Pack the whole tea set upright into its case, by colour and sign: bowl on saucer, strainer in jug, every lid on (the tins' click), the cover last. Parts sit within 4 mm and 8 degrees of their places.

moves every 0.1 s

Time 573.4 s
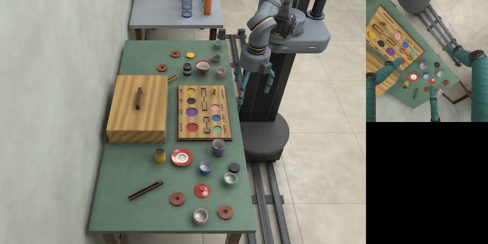C549 R563718480500600501600500501128e590634531

R500500500500500500460
R497496498500501500460
R492489494500503500460
R481487486500508500460
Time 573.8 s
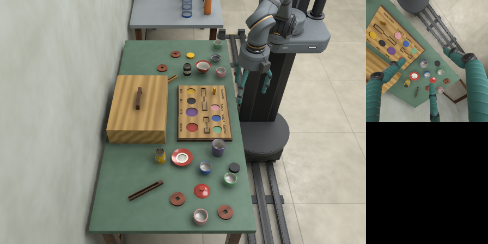C549 R561715478500600501600500498110e589635530

R469490478500514500465
R465498476500517500500
R470505479499517500500
R477513483499516500500
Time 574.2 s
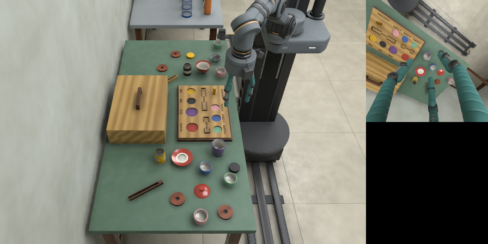C549 R548714469501600501597499474079e579647519

R481521486499517501500
R483533487499519501500
R486542488499520501500
R489549491500517500500
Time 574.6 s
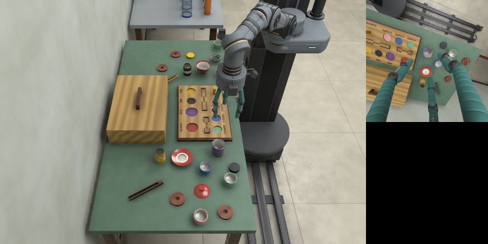C549 R542730464501600501586500449079e574657513

R492555493499511500500
R493559495499506501500
R495559496
R498553497
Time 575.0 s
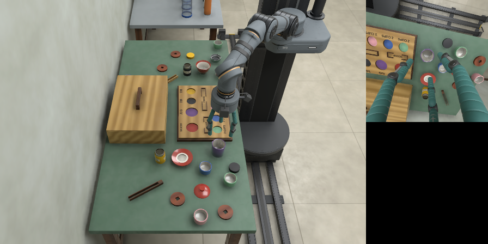C549 R539755462500600501581500442079e571665509

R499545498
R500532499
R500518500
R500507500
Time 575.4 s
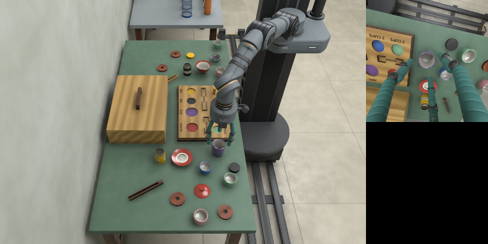C549 R539766462500600500581500442079e570671507

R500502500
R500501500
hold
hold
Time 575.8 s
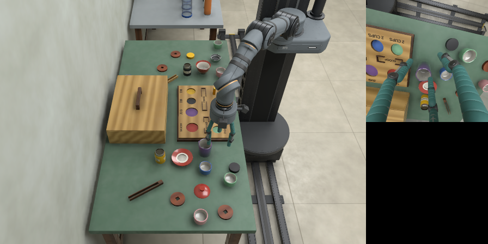C549 R539767462500600500581500442079e570671507

hold
hold
hold
R498494500
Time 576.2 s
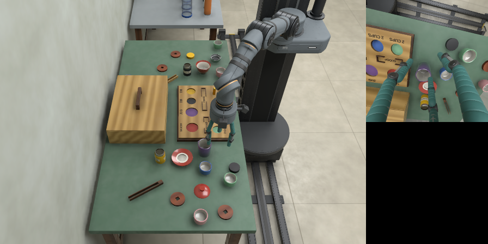C549 R539767462500600500581500442079e570671507

R495488500
R489488501499500501500
R482491501498500501500
R476497502498500501500
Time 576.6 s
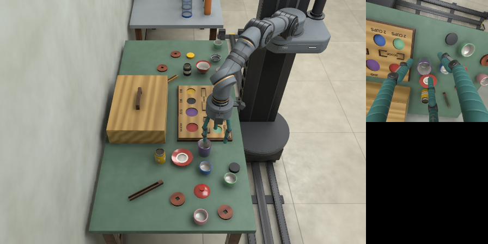C549 R533762462499600498582500442079e568670509

R473502502
R478507502
R486510501
R494510500
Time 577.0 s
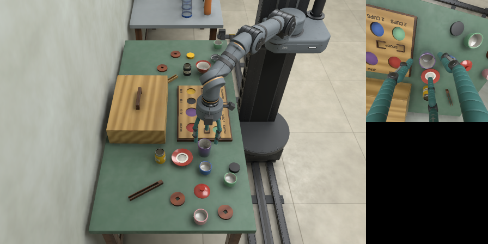C549 R525765463499600498582500442079e562678510

R498508499
hold
hold
R500501500
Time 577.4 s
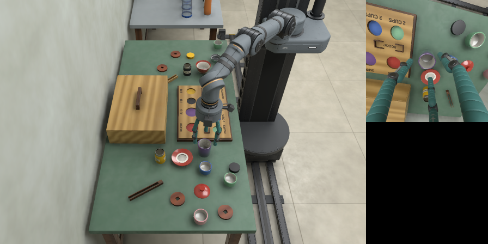C549 R525767463498600498582500442079e562680510

hold
hold
hold
hold
R500509500500500501492
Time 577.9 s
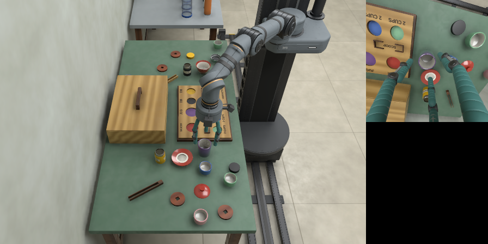C549 R525767463498600498582500442079e562680510

R500520499
R500525499
R499524499499500500500
R500517499
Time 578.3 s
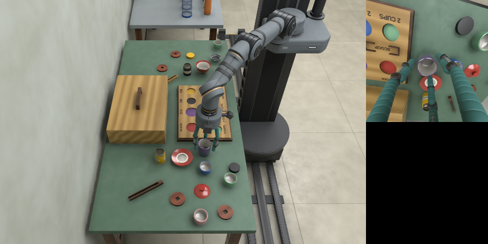C549 R525777463498600497582500442071e562685509

R500509500
R500504499
hold
hold
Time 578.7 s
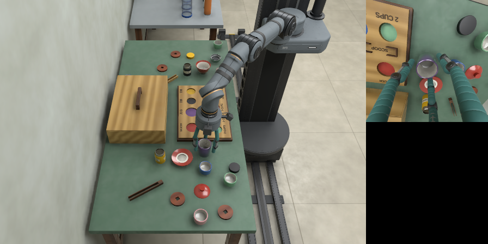C549 R525779462498600497582500442071e561687509

hold
R500499500500500500481
hold
R500500500
hold
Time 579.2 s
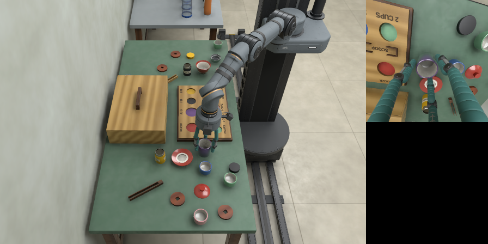C549 R525779462498600497582500442059e561686509

hold
hold
hold
hold
R500500500500500500505
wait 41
R500498500
R500490502
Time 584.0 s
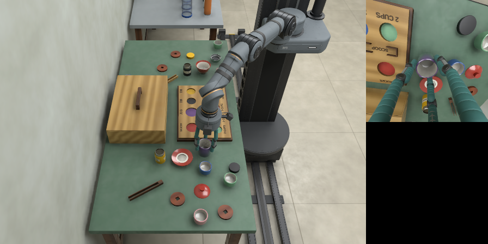C549 R525779462498600497582500442057e561686509

R499480506
R497475517
R494477529
R490482542
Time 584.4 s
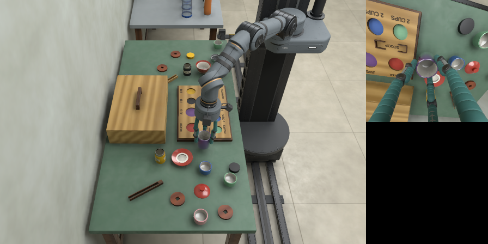C549 R523770469497600496582500442057e561673513

R487487553501500499500
R486493561
R486498565
R486500565
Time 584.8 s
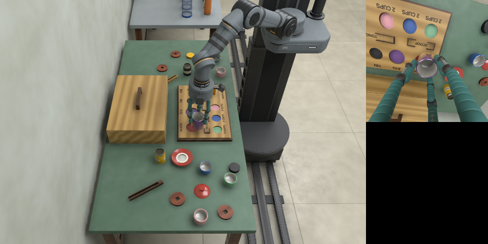C549 R518766490498600496582500442057e558659527

R485502563
R488506554
R491509540
R495510522
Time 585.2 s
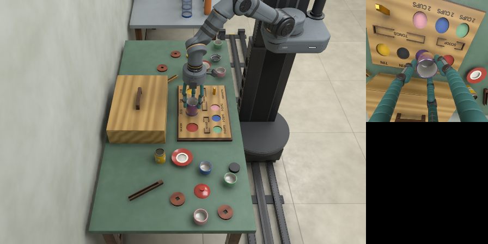C549 R512768516498600496582499442057e552654539

R499509507
R500506500
hold
hold
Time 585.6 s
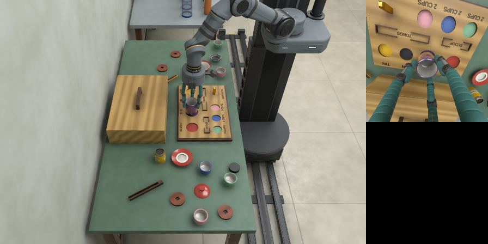C549 R511771518498600497582500442057e550656539

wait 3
R500500500
hold
hold
R501503500501500500500
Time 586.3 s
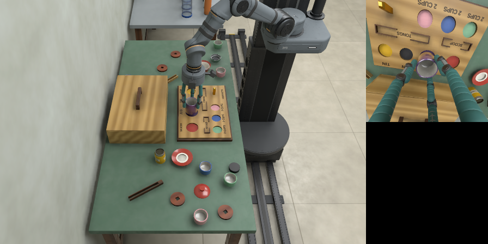C549 R511771518498600497582500442057e550656539

R501507499501500499500
R501509499501500498500
R500509500
R500508500
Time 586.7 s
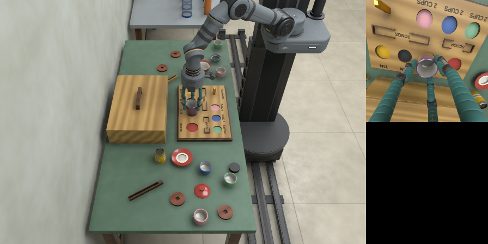C549 R512775518500600499582499442057e549659538

R500506500
R500504500501500500504
hold
hold
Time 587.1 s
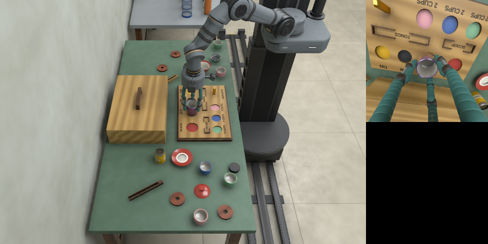C549 R512775518500600499581500442056e549659538

hold
hold
R499501500
hold
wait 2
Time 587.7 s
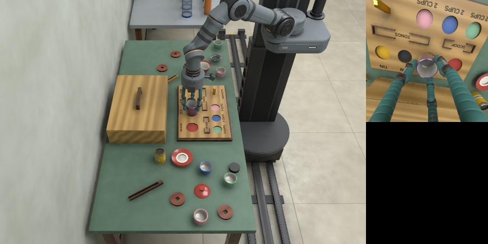C549 R512775518500600499581499442056e549659538

R500500500
hold
hold
hold
R500500500500500500517
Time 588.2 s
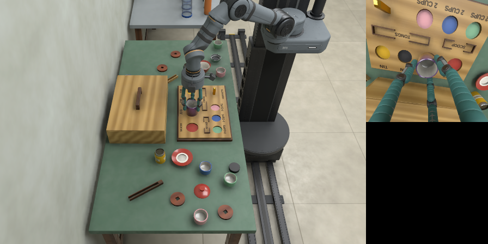C549 R512775518500600499581499442056e549659538

hold
hold
hold
hold
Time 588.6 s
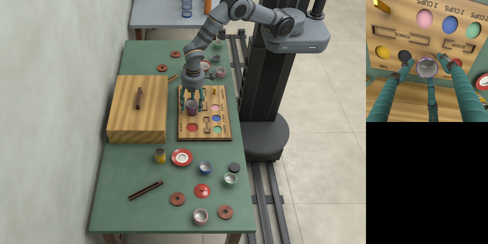C549 R512775518500600499581499442073e549659538

hold
R500498500
R500491500
R500482500
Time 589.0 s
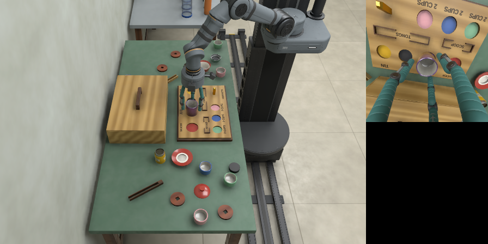C549 R512773518500600499581499442073e549658538

R501470500
R501465500
R500471500
R500482500
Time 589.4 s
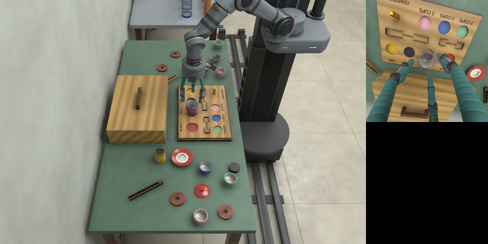C549 R512760518500600499582500442073e554651540

R499492500
hold
hold
hold
B501500498
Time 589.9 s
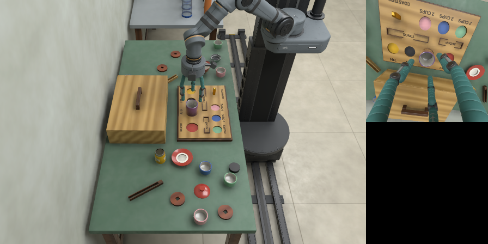C549 R512759518500600499582499442073e554650541

B503500493
B506500487
B510500480
B513500473
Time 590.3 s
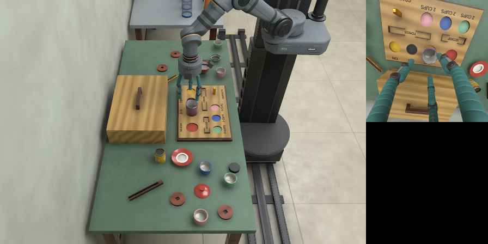C549 R507759520500600499579499438073e551650541

B516501466
B520501459
B523502454
B527503448
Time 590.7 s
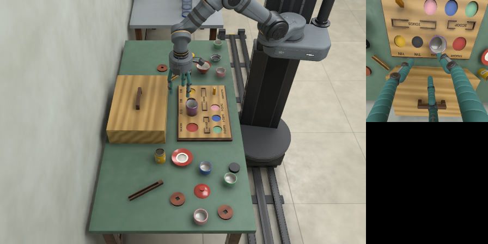C549 R497759527500600499570499429073e544650542

B530504443
B533507438
B536509434
B540511429
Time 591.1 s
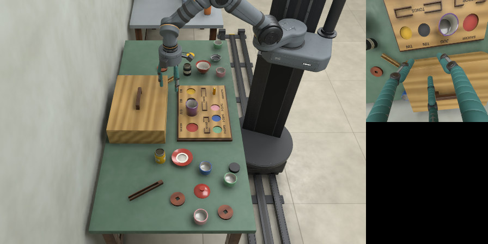C549 R486759538500600499555499417073e534650544

R500500499 B542515426
B543518423
B545521420
B545525417
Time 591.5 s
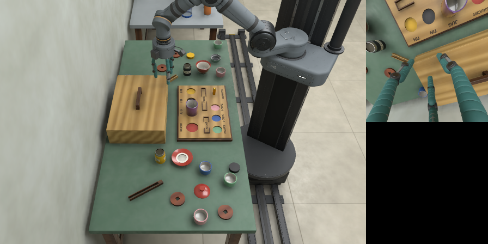C549 R479759552500600499534499406073e527650547

B545529416
B544532415
B542535415
B540538415
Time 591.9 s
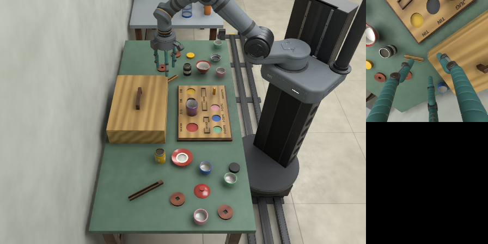C549 R481759567500600499509499400073e525650549

B536539416
B533540417
B529541419
B526542421
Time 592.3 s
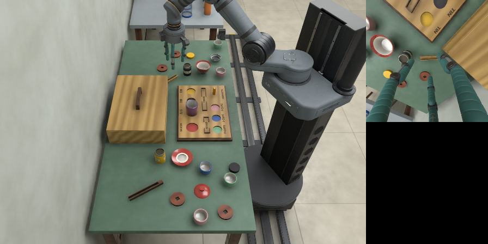C549 R492759580500600499484499401073e530650552

B522540425
B518538428
B515537430
B511534435
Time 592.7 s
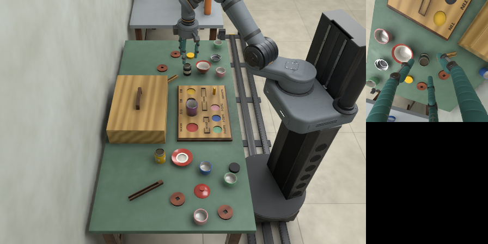C549 R505759588499600499466499406073e539650554

B509531440
B507528446
B504525451
B503521457
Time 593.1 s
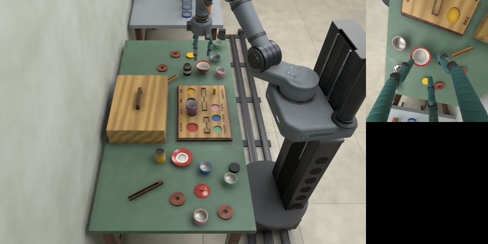C549 R524759595499600500449499414073e549650555

B502518463
B501515469
B501511476
B500507483
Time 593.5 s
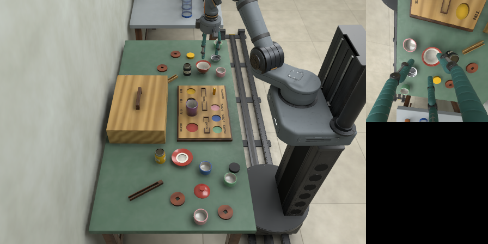C549 R533759598499600500442499418073e556650556

B500505490
hold
hold
hold
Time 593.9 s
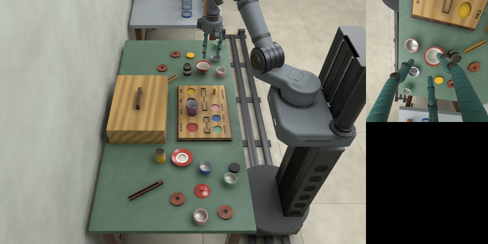C549 R534759598499600500441499419073e557650556

hold
R504492498500497500500
R510486496500493500500
R521487493500484500500
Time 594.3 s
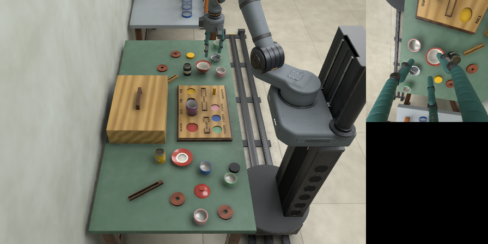C549 R537755597499600500448500415073e558647554

R529493490500476499500
R528502490500475499500
R523510492500479499500
R517520494500485499500
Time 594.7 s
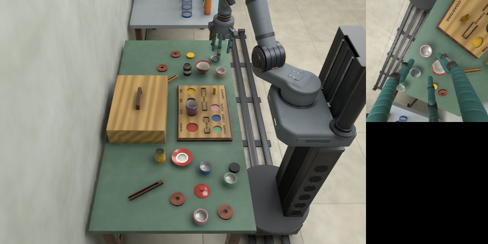C549 R548757593500600500479500402073e565642552

R513527496499491499500
R508533497499496499500
R505534498
R502526499
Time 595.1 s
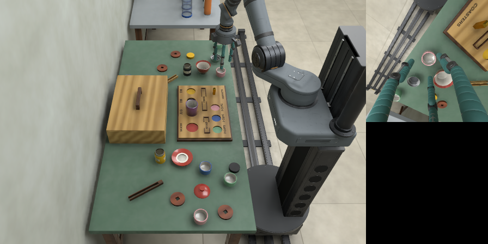C549 R552769592501600499485499401073e564648559

R500515500501500500500
R500506500
R500502499
hold
hold
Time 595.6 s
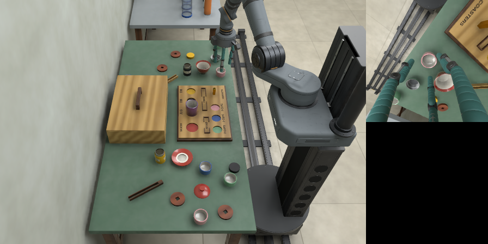C549 R552773592501600500485500401073e563651560

hold
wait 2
R499508498500500500492
R498517496
R498521496
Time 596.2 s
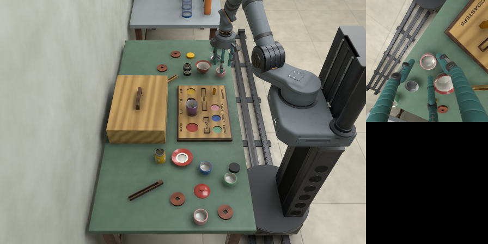C549 R551777591501600500485500401067e562653561

R499519497
R500514499
R500508500
hold
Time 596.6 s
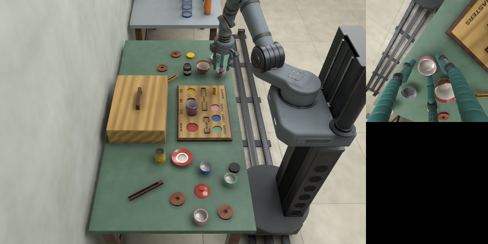C549 R551783590501600500485500401065e561657564

R500501500
hold
hold
R500500500500500500481
hold
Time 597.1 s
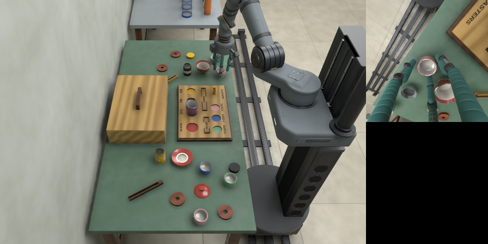C549 R551783590501600500485500401061e561657564

hold
hold
hold
hold
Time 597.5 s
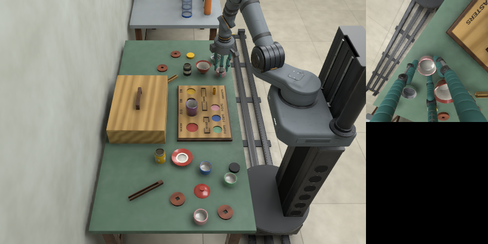C549 R551783590501600500485500401050e561657564

R500498500500500500493
R500488499500500500504
R499477497
R498469491
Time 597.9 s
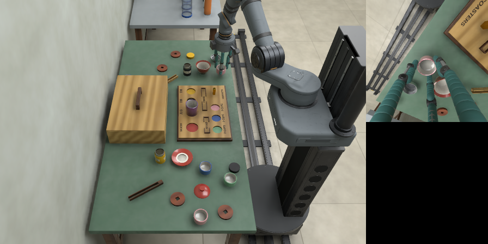C549 R551777590500600500485501401050e562653561

R497467483
R495471473499501500500
R493476463499502500500
R492483453499503500500
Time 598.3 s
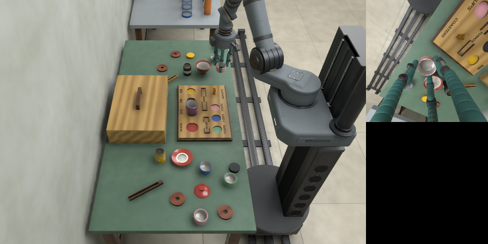C549 R549765576500600501483501401050e562642549

R491489446499504500500
R489495441499504499500
R489499439499503499500
R489501438499503500500
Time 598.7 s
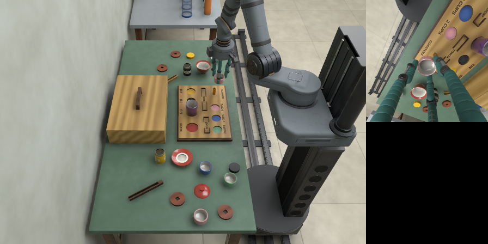C549 R544763551500600500478501402050e557635532

R489502439499503500500e486495458
R491507444e484502461
R492514450e483508468
R494521465500501500500e483515484
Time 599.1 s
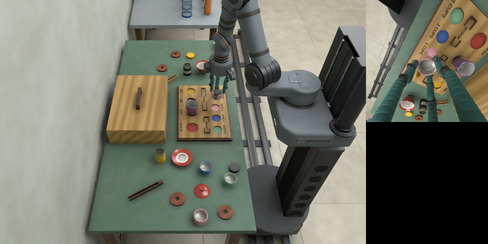C549 R541767528500600500475500403050e551635516

R497526479
R499521491
R499513498
hold
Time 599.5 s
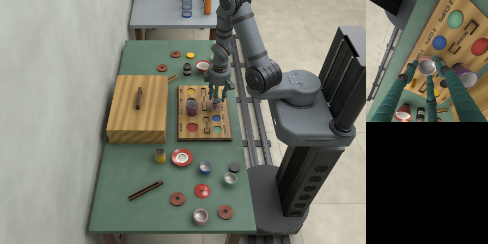C549 R540775525500600500475500403050e546642517

R500502500
Re505503488
hold
hold
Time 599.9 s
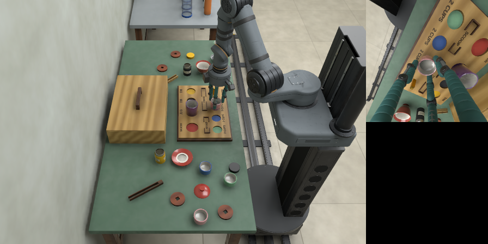C549 R540775524500600500475500403050e547643515

hold
hold
hold
hold
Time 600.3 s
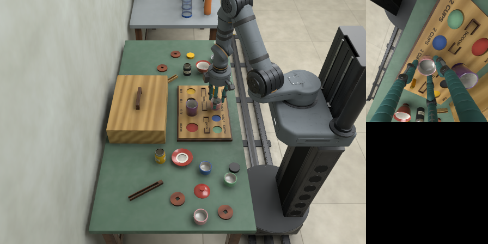C549 R540775524500600500475500403050e547643515

hold
R500503500e500504499
R499506500
R499508499
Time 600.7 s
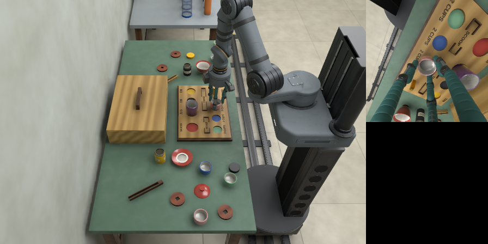C549 R540777524500600500475500403050e547645515

R499508500
R500507500
R500505500
hold
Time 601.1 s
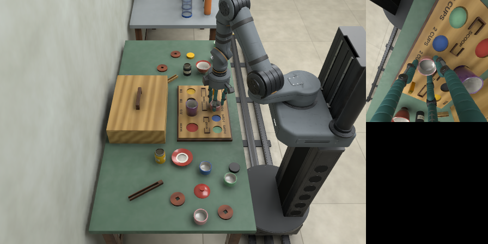C549 R540780524500600500475500403050e545647517

hold
R500501500500500500513
hold
hold
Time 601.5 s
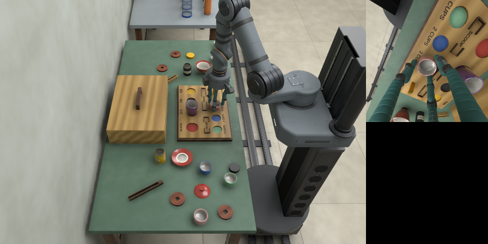C549 R540780524500600500475500403062e545647517

hold
R500498500
R500488500e510492481
R500477499e516484472
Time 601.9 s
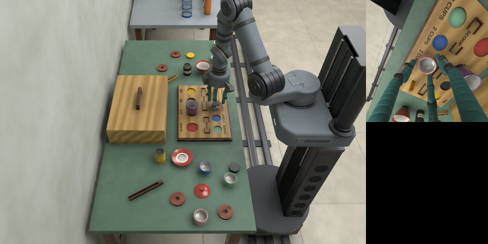C549 R539776525500600500475500403063e547646514

R497467493500499500500e514478469
R492465487
R481475475500496499500
R471486460500493499500
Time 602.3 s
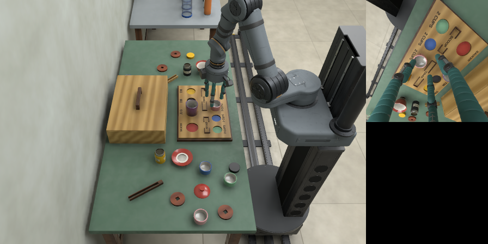C549 R534764517500600500479500402063e551637499

R466494450500491500500
R465499448499490500500
R464500449499489500500
R464500449499488501500
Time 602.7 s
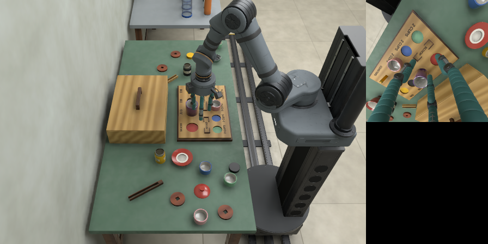C549 R519763495501600500494500400063e544637483

R464500449499487501500
R464501448499486501500
R463501448499486501500
R463500449499486501500
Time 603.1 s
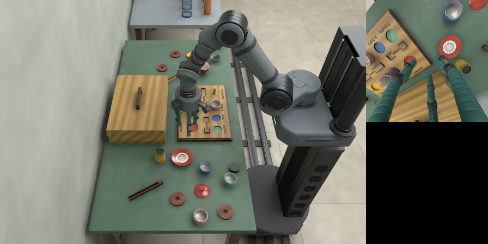C549 R504763473501600500514500401063e537640468

R464500449499486501500
R464500449499486501500
R464500449499486501500
R464500449499487501500
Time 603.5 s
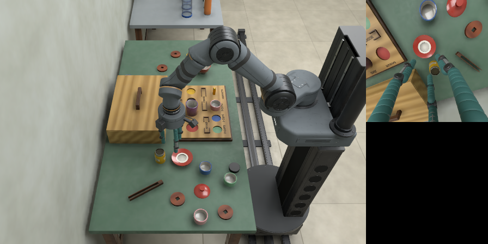C549 R489763451501600500534500406063e530646455

R464500449499488501500
R464500449499489501500
R464500450499490501500
R464502452499491501500
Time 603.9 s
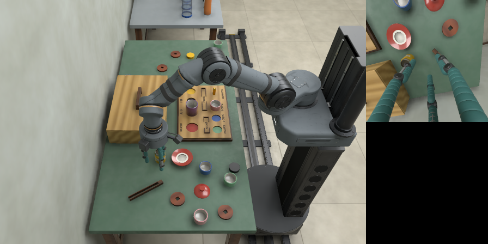C549 R474763429501600500549500413063e523656444

R468509457499494501500
R475517466
R484528480
R491534490
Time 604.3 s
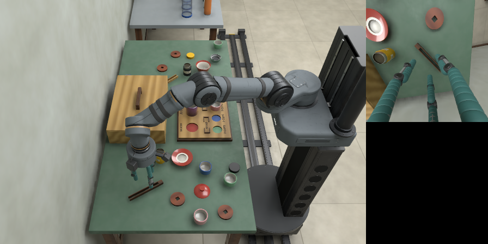C549 R466772416501600501552500415063e516673436

R495528498499500501500
R497516501
R499506501
hold
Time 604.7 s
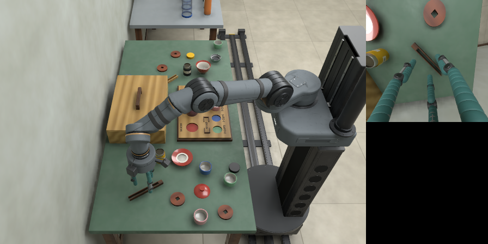C549 R465778416501600500552500415063e514679435

hold
R499501501
hold
hold
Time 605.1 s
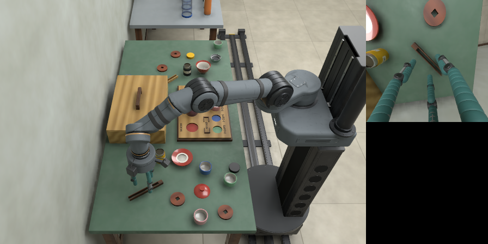C549 R465778416500600500552500415063e514679436

hold
R499510498500500500477
R498519497500499500500
R497519498
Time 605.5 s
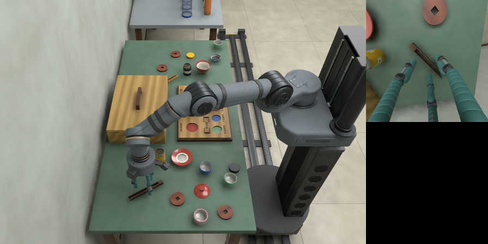C549 R465782415501600500552500415059e513682435

R498512499
hold
R500501500
hold
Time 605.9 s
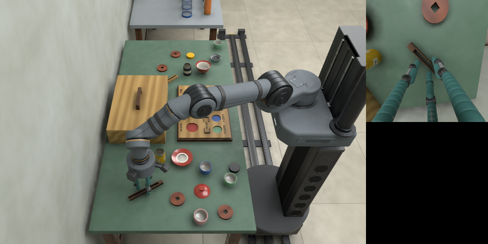C549 R464786415500600500553500415040e513685435

hold
R500500500500500500480
hold
hold
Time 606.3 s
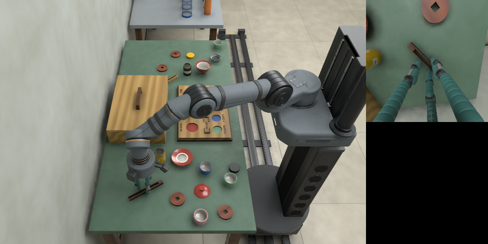C549 R464786415500600500553500415029e513685435

hold
hold
hold
R500498500500500500493
R500487500500500500504
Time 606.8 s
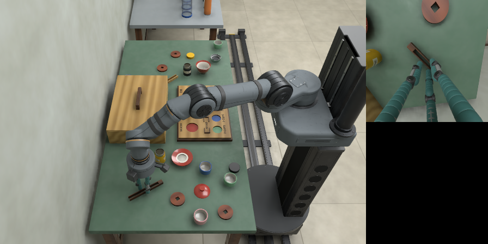C549 R464785415500600500553500415025e513685435

R501474501500501500500
R504458507501504500500
R509448515501508499500e513459506
R515450528501515498500
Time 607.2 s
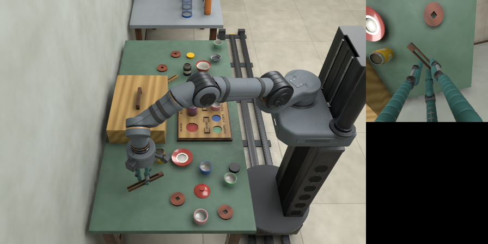C549 R465769418500600500548500412025e516671437

R521459540502520498500
R526473550503525497500
R529484556503528496500
R531493559503531496500
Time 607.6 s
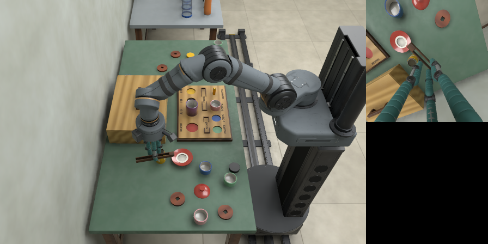C549 R475756438503600502515502401025e525654446

R531498559504533496500
R531501558504535496500
R530501557504535496500
R530501557504535497500
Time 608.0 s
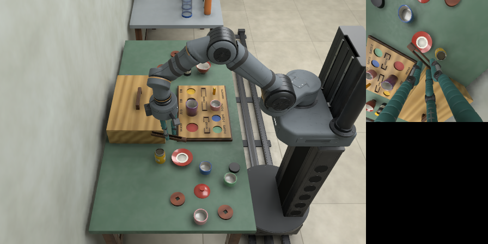C549 R487755459508600504472506404025e530647458

R530500558503535497500
R530500557503535497500
R530501557504535496500
R530501558504533497500
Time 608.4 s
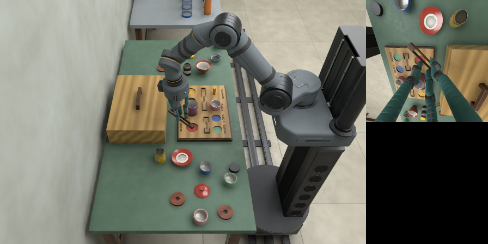C549 R501755487514599502424512436025e534644473

R530500558503532497500
R531500558503530497500e509502536
R530500558503528497500
R530502557503524498500
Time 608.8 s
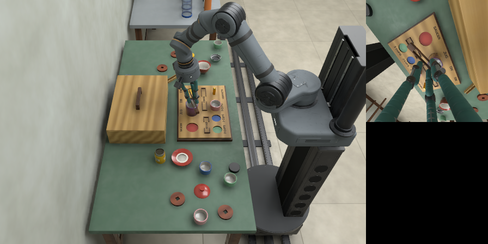C549 R514755511518598499404517477025e538644489

R529505556502520498500
R528516552502513499500
R523528545501507499500
R515537530
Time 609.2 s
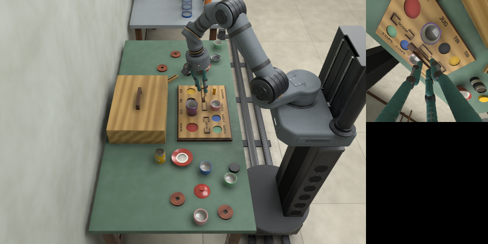C549 R525762533520598496402520499025e540648506

R507540516
R502530505
R500516500
R499506499
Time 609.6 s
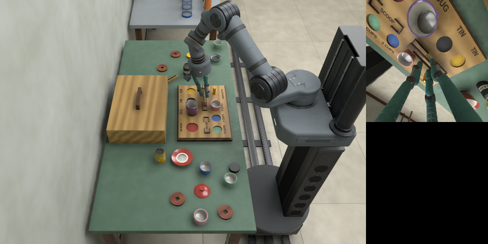C549 R527775538520598496402520499025e537656513

R500503500
hold
hold
hold
hold
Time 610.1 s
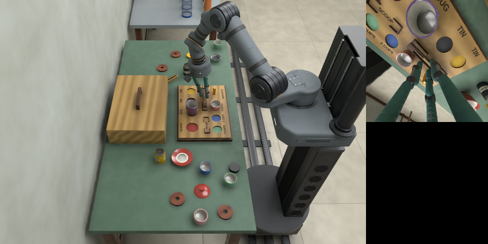C549 R527776538520598497402520499025e537656513

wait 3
R499502500501500501500
R498504500
R499505500
R499504501
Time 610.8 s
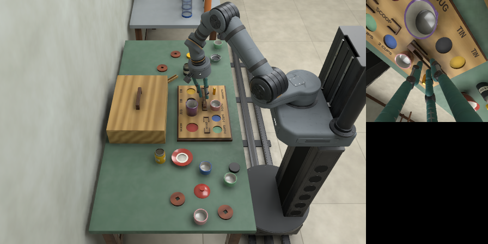C549 R527777538519598497402519499025e537657513

R500503501
R500502501501500500500
R500501501502499500500
R500501500502499500500
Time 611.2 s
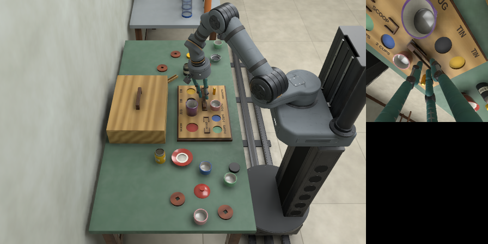C549 R527778538519598499402519498025e536658513

R500501499
R500501499501500500500
R500502500501500501500
R500503500500500503500
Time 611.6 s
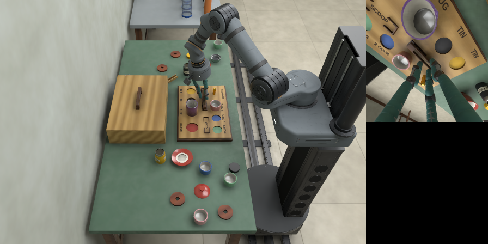C549 R526778538518598501402518498025e537658512

R502504499499500507500
R502503500499500510500
R502502500500500511500
R502502500500500510500
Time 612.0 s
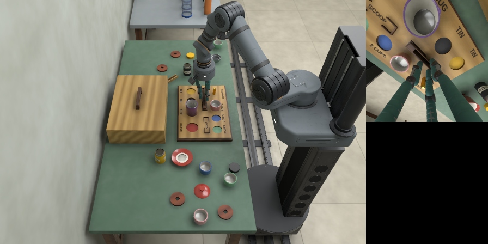C549 R527780538507600500400507498025e542656513

R502501500500500506500
R501501500
hold
hold
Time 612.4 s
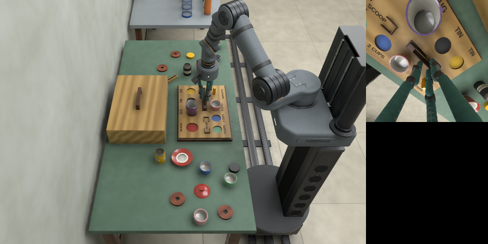C549 R528780538500600500400500498025e545655514

R500501500500500500525
hold
hold
hold
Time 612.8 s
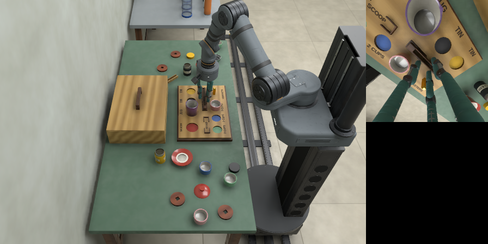C549 R528780538500600500400500498040e545655514

hold
hold
R499495500
R498486501
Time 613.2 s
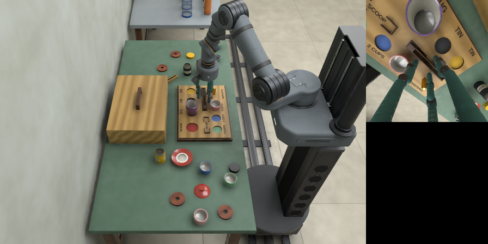C549 R528780538500600500400500499050e545654514

R493483507500494500500
R484486516500483500500
R477492522500474499500
R476497523500469499500
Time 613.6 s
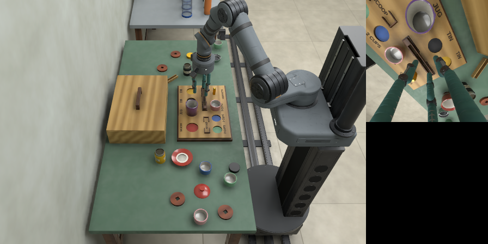C549 R521774544500600500403500476050e543653515

R479499521500466500500
R481500519500466501500e492509511
R482500518500466501500
R482500516500466500500
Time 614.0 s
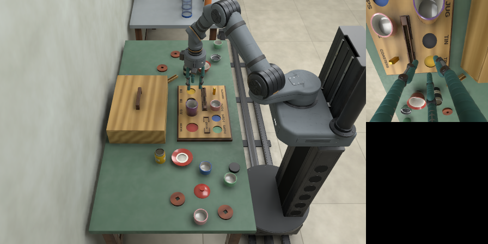C549 R513773552500600500427500432050e538657521

R482500516500466500500
R483500517501466501500
R483500517501465501500
R483500516500465500500
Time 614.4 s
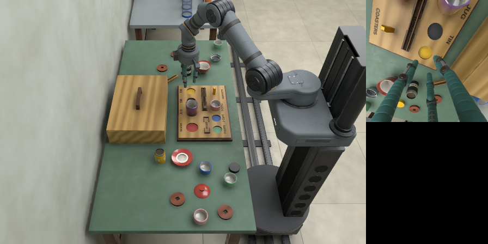C549 R505773559500600500469500405050e534659526

R483500516500466500500
R483500517500466501500
R482500518500466501500
R481500518500466500500
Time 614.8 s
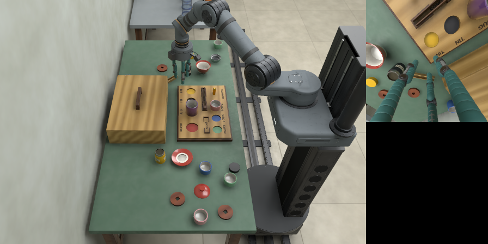C549 R499773565500600499514499401050e530664533

R478500520501466500500
R475500523501466501500
R475503524500472501500
R476508524500482501500
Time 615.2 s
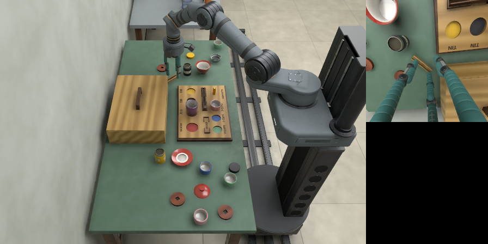C549 R488774576501600500563499422050e526672540

R482511518500491501500
R491511508
R497507502
R499503500
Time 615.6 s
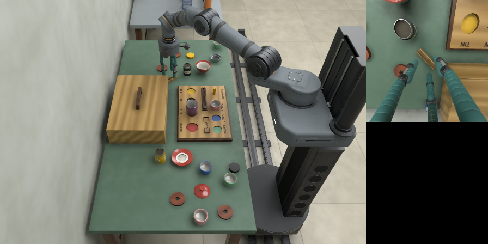C549 R483778580500600499569499428050e524681545

hold
R500501500
hold
hold
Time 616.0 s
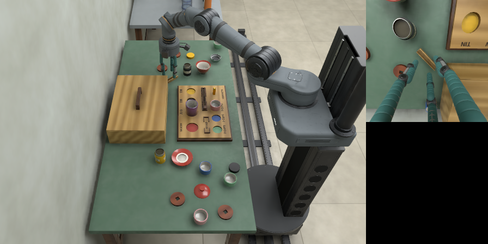C549 R483779580500600500569500428050e524681545

hold
hold
R500510500500501500493
R501519500
R501518500
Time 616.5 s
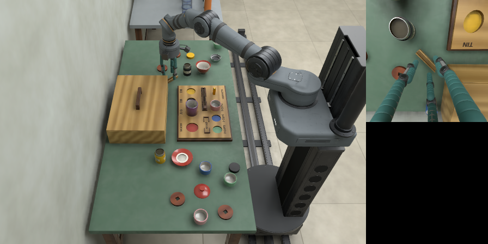C549 R483781580500600500568500427049e524684545

R500511501
R500505500
hold
hold
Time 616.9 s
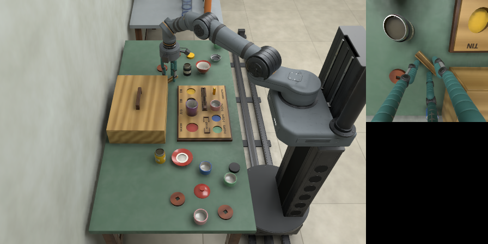C549 R483786580500600500568500427043e524686545

hold
R500500500500500500480
hold
hold
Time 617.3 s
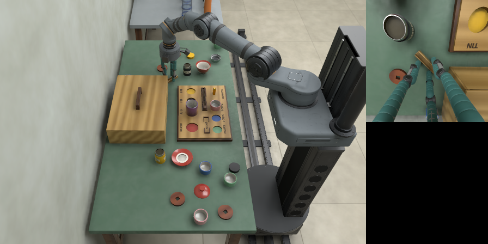C549 R483786580500600500568500427032e524686545

hold
hold
hold
R500498500500500500493
R500488500500500500504
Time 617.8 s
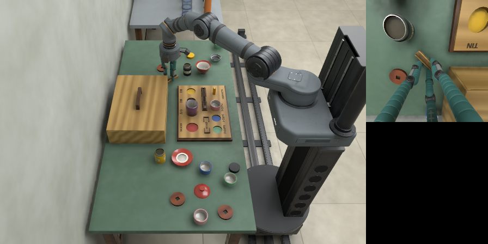C549 R483785580500600500568500427028e524686545

R500474500
R501457499
R502446497
R507447488500498500500
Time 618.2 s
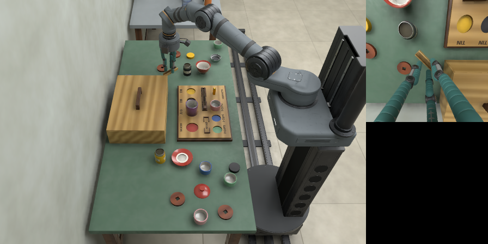C549 R483769580499600500568501427028e526674543

R512455477500495500500e511455475
R519472463500491501500
R524488452500487501500
R527497446500484502500
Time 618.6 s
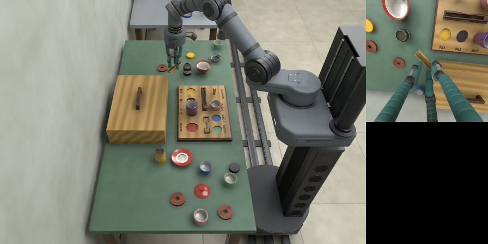C549 R491756566496600501577503436028e532654530

R529499443500482503500
R530500442500480503500
R530501442500479503500
R529501443500479503500
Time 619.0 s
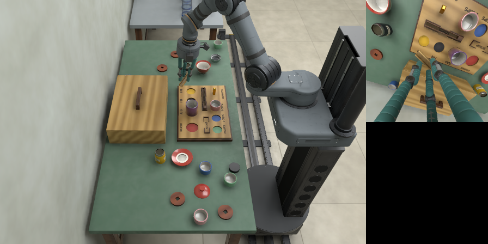C549 R503755541489599500591510461028e541639513

R529501442500479504500
R530500441500480504500
R529501443500482503500e519487465
R522501457500487501500e513494471
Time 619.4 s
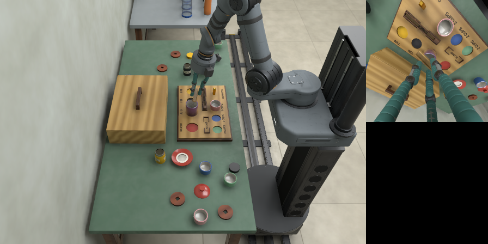C549 R516755517483598497598517489028e551631498

R515501471500492500500e509498480
R511501481499495500500e508498485
R510501483499496500500e507500486
R509501481500496500500e507502482
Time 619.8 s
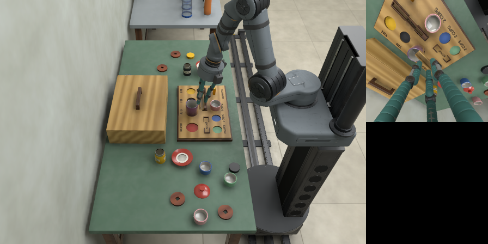C549 R521755507482598495598518498028e555630490

R508503481500496500500e510507477
R509510483
R510518485
R509521487
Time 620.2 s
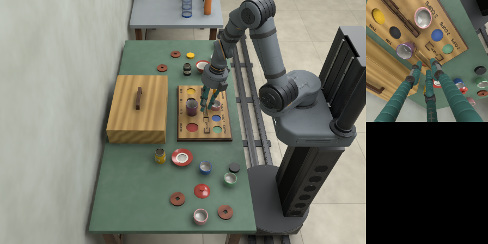C549 R525759499482598494598518501028e558635483

R507528488
R504536492
R502533497
R501520500501500501500
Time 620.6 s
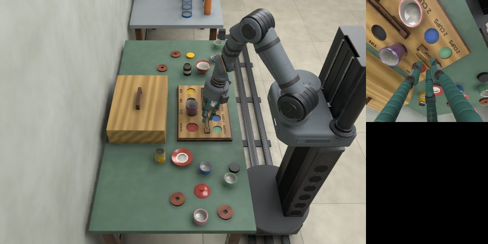C549 R527773496482598494598518501028e560647482

R500509500
hold
hold
hold
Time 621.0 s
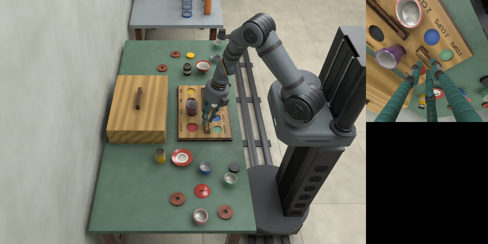C549 R527775496481598495598519501028e561650481

hold
hold
hold
hold
hold
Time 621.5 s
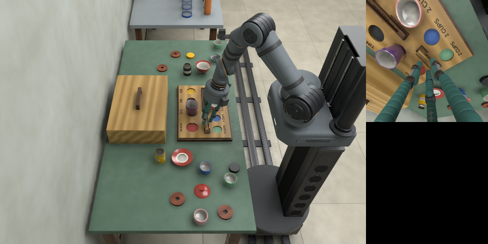C549 R527775496482598495598519501028e561650482

R501504500e502505500
R501506500499500499500e503508500
R501506500
R500504500
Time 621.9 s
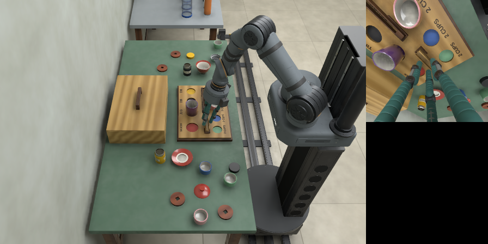C549 R527777496482598494598518501028e562652482

R500503501501500500500
R500502501
R500501500502501500500
R500501500504501500500
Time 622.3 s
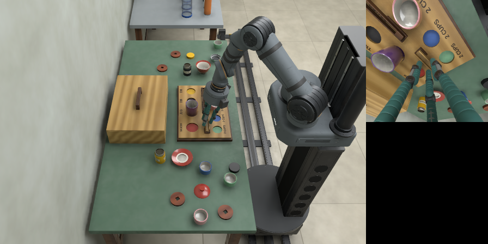C549 R527778496482598496598518501028e561653481

R501501499
R501501499
R501502500500500499500
R500504500500500497500
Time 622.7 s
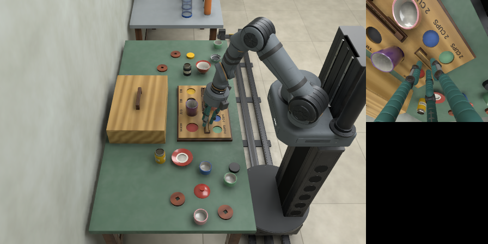C549 R528779496483599499599517501028e561653480

R498505499500500493500
R497504499500500490500
R497504500500500489500
R498503500500500490500
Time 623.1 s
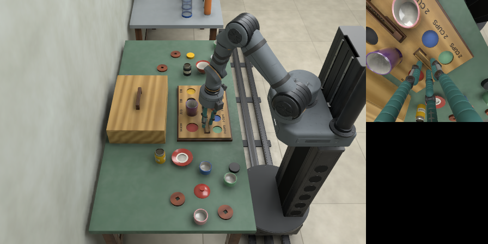C549 R527780495496600499600504501028e546650484

R498503500500500494500
hold
hold
hold
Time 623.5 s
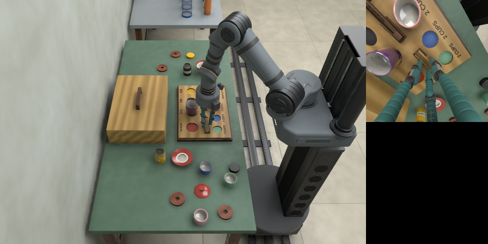C549 R527780496501600500600499501028e542650485

R499500500
hold
hold
hold
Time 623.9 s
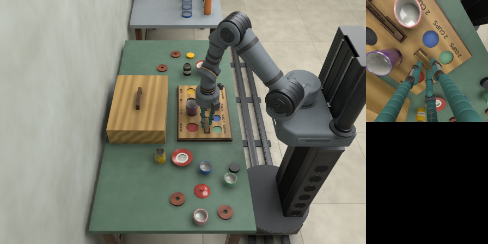C549 R527780496501600500600499501028e542650484

R500500500500500500531
hold
hold
hold
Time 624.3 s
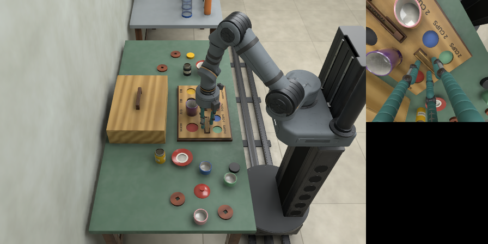C549 R527780496501600500600499501042e542650484

hold
hold
hold
R500493497
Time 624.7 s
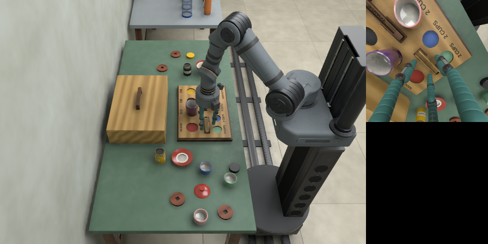C549 R527780496501600500600499501059e542650484

R500483494
R498477481500502500500
R497477465499505500500
R495482450500507500500
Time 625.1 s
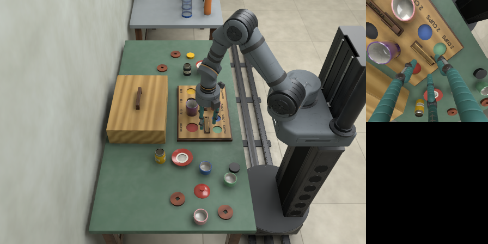C549 R526772488501600499600499498059e546644476

R494488441500508500500
R494494438500510500500
R494498437499511500500
R494500437499512501500
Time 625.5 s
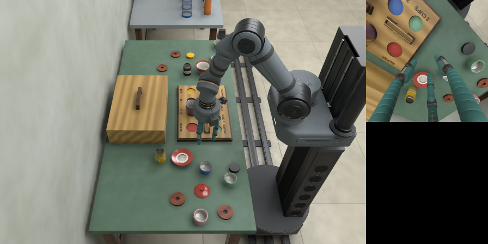C549 R524768462501600500599499484059e549641457

R493500437499513501500
R494500437499513500500
R494500437499513500500
R493500437499513501500e509509462
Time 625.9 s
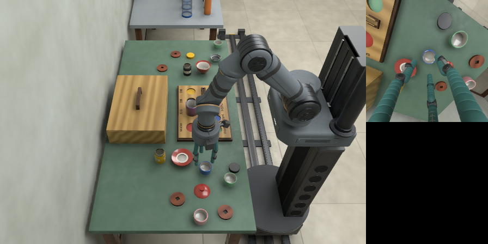C549 R521768435501600501594499465059e551644439

R494500437499512501500e508511463
R494500437499512500500e506514464
R494500437499511500500
R494501437499509501500
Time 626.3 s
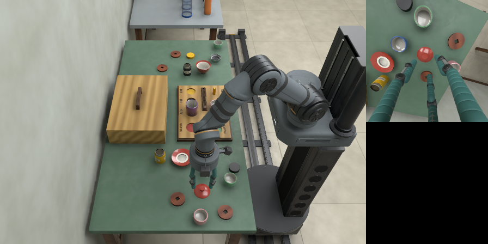C549 R519768408501600501586500449059e554649422

R494502438499508501500
R494505447498506500500
R495508460498503500500
R496509478
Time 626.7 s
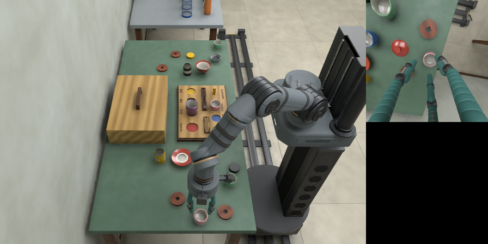C549 R517770385501600501582500442059e554657410

R498509492499500501500
R499507500
hold
R499501501
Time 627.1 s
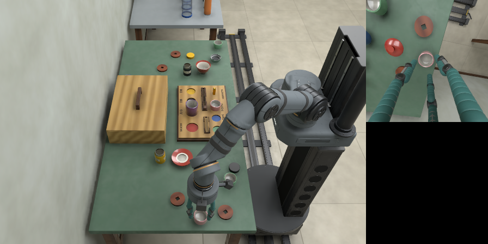C549 R517773383500600500581500442059e553659408

hold
hold
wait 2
R502509501500500500507
R503517503
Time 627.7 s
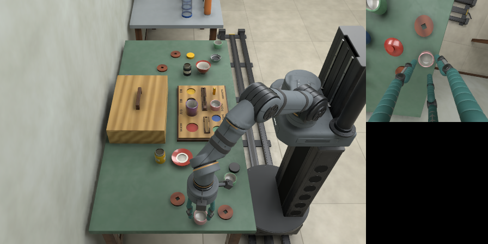C549 R517774384500600500582500442059e553660408

R503521503
R501519502
R501515500
R500508500
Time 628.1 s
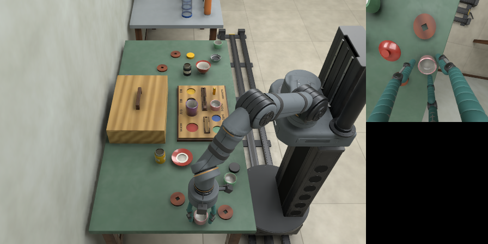C549 R518782384500600500581500442066e551665407

R500503500
hold
hold
R500500500500500500480
hold
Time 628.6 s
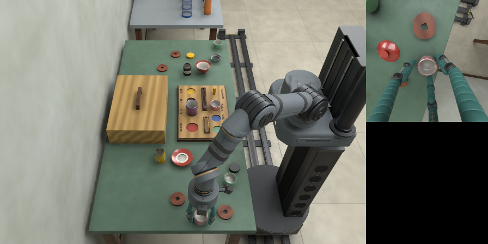C549 R518783384500600500581500442066e550665407

hold
hold
hold
hold
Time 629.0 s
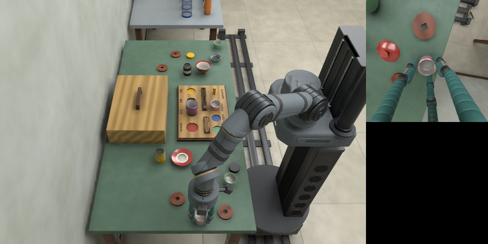C549 R518783384500600500581500442050e550665407

R500498500
R501488501500500500494
R501475504
R503464515
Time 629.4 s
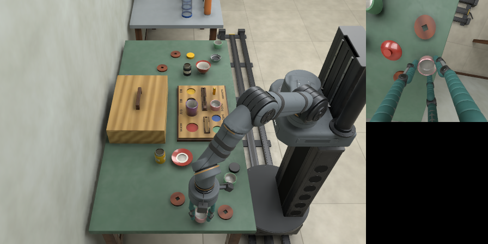C549 R518778385500600500582500442050e552661408

R504461529
R507468545e514469530
R509478557
R511488563
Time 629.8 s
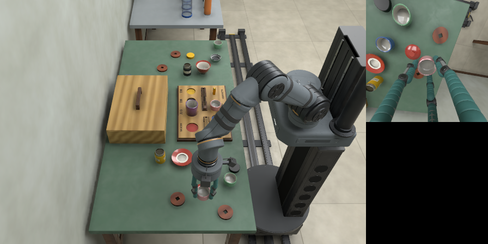C549 R521764403500600499582500442050e558647421

R510496565
R510500565
R511500566
R511500566
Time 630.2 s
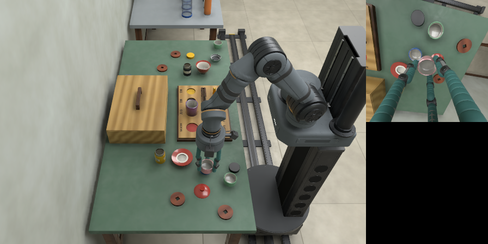C549 R525763430500600499581500442050e558640437

R511501567
R510501567e500497538
R510501566e499497539
R512501566e499498539
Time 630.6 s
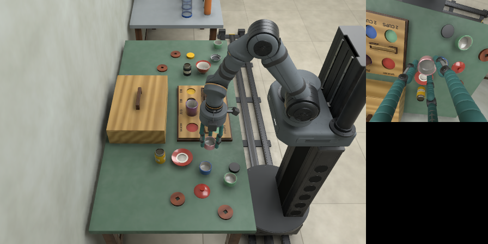C549 R529763458500600498582499442050e558637454

R511501566502500500500e499498540
R510500566
R511500567
R511500567501500499500
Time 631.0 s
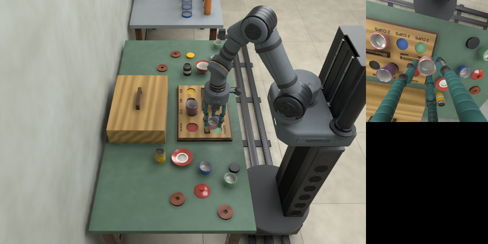C549 R534763486499600499582500442050e558637471

R511500567
R511501566
R511503563
R509505553
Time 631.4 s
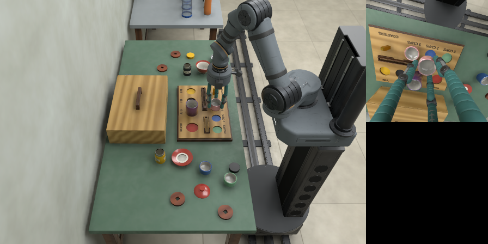C549 R538764514500600499582499442050e557639490

R507508540
R503510522
R501509507
R500506500
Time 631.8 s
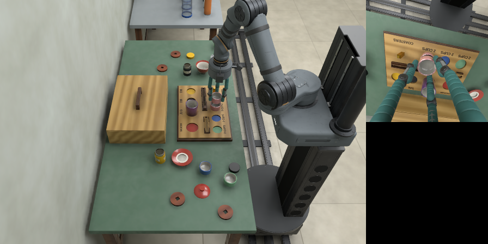C549 R540768525500600499582500442050e556643500

hold
hold
R499500500
hold
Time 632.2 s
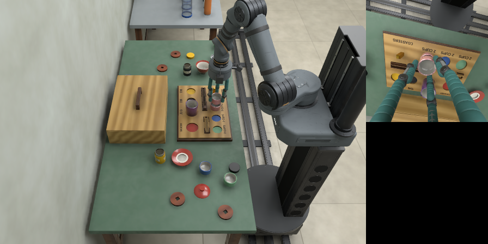C549 R540768525500600500582500442050e556643500

R500500500
hold
hold
hold
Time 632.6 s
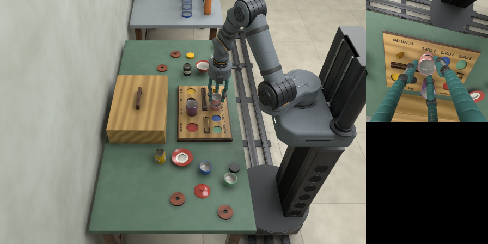C549 R540768525500600500582500442050e556643500

R500503500
R500507500
R500509500
R500508500
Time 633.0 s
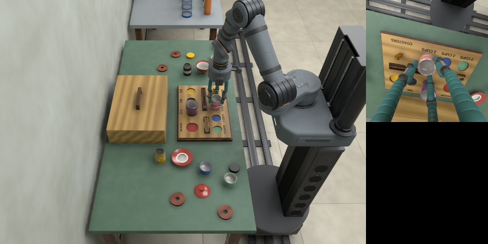C549 R540771525500600500582500442050e555645501

R500507500
R500505500
R500503500
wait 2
R500500500
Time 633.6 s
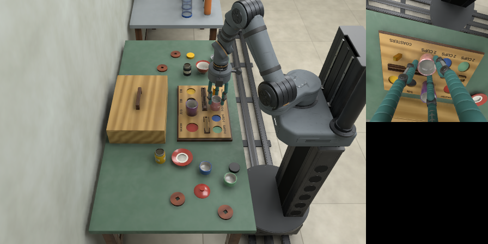C549 R540773524500600499582500442050e554646502

hold
hold
hold
R500500500500500500532
hold
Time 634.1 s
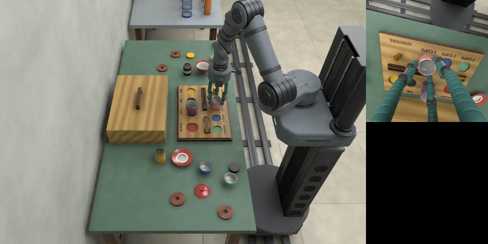C549 R540773524500600500582500442052e554646502

hold
hold
hold
hold
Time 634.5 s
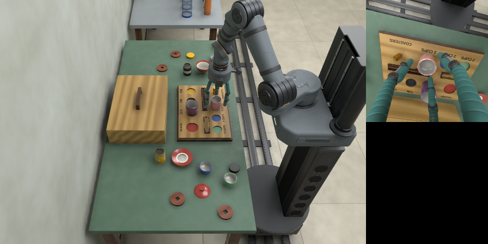C549 R540773524500600500582500442082e554646502

hold
hold
R500496500
R500486500
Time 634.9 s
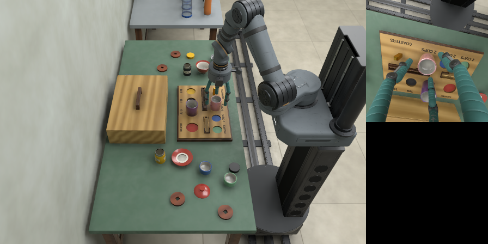C549 R540771524500600500582500442082e555645502

R498476496
R492473486
R484478472
R476488457
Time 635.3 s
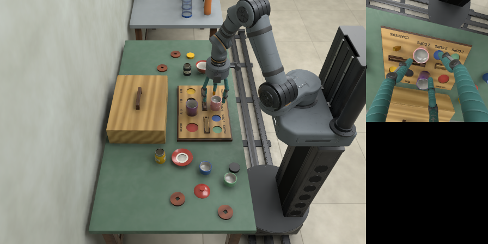C549 R535761516500600500582500442082e556638492

R470496447
R468499443
R468500442
R468500443
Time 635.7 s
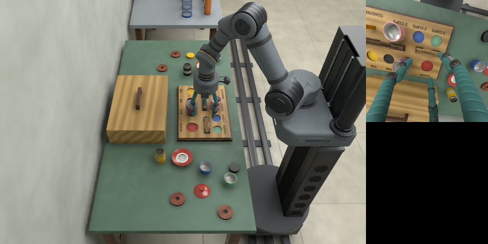C549 R522761492501600501582500442082e551638476

R468500444
R468500444
R469500444
R470500446e490512468
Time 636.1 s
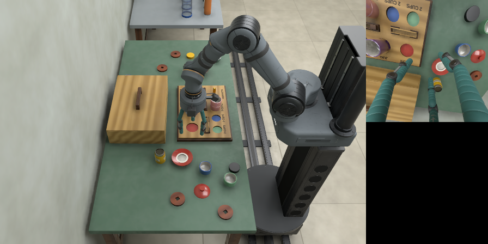C549 R509760468501600501582500442082e546640461

R473505452
R478516461
R484528474
R490538487
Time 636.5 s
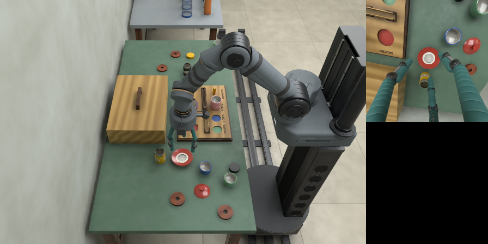C549 R501769453501600501582500442082e539648451

R495537494
R499525498
R500513501
R500505501
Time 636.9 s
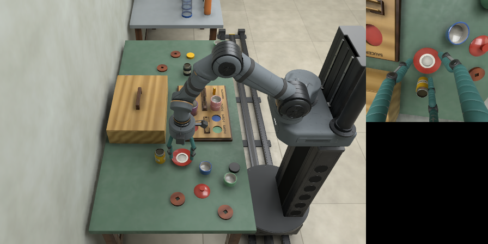C549 R500779452501600500582500442082e534656451

R500502501
hold
hold
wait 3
R500503500500500500524
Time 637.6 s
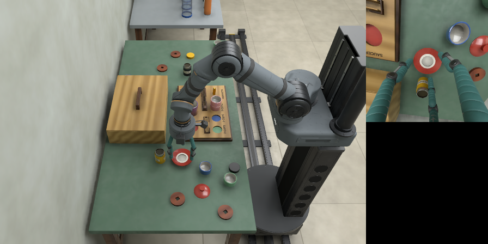C549 R500779452500600500582500442082e533656451

R500505500
R500506499
R500506499
R500507499
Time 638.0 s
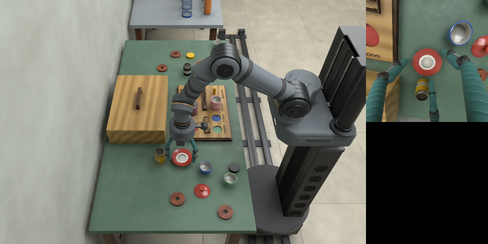C549 R500782452500600500582500442106e532657451

R500507500
R500508500
R500509500
R501508500
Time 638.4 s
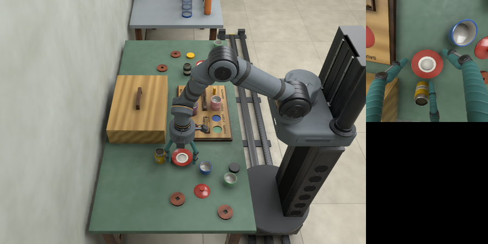C549 R500785452500600500582500442106e531660451

R500507500
R500504500
hold
hold
R500500500500500500480
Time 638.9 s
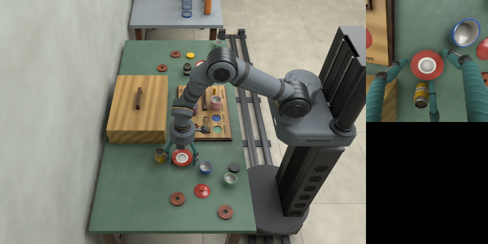C549 R500787452500600500582500442106e530661451

R500500500
hold
hold
hold
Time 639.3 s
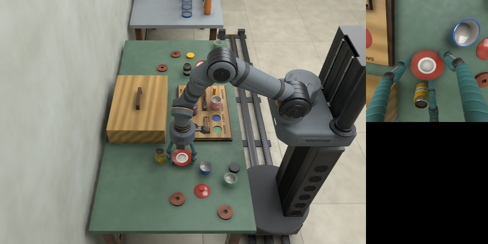C549 R500787452500600500582500442090e530661451

hold
R500498500
R500490500500500500496
R501481501
R502476507500501500500
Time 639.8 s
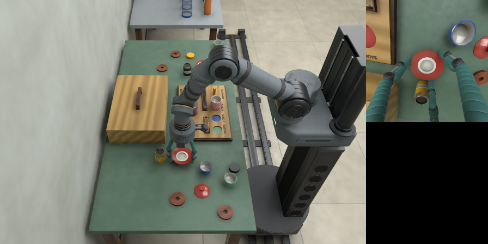C549 R500782452500600500582500442089e532658451

R504477514500503500500
R507482524500505500500
R509487533500508499500
R512492545500512499500
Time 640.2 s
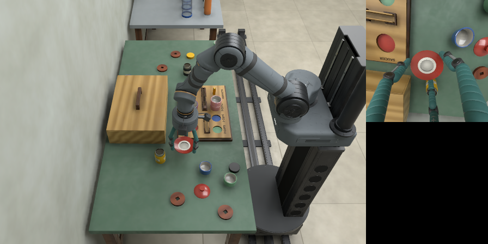C549 R503774462500600500577500436089e536651457

R514496552500515500500e508495533
R515499555500515500500e508499535
R516501553500513499500
R512506543501508499500
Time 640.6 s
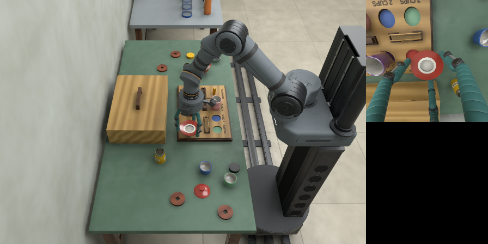C549 R509773484500600499562499421089e539650473

R508511529501503500500
R504511514
R502508504
R500504500
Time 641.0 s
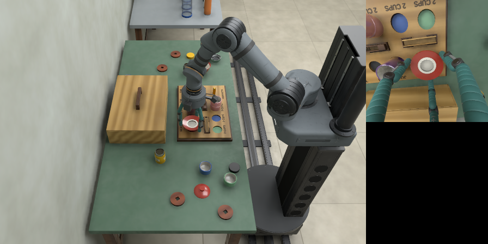C549 R511777492500600500560500420089e538652479

hold
R499500500
R500501500
hold
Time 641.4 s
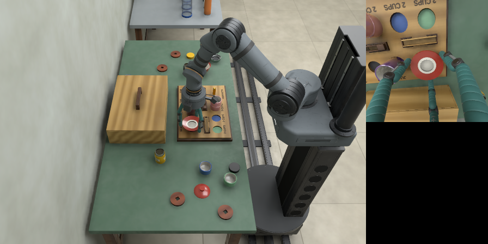C549 R511778492500600500560500420089e537653479

hold
hold
R500503500
R500506500
R500509501
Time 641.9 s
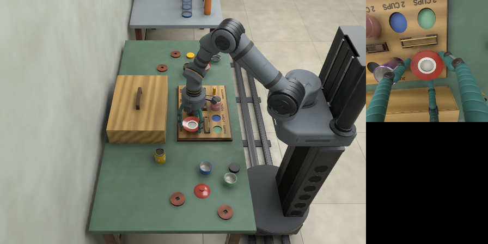C549 R511780492500600500560500420089e537654479

R501509501
R501507500
R500506500
hold
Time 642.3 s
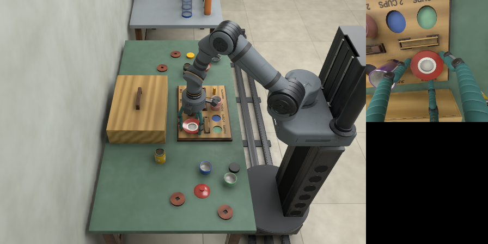C549 R512783493500600500560500420090e535656480

R499501500500500500505
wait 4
R500500500
hold
hold
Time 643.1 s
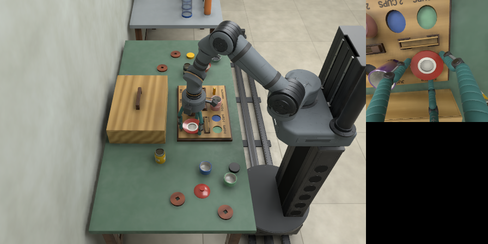C549 R512783493500600500560500420089e535656480

hold
R500500500500500500515
hold
hold
hold
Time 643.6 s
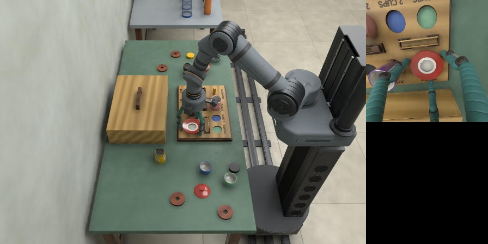C549 R512783493500600500560500420103e535656480

hold
hold
R500496500
R500487499
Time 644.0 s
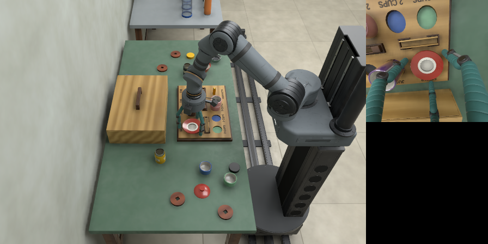C549 R512782493500600500560500420104e536656480

R498481491500501500500
R495482474500503500500
R492488457500505500500
R490494444500507499500
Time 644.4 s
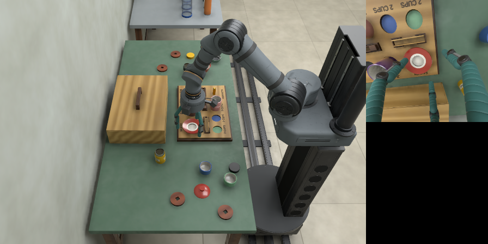C549 R510775483500600500556500417104e538651471

R488498437500509500500
R488500434499511500500
R488500434499513500500
R488500435499513500500
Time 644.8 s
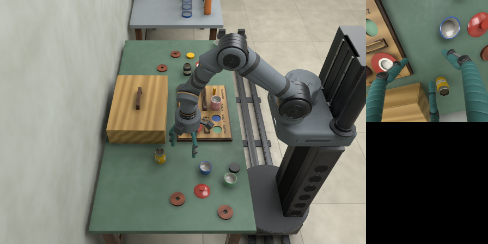C549 R505775455501600500542500409104e538652452

R488500435499513501500e505512458
R487500434499512501500e504513459
R488500434499511501500
R487500435499510500500
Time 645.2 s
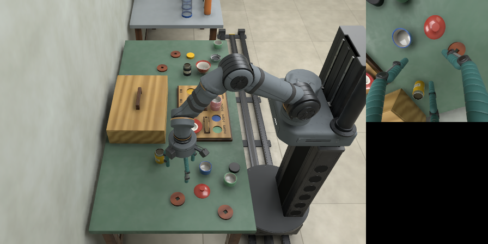C549 R501775430500600501527501404104e539657434

R488502440499508500500
R491506451499505501500
R494510465
R496511484
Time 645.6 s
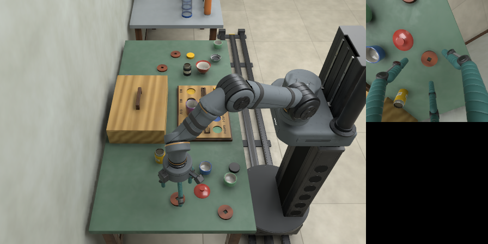C549 R497777405501600501517501401104e537664421

R497509497
R499505501
hold
hold
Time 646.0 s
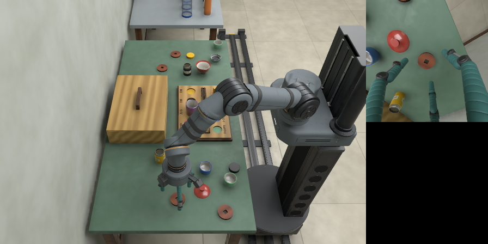C549 R496780404500600500517500401104e537666421

hold
hold
hold
hold
R500511501500500500467
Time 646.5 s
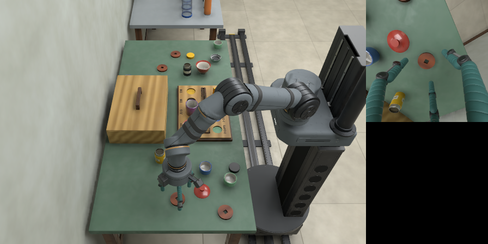C549 R496780404500600500517500401104e537666421

R501520501
R501519501
R500512500
R500505500
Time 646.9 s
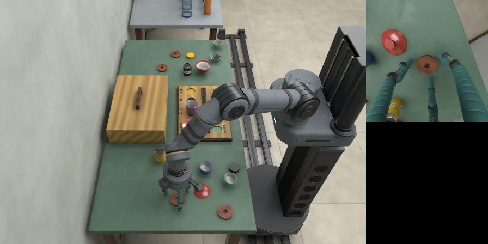C549 R496787405500600500517500401077e535671420

hold
hold
hold
R500500500500500500481
hold
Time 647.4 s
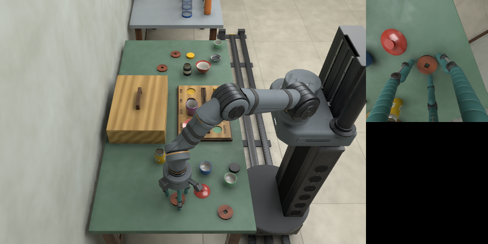C549 R496787405500600500517500401071e535671420

hold
hold
hold
hold
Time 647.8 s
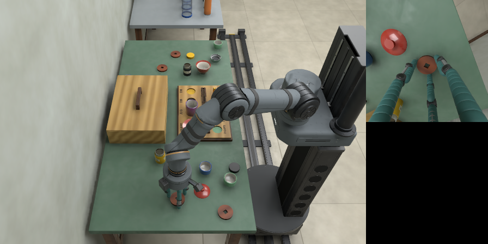C549 R496787405500600500517500401056e535671420

R500498500500500500494
R500488500
R501475502
R503460508500501500500
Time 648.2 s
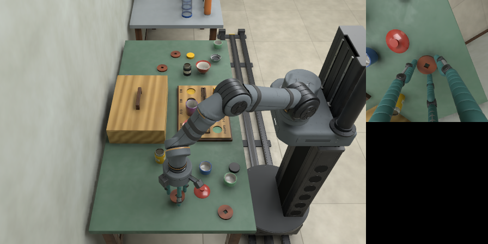C549 R496780405500600500517500401056e536667421

R506452517500502499500e517467514
R511459534500503499500
R515473550501504499500
R518487559501505499500
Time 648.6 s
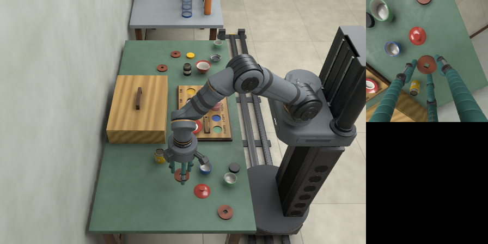C549 R501765421499600499512499401056e544652430

R519496563501506499500
R520500564501507499500
R519501563501507499500
R519501563501508499500
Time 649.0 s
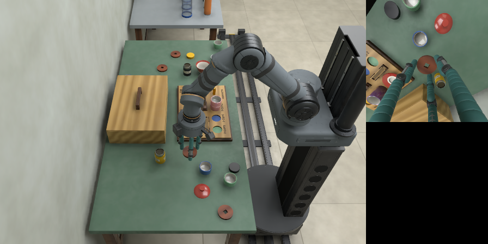C549 R509764448499600499502499400056e547645445

R519501563501508499500
R520500564501508499500
R520500564501509499500e506497537
R520500563501509499500
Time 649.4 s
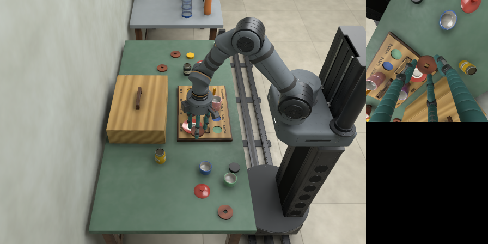C549 R517764475500600499489499401056e550642462

R520500562501508499500
R519501563501508499500
R519501563501508500500
R520500562501508500500
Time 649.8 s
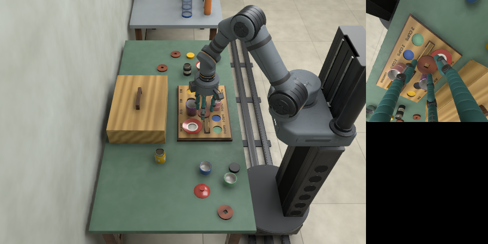C549 R525764501500600500478499402056e552642479

R520500562501508499500
R520500563500507499500
R519500563500506500500e509508538
R519500563501505500500e509508536
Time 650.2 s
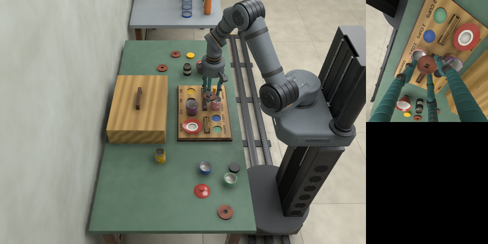C549 R533764528500600499468499405056e554644496

R520501559501505500500
R516505551
R511509538
R506510520501501499500
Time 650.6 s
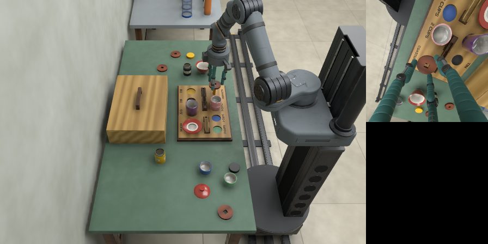C549 R539767548500600499465499406056e556648512

R502509506
R499506500
R499503499
hold
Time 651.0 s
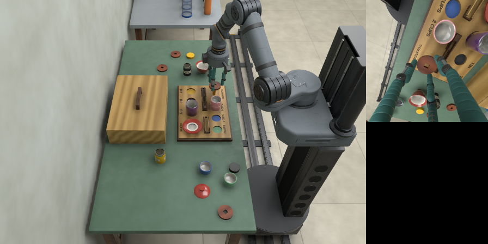C549 R539769548501600500464500407056e555650514

hold
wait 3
R500501499
R500502499
R499503499
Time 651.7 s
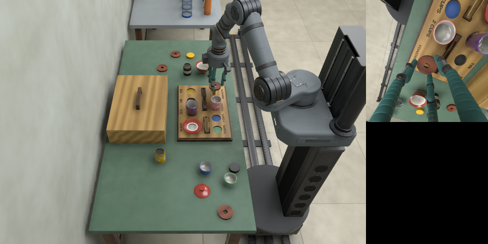C549 R539770548501600500464500407056e555651514

R499503499
R499506499
R499509499
R500513500
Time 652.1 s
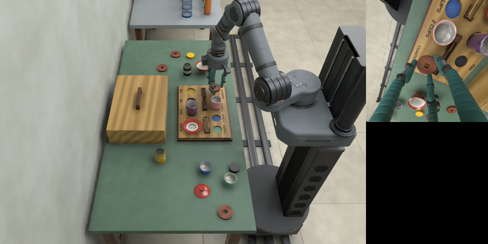C549 R539772548501600500464500407056e555652514

R500517500
R500519500
R500518500
R500513499
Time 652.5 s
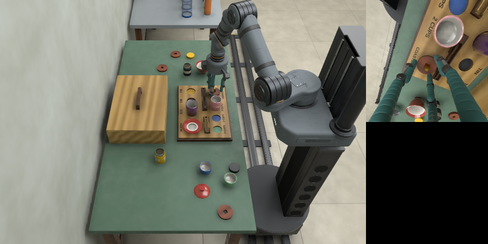C549 R539780548501600499464500407056e553657518

R500508500
R500504500
hold
hold
R500500500500500500500
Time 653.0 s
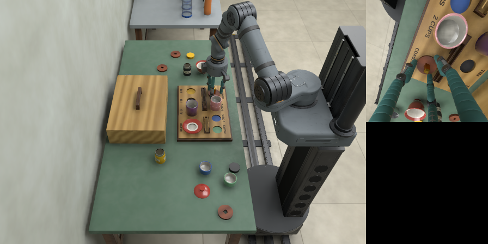C549 R539782547500600500464500407056e553659518

hold
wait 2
R500500500500500500520
hold
hold
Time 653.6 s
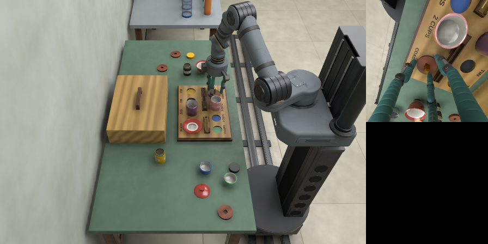C549 R539782547500600500464500407063e553658518

hold
hold
hold
R500497500
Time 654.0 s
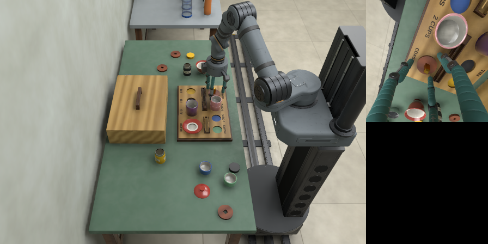C549 R539782547500600500464500407076e553658518

R500488501
R499479503500498500500
R498474508500496500500
R497474515500493500500
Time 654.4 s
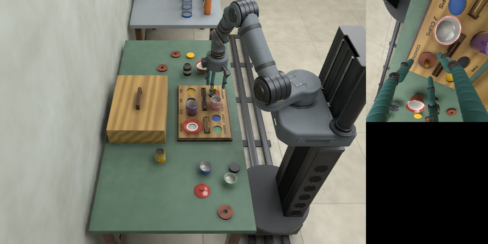C549 R538774549500600500467500406076e554653516

R496477523500489500500
R493482531500485500500
R492487538500480499500
R490492544500476499500
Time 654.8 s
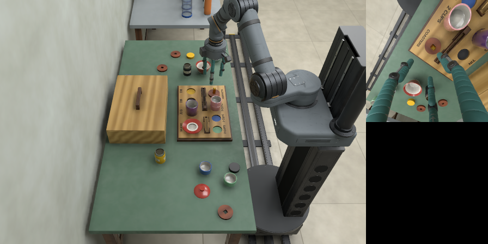C549 R536766562500600500489500401076e553652522

R489496551500473500500
R489499556500472501500
R489502557500475501500
R489505551501481500500
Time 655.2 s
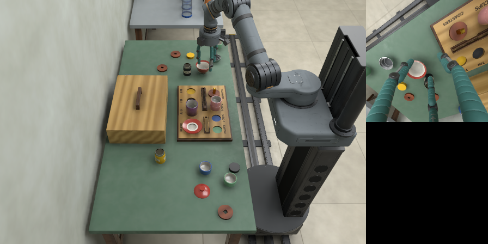C549 R531765585501600499528499404076e550659539

R491507539501489501500
R494509525501496501500
R498509512
R499508503
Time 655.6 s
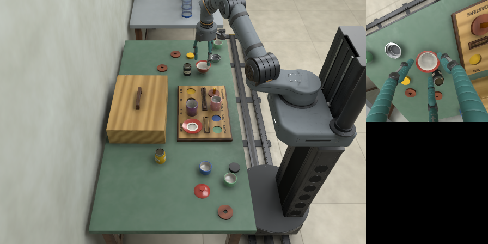C549 R528769597501600499537499407076e549666550

hold
hold
R500500500
hold
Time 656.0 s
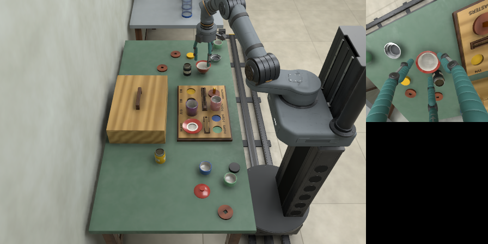C549 R528770597500600500537500407076e549667549

hold
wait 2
R499504499500500500518
R498508499
R497510499
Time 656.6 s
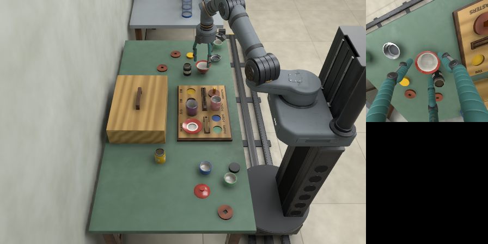C549 R528771596500600500537500407084e548667550

R497510499e498508498
R498511499e498511498
R499511499e498509502
R500510500
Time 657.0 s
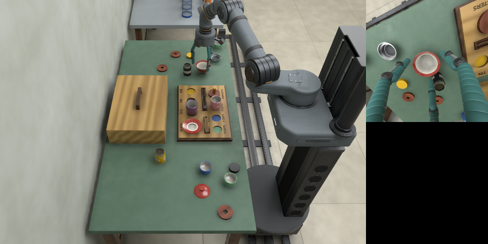C549 R527776596500600500537500407094e547671550

R500508500
hold
hold
hold
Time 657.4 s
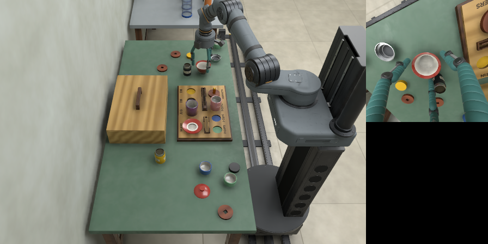C549 R527778596500600500537500407094e547672550

hold
R500500501500500500480
hold
R500500500
hold
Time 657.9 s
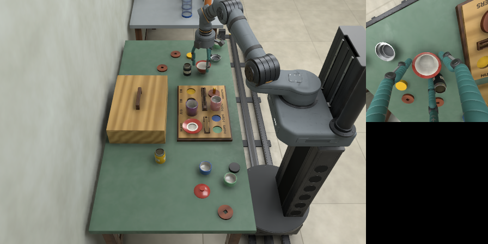C549 R527778596500600500537500407082e547672550

hold
hold
R500498500
R500488500500500500494
R500475499
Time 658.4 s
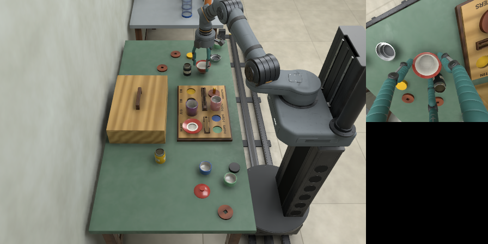C549 R527776596500600500537500407078e547671550

R500461495
R499452490
R496454478
R494465465
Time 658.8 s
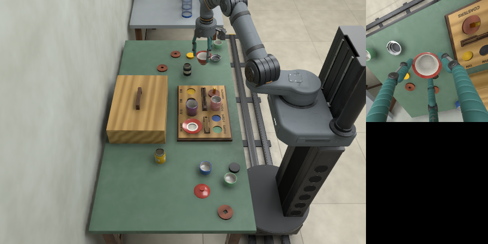C549 R526758592500600500537501407078e549658543

R492478451
R490489442
R490496437
R490499437e497487453
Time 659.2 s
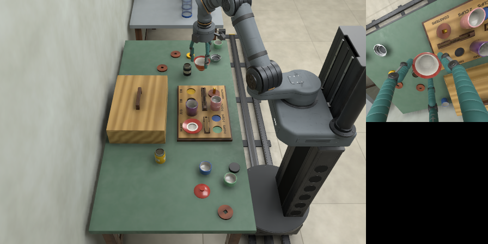C549 R523752568500600501537501407078e548648523

R490500438
R490500438
R490500438
R489500438499500500500
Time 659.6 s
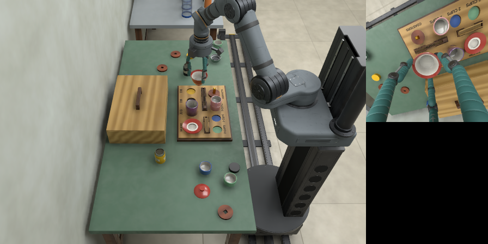C549 R518752541500600501537501407078e548642503

R489500438
R490500438
R490500438
R490501438
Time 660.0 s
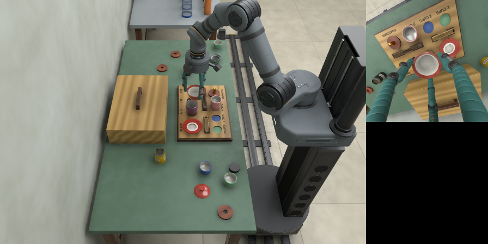C549 R514752515500600501537501407078e549638486

R490508443
R491516451
R494527467
R497533482e487519496
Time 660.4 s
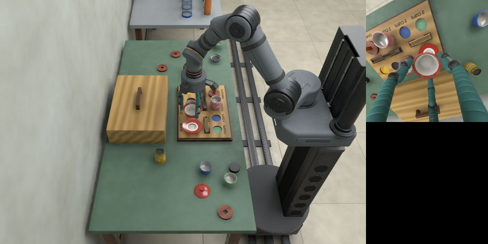C549 R511759494501600501537501407078e545640475

R499526494
R500514499
R500505501
R500502500
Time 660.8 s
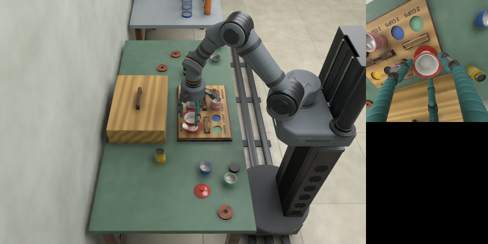C549 R511767492500600500537500407078e543645476

hold
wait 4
R501501501
R501502501
R501503501
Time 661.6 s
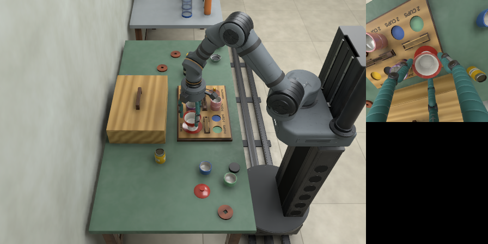C549 R511767492500600500537500407078e542646476

R501503500
R501503500
R501504500
R501508501
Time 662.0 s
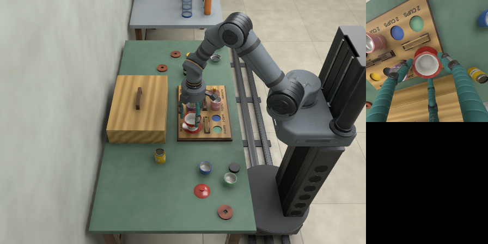C549 R511769492500600500537500407078e542647476

R501511501
R500510500
R500507500
R500503500
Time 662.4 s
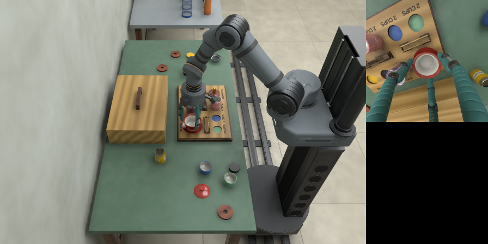C549 R511773493500600500537500407078e540649477

hold
hold
R500501500500500500514
hold
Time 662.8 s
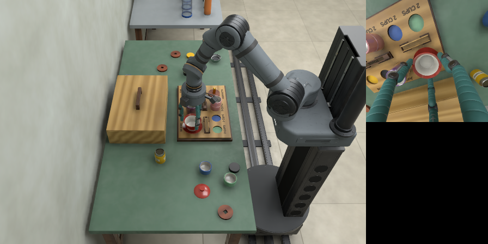C549 R511773493500600500537500407080e540649477

hold
hold
hold
R500500500
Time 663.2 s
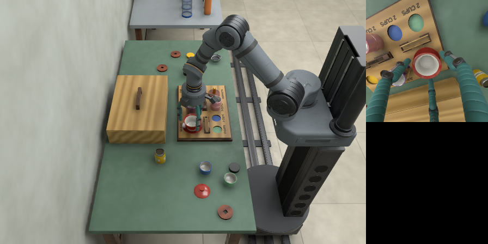C549 R512773493500600500537500407092e540649478

R500495499
R500486499
R503481489
R506484472
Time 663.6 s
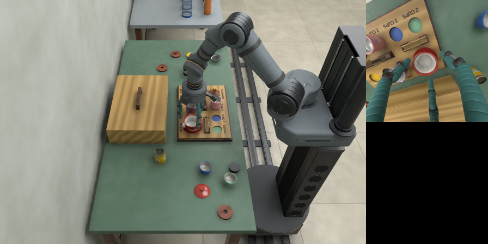C549 R512767489500600500537500407092e542646475

R510490454
R512496443
R513500438
R513500437499500500500
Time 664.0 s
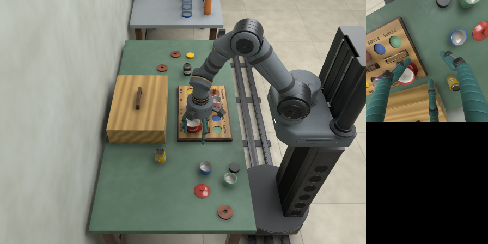C549 R518766465500600501537501407092e548642460

R514500438
R514501438e516501461
R512506447e511505467
R508515462e500510477
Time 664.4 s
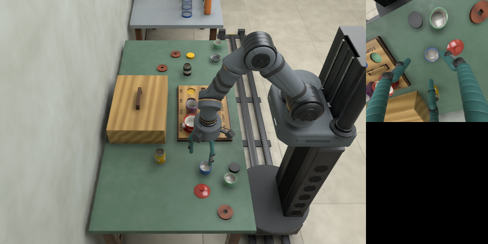C549 R523767441500600501537501407092e554642443

R504519479e494511487
R501515492e494509495
R500508499e495507500
R500504501
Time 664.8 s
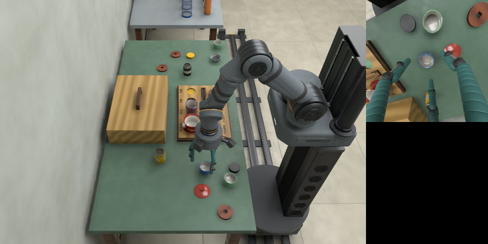C549 R524773437500600500537500407092e552647440

hold
hold
hold
hold
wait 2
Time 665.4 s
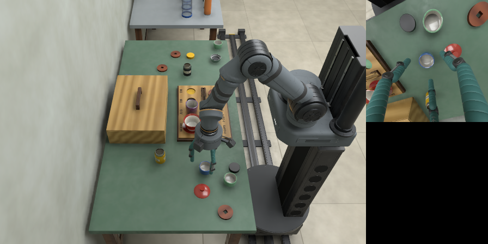C549 R524773438500600500537500407092e551647440

R501509500500500500473
R502517500
R502520500
R501519500
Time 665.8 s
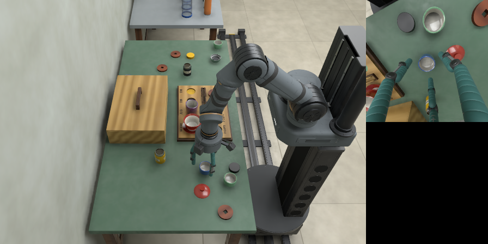C549 R525779438500600500537500407080e548651440

R501514500
R500508500
R500503500
hold
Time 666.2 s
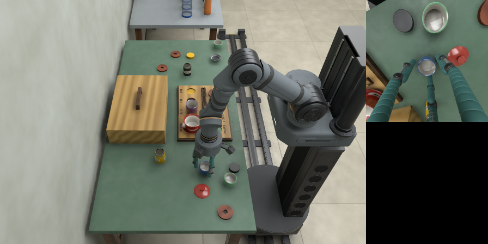C549 R525783438500600500537500407065e546654439

hold
R500500500500500500481
hold
hold
hold
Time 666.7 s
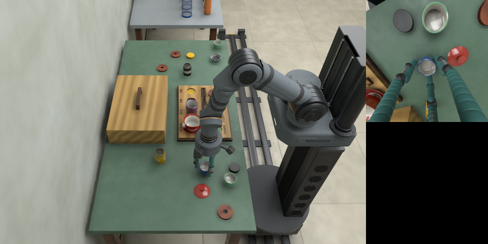C549 R525783438500600500537500407054e546654439

hold
hold
R500498501
R501489503500500500494
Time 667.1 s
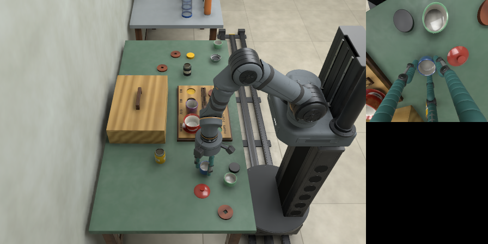C549 R525782438500600500537500407050e546654440

R502480507
R504476517500502500500
R507477529500503500500
R510482544500506500500
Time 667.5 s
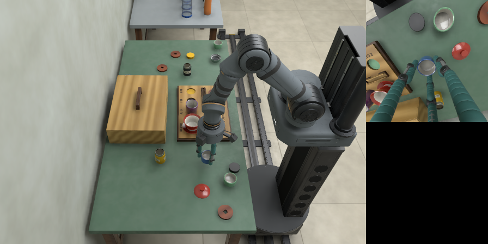C549 R527773447499600500534500406050e551646445

R512488556500508499500
R514494562500509499500e506492541
R514498564501510499500
R515500564501511499500
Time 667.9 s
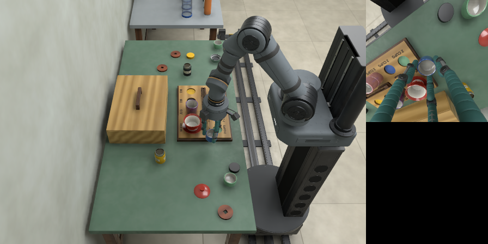C549 R533770473500600499520499402050e554642463

R515500564501510499500
R514501564501509499500
R514503562501508500500
R512506552501505500500
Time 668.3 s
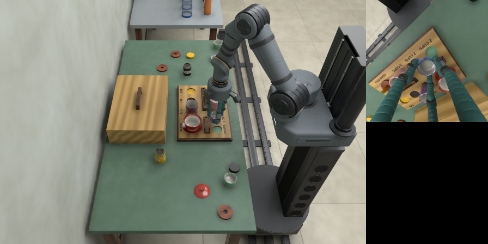C549 R538771500500600499507499400050e555642482

R509509539
R505510521
R502509507
R500505501
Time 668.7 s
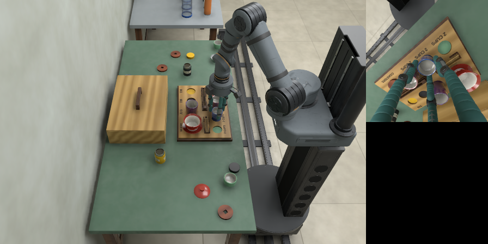C549 R540775507500600499507499400050e555646491

R499502500501500500500
R499501500
hold
hold
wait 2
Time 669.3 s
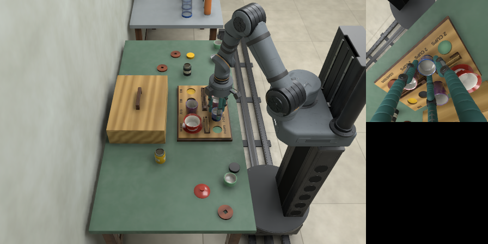C549 R540775507500600500507500400050e554646491

R500503499
R500506498
R499508499
R499509500e499507501
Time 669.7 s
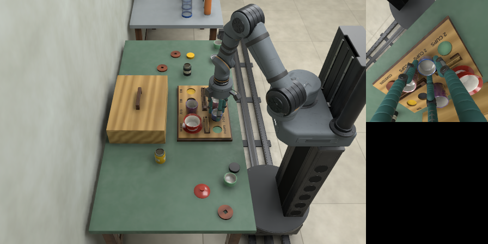C549 R540778507500600500506500400050e553648492

R500507500
R501505499
R500503500
hold
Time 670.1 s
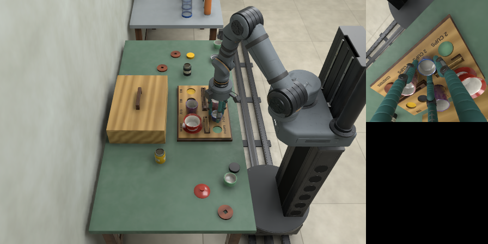C549 R540780507500600500507500400050e553650492

hold
R500500500
hold
hold
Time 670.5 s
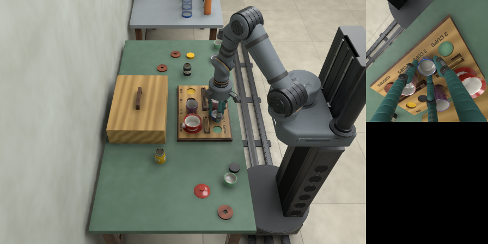C549 R540780507500600500506500400050e553650492

hold
R500500500500500500513
hold
hold
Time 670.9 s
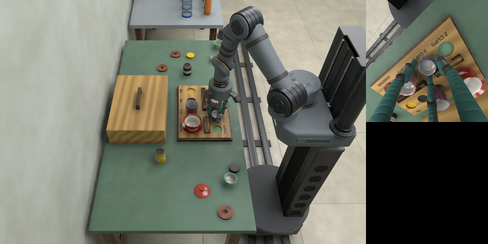C549 R540780507500600500506500400062e553650492

hold
R500496500
R500486500
R499475497
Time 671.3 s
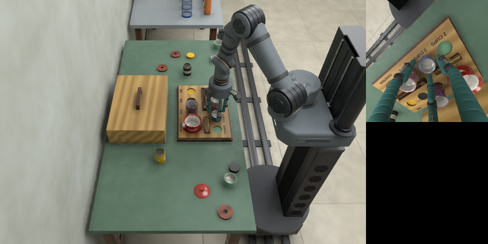C549 R540776507500600500507500400063e554648491

R498467491
R496468480500498500500
R492478462500496500500
R488489448499493499500
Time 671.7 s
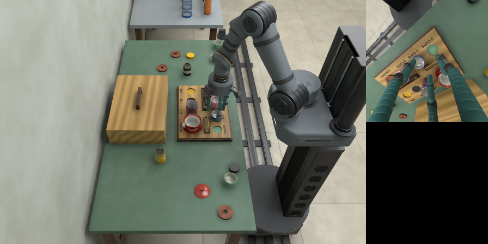C549 R537764495500600500511500401063e559638479

R487496441499491499500
R486500439500490500500
R487500439499490501500
R487500438499489501500
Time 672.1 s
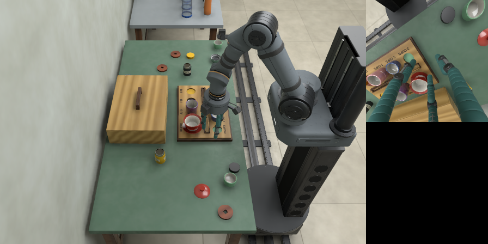C549 R532764469500600501525501403063e558637462

R486500439499488500500
R486500438499488500500e500506462
R486500439499489500500e503507463
R487500438499490501500
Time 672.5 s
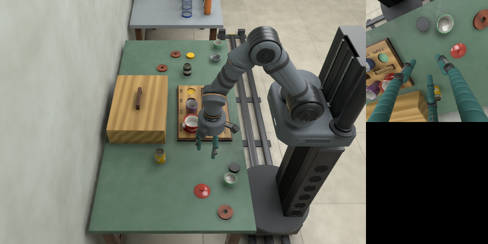C549 R527764446501600501540501408063e558639445

R487500439498491501500
R486502441498492500500
R488506447499494500500
R490514457
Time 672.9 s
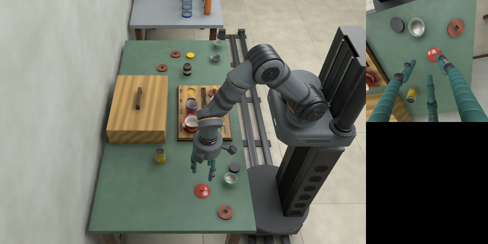C549 R522766419501600501551501414063e557644430

R493525473
R495529487
R497522496
R499511500
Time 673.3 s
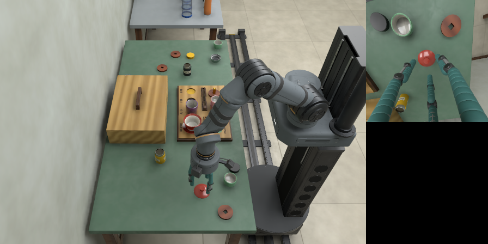C549 R520776414500600501550500414063e551652424

R500504501
hold
hold
hold
hold
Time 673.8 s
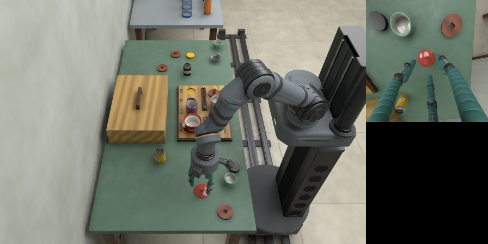C549 R520776414500600500551500414063e551652425

hold
R500501500
hold
hold
R500500500500499500500
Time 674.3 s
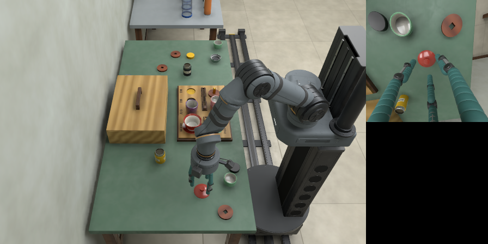C549 R520776414500600500550500414063e551653425

hold
hold
R500510500500500500472
R501520501
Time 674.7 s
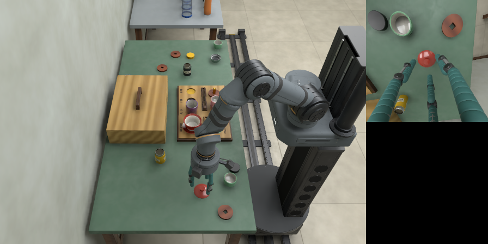C549 R521778414500600500551500414061e550654424

R501519500
R500512500
R500505500
hold
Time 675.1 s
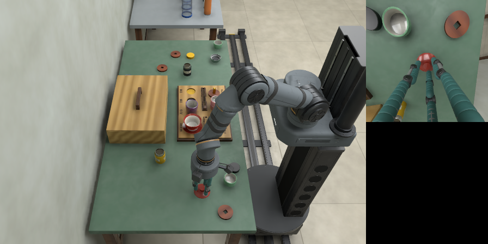C549 R521784414500600500551500414035e547658423

hold
R500500500500500500480
hold
hold
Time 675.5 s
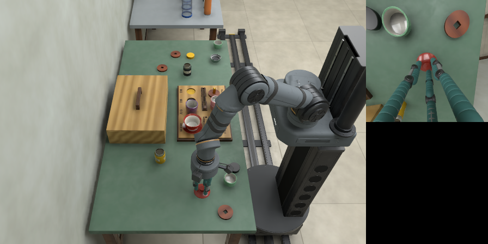C549 R521784414500600500551500414031e547658423

hold
hold
hold
R500498500
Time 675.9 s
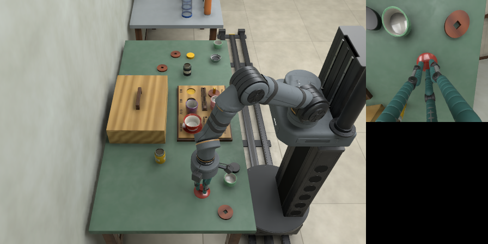C549 R521784414500600500551500414019e547658423

R500489501500500500494
R500477502
R500466506
R499461512
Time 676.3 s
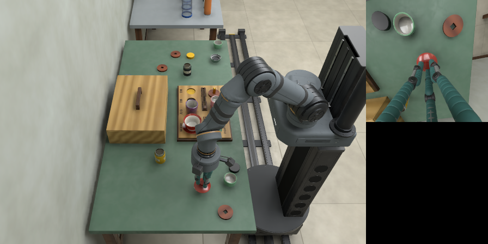C549 R521775415500600500551500414019e551651426

R498463521
R497468529e513480521
R496475538
R495482545
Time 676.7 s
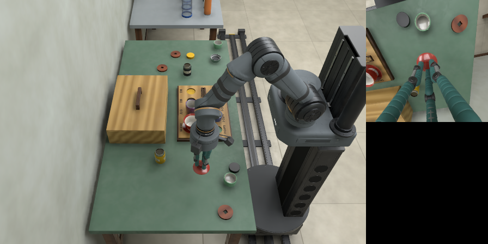C549 R519760429500600500551500414019e557641435

R494490553
R493495558
R493498561
R493499561
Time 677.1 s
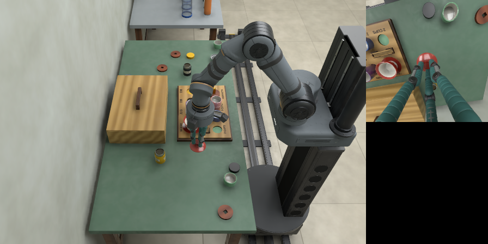C549 R516758454500600499551499414019e554638449

R493500562
R493501561
R494502561e491504535
R494503558e492507533
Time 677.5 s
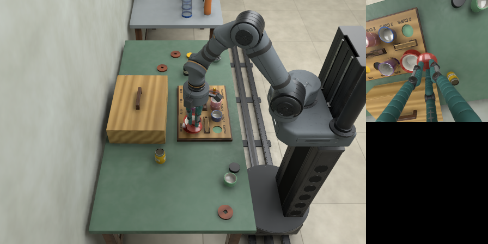C549 R513758477500600499551499414019e549639465

R495505547
R496508534
R497510518
R499509505
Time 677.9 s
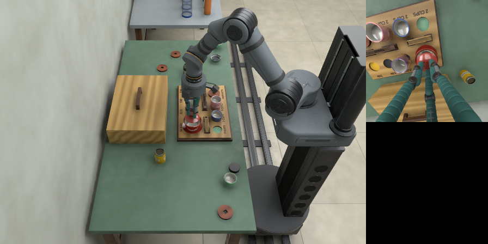C549 R511762493500600499551499414019e545642475

R500505499
hold
R500500500
hold
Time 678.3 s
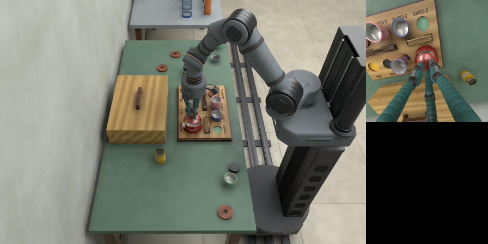C549 R511763492500600500551500414019e544643475

hold
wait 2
R501504500
R501507501
R501510501
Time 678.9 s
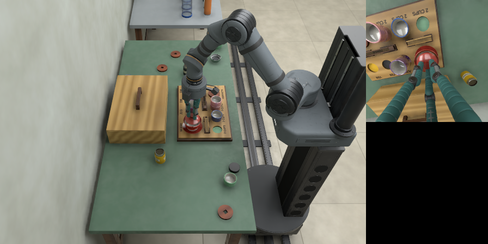C549 R511764492500600499551500414019e544644476

R501511501
R500509500
R500506500
R500503499
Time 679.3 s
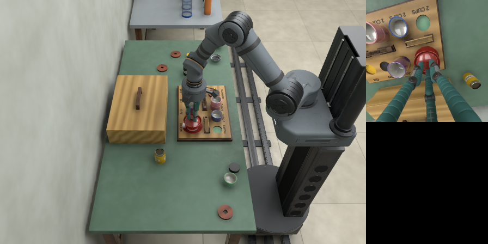C549 R512768493500600499551499414019e542646477

hold
R500501500
hold
R500501500500500500532
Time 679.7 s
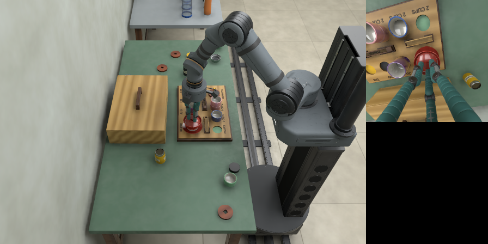C549 R512768493500600499551500414019e542646477

hold
hold
hold
hold
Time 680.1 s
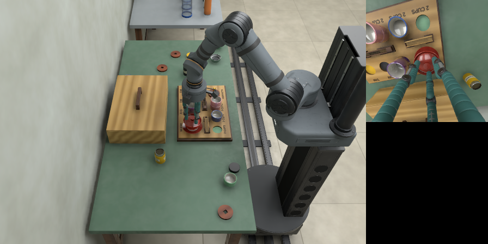C549 R512768493500600500551500414044e542646477

hold
R500498500
R500490500
R498481497
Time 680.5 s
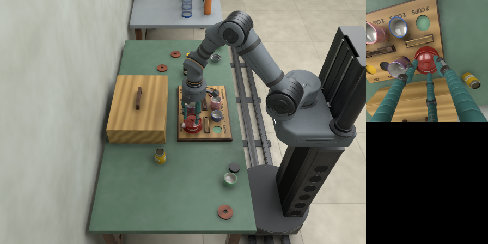C549 R512767493500600500551500414051e543645476

R490480487
R479484476
R468492463
R462497454
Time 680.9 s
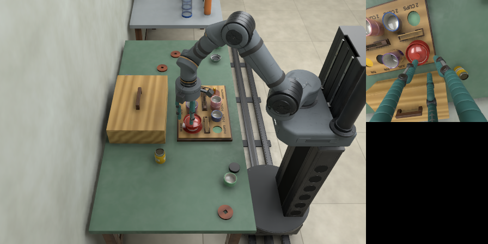C549 R503760483500600500551500414051e542643469

R459500451
R459500451
R460501453
R463503456
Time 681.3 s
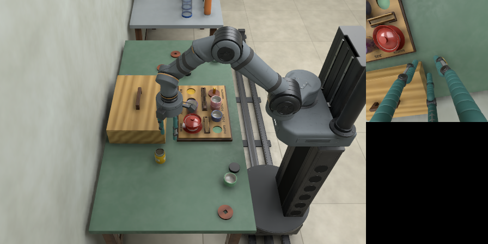C549 R486760462501600501551500414051e532649458

R471511466
R480518478
R490517491
R497511498
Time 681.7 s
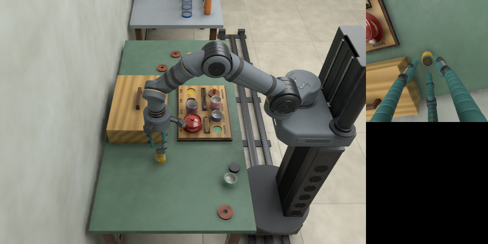C549 R478766451501600501551500414051e525657452

R500506501
hold
hold
hold
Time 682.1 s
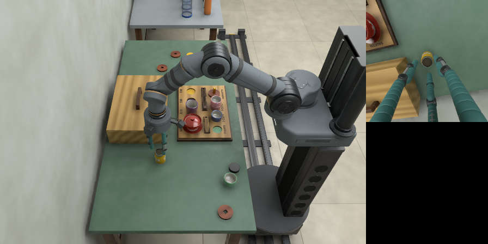C549 R477767451500600500551500414051e525658452

hold
hold
hold
R499511500500500500506
R498523500
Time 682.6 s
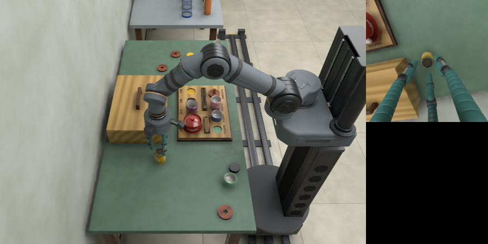C549 R477770451500600500551500414055e524659452

R498529499e493521498
R499527499
R500519499
R500511501
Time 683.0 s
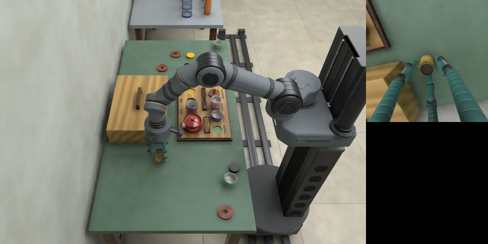C549 R477780451500600500551500414057e521667452

R500505501
hold
hold
hold
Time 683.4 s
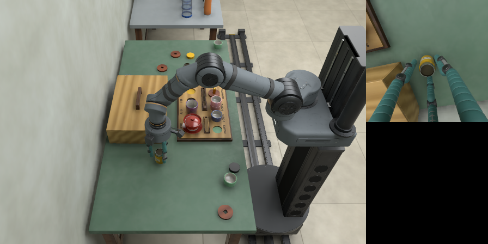C549 R477781451500600500551500414057e521667452

R500500500500500500481
hold
hold
hold
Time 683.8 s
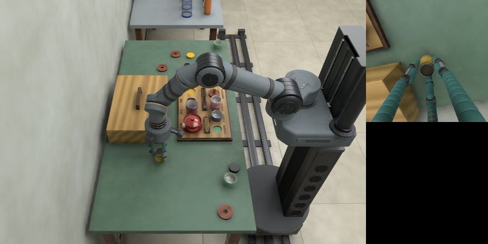C549 R477781451500600500551500414043e521667452

hold
hold
R500498500500500500493
R500487500500500500504
R500473501
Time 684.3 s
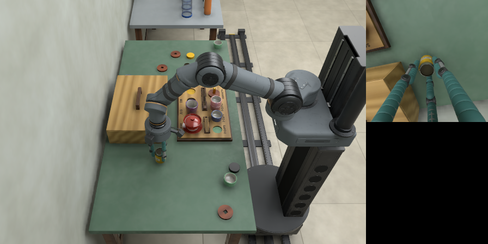C549 R477779451500600500551500414042e522666452

R502457504
R504448510
R508452524
R513464538
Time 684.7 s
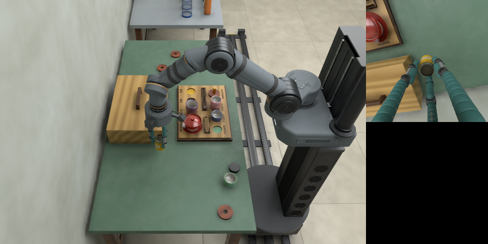C549 R479759456499600500551501414042e529653455

R517479551
R520490559
R521497563
R522500562e509496533
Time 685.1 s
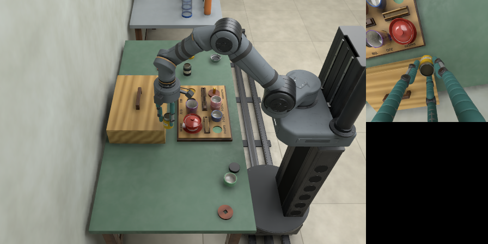C549 R486753480499600499551500414042e534645469

R522501563
R522500563
R521500563
R521500563
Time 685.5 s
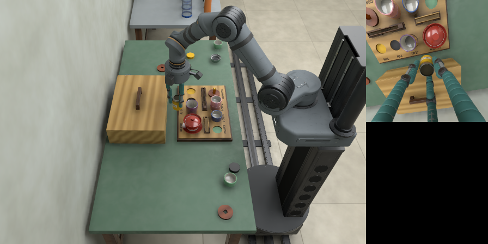C549 R495753507500600499551499414042e537644484

R522500562
R521500562
R521500562
R520503561
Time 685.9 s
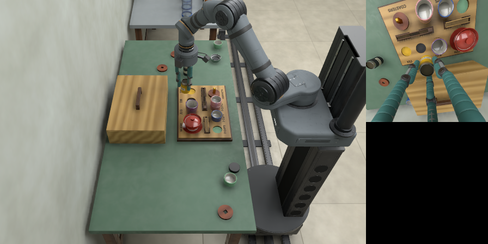C549 R504754534500600499551499414042e540645502

R518514552
R514527541
R508538525502500500500e495526523
R504541512e493528515
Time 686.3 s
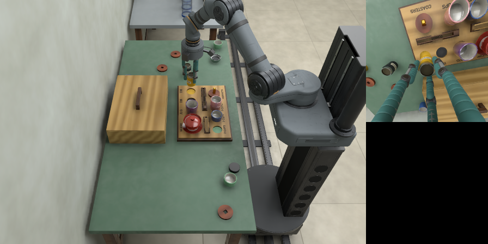C549 R511764552500600499551499414042e539653517

R501531504
R499517500
R499507499
R500502499
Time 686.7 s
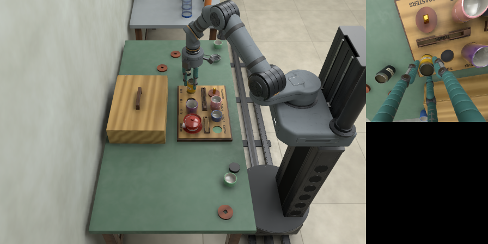C549 R511773553500600500551500414042e538659519

hold
hold
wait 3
R499503499
R498506499
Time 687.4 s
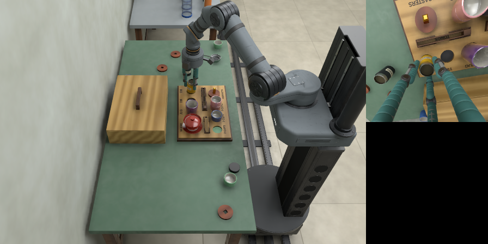C549 R511774553500600500551500414042e538659519

R498508499
R499508500
R500506500
R501504500
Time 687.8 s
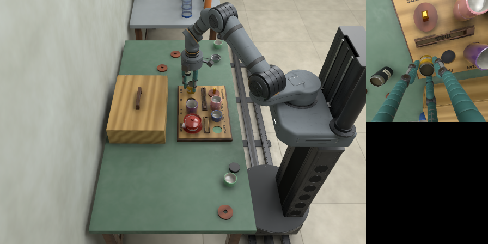C549 R510777553500600500551500414042e537661520

hold
hold
R500501500500500499523
hold
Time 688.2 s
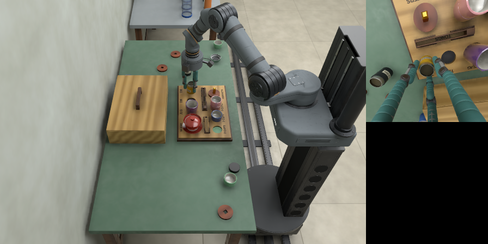C549 R510778553500600500551500414047e536662520

R500501500500500500500
hold
hold
hold
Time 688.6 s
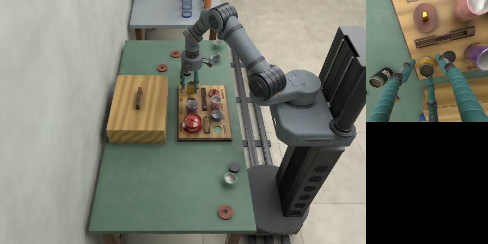C549 R511778553500600500551500414065e536662520

R499498500
R500488500
R500477500
R500467501
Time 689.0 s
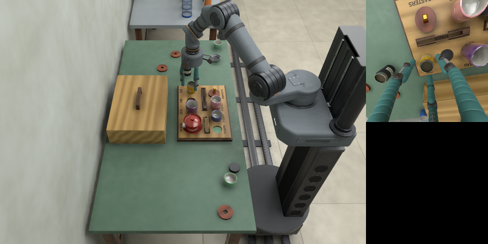C549 R510771553500600500551500414065e538658519

R500463504
R500467513
R498475523
R497486535499499500500
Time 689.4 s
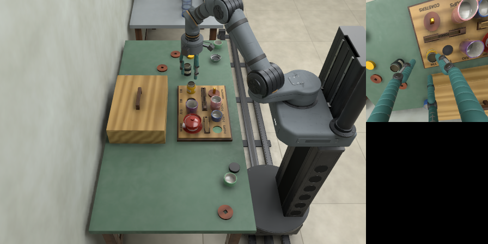C549 R510758560500600500551500414065e540652519

R496494544499498500500
R496498553500497500500
R496500557500497500500
R497504552
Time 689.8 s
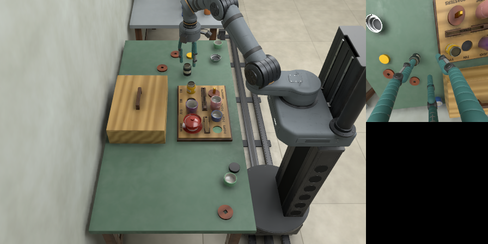C549 R508757582501600499555499416065e539659536

R497509544501499501500
R497517529e499525521
R498523516
R498520506
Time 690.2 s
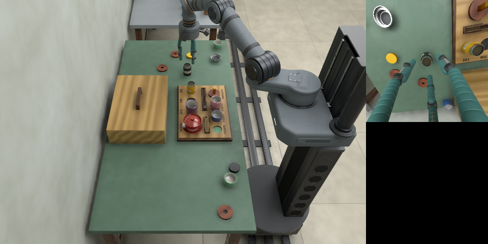C549 R507765593501600499555499417065e538669547

R499512502
R500505500
hold
R499501500
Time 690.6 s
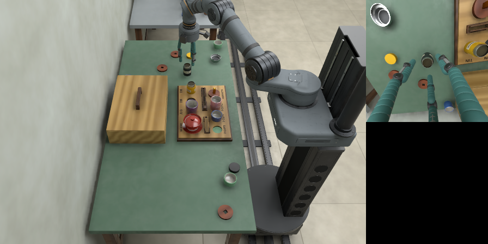C549 R507767593500600500555500417065e538671548

hold
hold
hold
hold
R498510500500500500492
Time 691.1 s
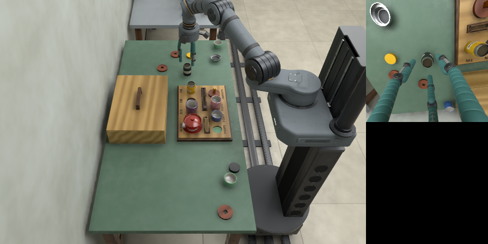C549 R507768594500600500555500417065e538671548

R496522500
R497529500
R498527500
R500520500
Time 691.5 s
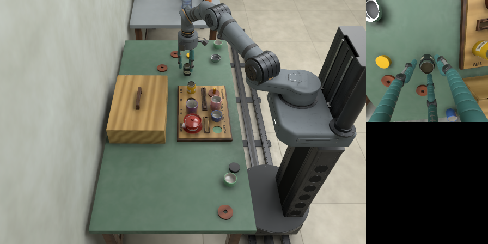C549 R506779593500600500555500417057e536678549

R500511500
R500505501
hold
hold
hold
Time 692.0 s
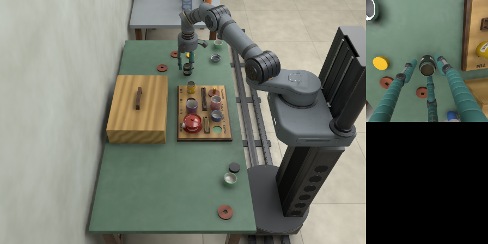C549 R506781594500600500555500417057e536680550

R500500499500500500481
hold
hold
hold
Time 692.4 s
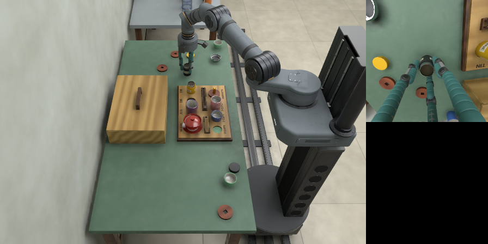C549 R506781593500600500555500417043e536680550

hold
hold
R500492500500500500493
R500480500500500500504
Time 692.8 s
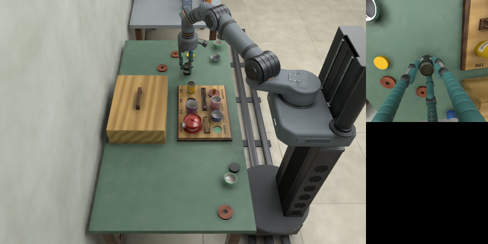C549 R506779593500600500555500417042e536679550

R501465499
R501452497
R501451488
R502461476
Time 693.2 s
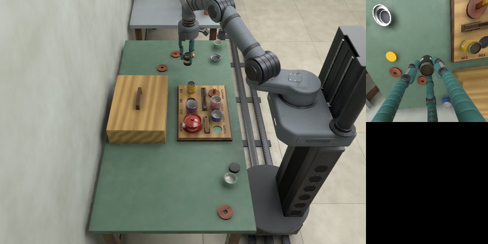C549 R506760590499600501555501417042e538667546

R503475461
R503488447e501475457
R504496438
R505500434
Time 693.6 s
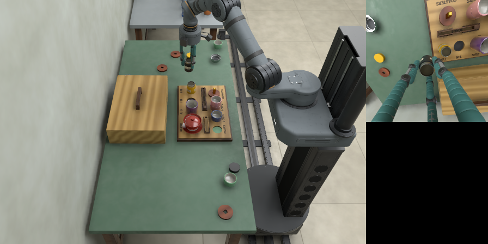C549 R508755568499600501555501417042e539655528

R506500434
R506500435
R505506443
R503515455
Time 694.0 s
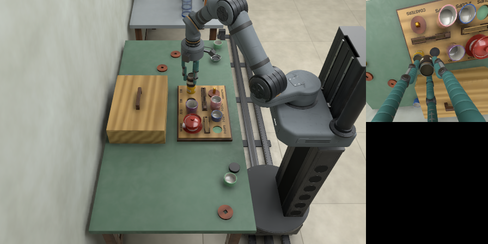C549 R510757542500600501555501417042e542646508

R502527471
R501538484
R500536493
R500523497e494516504
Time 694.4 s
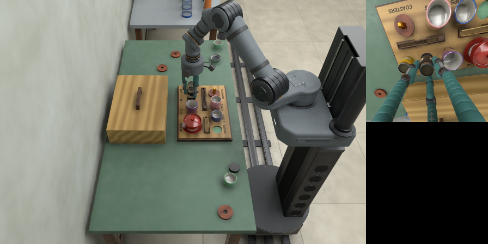C549 R511771535500600500555500416042e538652507

R500510499e498509501
R500504500e500505499
Re499501501
R500500501
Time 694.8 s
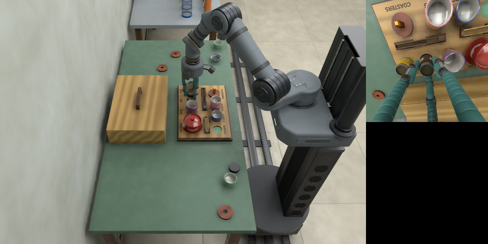C549 R511773535500600500555500416042e538654507

hold
hold
hold
hold
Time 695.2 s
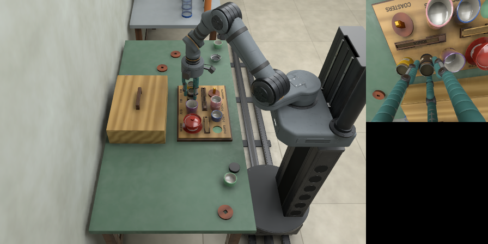C549 R511773535500600500555500417042e538654507

R500503500
R501507500
R501509500
R500508500
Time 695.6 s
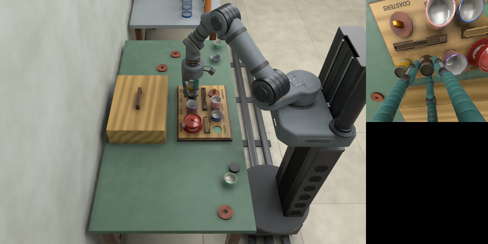C549 R511776535500600500555500417042e537656508

R500507500
R500505499
R500503500
hold
hold
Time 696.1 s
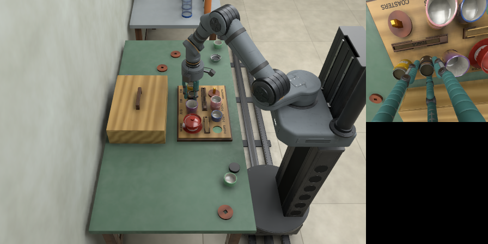C549 R511777535500600500555500417042e536657509

R500500500
hold
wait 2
R500500500500500500519
hold
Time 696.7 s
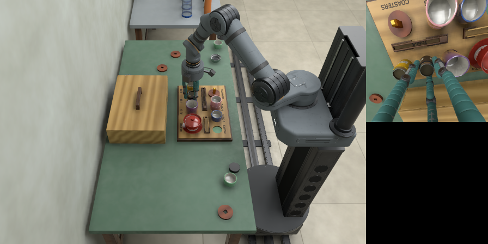C549 R511777535500600500555500417044e536657508

hold
hold
hold
hold
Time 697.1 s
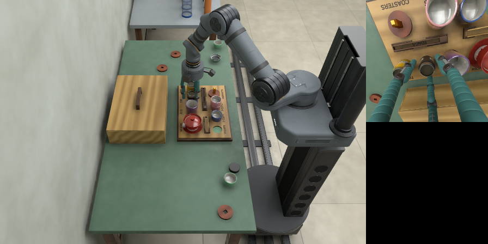C549 R511777535500600500555500417061e536657509

R500495500
R500483500
R500473500
R500472500
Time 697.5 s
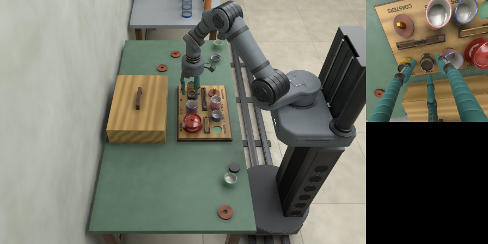C549 R511769535500600500555501417061e538653507

R500479500
R500490500
hold
R500500500
hold
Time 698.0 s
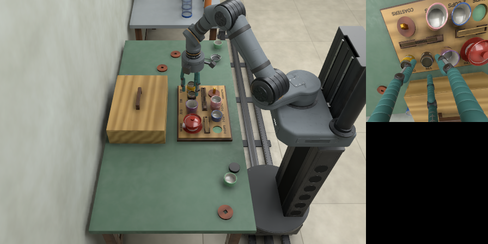C549 R511765535500600500555500417061e540649505

B500498500
B500492500
B500483500
B500472500
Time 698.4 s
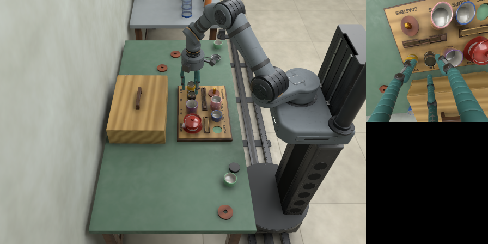C549 R511765538500600501555500417061e540649508

B500461500
B500452500
B500445500
B501440500
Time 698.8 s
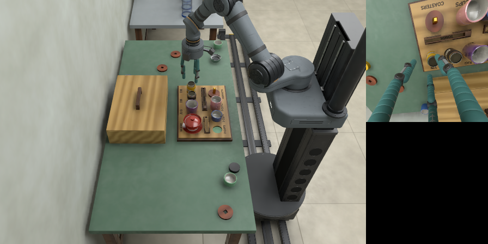C549 R511765561500600500555500417061e540649528

B501436499
B500433499
B500432500
B501434500
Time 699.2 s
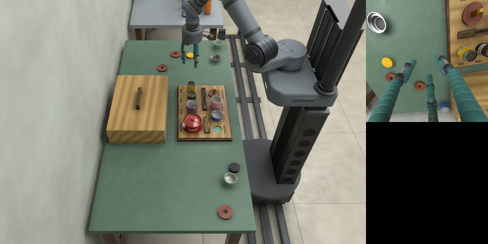C549 R511765591500600500555500416061e540649557

B501436500
B500441500
B500446500
B501453500
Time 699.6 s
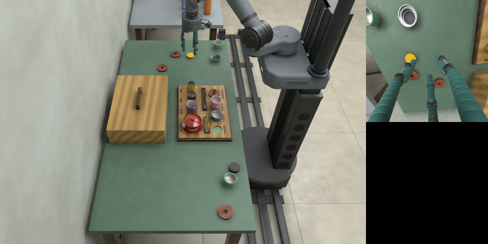C549 R511765616500600500555500416061e540649583

B501462500
B500472500
B500482500
B500492500
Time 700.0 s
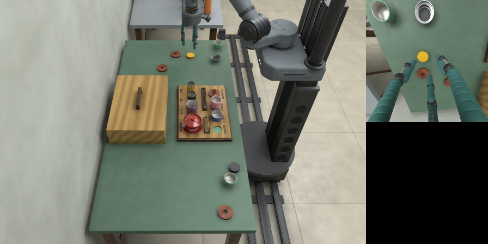C549 R511765627500600500555500416061e539649596

hold
hold
hold
hold
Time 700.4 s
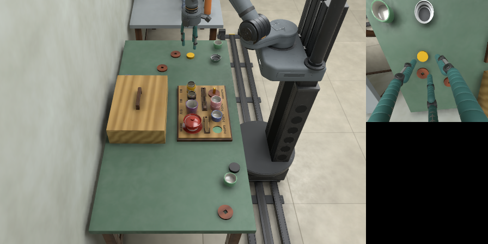C549 R511765626500600500555500416061e540649596

hold
hold
hold
R500492501500500500507
R500485504
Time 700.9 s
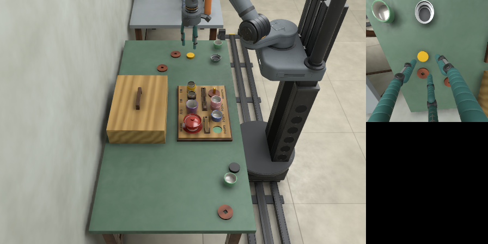C549 R511764627500600500555500416062e540648596

R501490507
R502501510
R501518510
R500531507
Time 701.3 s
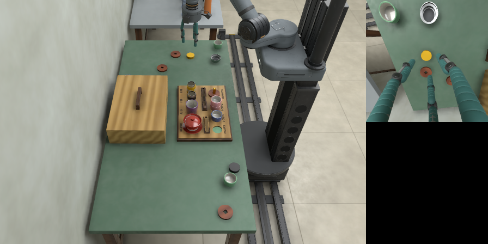C549 R511764630500600500555500416068e540649599

R500535503
R500532501
R500521500
R500511500
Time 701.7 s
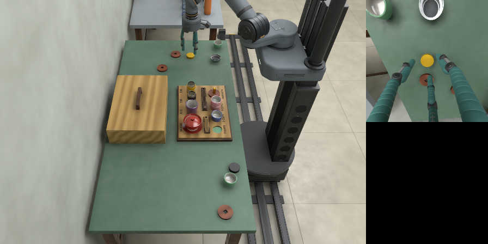C549 R511778631500600500555500416068e536657604

R500504500
R500502500
hold
hold
hold
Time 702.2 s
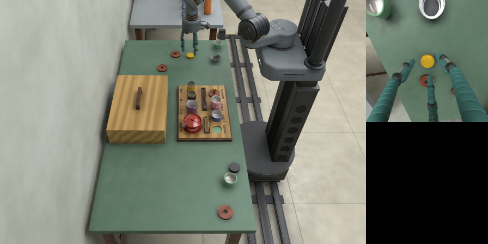C549 R511779631500600500555500416068e536658604

hold
hold
R500512499500500500492
R500522499
R499521499
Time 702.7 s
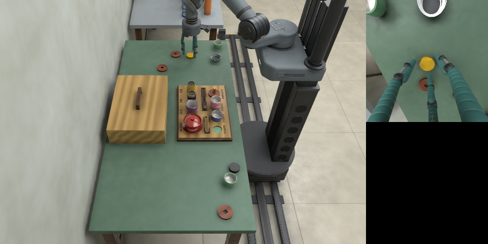C549 R511785631500600500555500416061e534661605

R499513500
R501506500
R501502500
hold
hold
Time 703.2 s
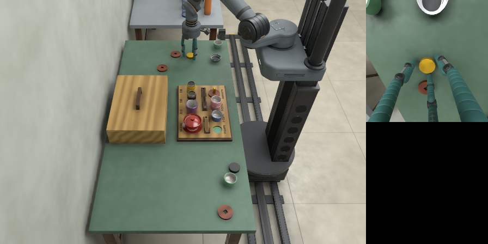C549 R511787631500600500555500416060e534664606

R500500500500500500460
R500500500500500500460
R500500500500500500460
R500500500500500500460
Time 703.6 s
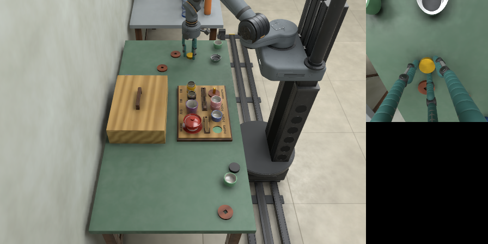C549 R511787631500600500555500416046e534664606

R500500500500500500460
R500500500500500500490
R500498500500500500490
R500488499500500500490
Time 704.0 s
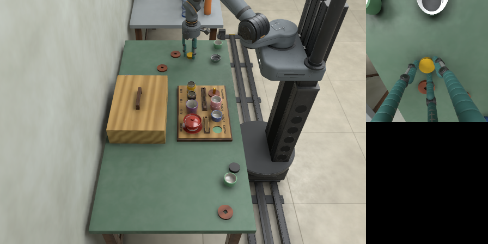C549 R511786631500600500555500416045e534664606

R500477498
R500466493
R500461488
R500463479
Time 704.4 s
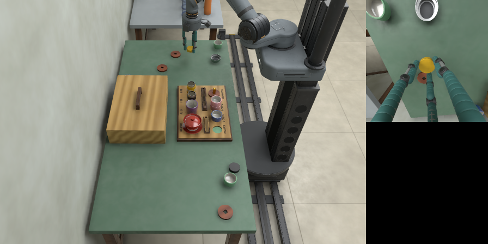C549 R511771627499600501555501416045e537654600

R500469472
R499476463
R499482455
R499489448e508488460
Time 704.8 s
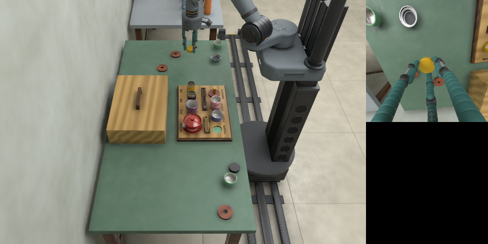C549 R511762610500600501555501416045e541644586

R499494442e506493459
R499498439e505494459
R499500439
R499501439
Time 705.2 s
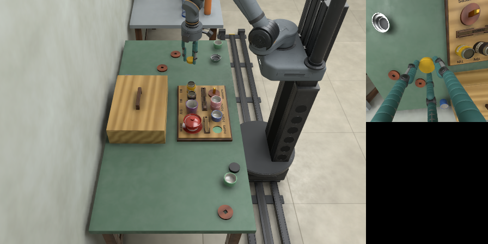C549 R511761584500600501555501416045e544641569

R499500438
R499501439499499500500
R499503442
R499506453
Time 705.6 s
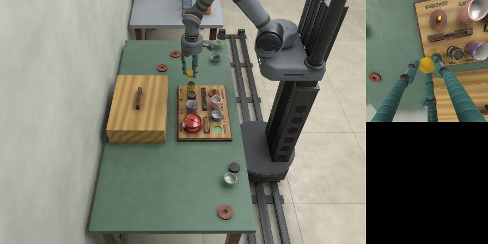C549 R511762559500600501556501417045e545641552

R499509467
R499510483
R499509495
R500505500
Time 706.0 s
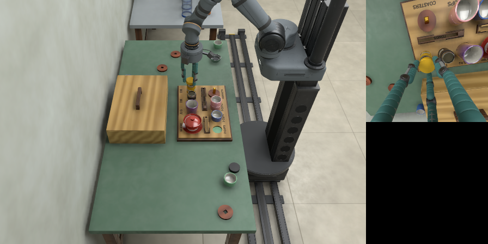C549 R510766553500600500556500417045e544643547

hold
R500500500
hold
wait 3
R501502501
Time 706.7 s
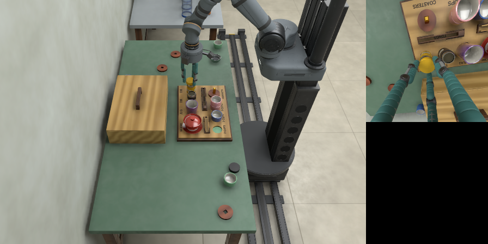C549 R510766553500600500556500417045e544643547

R502503501
R502504501
R501504501
R501507501
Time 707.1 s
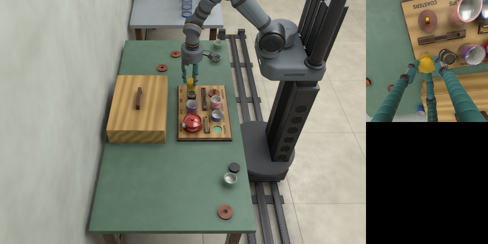C549 R511767553500600500556500417045e543644548

R501509501
R500509501
R500508501
R500508500
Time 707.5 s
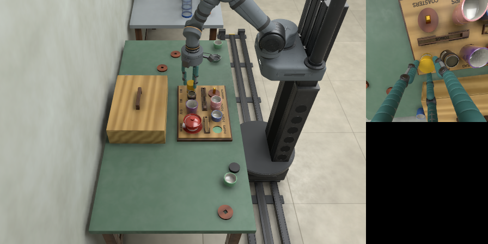C549 R511771553500600500556500417045e541646548

R500509500
R500512500
R500514500
hold
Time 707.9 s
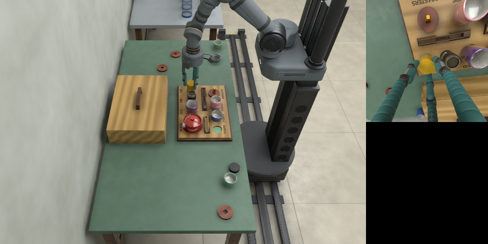C549 R511773553499600500556501417046e540647548

hold
R500502500
R500500500
hold
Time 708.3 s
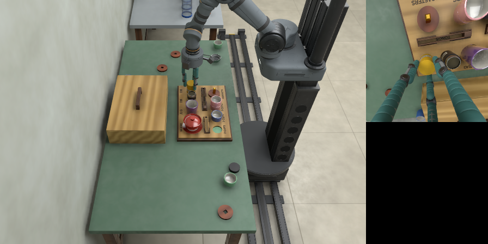C549 R511773553500600500556500417045e540648548

hold
R500499500500500500532
hold
hold
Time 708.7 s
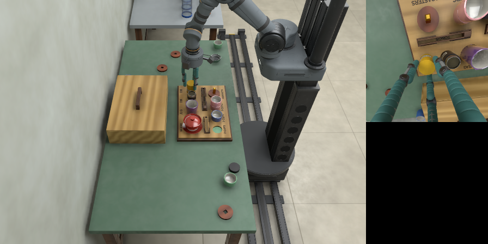C549 R511773553500600500556500417050e540647548

hold
hold
hold
hold
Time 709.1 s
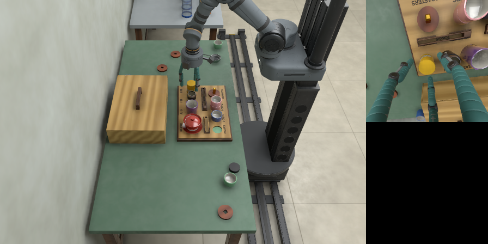C549 R511773553500600500556500417077e540647548

hold
R500494500
R500482500
R497474505
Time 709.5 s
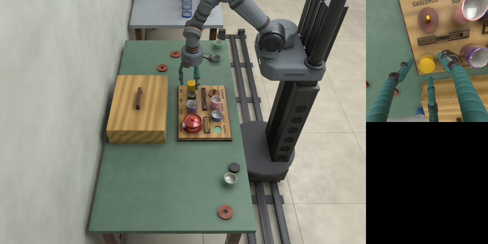C549 R511770553500600500556500417077e542645548

R490473514500498500500
R479480527500495500500e498497515
R468489540500490500500
R463496548500487499500
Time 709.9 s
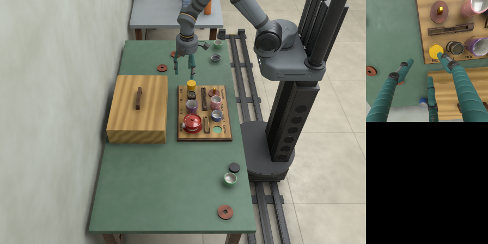C549 R503761564500600501562501422077e541643554

R461500551500485499500
R461501551500484500500
R462500551500484501500
R464500548500487501500
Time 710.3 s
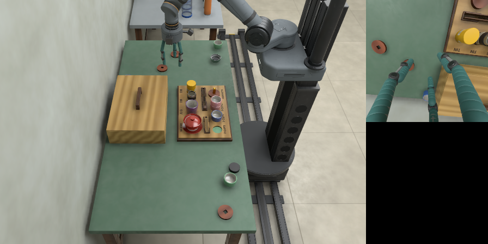C549 R486761586501600500578499438077e529649570

R466501544500490501500
R472509535500494501500
R479522526
R487534516
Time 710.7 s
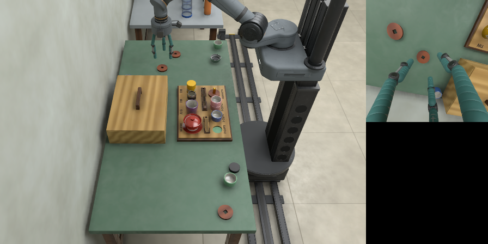C549 R474765601501600500584499446077e519659583

R492541508
R496535503e493525502
R499522500
R500510499
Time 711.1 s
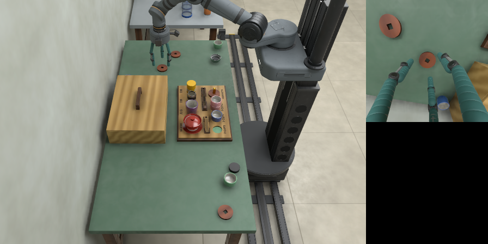C549 R472779604501600500584499446077e515669586

R500504499
hold
hold
hold
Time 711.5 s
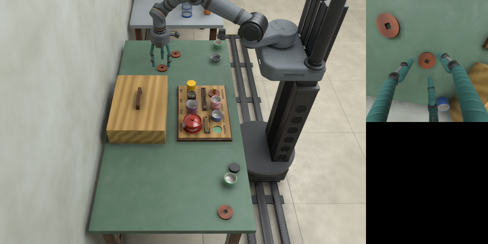C549 R472780604500600500584500446077e515670585

hold
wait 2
R501510500500499500495
R502520501
R501519501
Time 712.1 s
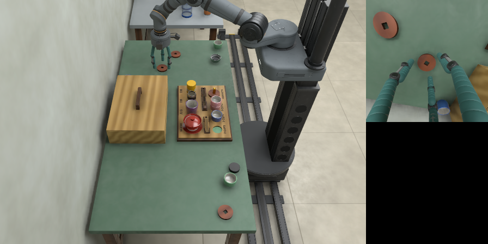C549 R472784604500600500585500447072e514672586

R500511501
R500505500
hold
R500500500
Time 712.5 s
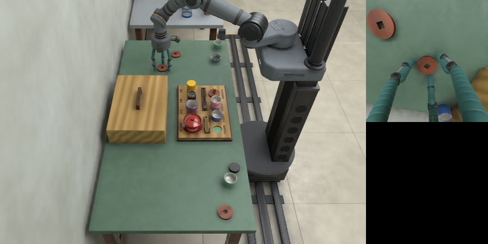C549 R472787604500600500585500447072e513675586

hold
R500500500500500500480
hold
hold
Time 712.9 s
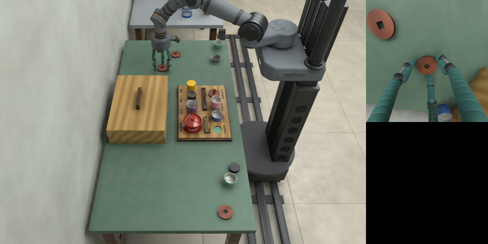C549 R472787604500600500585500447061e513674586

hold
hold
hold
R500498500500500500494
R501488499
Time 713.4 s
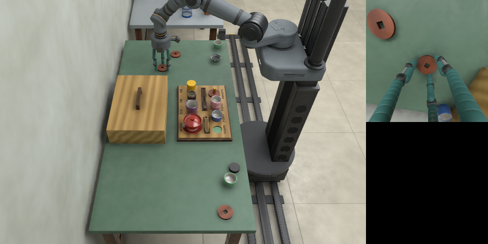C549 R472787604500600500585500447056e513674586

R502475498
R507465494
R513462489500499500500
R522466482500497500500
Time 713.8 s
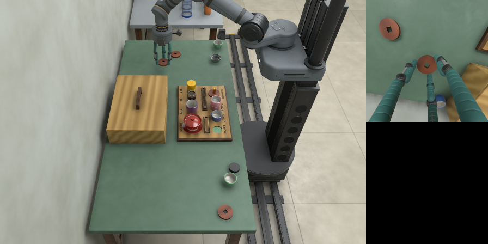C549 R475774602499600500585501447056e518663583

R529472476500496499500
R537481469500494499500
R543488464500493498500
R547494461500493498500
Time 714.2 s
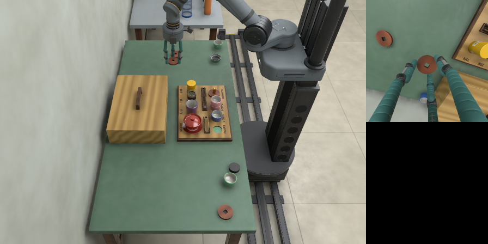C549 R490765589499600500589501454056e530649573

R548498459500493499500
R549500459500492499500
R549500459500492498500
R549501459500492498500e529488471
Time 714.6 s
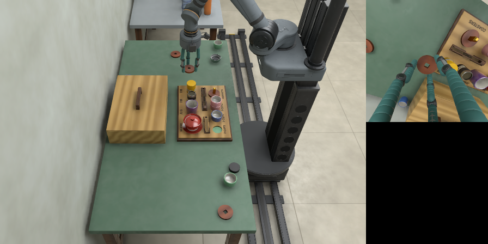C549 R511764572499600501593501464056e543641560

R549501459500493499500
R549501459500494499500
R547503461499495499500e531493474
R539506468499497499500e527500478
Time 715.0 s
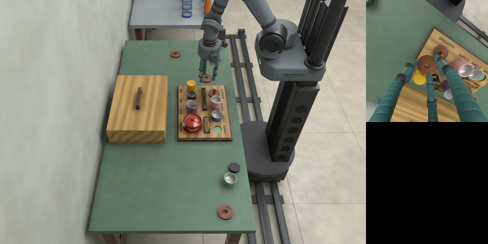C549 R532765555499600500596501473056e556637548

R529508477e518505484
R515510487500499499500e507508490
R504510496e499507497
R500506500e496504501
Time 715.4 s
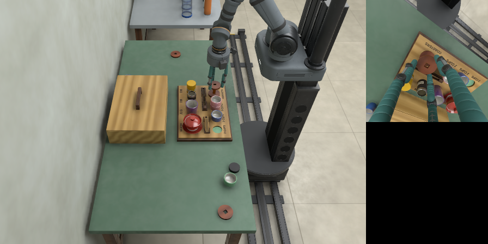C549 R540768548500600500597500475056e561639544

Re498501501
R500500500
hold
hold
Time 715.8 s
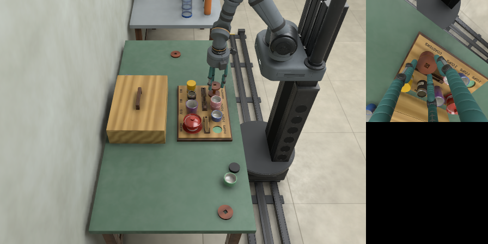C549 R540769548500600500597500475056e560639544

hold
hold
R500504500
R500509500500501500500
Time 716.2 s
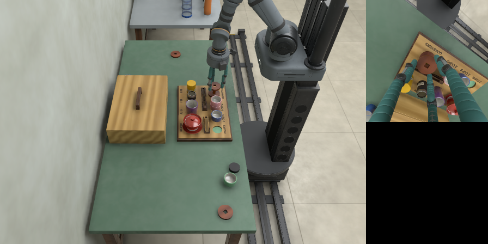C549 R540770548500600500597500475056e560640544

R500513500
R500515500
R500516500
R500516501
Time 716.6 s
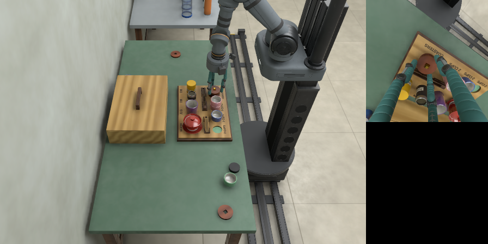C549 R540777548500600500597500474056e555645545

R500513501
R500508500
R500504500
R500502500
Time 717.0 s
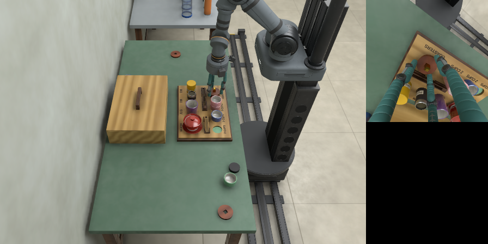C549 R540779548500600500597500474056e552648546

hold
hold
R500500500
hold
hold
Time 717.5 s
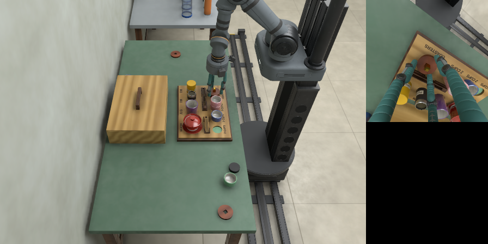C549 R540779548500600500597500474056e552648546

hold
R500500500500500500517
hold
hold
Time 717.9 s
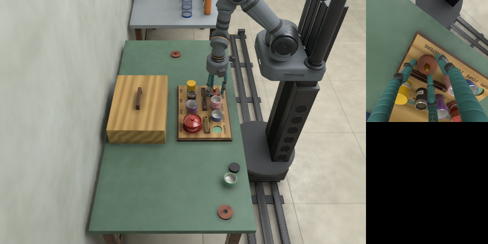C549 R540779548500600500597500474069e552648546

hold
hold
hold
R500497500
R499489501e511491499
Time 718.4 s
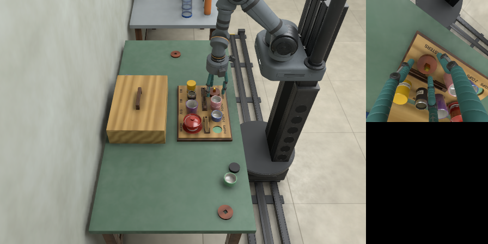C549 R540779548500600500597500474074e553647546

R496483508e515488502
R488484522500501500500e506491512
R479489538500502500500
R472495549500502499500
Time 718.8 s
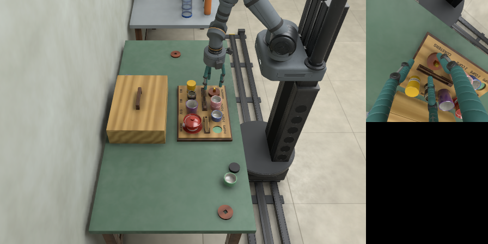C549 R535773557500600500596500473074e555643551

R469499555500503499500
R468500557500503500500
R468500558501503501500
R468500557501504501500
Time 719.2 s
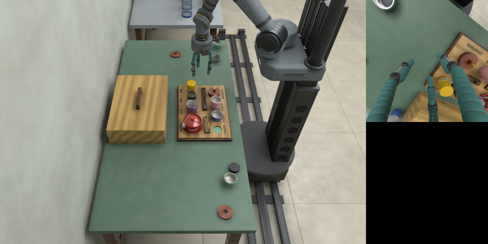C549 R521772581501600500595499469074e546647567

R468500557501504501500
R468500556500503500500
R468500556500503500500
R468500556501504501500
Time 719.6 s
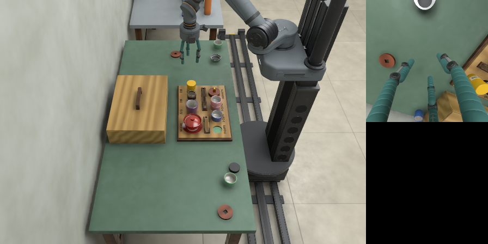C549 R507772605501600499593498464074e537653583

R468500557
R468500556501502501500
R471504551500502501500
R478513538
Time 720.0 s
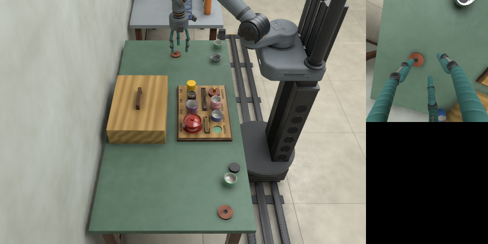C549 R494773629501600500592498461074e528662600

R486518524
R493516510
R498510502e500509500
R500505499
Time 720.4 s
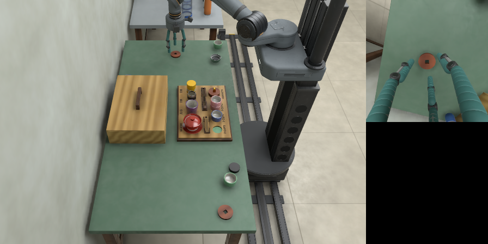C549 R490780635501600499592499461074e525669605

hold
hold
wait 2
R500500500
hold
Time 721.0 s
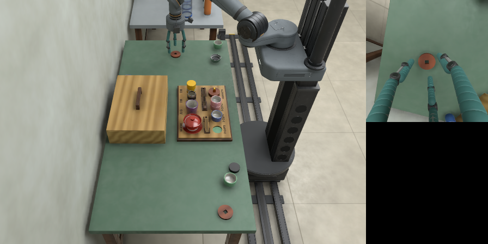C549 R490780635500600500592500461074e525669605

hold
R500510500500500500497
R499519500500500500497
R499519500500500500497
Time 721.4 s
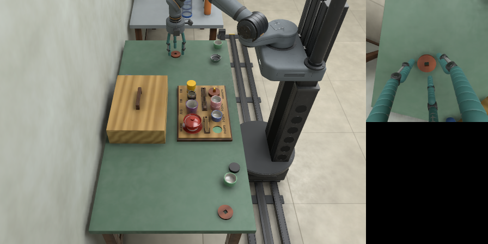C549 R490785635500600500592500461071e524672606

R499512501
hold
R500501500
hold
hold
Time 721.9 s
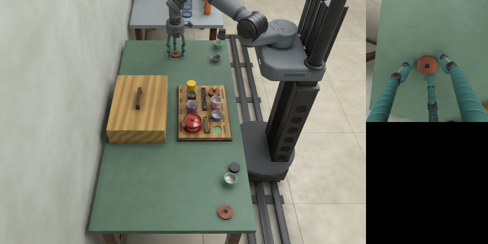C549 R490787635500600500592500461071e524674606

R500500499500500500481
hold
R500500500
hold
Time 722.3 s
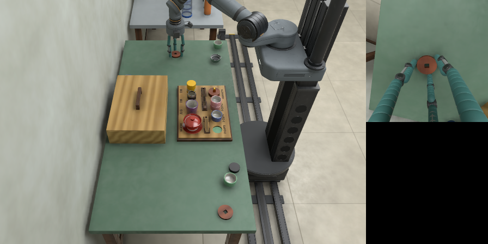C549 R490787635500600500592500461057e524674606

hold
hold
R500494500500500500494
R501483499
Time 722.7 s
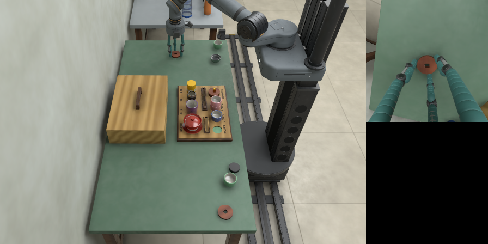C549 R490786635500600500592500461056e524674606

R503470495500501500500
R507462489500502500500
R511462480500503500500
R516468471500504499500
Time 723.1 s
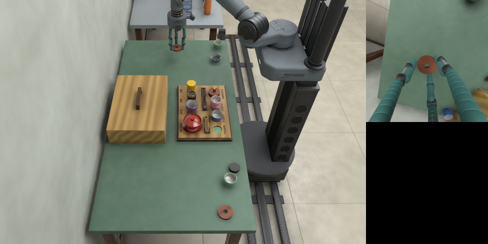C549 R492772631499600501591501458056e529661600

R522476461499506499500
R527484453499507499500
R530491448499509499500e524479460
R531496445500510499500
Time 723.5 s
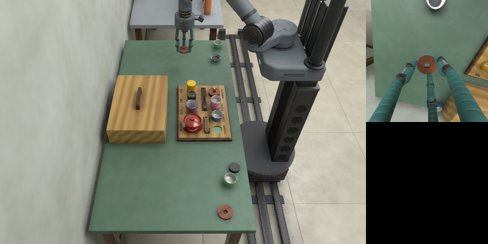C549 R503764612499600500586501449056e538650585

R531499444500510499500
R531501445499510499500
R531501446499510499500
R531500446499509499500
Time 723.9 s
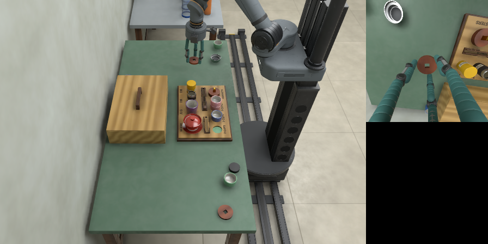C549 R517764588499600501577501436056e548643568

R531500445499509499500
R530501446499509499500
R530501446499508499500
R530502446499507499500
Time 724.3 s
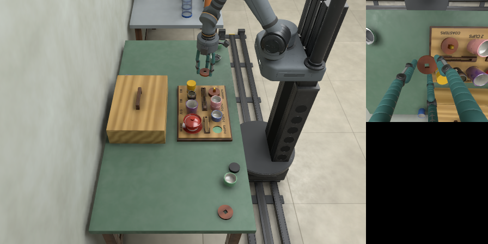C549 R530764565499600500568501427056e558638554

R527504452500505499500
R521507462
R513510476499501500500
R505510490
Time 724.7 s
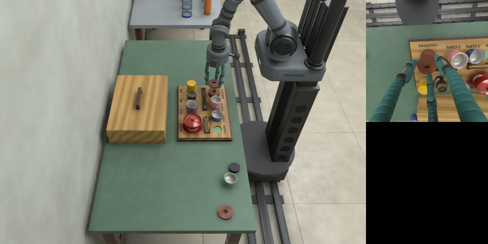C549 R540767549500600501565501424056e562638544

R501507499
R500504501
hold
hold
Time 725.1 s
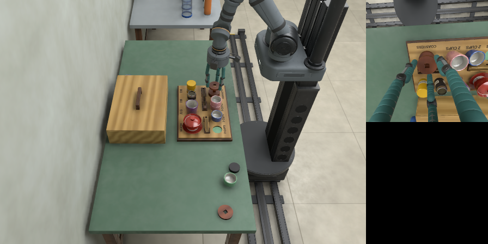C549 R540769548500600500564500424056e561639544

hold
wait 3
R500504500
R500508500
R500510500500501500500
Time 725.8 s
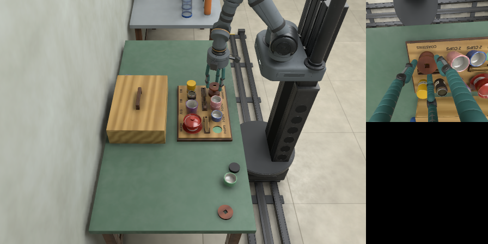C549 R540770548500600500564500424056e559641544

R500511500
R500513500
R500513500
R500510500
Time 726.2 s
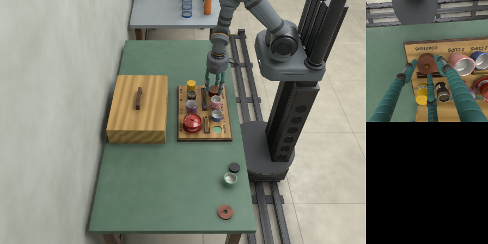C549 R540776548500600500564500423056e555645545

R500507500
hold
hold
R500500500
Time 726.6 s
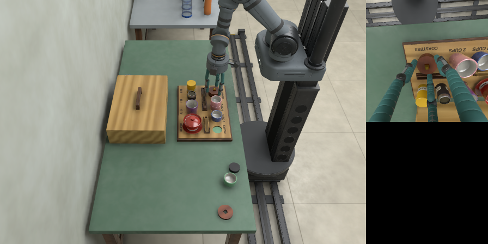C549 R540777548500600500564500423056e554646545

hold
hold
hold
R500500500500500500518
hold
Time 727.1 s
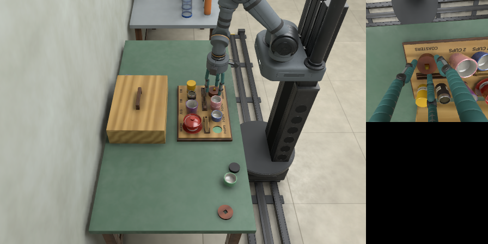C549 R540777548500600500564500423057e555646545

hold
hold
hold
hold
hold
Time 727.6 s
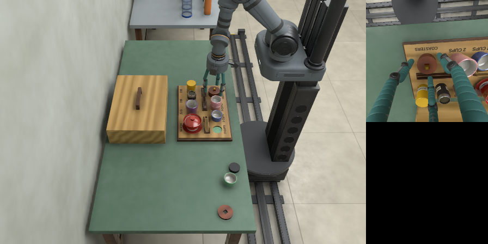C549 R540777548500600500564500423074e555646545

R500493502
R501483506e518488501
R503479522e521487511
R505482541
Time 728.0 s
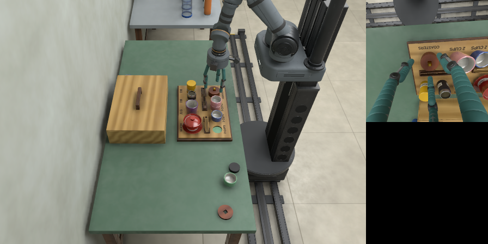C549 R541771552500600500564500423074e560642547

R506489557
R507496563
R509499566
R509500566501500499500
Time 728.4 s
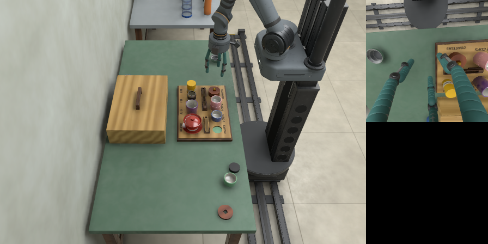C549 R543768578499600499564500423074e562640565

R509500566
R508500566
R508500566
R508500566
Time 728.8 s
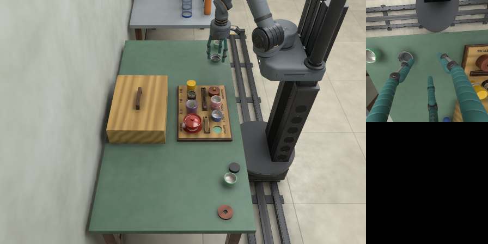C549 R546768606500600499564499423074e562642583

R508500565
R508500565
R508500565
R507501564
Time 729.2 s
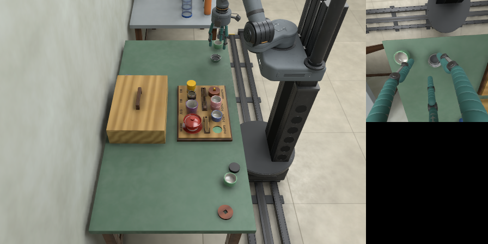C549 R549768634500600499564499423074e562647601

R507504556
R505508543
R503510525
R501510509
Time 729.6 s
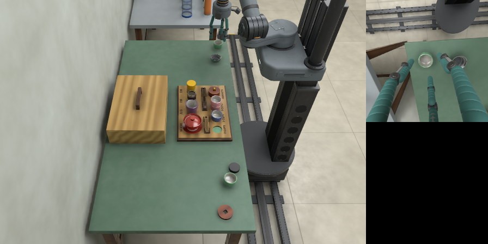C549 R552771653500600499564499423074e562653615

R500507501
R499503499
hold
hold
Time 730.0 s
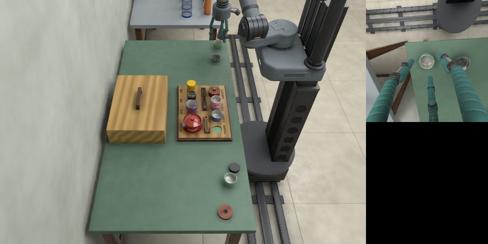C549 R552773653500600500564500423074e562655616

hold
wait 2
R500509500500500500492
R499518500
R499521501
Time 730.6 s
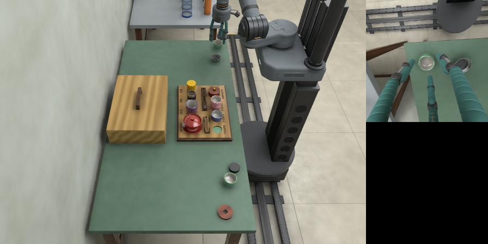C549 R552777653500600500564500423067e561657617

R499519501
R500514500
R500508500
R500503500
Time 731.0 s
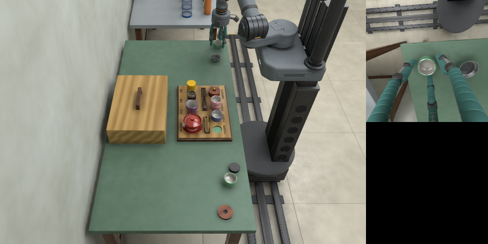C549 R551783654500600500564500423066e561661620

hold
hold
R500500500500500500480
hold
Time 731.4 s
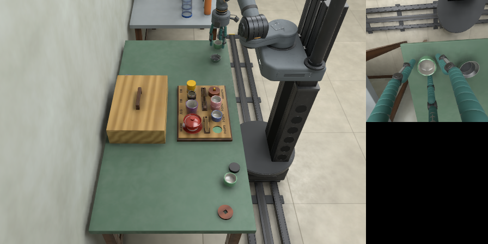C549 R551783654500600500564500423066e561662620

hold
hold
hold
hold
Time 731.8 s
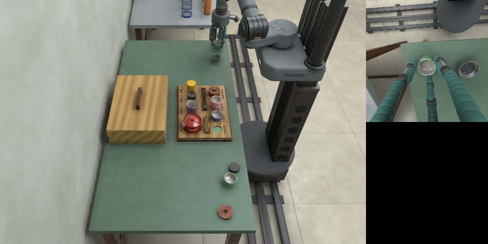C549 R551783654500600500564500423050e561662620

hold
R500500500500500500494
R500493500
R500481499
R500467492500499500500
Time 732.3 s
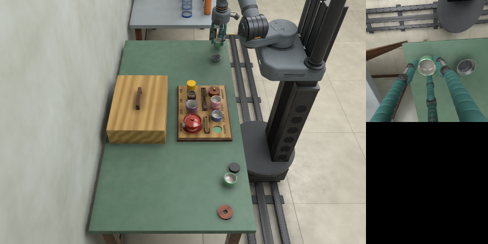C549 R551778653500600500564500423050e561659618

R499456480500498499500
R498457465500496499500
R496467450500493500500e506472451
R495479440499492500500
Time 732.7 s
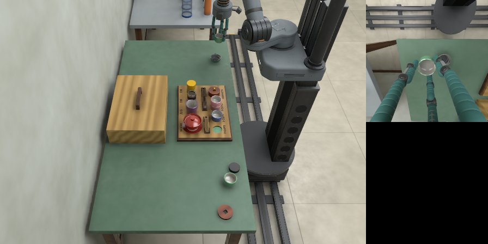C549 R550762637499600501570501428050e563645601

R495489435499491499500
R495497435499490499500
R495500434499489499500
R495500435499489500500
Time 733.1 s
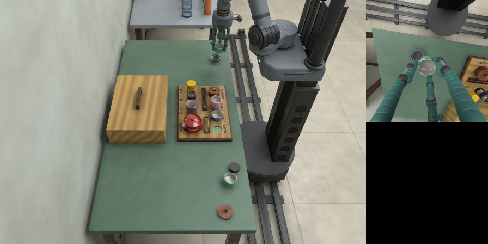C549 R548760609500600501580501440050e565637581

R495500434498489500500
R495501435498489500500
R494501435499488500500e508497459
R494500434499487500500e510499458
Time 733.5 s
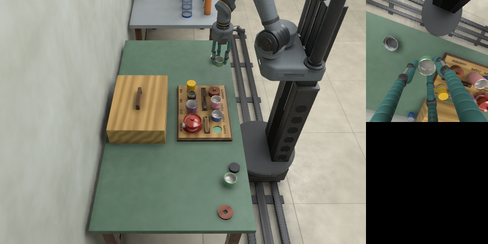C549 R546760581500600501589500454050e568634564

R496499433499488500500e511500459
R495500434499488500500e512500460
R494500435499488500500
R494500434499488500500
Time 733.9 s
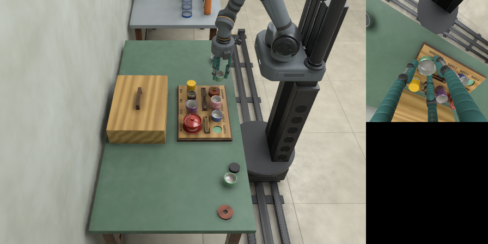C549 R545760553501600501596500471050e572634546

R494500434498489501500
R494500434498490501500
R494500434498490500500
R494500434499490500500
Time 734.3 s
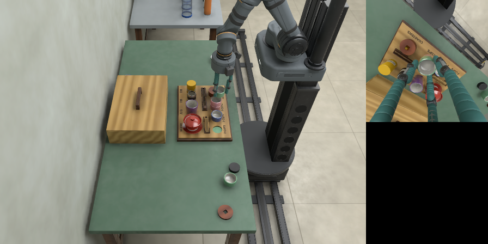C549 R543760525500600501599500486050e574635530

R494500433499491500500
R494504434498494500500
R494511436498495500500
R494521447
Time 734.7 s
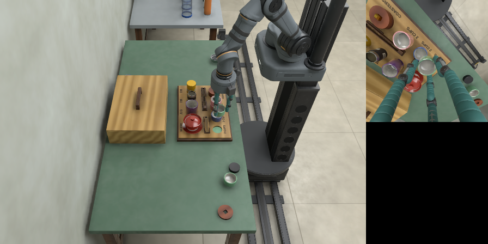C549 R542763497501600502600499495050e573641515

R496532463
R497531480
R497521493498500501500
R498511499
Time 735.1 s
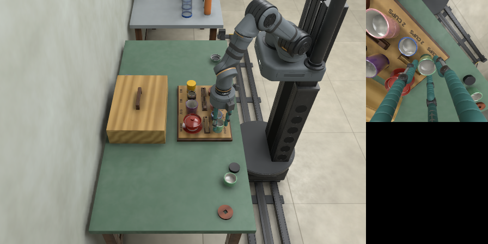C549 R541774490500600500600500496050e568650506

hold
R499501501
hold
hold
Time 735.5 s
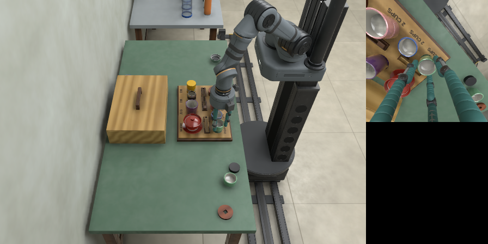C549 R541775490500600500600500495050e567650506

hold
R500500500
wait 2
R500504501e500503500
R500507502e500508500
R500509501e499509499
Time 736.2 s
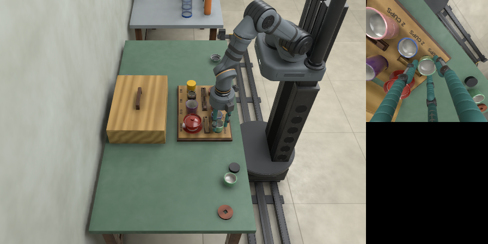C549 R541777491500600500600500495050e567652506

R500509500e495507497
R500508501e495504498
R499506501e496504499
R500503500e500502500
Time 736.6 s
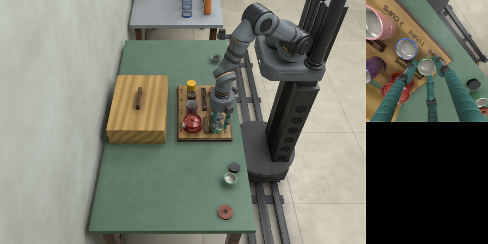C549 R541780491500600500600500496050e565654505

hold
hold
hold
R500500500
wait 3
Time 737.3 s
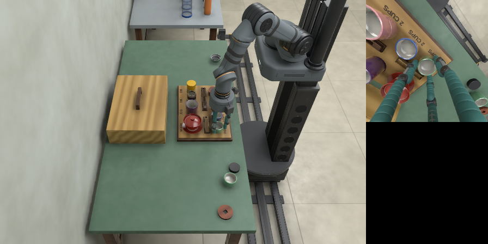C549 R541780491500600500600500495050e566654505

R500500500500500500517
hold
hold
hold
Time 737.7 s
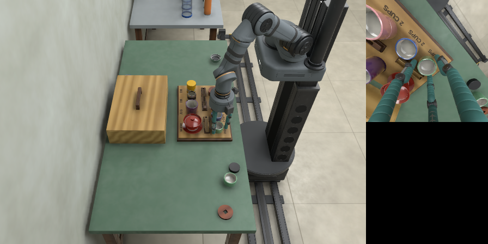C549 R541780491500600500600500496063e566654505

hold
hold
R500497500
R500487500
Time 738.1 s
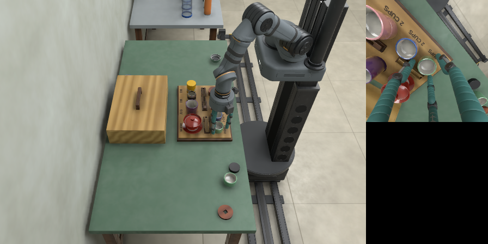C549 R541779491500600500600500495067e566654505

R500477499
R502469496
R504469488500503499500
R507477474500510499500
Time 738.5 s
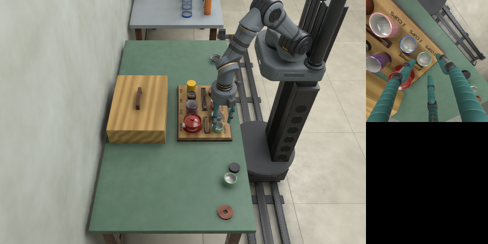C549 R542766487500600500600500492067e571646507

R510486461500518500500
R513494451500525500500
R515499448500530500500
R514501447500532500500
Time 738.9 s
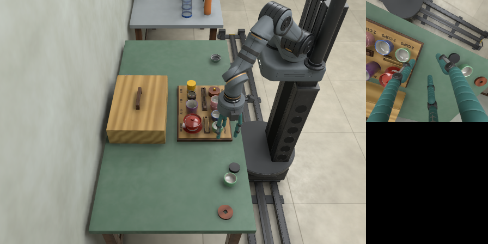C549 R547764469500600501592500460067e577648498

R514500448499531500500
R514500449498527500500
R512504454498519500500
R509513463499510500500
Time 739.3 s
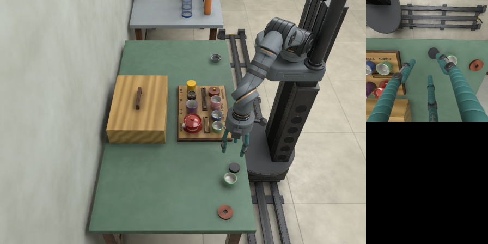C549 R553765446500600501568501427067e581656486

R506523474
R503531485
R501531493
R499521498
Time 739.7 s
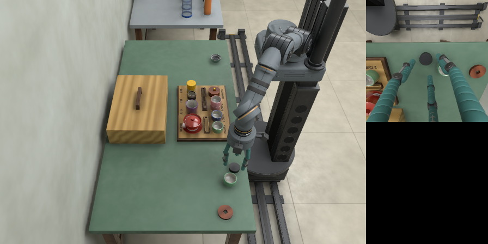C549 R555777440500600501568501426067e580666479

R499510500
R499504501
hold
hold
hold
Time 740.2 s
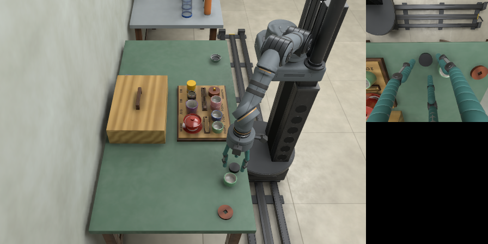C549 R554779440500600500568500427067e580668479

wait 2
R500501500
hold
R500500500
hold
R501504501500500500494
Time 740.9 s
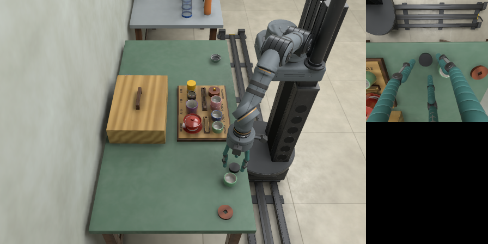C549 R554779440500600500568500427067e580668479

R503515502
R504521503
R503518502
R501511501
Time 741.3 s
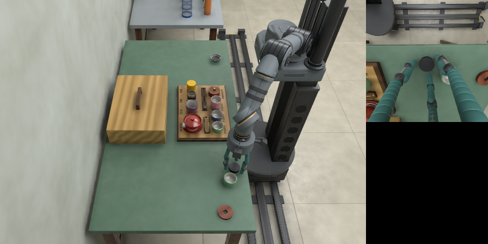C549 R556786441500600501568500426061e579672478

R500505500
hold
hold
R500500500500500500460
R500500500500500500460
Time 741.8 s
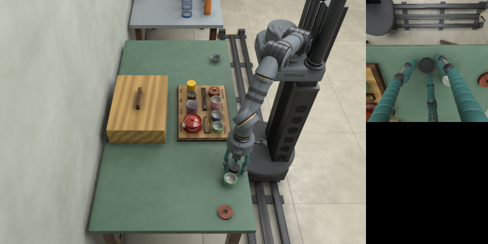C549 R556787441500600500568500427061e579672477

R500500500500500500460
R500500500500500500460
R500500500500500500460
R500500500500500500490
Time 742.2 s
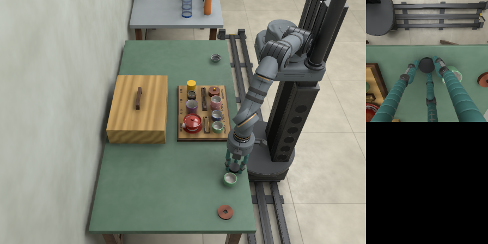C549 R556787441500600500568500427045e579672477

R500499500500500500490
R500489501500500500490
R500477502
R497464506
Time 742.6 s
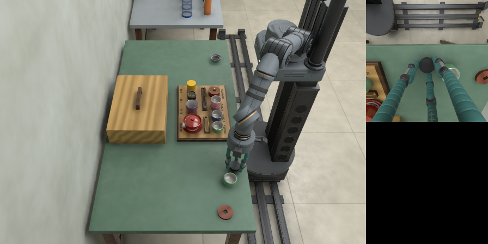C549 R556782441500600500568500426045e580669479

R494457513
R489459524
R485466534
R479476545
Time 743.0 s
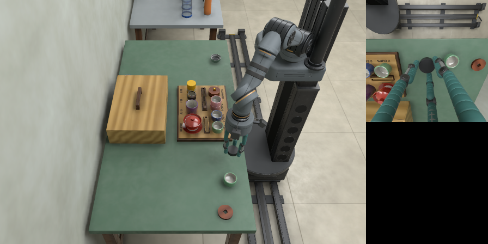C549 R551765451499600499568500427045e580654488

R475484554
R473492558
R473497560
R473500560
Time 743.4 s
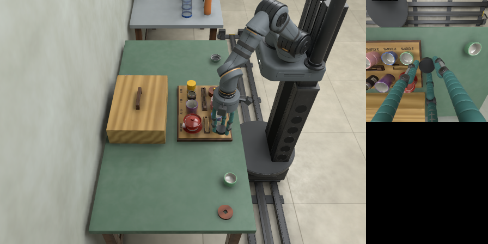C549 R540761474500600499568499427045e574646502

R472501560
R472501560
R472500561
R473500561
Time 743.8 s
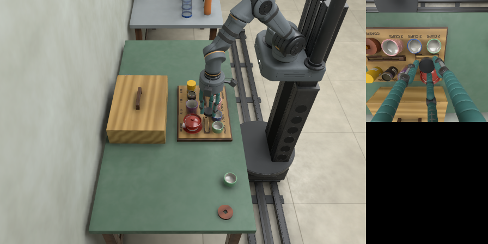C549 R528761500500600499568499427045e564642516

R473500560
R473501560
R473502559e480505532
R477505551e481507528
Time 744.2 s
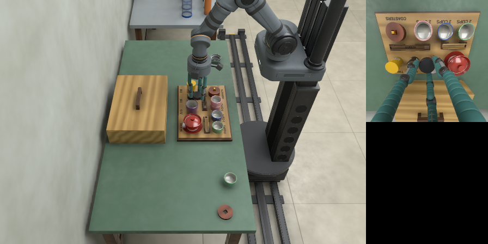C549 R516761526501600499568499427045e554642531

R483508539502500500500
R490510522
R495509508
R500506500
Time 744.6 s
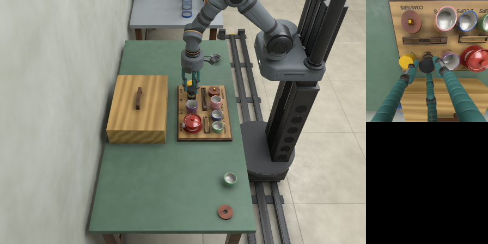C549 R511765537501600500568500427045e548645537

R501503499
hold
hold
hold
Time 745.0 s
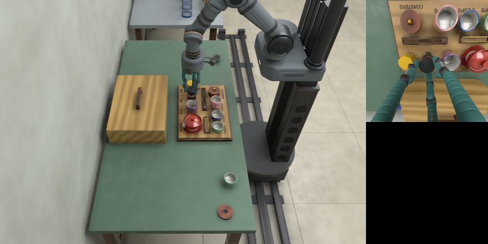C549 R512766537501600500568500427045e548645537

hold
hold
R500503499
R500507498
R500510498
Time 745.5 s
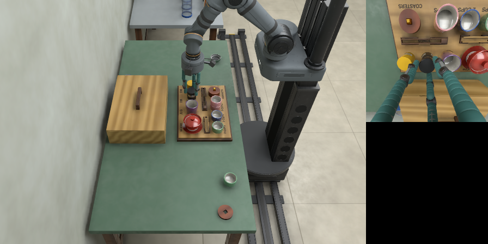C549 R512768536501600500568500427045e547646536

R500511498
R499509499
R500507500
R500506500
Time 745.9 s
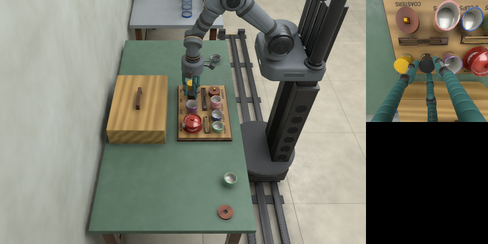C549 R512771536500600500568500426045e545648536

R500509501500500501500
R499509501
hold
hold
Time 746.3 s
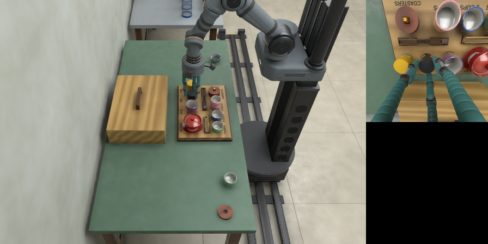C549 R512771536500600500568500427045e545649536

hold
R499505501
R499504501
R499503501
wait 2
R499500500
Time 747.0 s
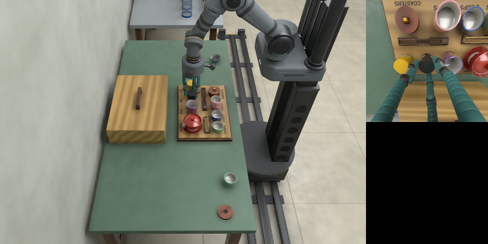C549 R512771536500600500568500426045e545648536

hold
hold
hold
R500501500500500500518
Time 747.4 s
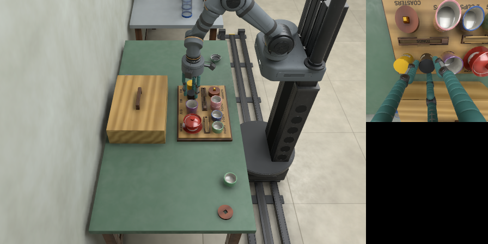C549 R512771536500600500568500426045e545648536

hold
R500500500
hold
hold
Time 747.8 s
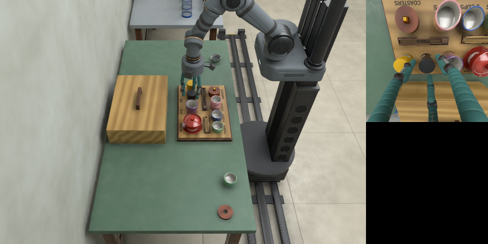C549 R512771536500600500568500426063e545648536

hold
hold
R500493500
R500483501
R495473503
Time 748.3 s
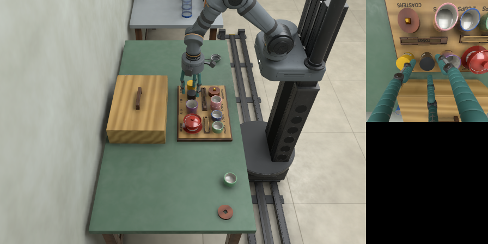C549 R511766536500600500568500427063e547646536

R488468506
R473474513500499501500
R458486521500497502500
R448495526500496504500
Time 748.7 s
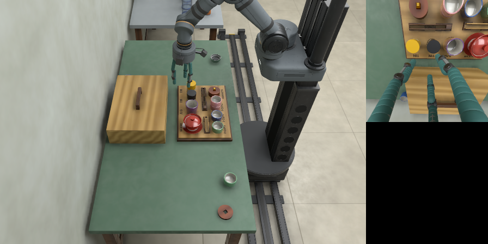C549 R498757543497600500570502428063e546643540

R445499528501496505500
R445500528501495506500
R444500528501495507500
R443500528500495507500
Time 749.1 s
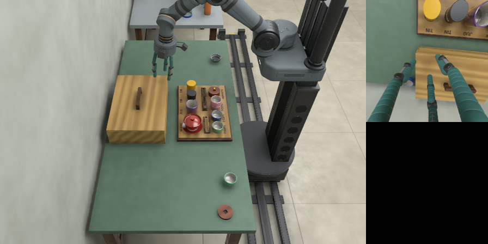C549 R474757554490599501574509434063e532650548

R444500527500495507500e474522520
R444500528501495508500
R444499527501495508500
R443499527500495506500
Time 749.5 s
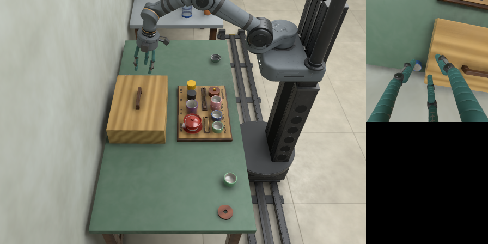C549 R453757564482598501578515439063e520659557

R445501527500496505500
R453509523500497504500
R463519517
R475529511500500503500
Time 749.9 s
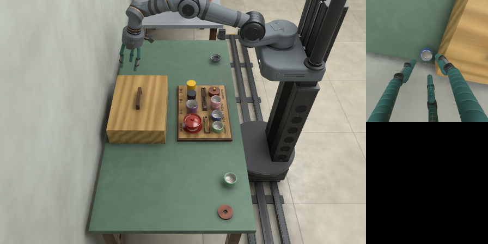C549 R432762575478598501580518442063e507675568

R486536506
R494530501
R497518499
R499508499
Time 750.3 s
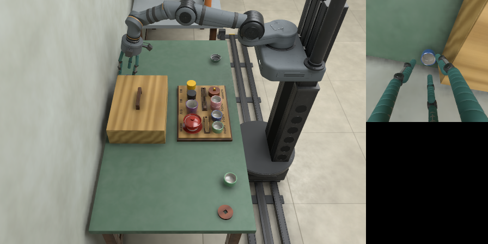C549 R430773576477597501579519442063e504685570

R500504500
hold
hold
hold
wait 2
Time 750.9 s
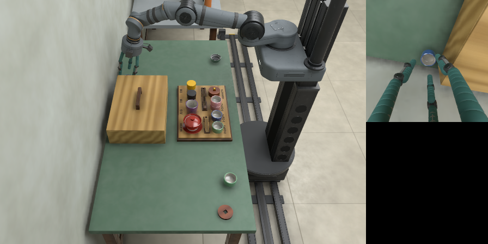C549 R430773576476597501579520442063e504685570

R500509499500500499503
R501517498
R501522498
R500519499e499517498
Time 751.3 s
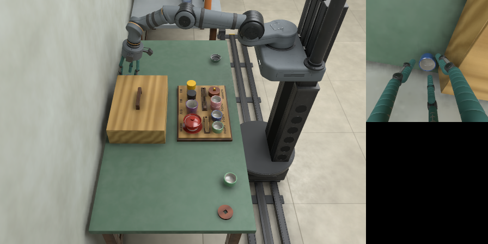C549 R430780575477597501579519442066e503689570

R500514499e498514499
R500508500
R500504501
hold
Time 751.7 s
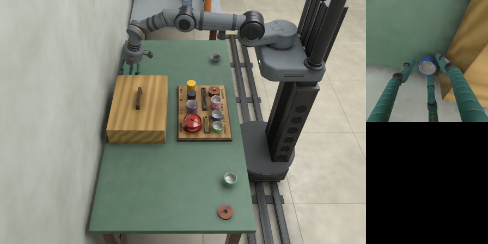C549 R430783575477597501579519442066e503693570

hold
hold
R500500500500500500480
hold
hold
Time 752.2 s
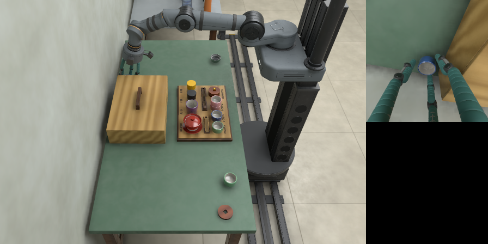C549 R430783575477597501579519442060e503693570

hold
hold
hold
R500498500
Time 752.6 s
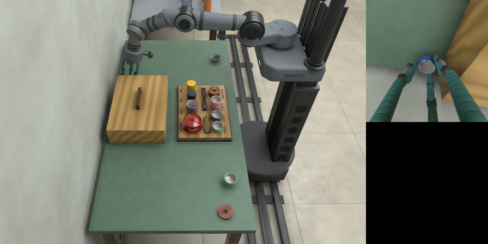C549 R430783575477597501579519442052e503693570

R500488500500500499490
R500474500
R501456499
R504444498
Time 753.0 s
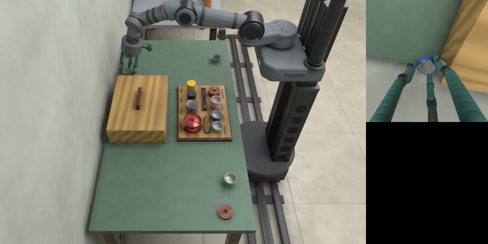C549 R430770575477597501579519442052e504685570

R513444492
R524454485500502500500
R538471476500504500500e532454471
R550487468500505499500
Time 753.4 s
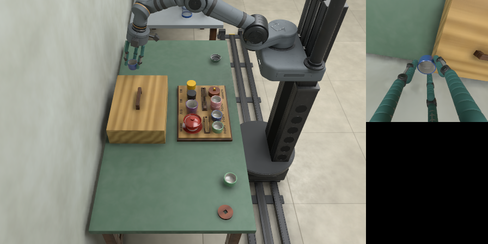C549 R442753568476597501577519439052e513665563

R556497465501505498500
R557500466501506498500
R556501467500507498500
R556501466500508498500
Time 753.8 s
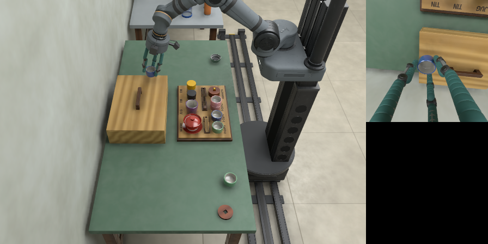C549 R466753553477597503571519432052e531651549

R557501465500508498500
R557501465500508498500
R557501465500508498500
R556500465500508498500
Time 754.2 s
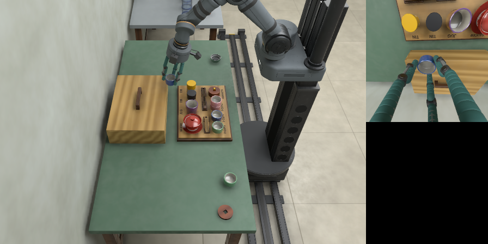C549 R487753540478597505564518425052e549643537

R555500465500507499500
R556501465500507499500
R556501466500507499500e542493478
R555500466500507498500e543494480
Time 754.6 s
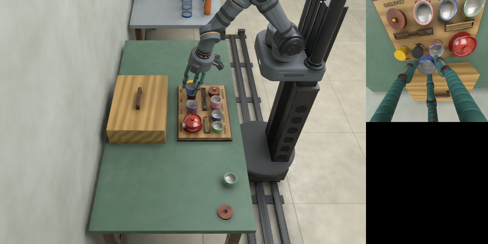C549 R514753524479598507555518418052e567638527

R555500466500506498500
R553501466500505499500
R547507470e524495483
R540515475500502499500e511498483
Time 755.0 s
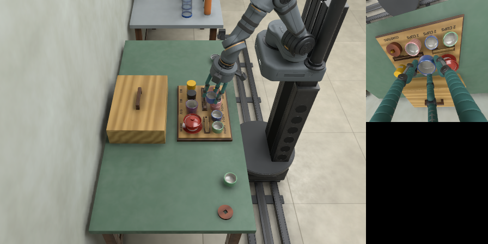C549 R536755511480598509550518415052e582636520

R525528484e495506484
R513536491e483517484
R505529496e486516490
R502516499e491510495
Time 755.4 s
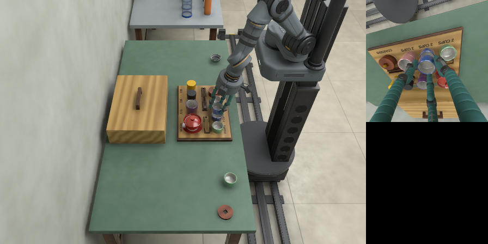C549 R541767507482598509550517415052e579641513

R500506501
hold
R499500500
hold
hold
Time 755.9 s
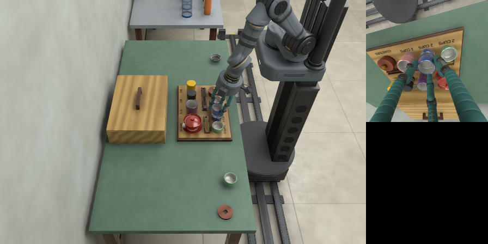C549 R541768507482598509549517415052e577642513

hold
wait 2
Re494498498
Re490496497
R499501499e490496497
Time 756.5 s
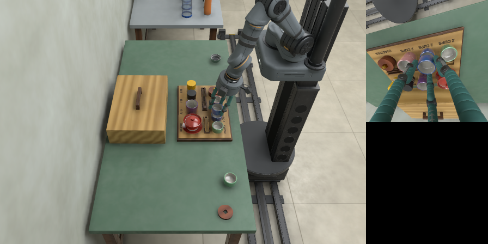C549 R541768508481598509549518415052e575641512

Re489497497
Re491497498
R500503500499500501500
R500506501500500501500
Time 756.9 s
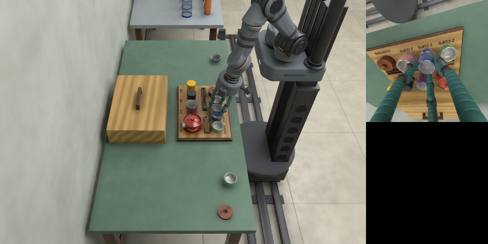C549 R541768507481598509549517415052e573641511

R501507501
R500508500501500502500e502508496
R499508500
R500506500
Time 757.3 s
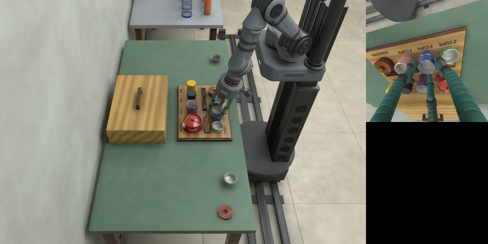C549 R541772508479597510549519415052e573644510

hold
hold
R500501500499500500522
hold
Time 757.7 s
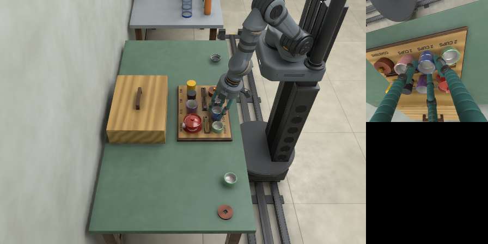C549 R541772508479597510549519415052e573644510

hold
hold
hold
R500500500
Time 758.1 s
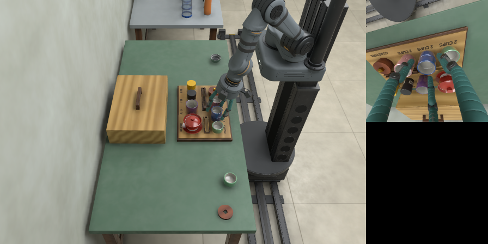C549 R541773508479597509549518415074e573645510

R500499500
R500490499
R500479499
R500477500
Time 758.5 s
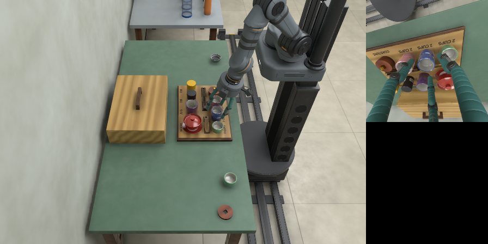C549 R541768507479597509549519415074e574640511

R500481501
R500489500
R500496500
hold
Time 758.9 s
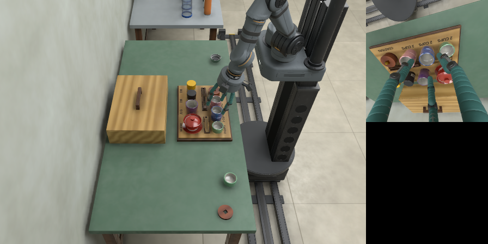C549 R541763507479597509549519415074e575636513

hold
hold
B500507500
B500519500
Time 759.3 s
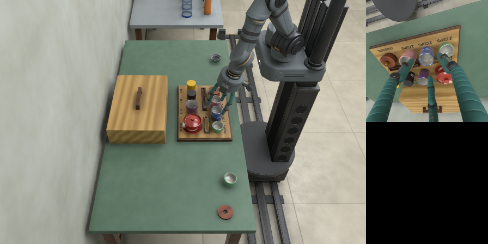C549 R541762506479597509549518415074e575636512

B500534500
B499546500
B499555501
B500559501
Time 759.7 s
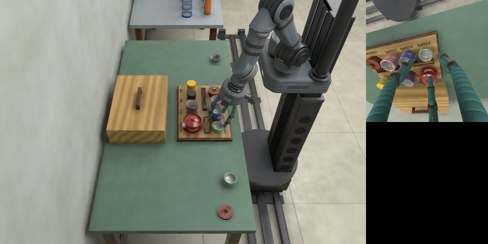C549 R541763489479597509549518415074e575636494

B500560500
B499556500
B499547500
B500536500
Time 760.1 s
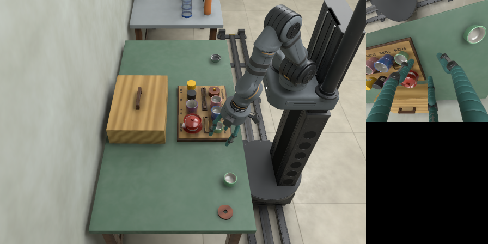C549 R541763462479597510549519415074e575636470

B500523500
hold
hold
hold
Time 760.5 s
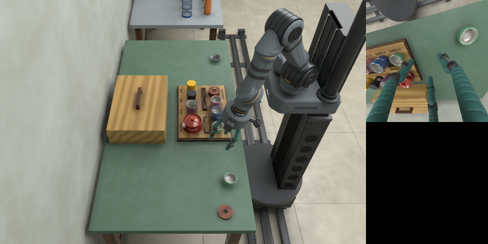C549 R541763459479597509549519415074e575636464

hold
hold
hold
hold
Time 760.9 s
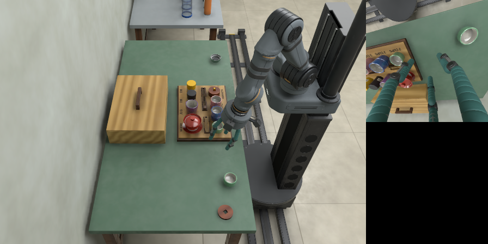C549 R541763459479597509549519415074e575636464

R500499500
R501494495500500499500
R502488488499500498500
R504489476498499495500
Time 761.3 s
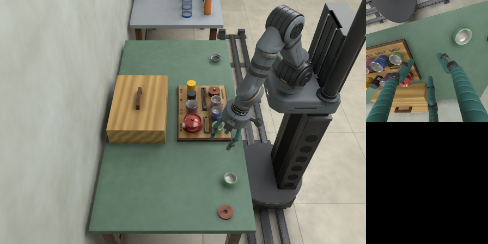C549 R542759455481598509549517415074e576634465

R508493465496498491500
R510497457495497489500
R511500454494497488500
R510504457495497490500
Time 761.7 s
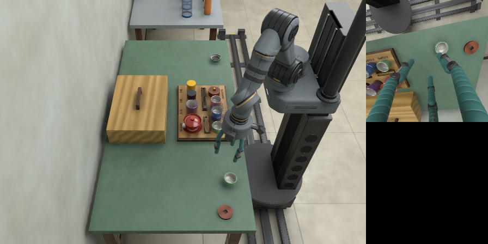C549 R546758438495600502554505416074e572634462

R508509463496498493500
R506514470
R504519476
R503523483
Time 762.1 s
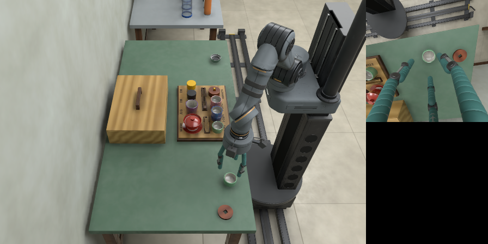C549 R548765426500600501555501417074e568640453

R502526490
R500522496
R500514499
R500506500
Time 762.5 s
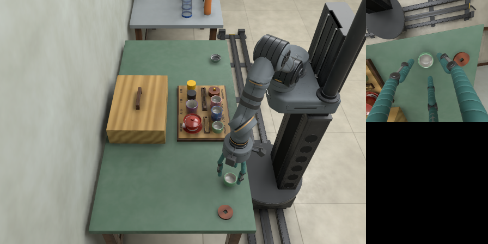C549 R549773424499600500555500417074e566646447

hold
R500501500
hold
hold
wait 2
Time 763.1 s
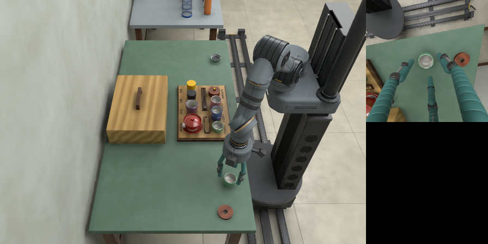C549 R549773424499600500555500417074e565647447

R500509501500500500492
R500517502
R501521502
R501519501
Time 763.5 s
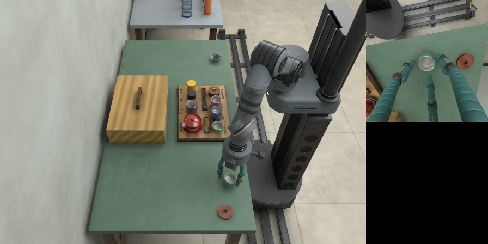C549 R549779425500600500555500417066e563651444

R500514500
R500508500
R500503500
hold
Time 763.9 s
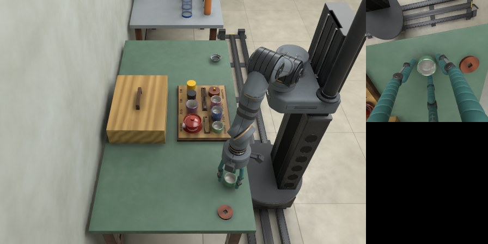C549 R549783425499600500555500417066e562654442

hold
R500500500500500500480
hold
hold
hold
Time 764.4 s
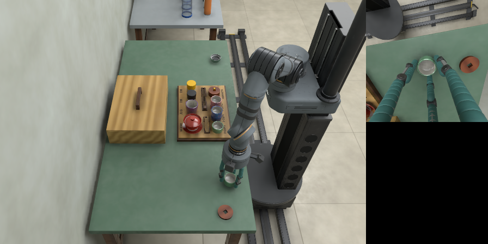C549 R549783425499600500555500417051e562654442

hold
hold
hold
R500500500500500500505
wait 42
R500494501
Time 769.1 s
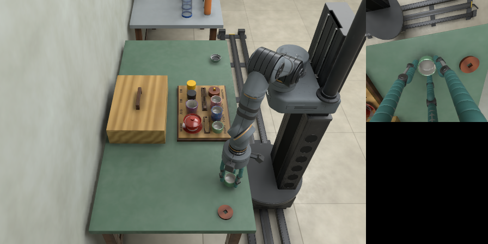C549 R549783425499600500555500417050e562654442

R500484501
R499474505
R499470511
R498470519e509477524
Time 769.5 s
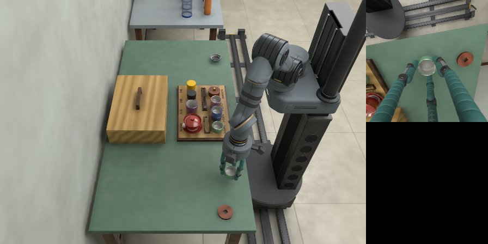C549 R549772428499600499555500417050e564646448

R497474527e507478527
R497480537e502480529
R495486546e497483531
R493491552e493486533
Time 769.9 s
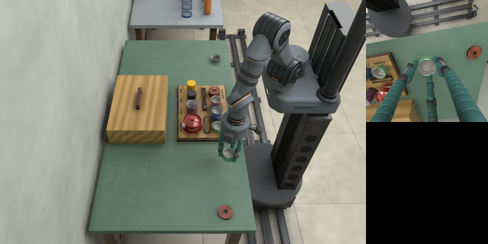C549 R547764445499600499555500417050e566637461

R493495557
R494498553
R495500542e496497521
R496501533502500500504e503500514
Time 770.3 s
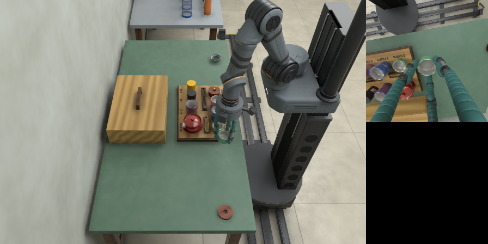C549 R544763465500600498555499416050e562633474

R499500529502500500500e505502513
R497501536e503501518
R494502549e499502527
R494504550e494504529
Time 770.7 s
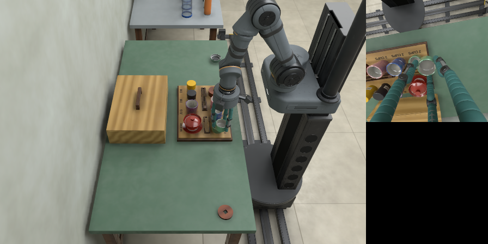C549 R542764482500600499555499417050e562634483

R496508540e492507523
R497510525e495510513
R499509510
R500507502
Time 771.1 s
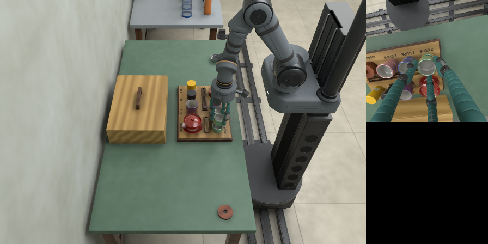C549 R542767491500600499555500417050e560637491

hold
Re502502499
hold
hold
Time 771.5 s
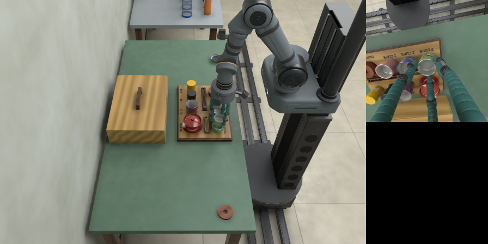C549 R542768491500600500555500417050e560638490

hold
R500501500
hold
hold
hold
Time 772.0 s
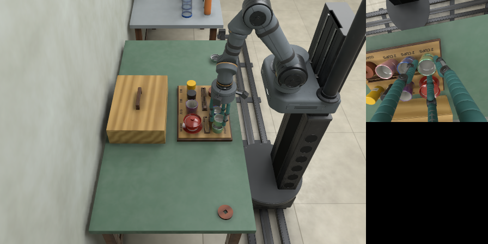C549 R542768491500600500555500417050e559638490

R499501499e505503498
R499503498
R499503498
R499504499
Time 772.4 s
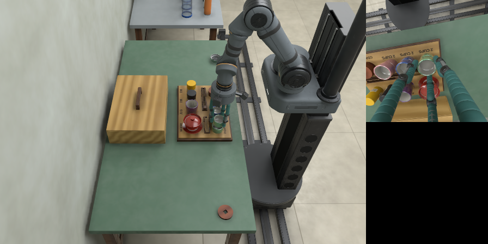C549 R541769490500600500555500417050e560639490

R498506499e499505499
R499508499e499507499
R501508499e499508499
R500506500e501507499
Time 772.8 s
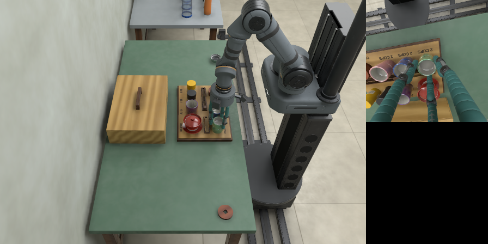C549 R541772490500600500555500417050e559642489

R500504501e499504501
hold
hold
hold
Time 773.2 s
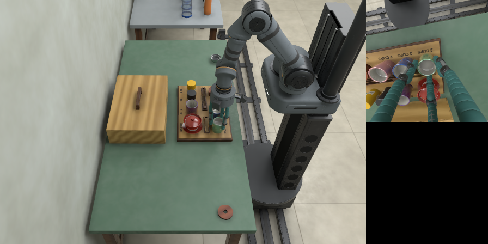C549 R541773490500600500555500417050e559642489

R500500500
hold
hold
hold
R500500500500500500519
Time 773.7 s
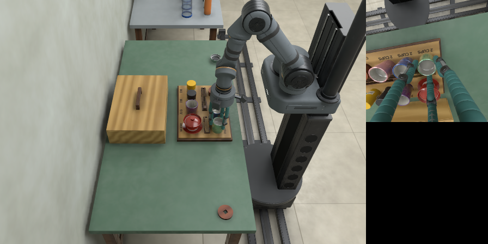C549 R541773490500600500555500417050e559642489

hold
hold
hold
hold
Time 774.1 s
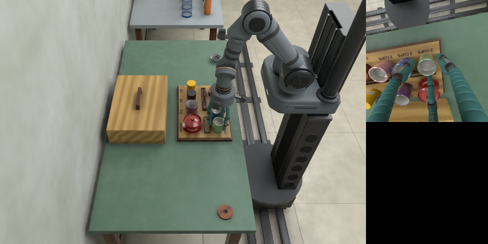C549 R541773490500600500555500417069e559642489

hold
hold
R500491500
R500481500
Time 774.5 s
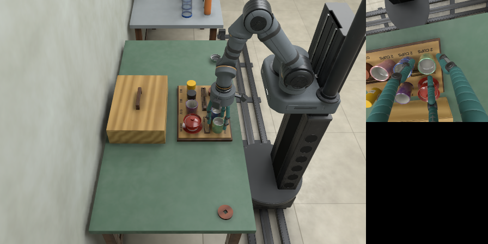C549 R541770490500600500555500417069e561641489

R500472494
R501469486
R500475469500498500500
R500486451500496500500
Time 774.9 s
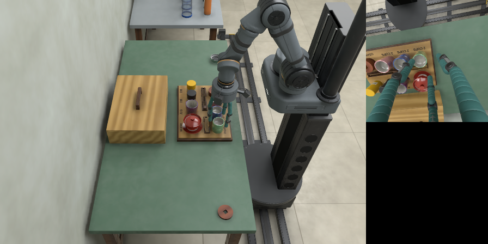C549 R541759481499600500557500418069e571634485

R500495440500496499500
R501499437500495499500
R501500437499494500500
R501500438499494500500
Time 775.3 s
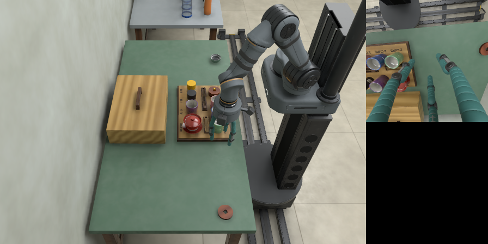C549 R541758455500600501563501422069e574636471

R500500437499494500500
R500501437498494500500
R500501437498494500500e503517469
R500500437499494500500
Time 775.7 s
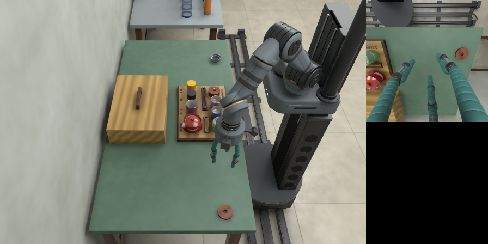C549 R541758428500600501569500428069e575642456

R501500437499494501500
R500501438498494501500
R499502442498496500500
R500504448499497500500
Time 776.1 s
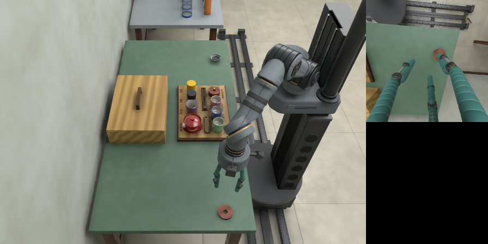C549 R542758403500600501574501433069e574652442

R499518459
R499536471
R498544483498500500500
R498543492
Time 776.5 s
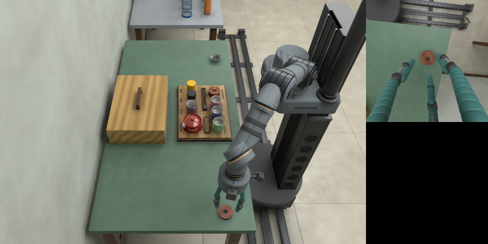C549 R542773392500600501575501434069e571665432

R498531497
R499517500
R499508501
hold
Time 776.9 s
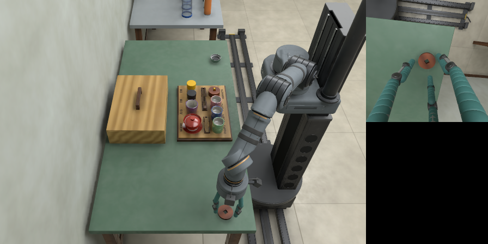C549 R542780391500600500575500434069e569671430

hold
hold
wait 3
R500511500500500500503
R500520500e500517496
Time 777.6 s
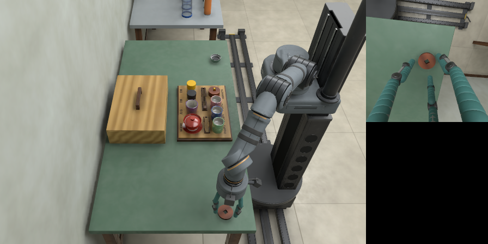C549 R542781391500600500575500434070e569672430

R500519500
R500512500
hold
hold
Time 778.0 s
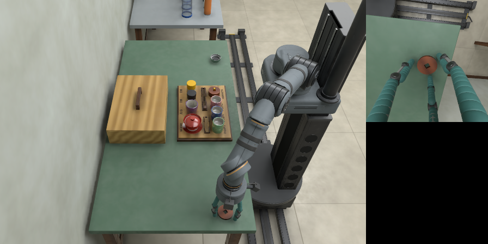C549 R542787392500600500575500434072e569676429

R500500500
hold
R500500500500500500480
hold
hold
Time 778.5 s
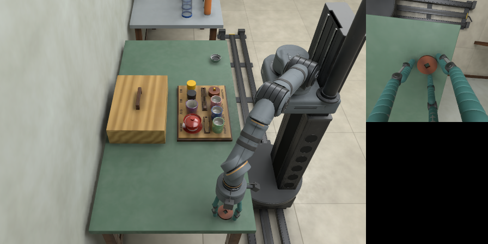C549 R542787392500600500575500434065e569676429

hold
hold
hold
R500498500500500500494
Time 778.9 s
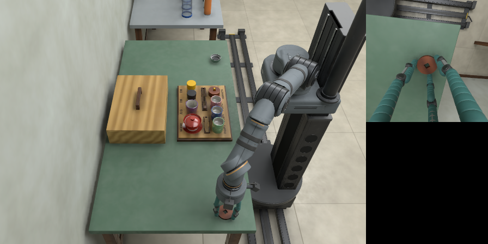C549 R542787391500600500575500434056e569676429

R500488500
R501476501
R501462507500501500500
R500454516
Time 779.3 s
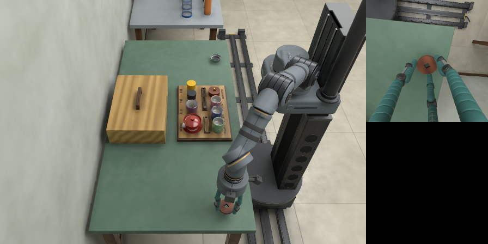C549 R542775393499600499574500433056e570669432

R500459532501502500500
R500471548501504499500
R500485558501506499500
R499495562501506499500
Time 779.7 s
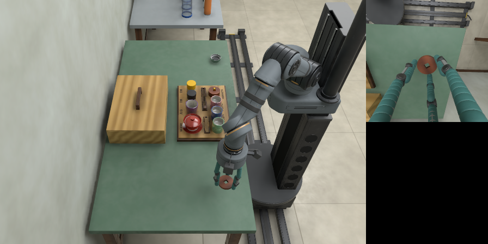C549 R542764414500600499570499429056e573652444

R499500564502507500500
R500501564502508500500e500484531
R500501564501508499500e499487533
R500501564501508499500
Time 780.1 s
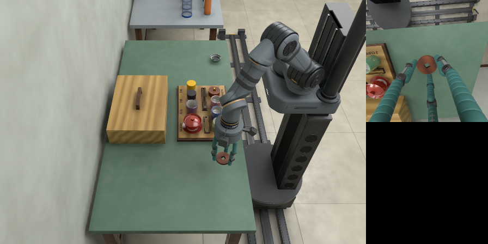C549 R541764441500600499562499421056e573644459

R500501564501508500500
R500501564502509500500
R500501564502509499500
R500501564501509499500
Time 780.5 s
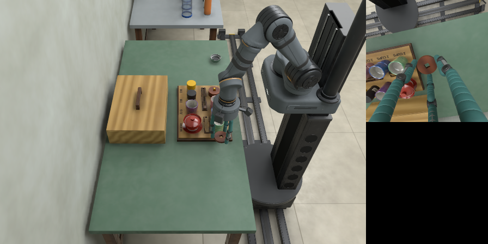C549 R541764468500600499551499414056e570639473

R499501564501509500500
R499500565501509500500
R500500565501509499500e494499537
R500501565501508499500e496500538
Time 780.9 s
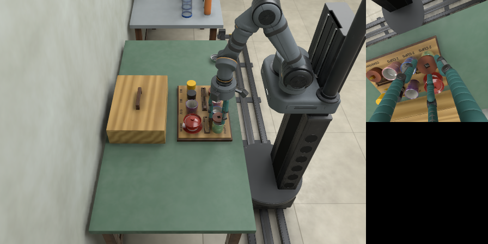C549 R541764495500600498540499408056e567637490

R500501564502508500500e497501536
R500500564502508500500e497502536
R500500565502507499500
R500501565501506499500
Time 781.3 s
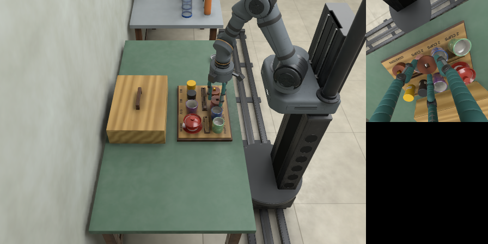C549 R541764521500600499530499405056e565637506

R500501565501506499500
R500502563501505500500
R500505551501503500500
R501509537
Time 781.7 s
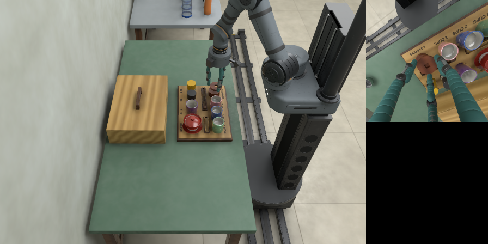C549 R540766545500600499524499403056e561640523

R500511520
R500510507
hold
R500502499
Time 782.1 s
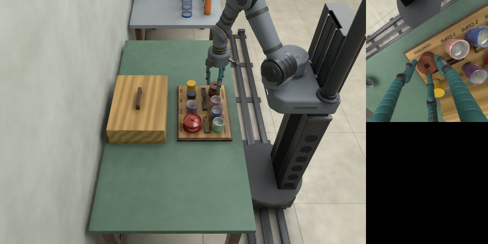C549 R540769548500600500524500403056e559643528

hold
hold
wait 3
R499501500
R498502499
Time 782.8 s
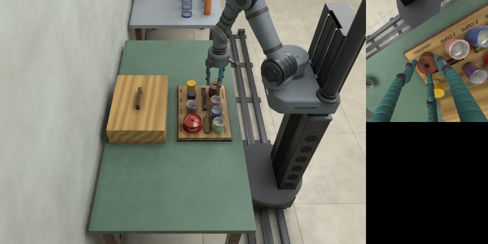C549 R540770548500600500524500403056e559643528

R498502499
R499502499
R499503499
R499504500
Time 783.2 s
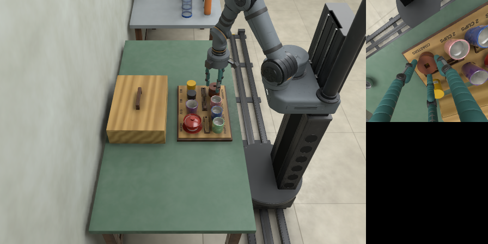C549 R540771548500600500524500403056e558644528

R499508500
R500512500
R500511500
R500506500
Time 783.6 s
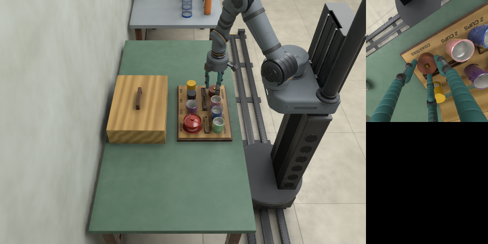C549 R539775548500600500524500403056e556647530

R500503500
hold
hold
R500500500
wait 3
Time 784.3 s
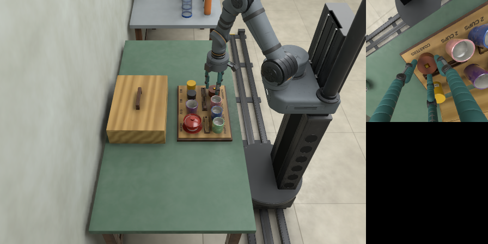C549 R539775548500600500524500403056e556647530

R500500500500500500521
hold
hold
hold
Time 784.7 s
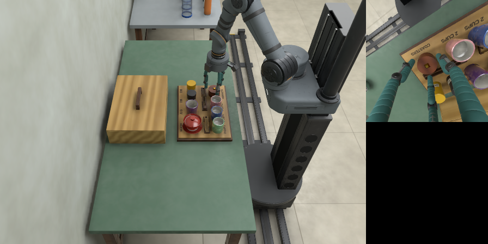C549 R539775548500600500524500403074e556647530

hold
hold
R500497500
R500489500
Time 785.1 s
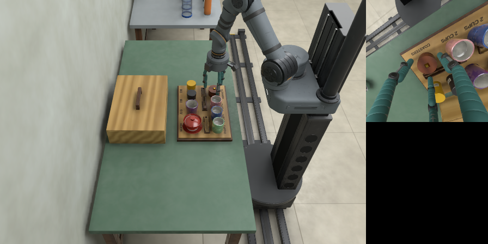C549 R539774548500600500524500403077e557647530

R501484506500499500500
R503484520500498500500
R505489536500497500500
R506495550500495499500
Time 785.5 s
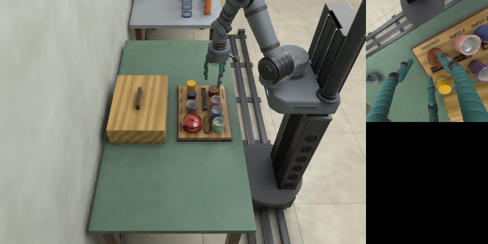C549 R541768559499600500528500404077e559643532

R507499558500494499500
R507500561500493500500
R507500560500492500500
R507500560501491500500
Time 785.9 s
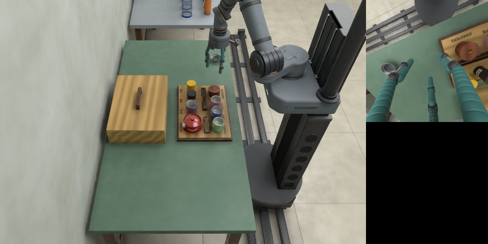C549 R543768584500600499539499408077e559647549

R507500560501491500500
R507500561501492500500
R507500559501494500500e502517537
R507502557501495501500e503519536
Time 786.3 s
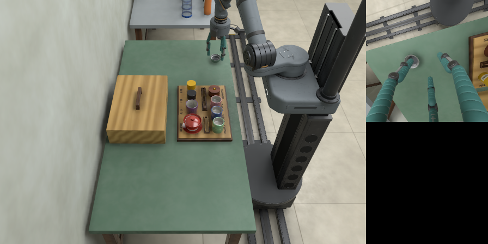C549 R546768611500600499549499413077e559654567

R506506549501496501500
R504516535
R502521519
R500517507
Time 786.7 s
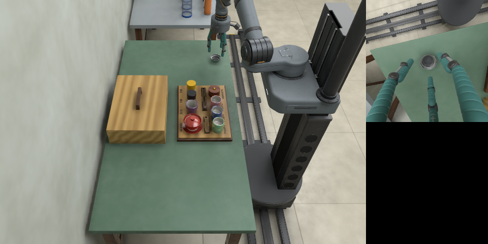C549 R548775624500600499551499414077e559662580

R499509501
R499504499
R500502499
hold
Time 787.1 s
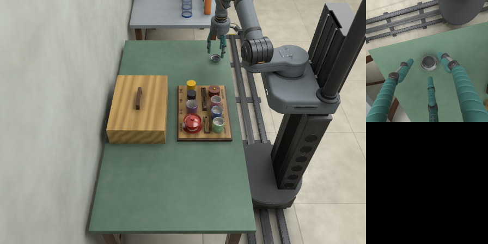C549 R548777624500600500551500414077e559664580

hold
hold
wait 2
R497510498500500500494
R495519497
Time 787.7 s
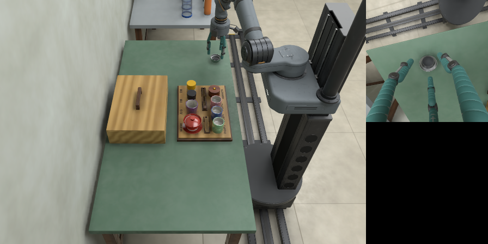C549 R547779623500600500551500414075e559665581

R495518497
R498512499
R500506499
hold
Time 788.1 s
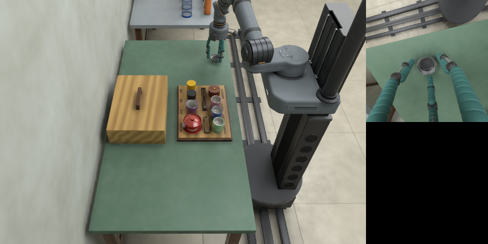C549 R546784622500600500551500414071e558668582

hold
R500500500500500500480
hold
hold
hold
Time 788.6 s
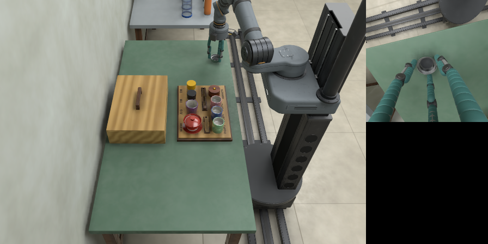C549 R546784622500600500551500414056e558668582

hold
hold
R500498500
R500488500500500500494
R499476499
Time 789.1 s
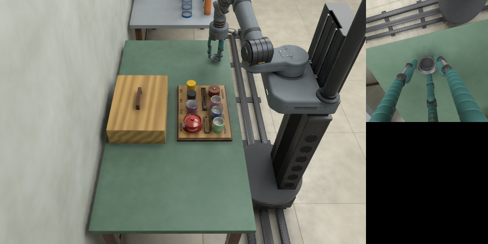C549 R546782623500600500551500414055e558667581

R498464493
R496456486
R492459475
R488466466
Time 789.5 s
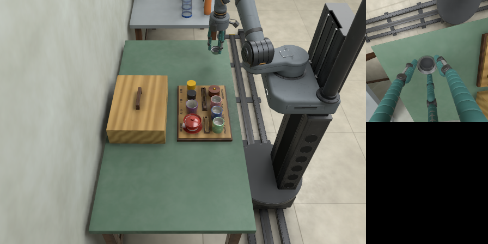C549 R544765617499600501551501414055e558655572

R484475456
R483483449
R481492443
R480497441e496490458
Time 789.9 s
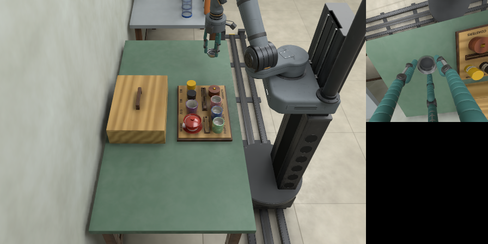C549 R537757596499600501551501414055e557645554

R479499440e496493457
R479500441
R480500441
R480500442
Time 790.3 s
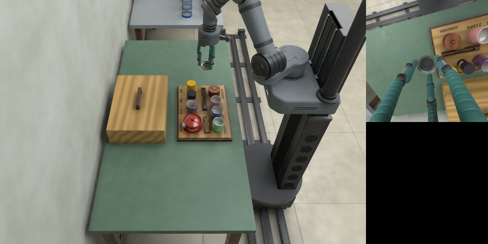C549 R529757570500600501551501414055e555642536

R479500441
R479500440
R479500441
R480500441
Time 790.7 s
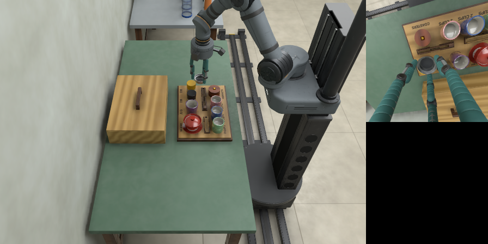C549 R520757545500600501551501414055e553640520

R480501441
R480503444
R484506454499500501500
R489509466
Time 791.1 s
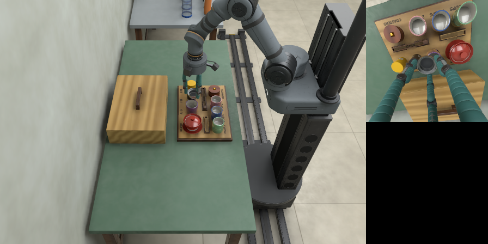C549 R513758521501600501551501414055e550641507

R494510483
R497508495
R499505500
R500502501
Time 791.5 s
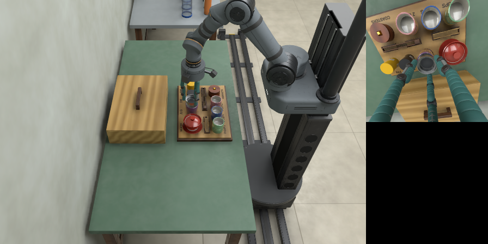C549 R511762517500600500551500414055e548643505

hold
hold
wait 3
R501504501
R501508502e499506501
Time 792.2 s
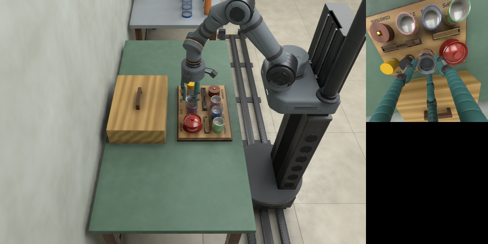C549 R511762517500600500551500414055e548643505

R501512501
R501514500
R500512500
R499508500
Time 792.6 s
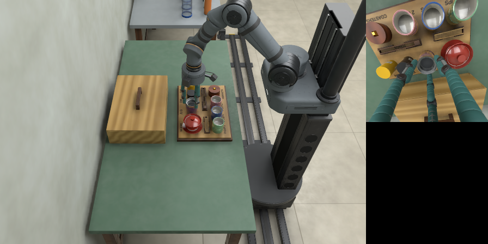C549 R511768517500600500551500414055e546647506

R500504500
hold
hold
R500500500
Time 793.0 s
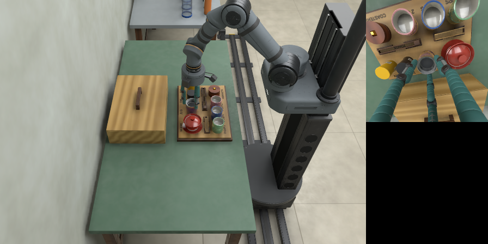C549 R511768517500600500551500414055e546647506

hold
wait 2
R500500500500500500514
hold
hold
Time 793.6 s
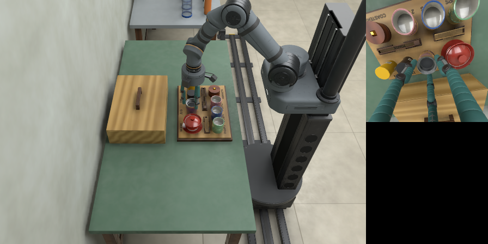C549 R511768517500600500551500414061e546647506

hold
hold
hold
R499496500
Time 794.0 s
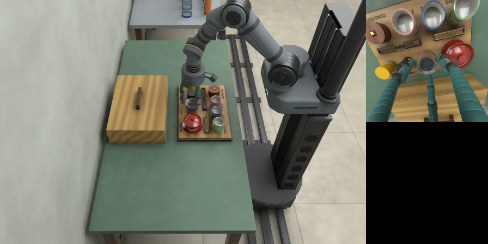C549 R511768517500600500551500414069e546647506

R499487500
R498477500500499500500
R493469500500496500500
R485467501500492500500
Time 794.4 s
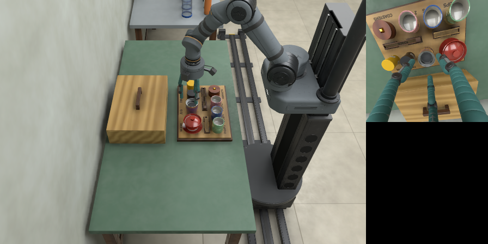C549 R510759517499600500553501415069e549642505

R477471501500488499500
R469476501500483499500
R461482501500479500500
R455488502500475500500
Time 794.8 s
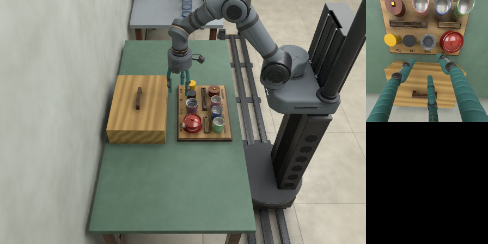C549 R495748517500600501575500434069e545641505

R450493502500471500500
R445497502499469500500
R443499502499468501500
R442500502500469501500
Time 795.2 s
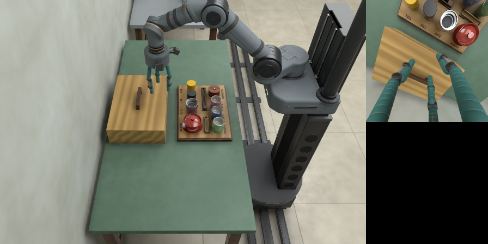C549 R472746518501600500597499474069e528649510

R440501501500473501500
R444504501500479501500
R456509502499489502500
R472510501499496502500
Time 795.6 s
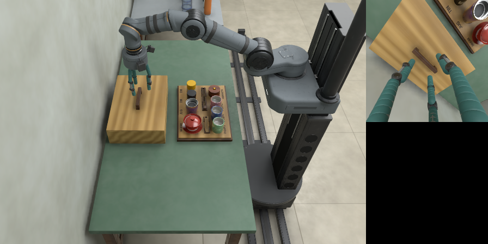C549 R451749519501600500600499499069e510666516

R487509500
R495507499
R498504500
R499502500
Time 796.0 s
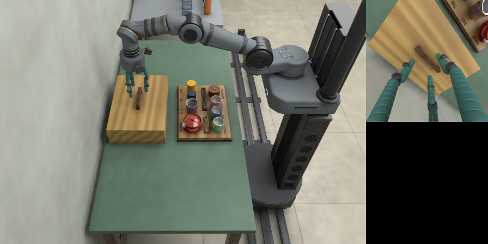C549 R449751519500600500600500500069e507671517

hold
hold
hold
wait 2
R500510499500500500471e500506496
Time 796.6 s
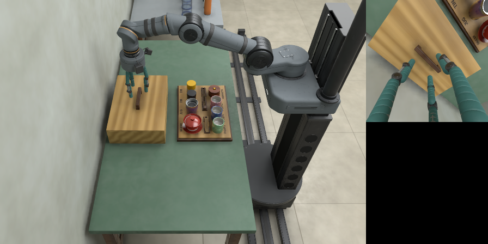C549 R449751519500600500600500500069e507671517

R501519498
R501523497
R500522499
R499516500
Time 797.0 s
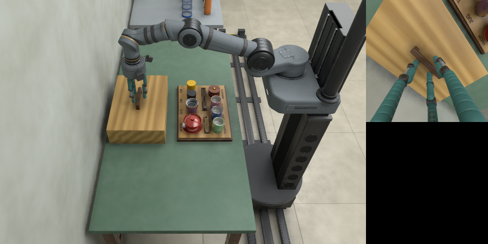C549 R449761518500600500600500500044e507675515

R499509501
R500503500
hold
hold
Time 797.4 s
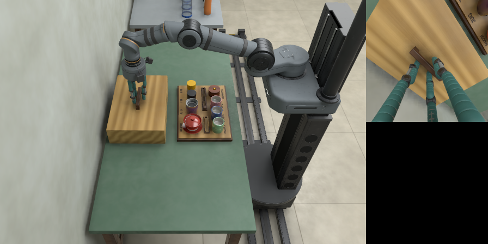C549 R449762518500600500600500500040e507676515

R500500500
R500500500500500500460
hold
hold
hold
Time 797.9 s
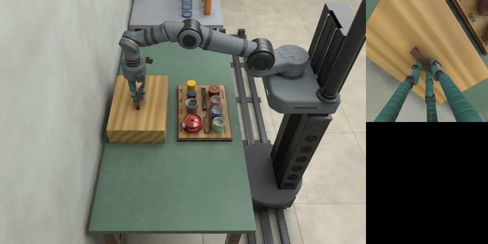C549 R449762518500600500600500500026e507676515

hold
hold
R500499499
R500489499
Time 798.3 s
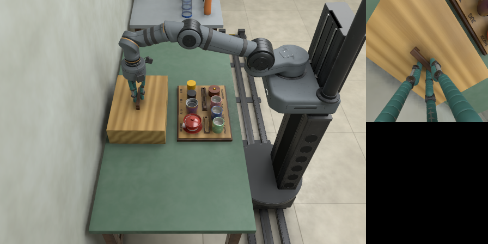C549 R449762518500600500600500500026e507676515

R501475499
R502458501
R507447501
R514448501
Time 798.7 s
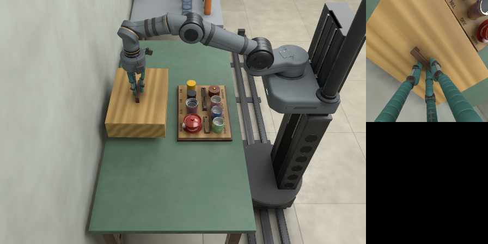C549 R450748518500600500600500500025e509668516

R523456501
R535468501e532460492
R545478501
R553488502501499499500
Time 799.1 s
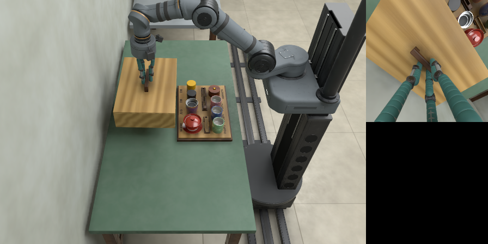C549 R463734519499600499600501500025e523651513

R556494502
R558498502
R557498502
R557498503
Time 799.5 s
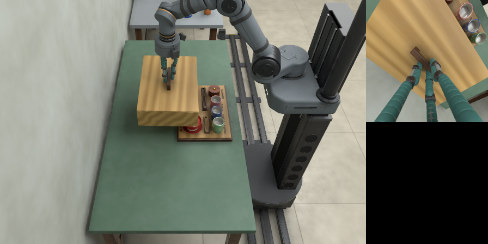C549 R487733519498600500600502501025e543637509

R556498503
R555499502500500498500
R554502502
R548510501
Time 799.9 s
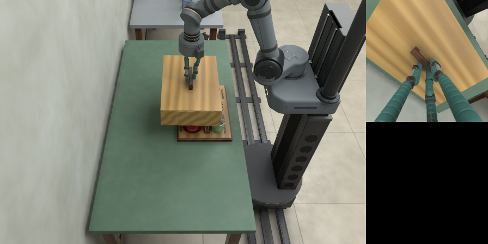C549 R511733520498600500600502501025e561629506

R539520502
R526532501e497505500
R516539501e485510504
R509533500
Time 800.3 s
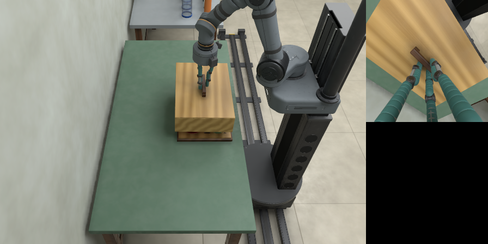C549 R523747521499600500600501501025e562630506

R504522500
R501511501
R500505500
R500501500
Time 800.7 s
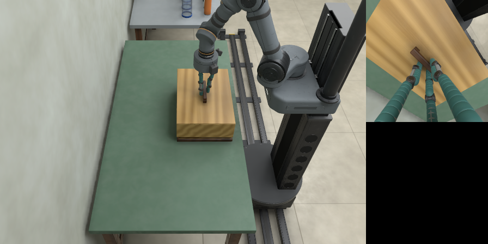C549 R524754521500600500600500501025e557633508

hold
hold
R501498500
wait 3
R500502500
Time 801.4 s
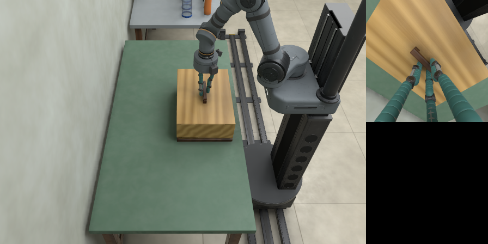C549 R524754521500600500600500501025e557633508

R500505501
R500507501500499499500
R500507500
R500506500
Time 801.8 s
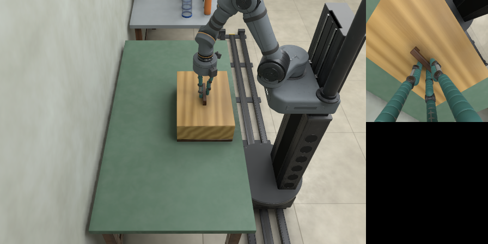C549 R524758521501600500600499502025e554634509

R501504500
hold
hold
R500498500
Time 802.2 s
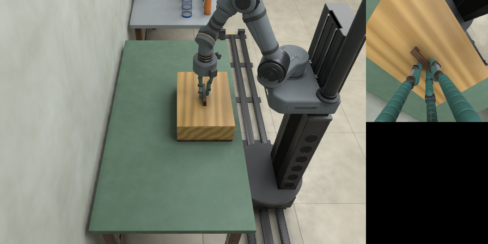C549 R524758521501600500600499502025e553635509

hold
hold
hold
R500500500500500500523
hold
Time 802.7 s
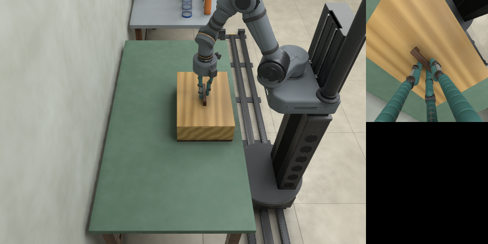C549 R524758521501600500600499502028e553635509

hold
hold
hold
hold
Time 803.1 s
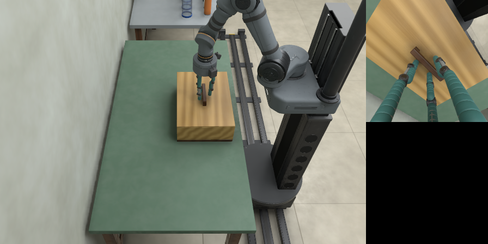C549 R524758521501600500600499502048e553635509

hold
R500493500
R501484500
R501470500
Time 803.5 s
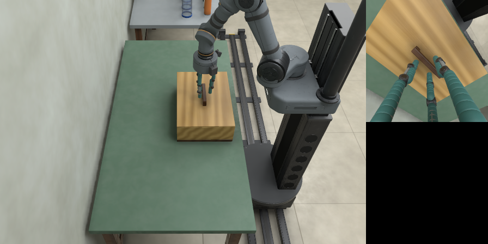C549 R524754521501600500600499502048e556633508

R501458500
R500456500
R500463500
R500475500
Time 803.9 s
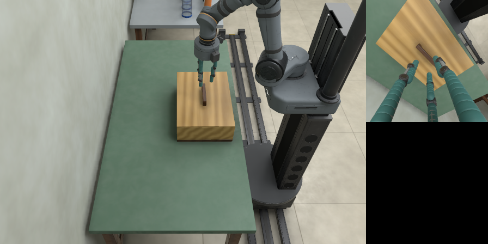C549 R524737521500600500600500502048e567628504

R500486500
R500494500
hold
hold
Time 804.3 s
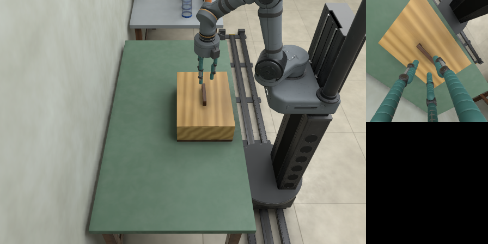C549 R524734521501600500600499502048e569627503

hold
hold
hold
hold
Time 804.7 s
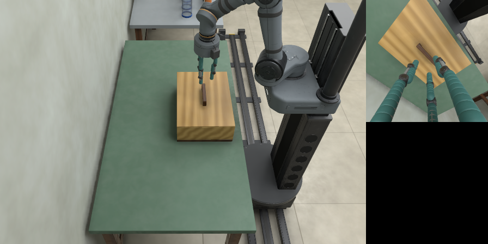C549 R524734521501600500600499502048e569627503

hold
hold
hold
hold
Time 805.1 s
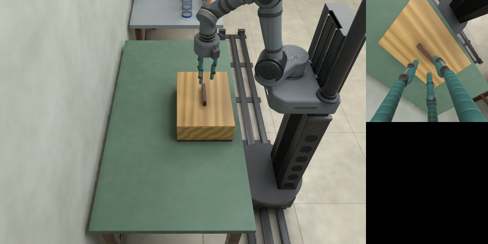C549 R524734521501600500600499502048e569627503

done
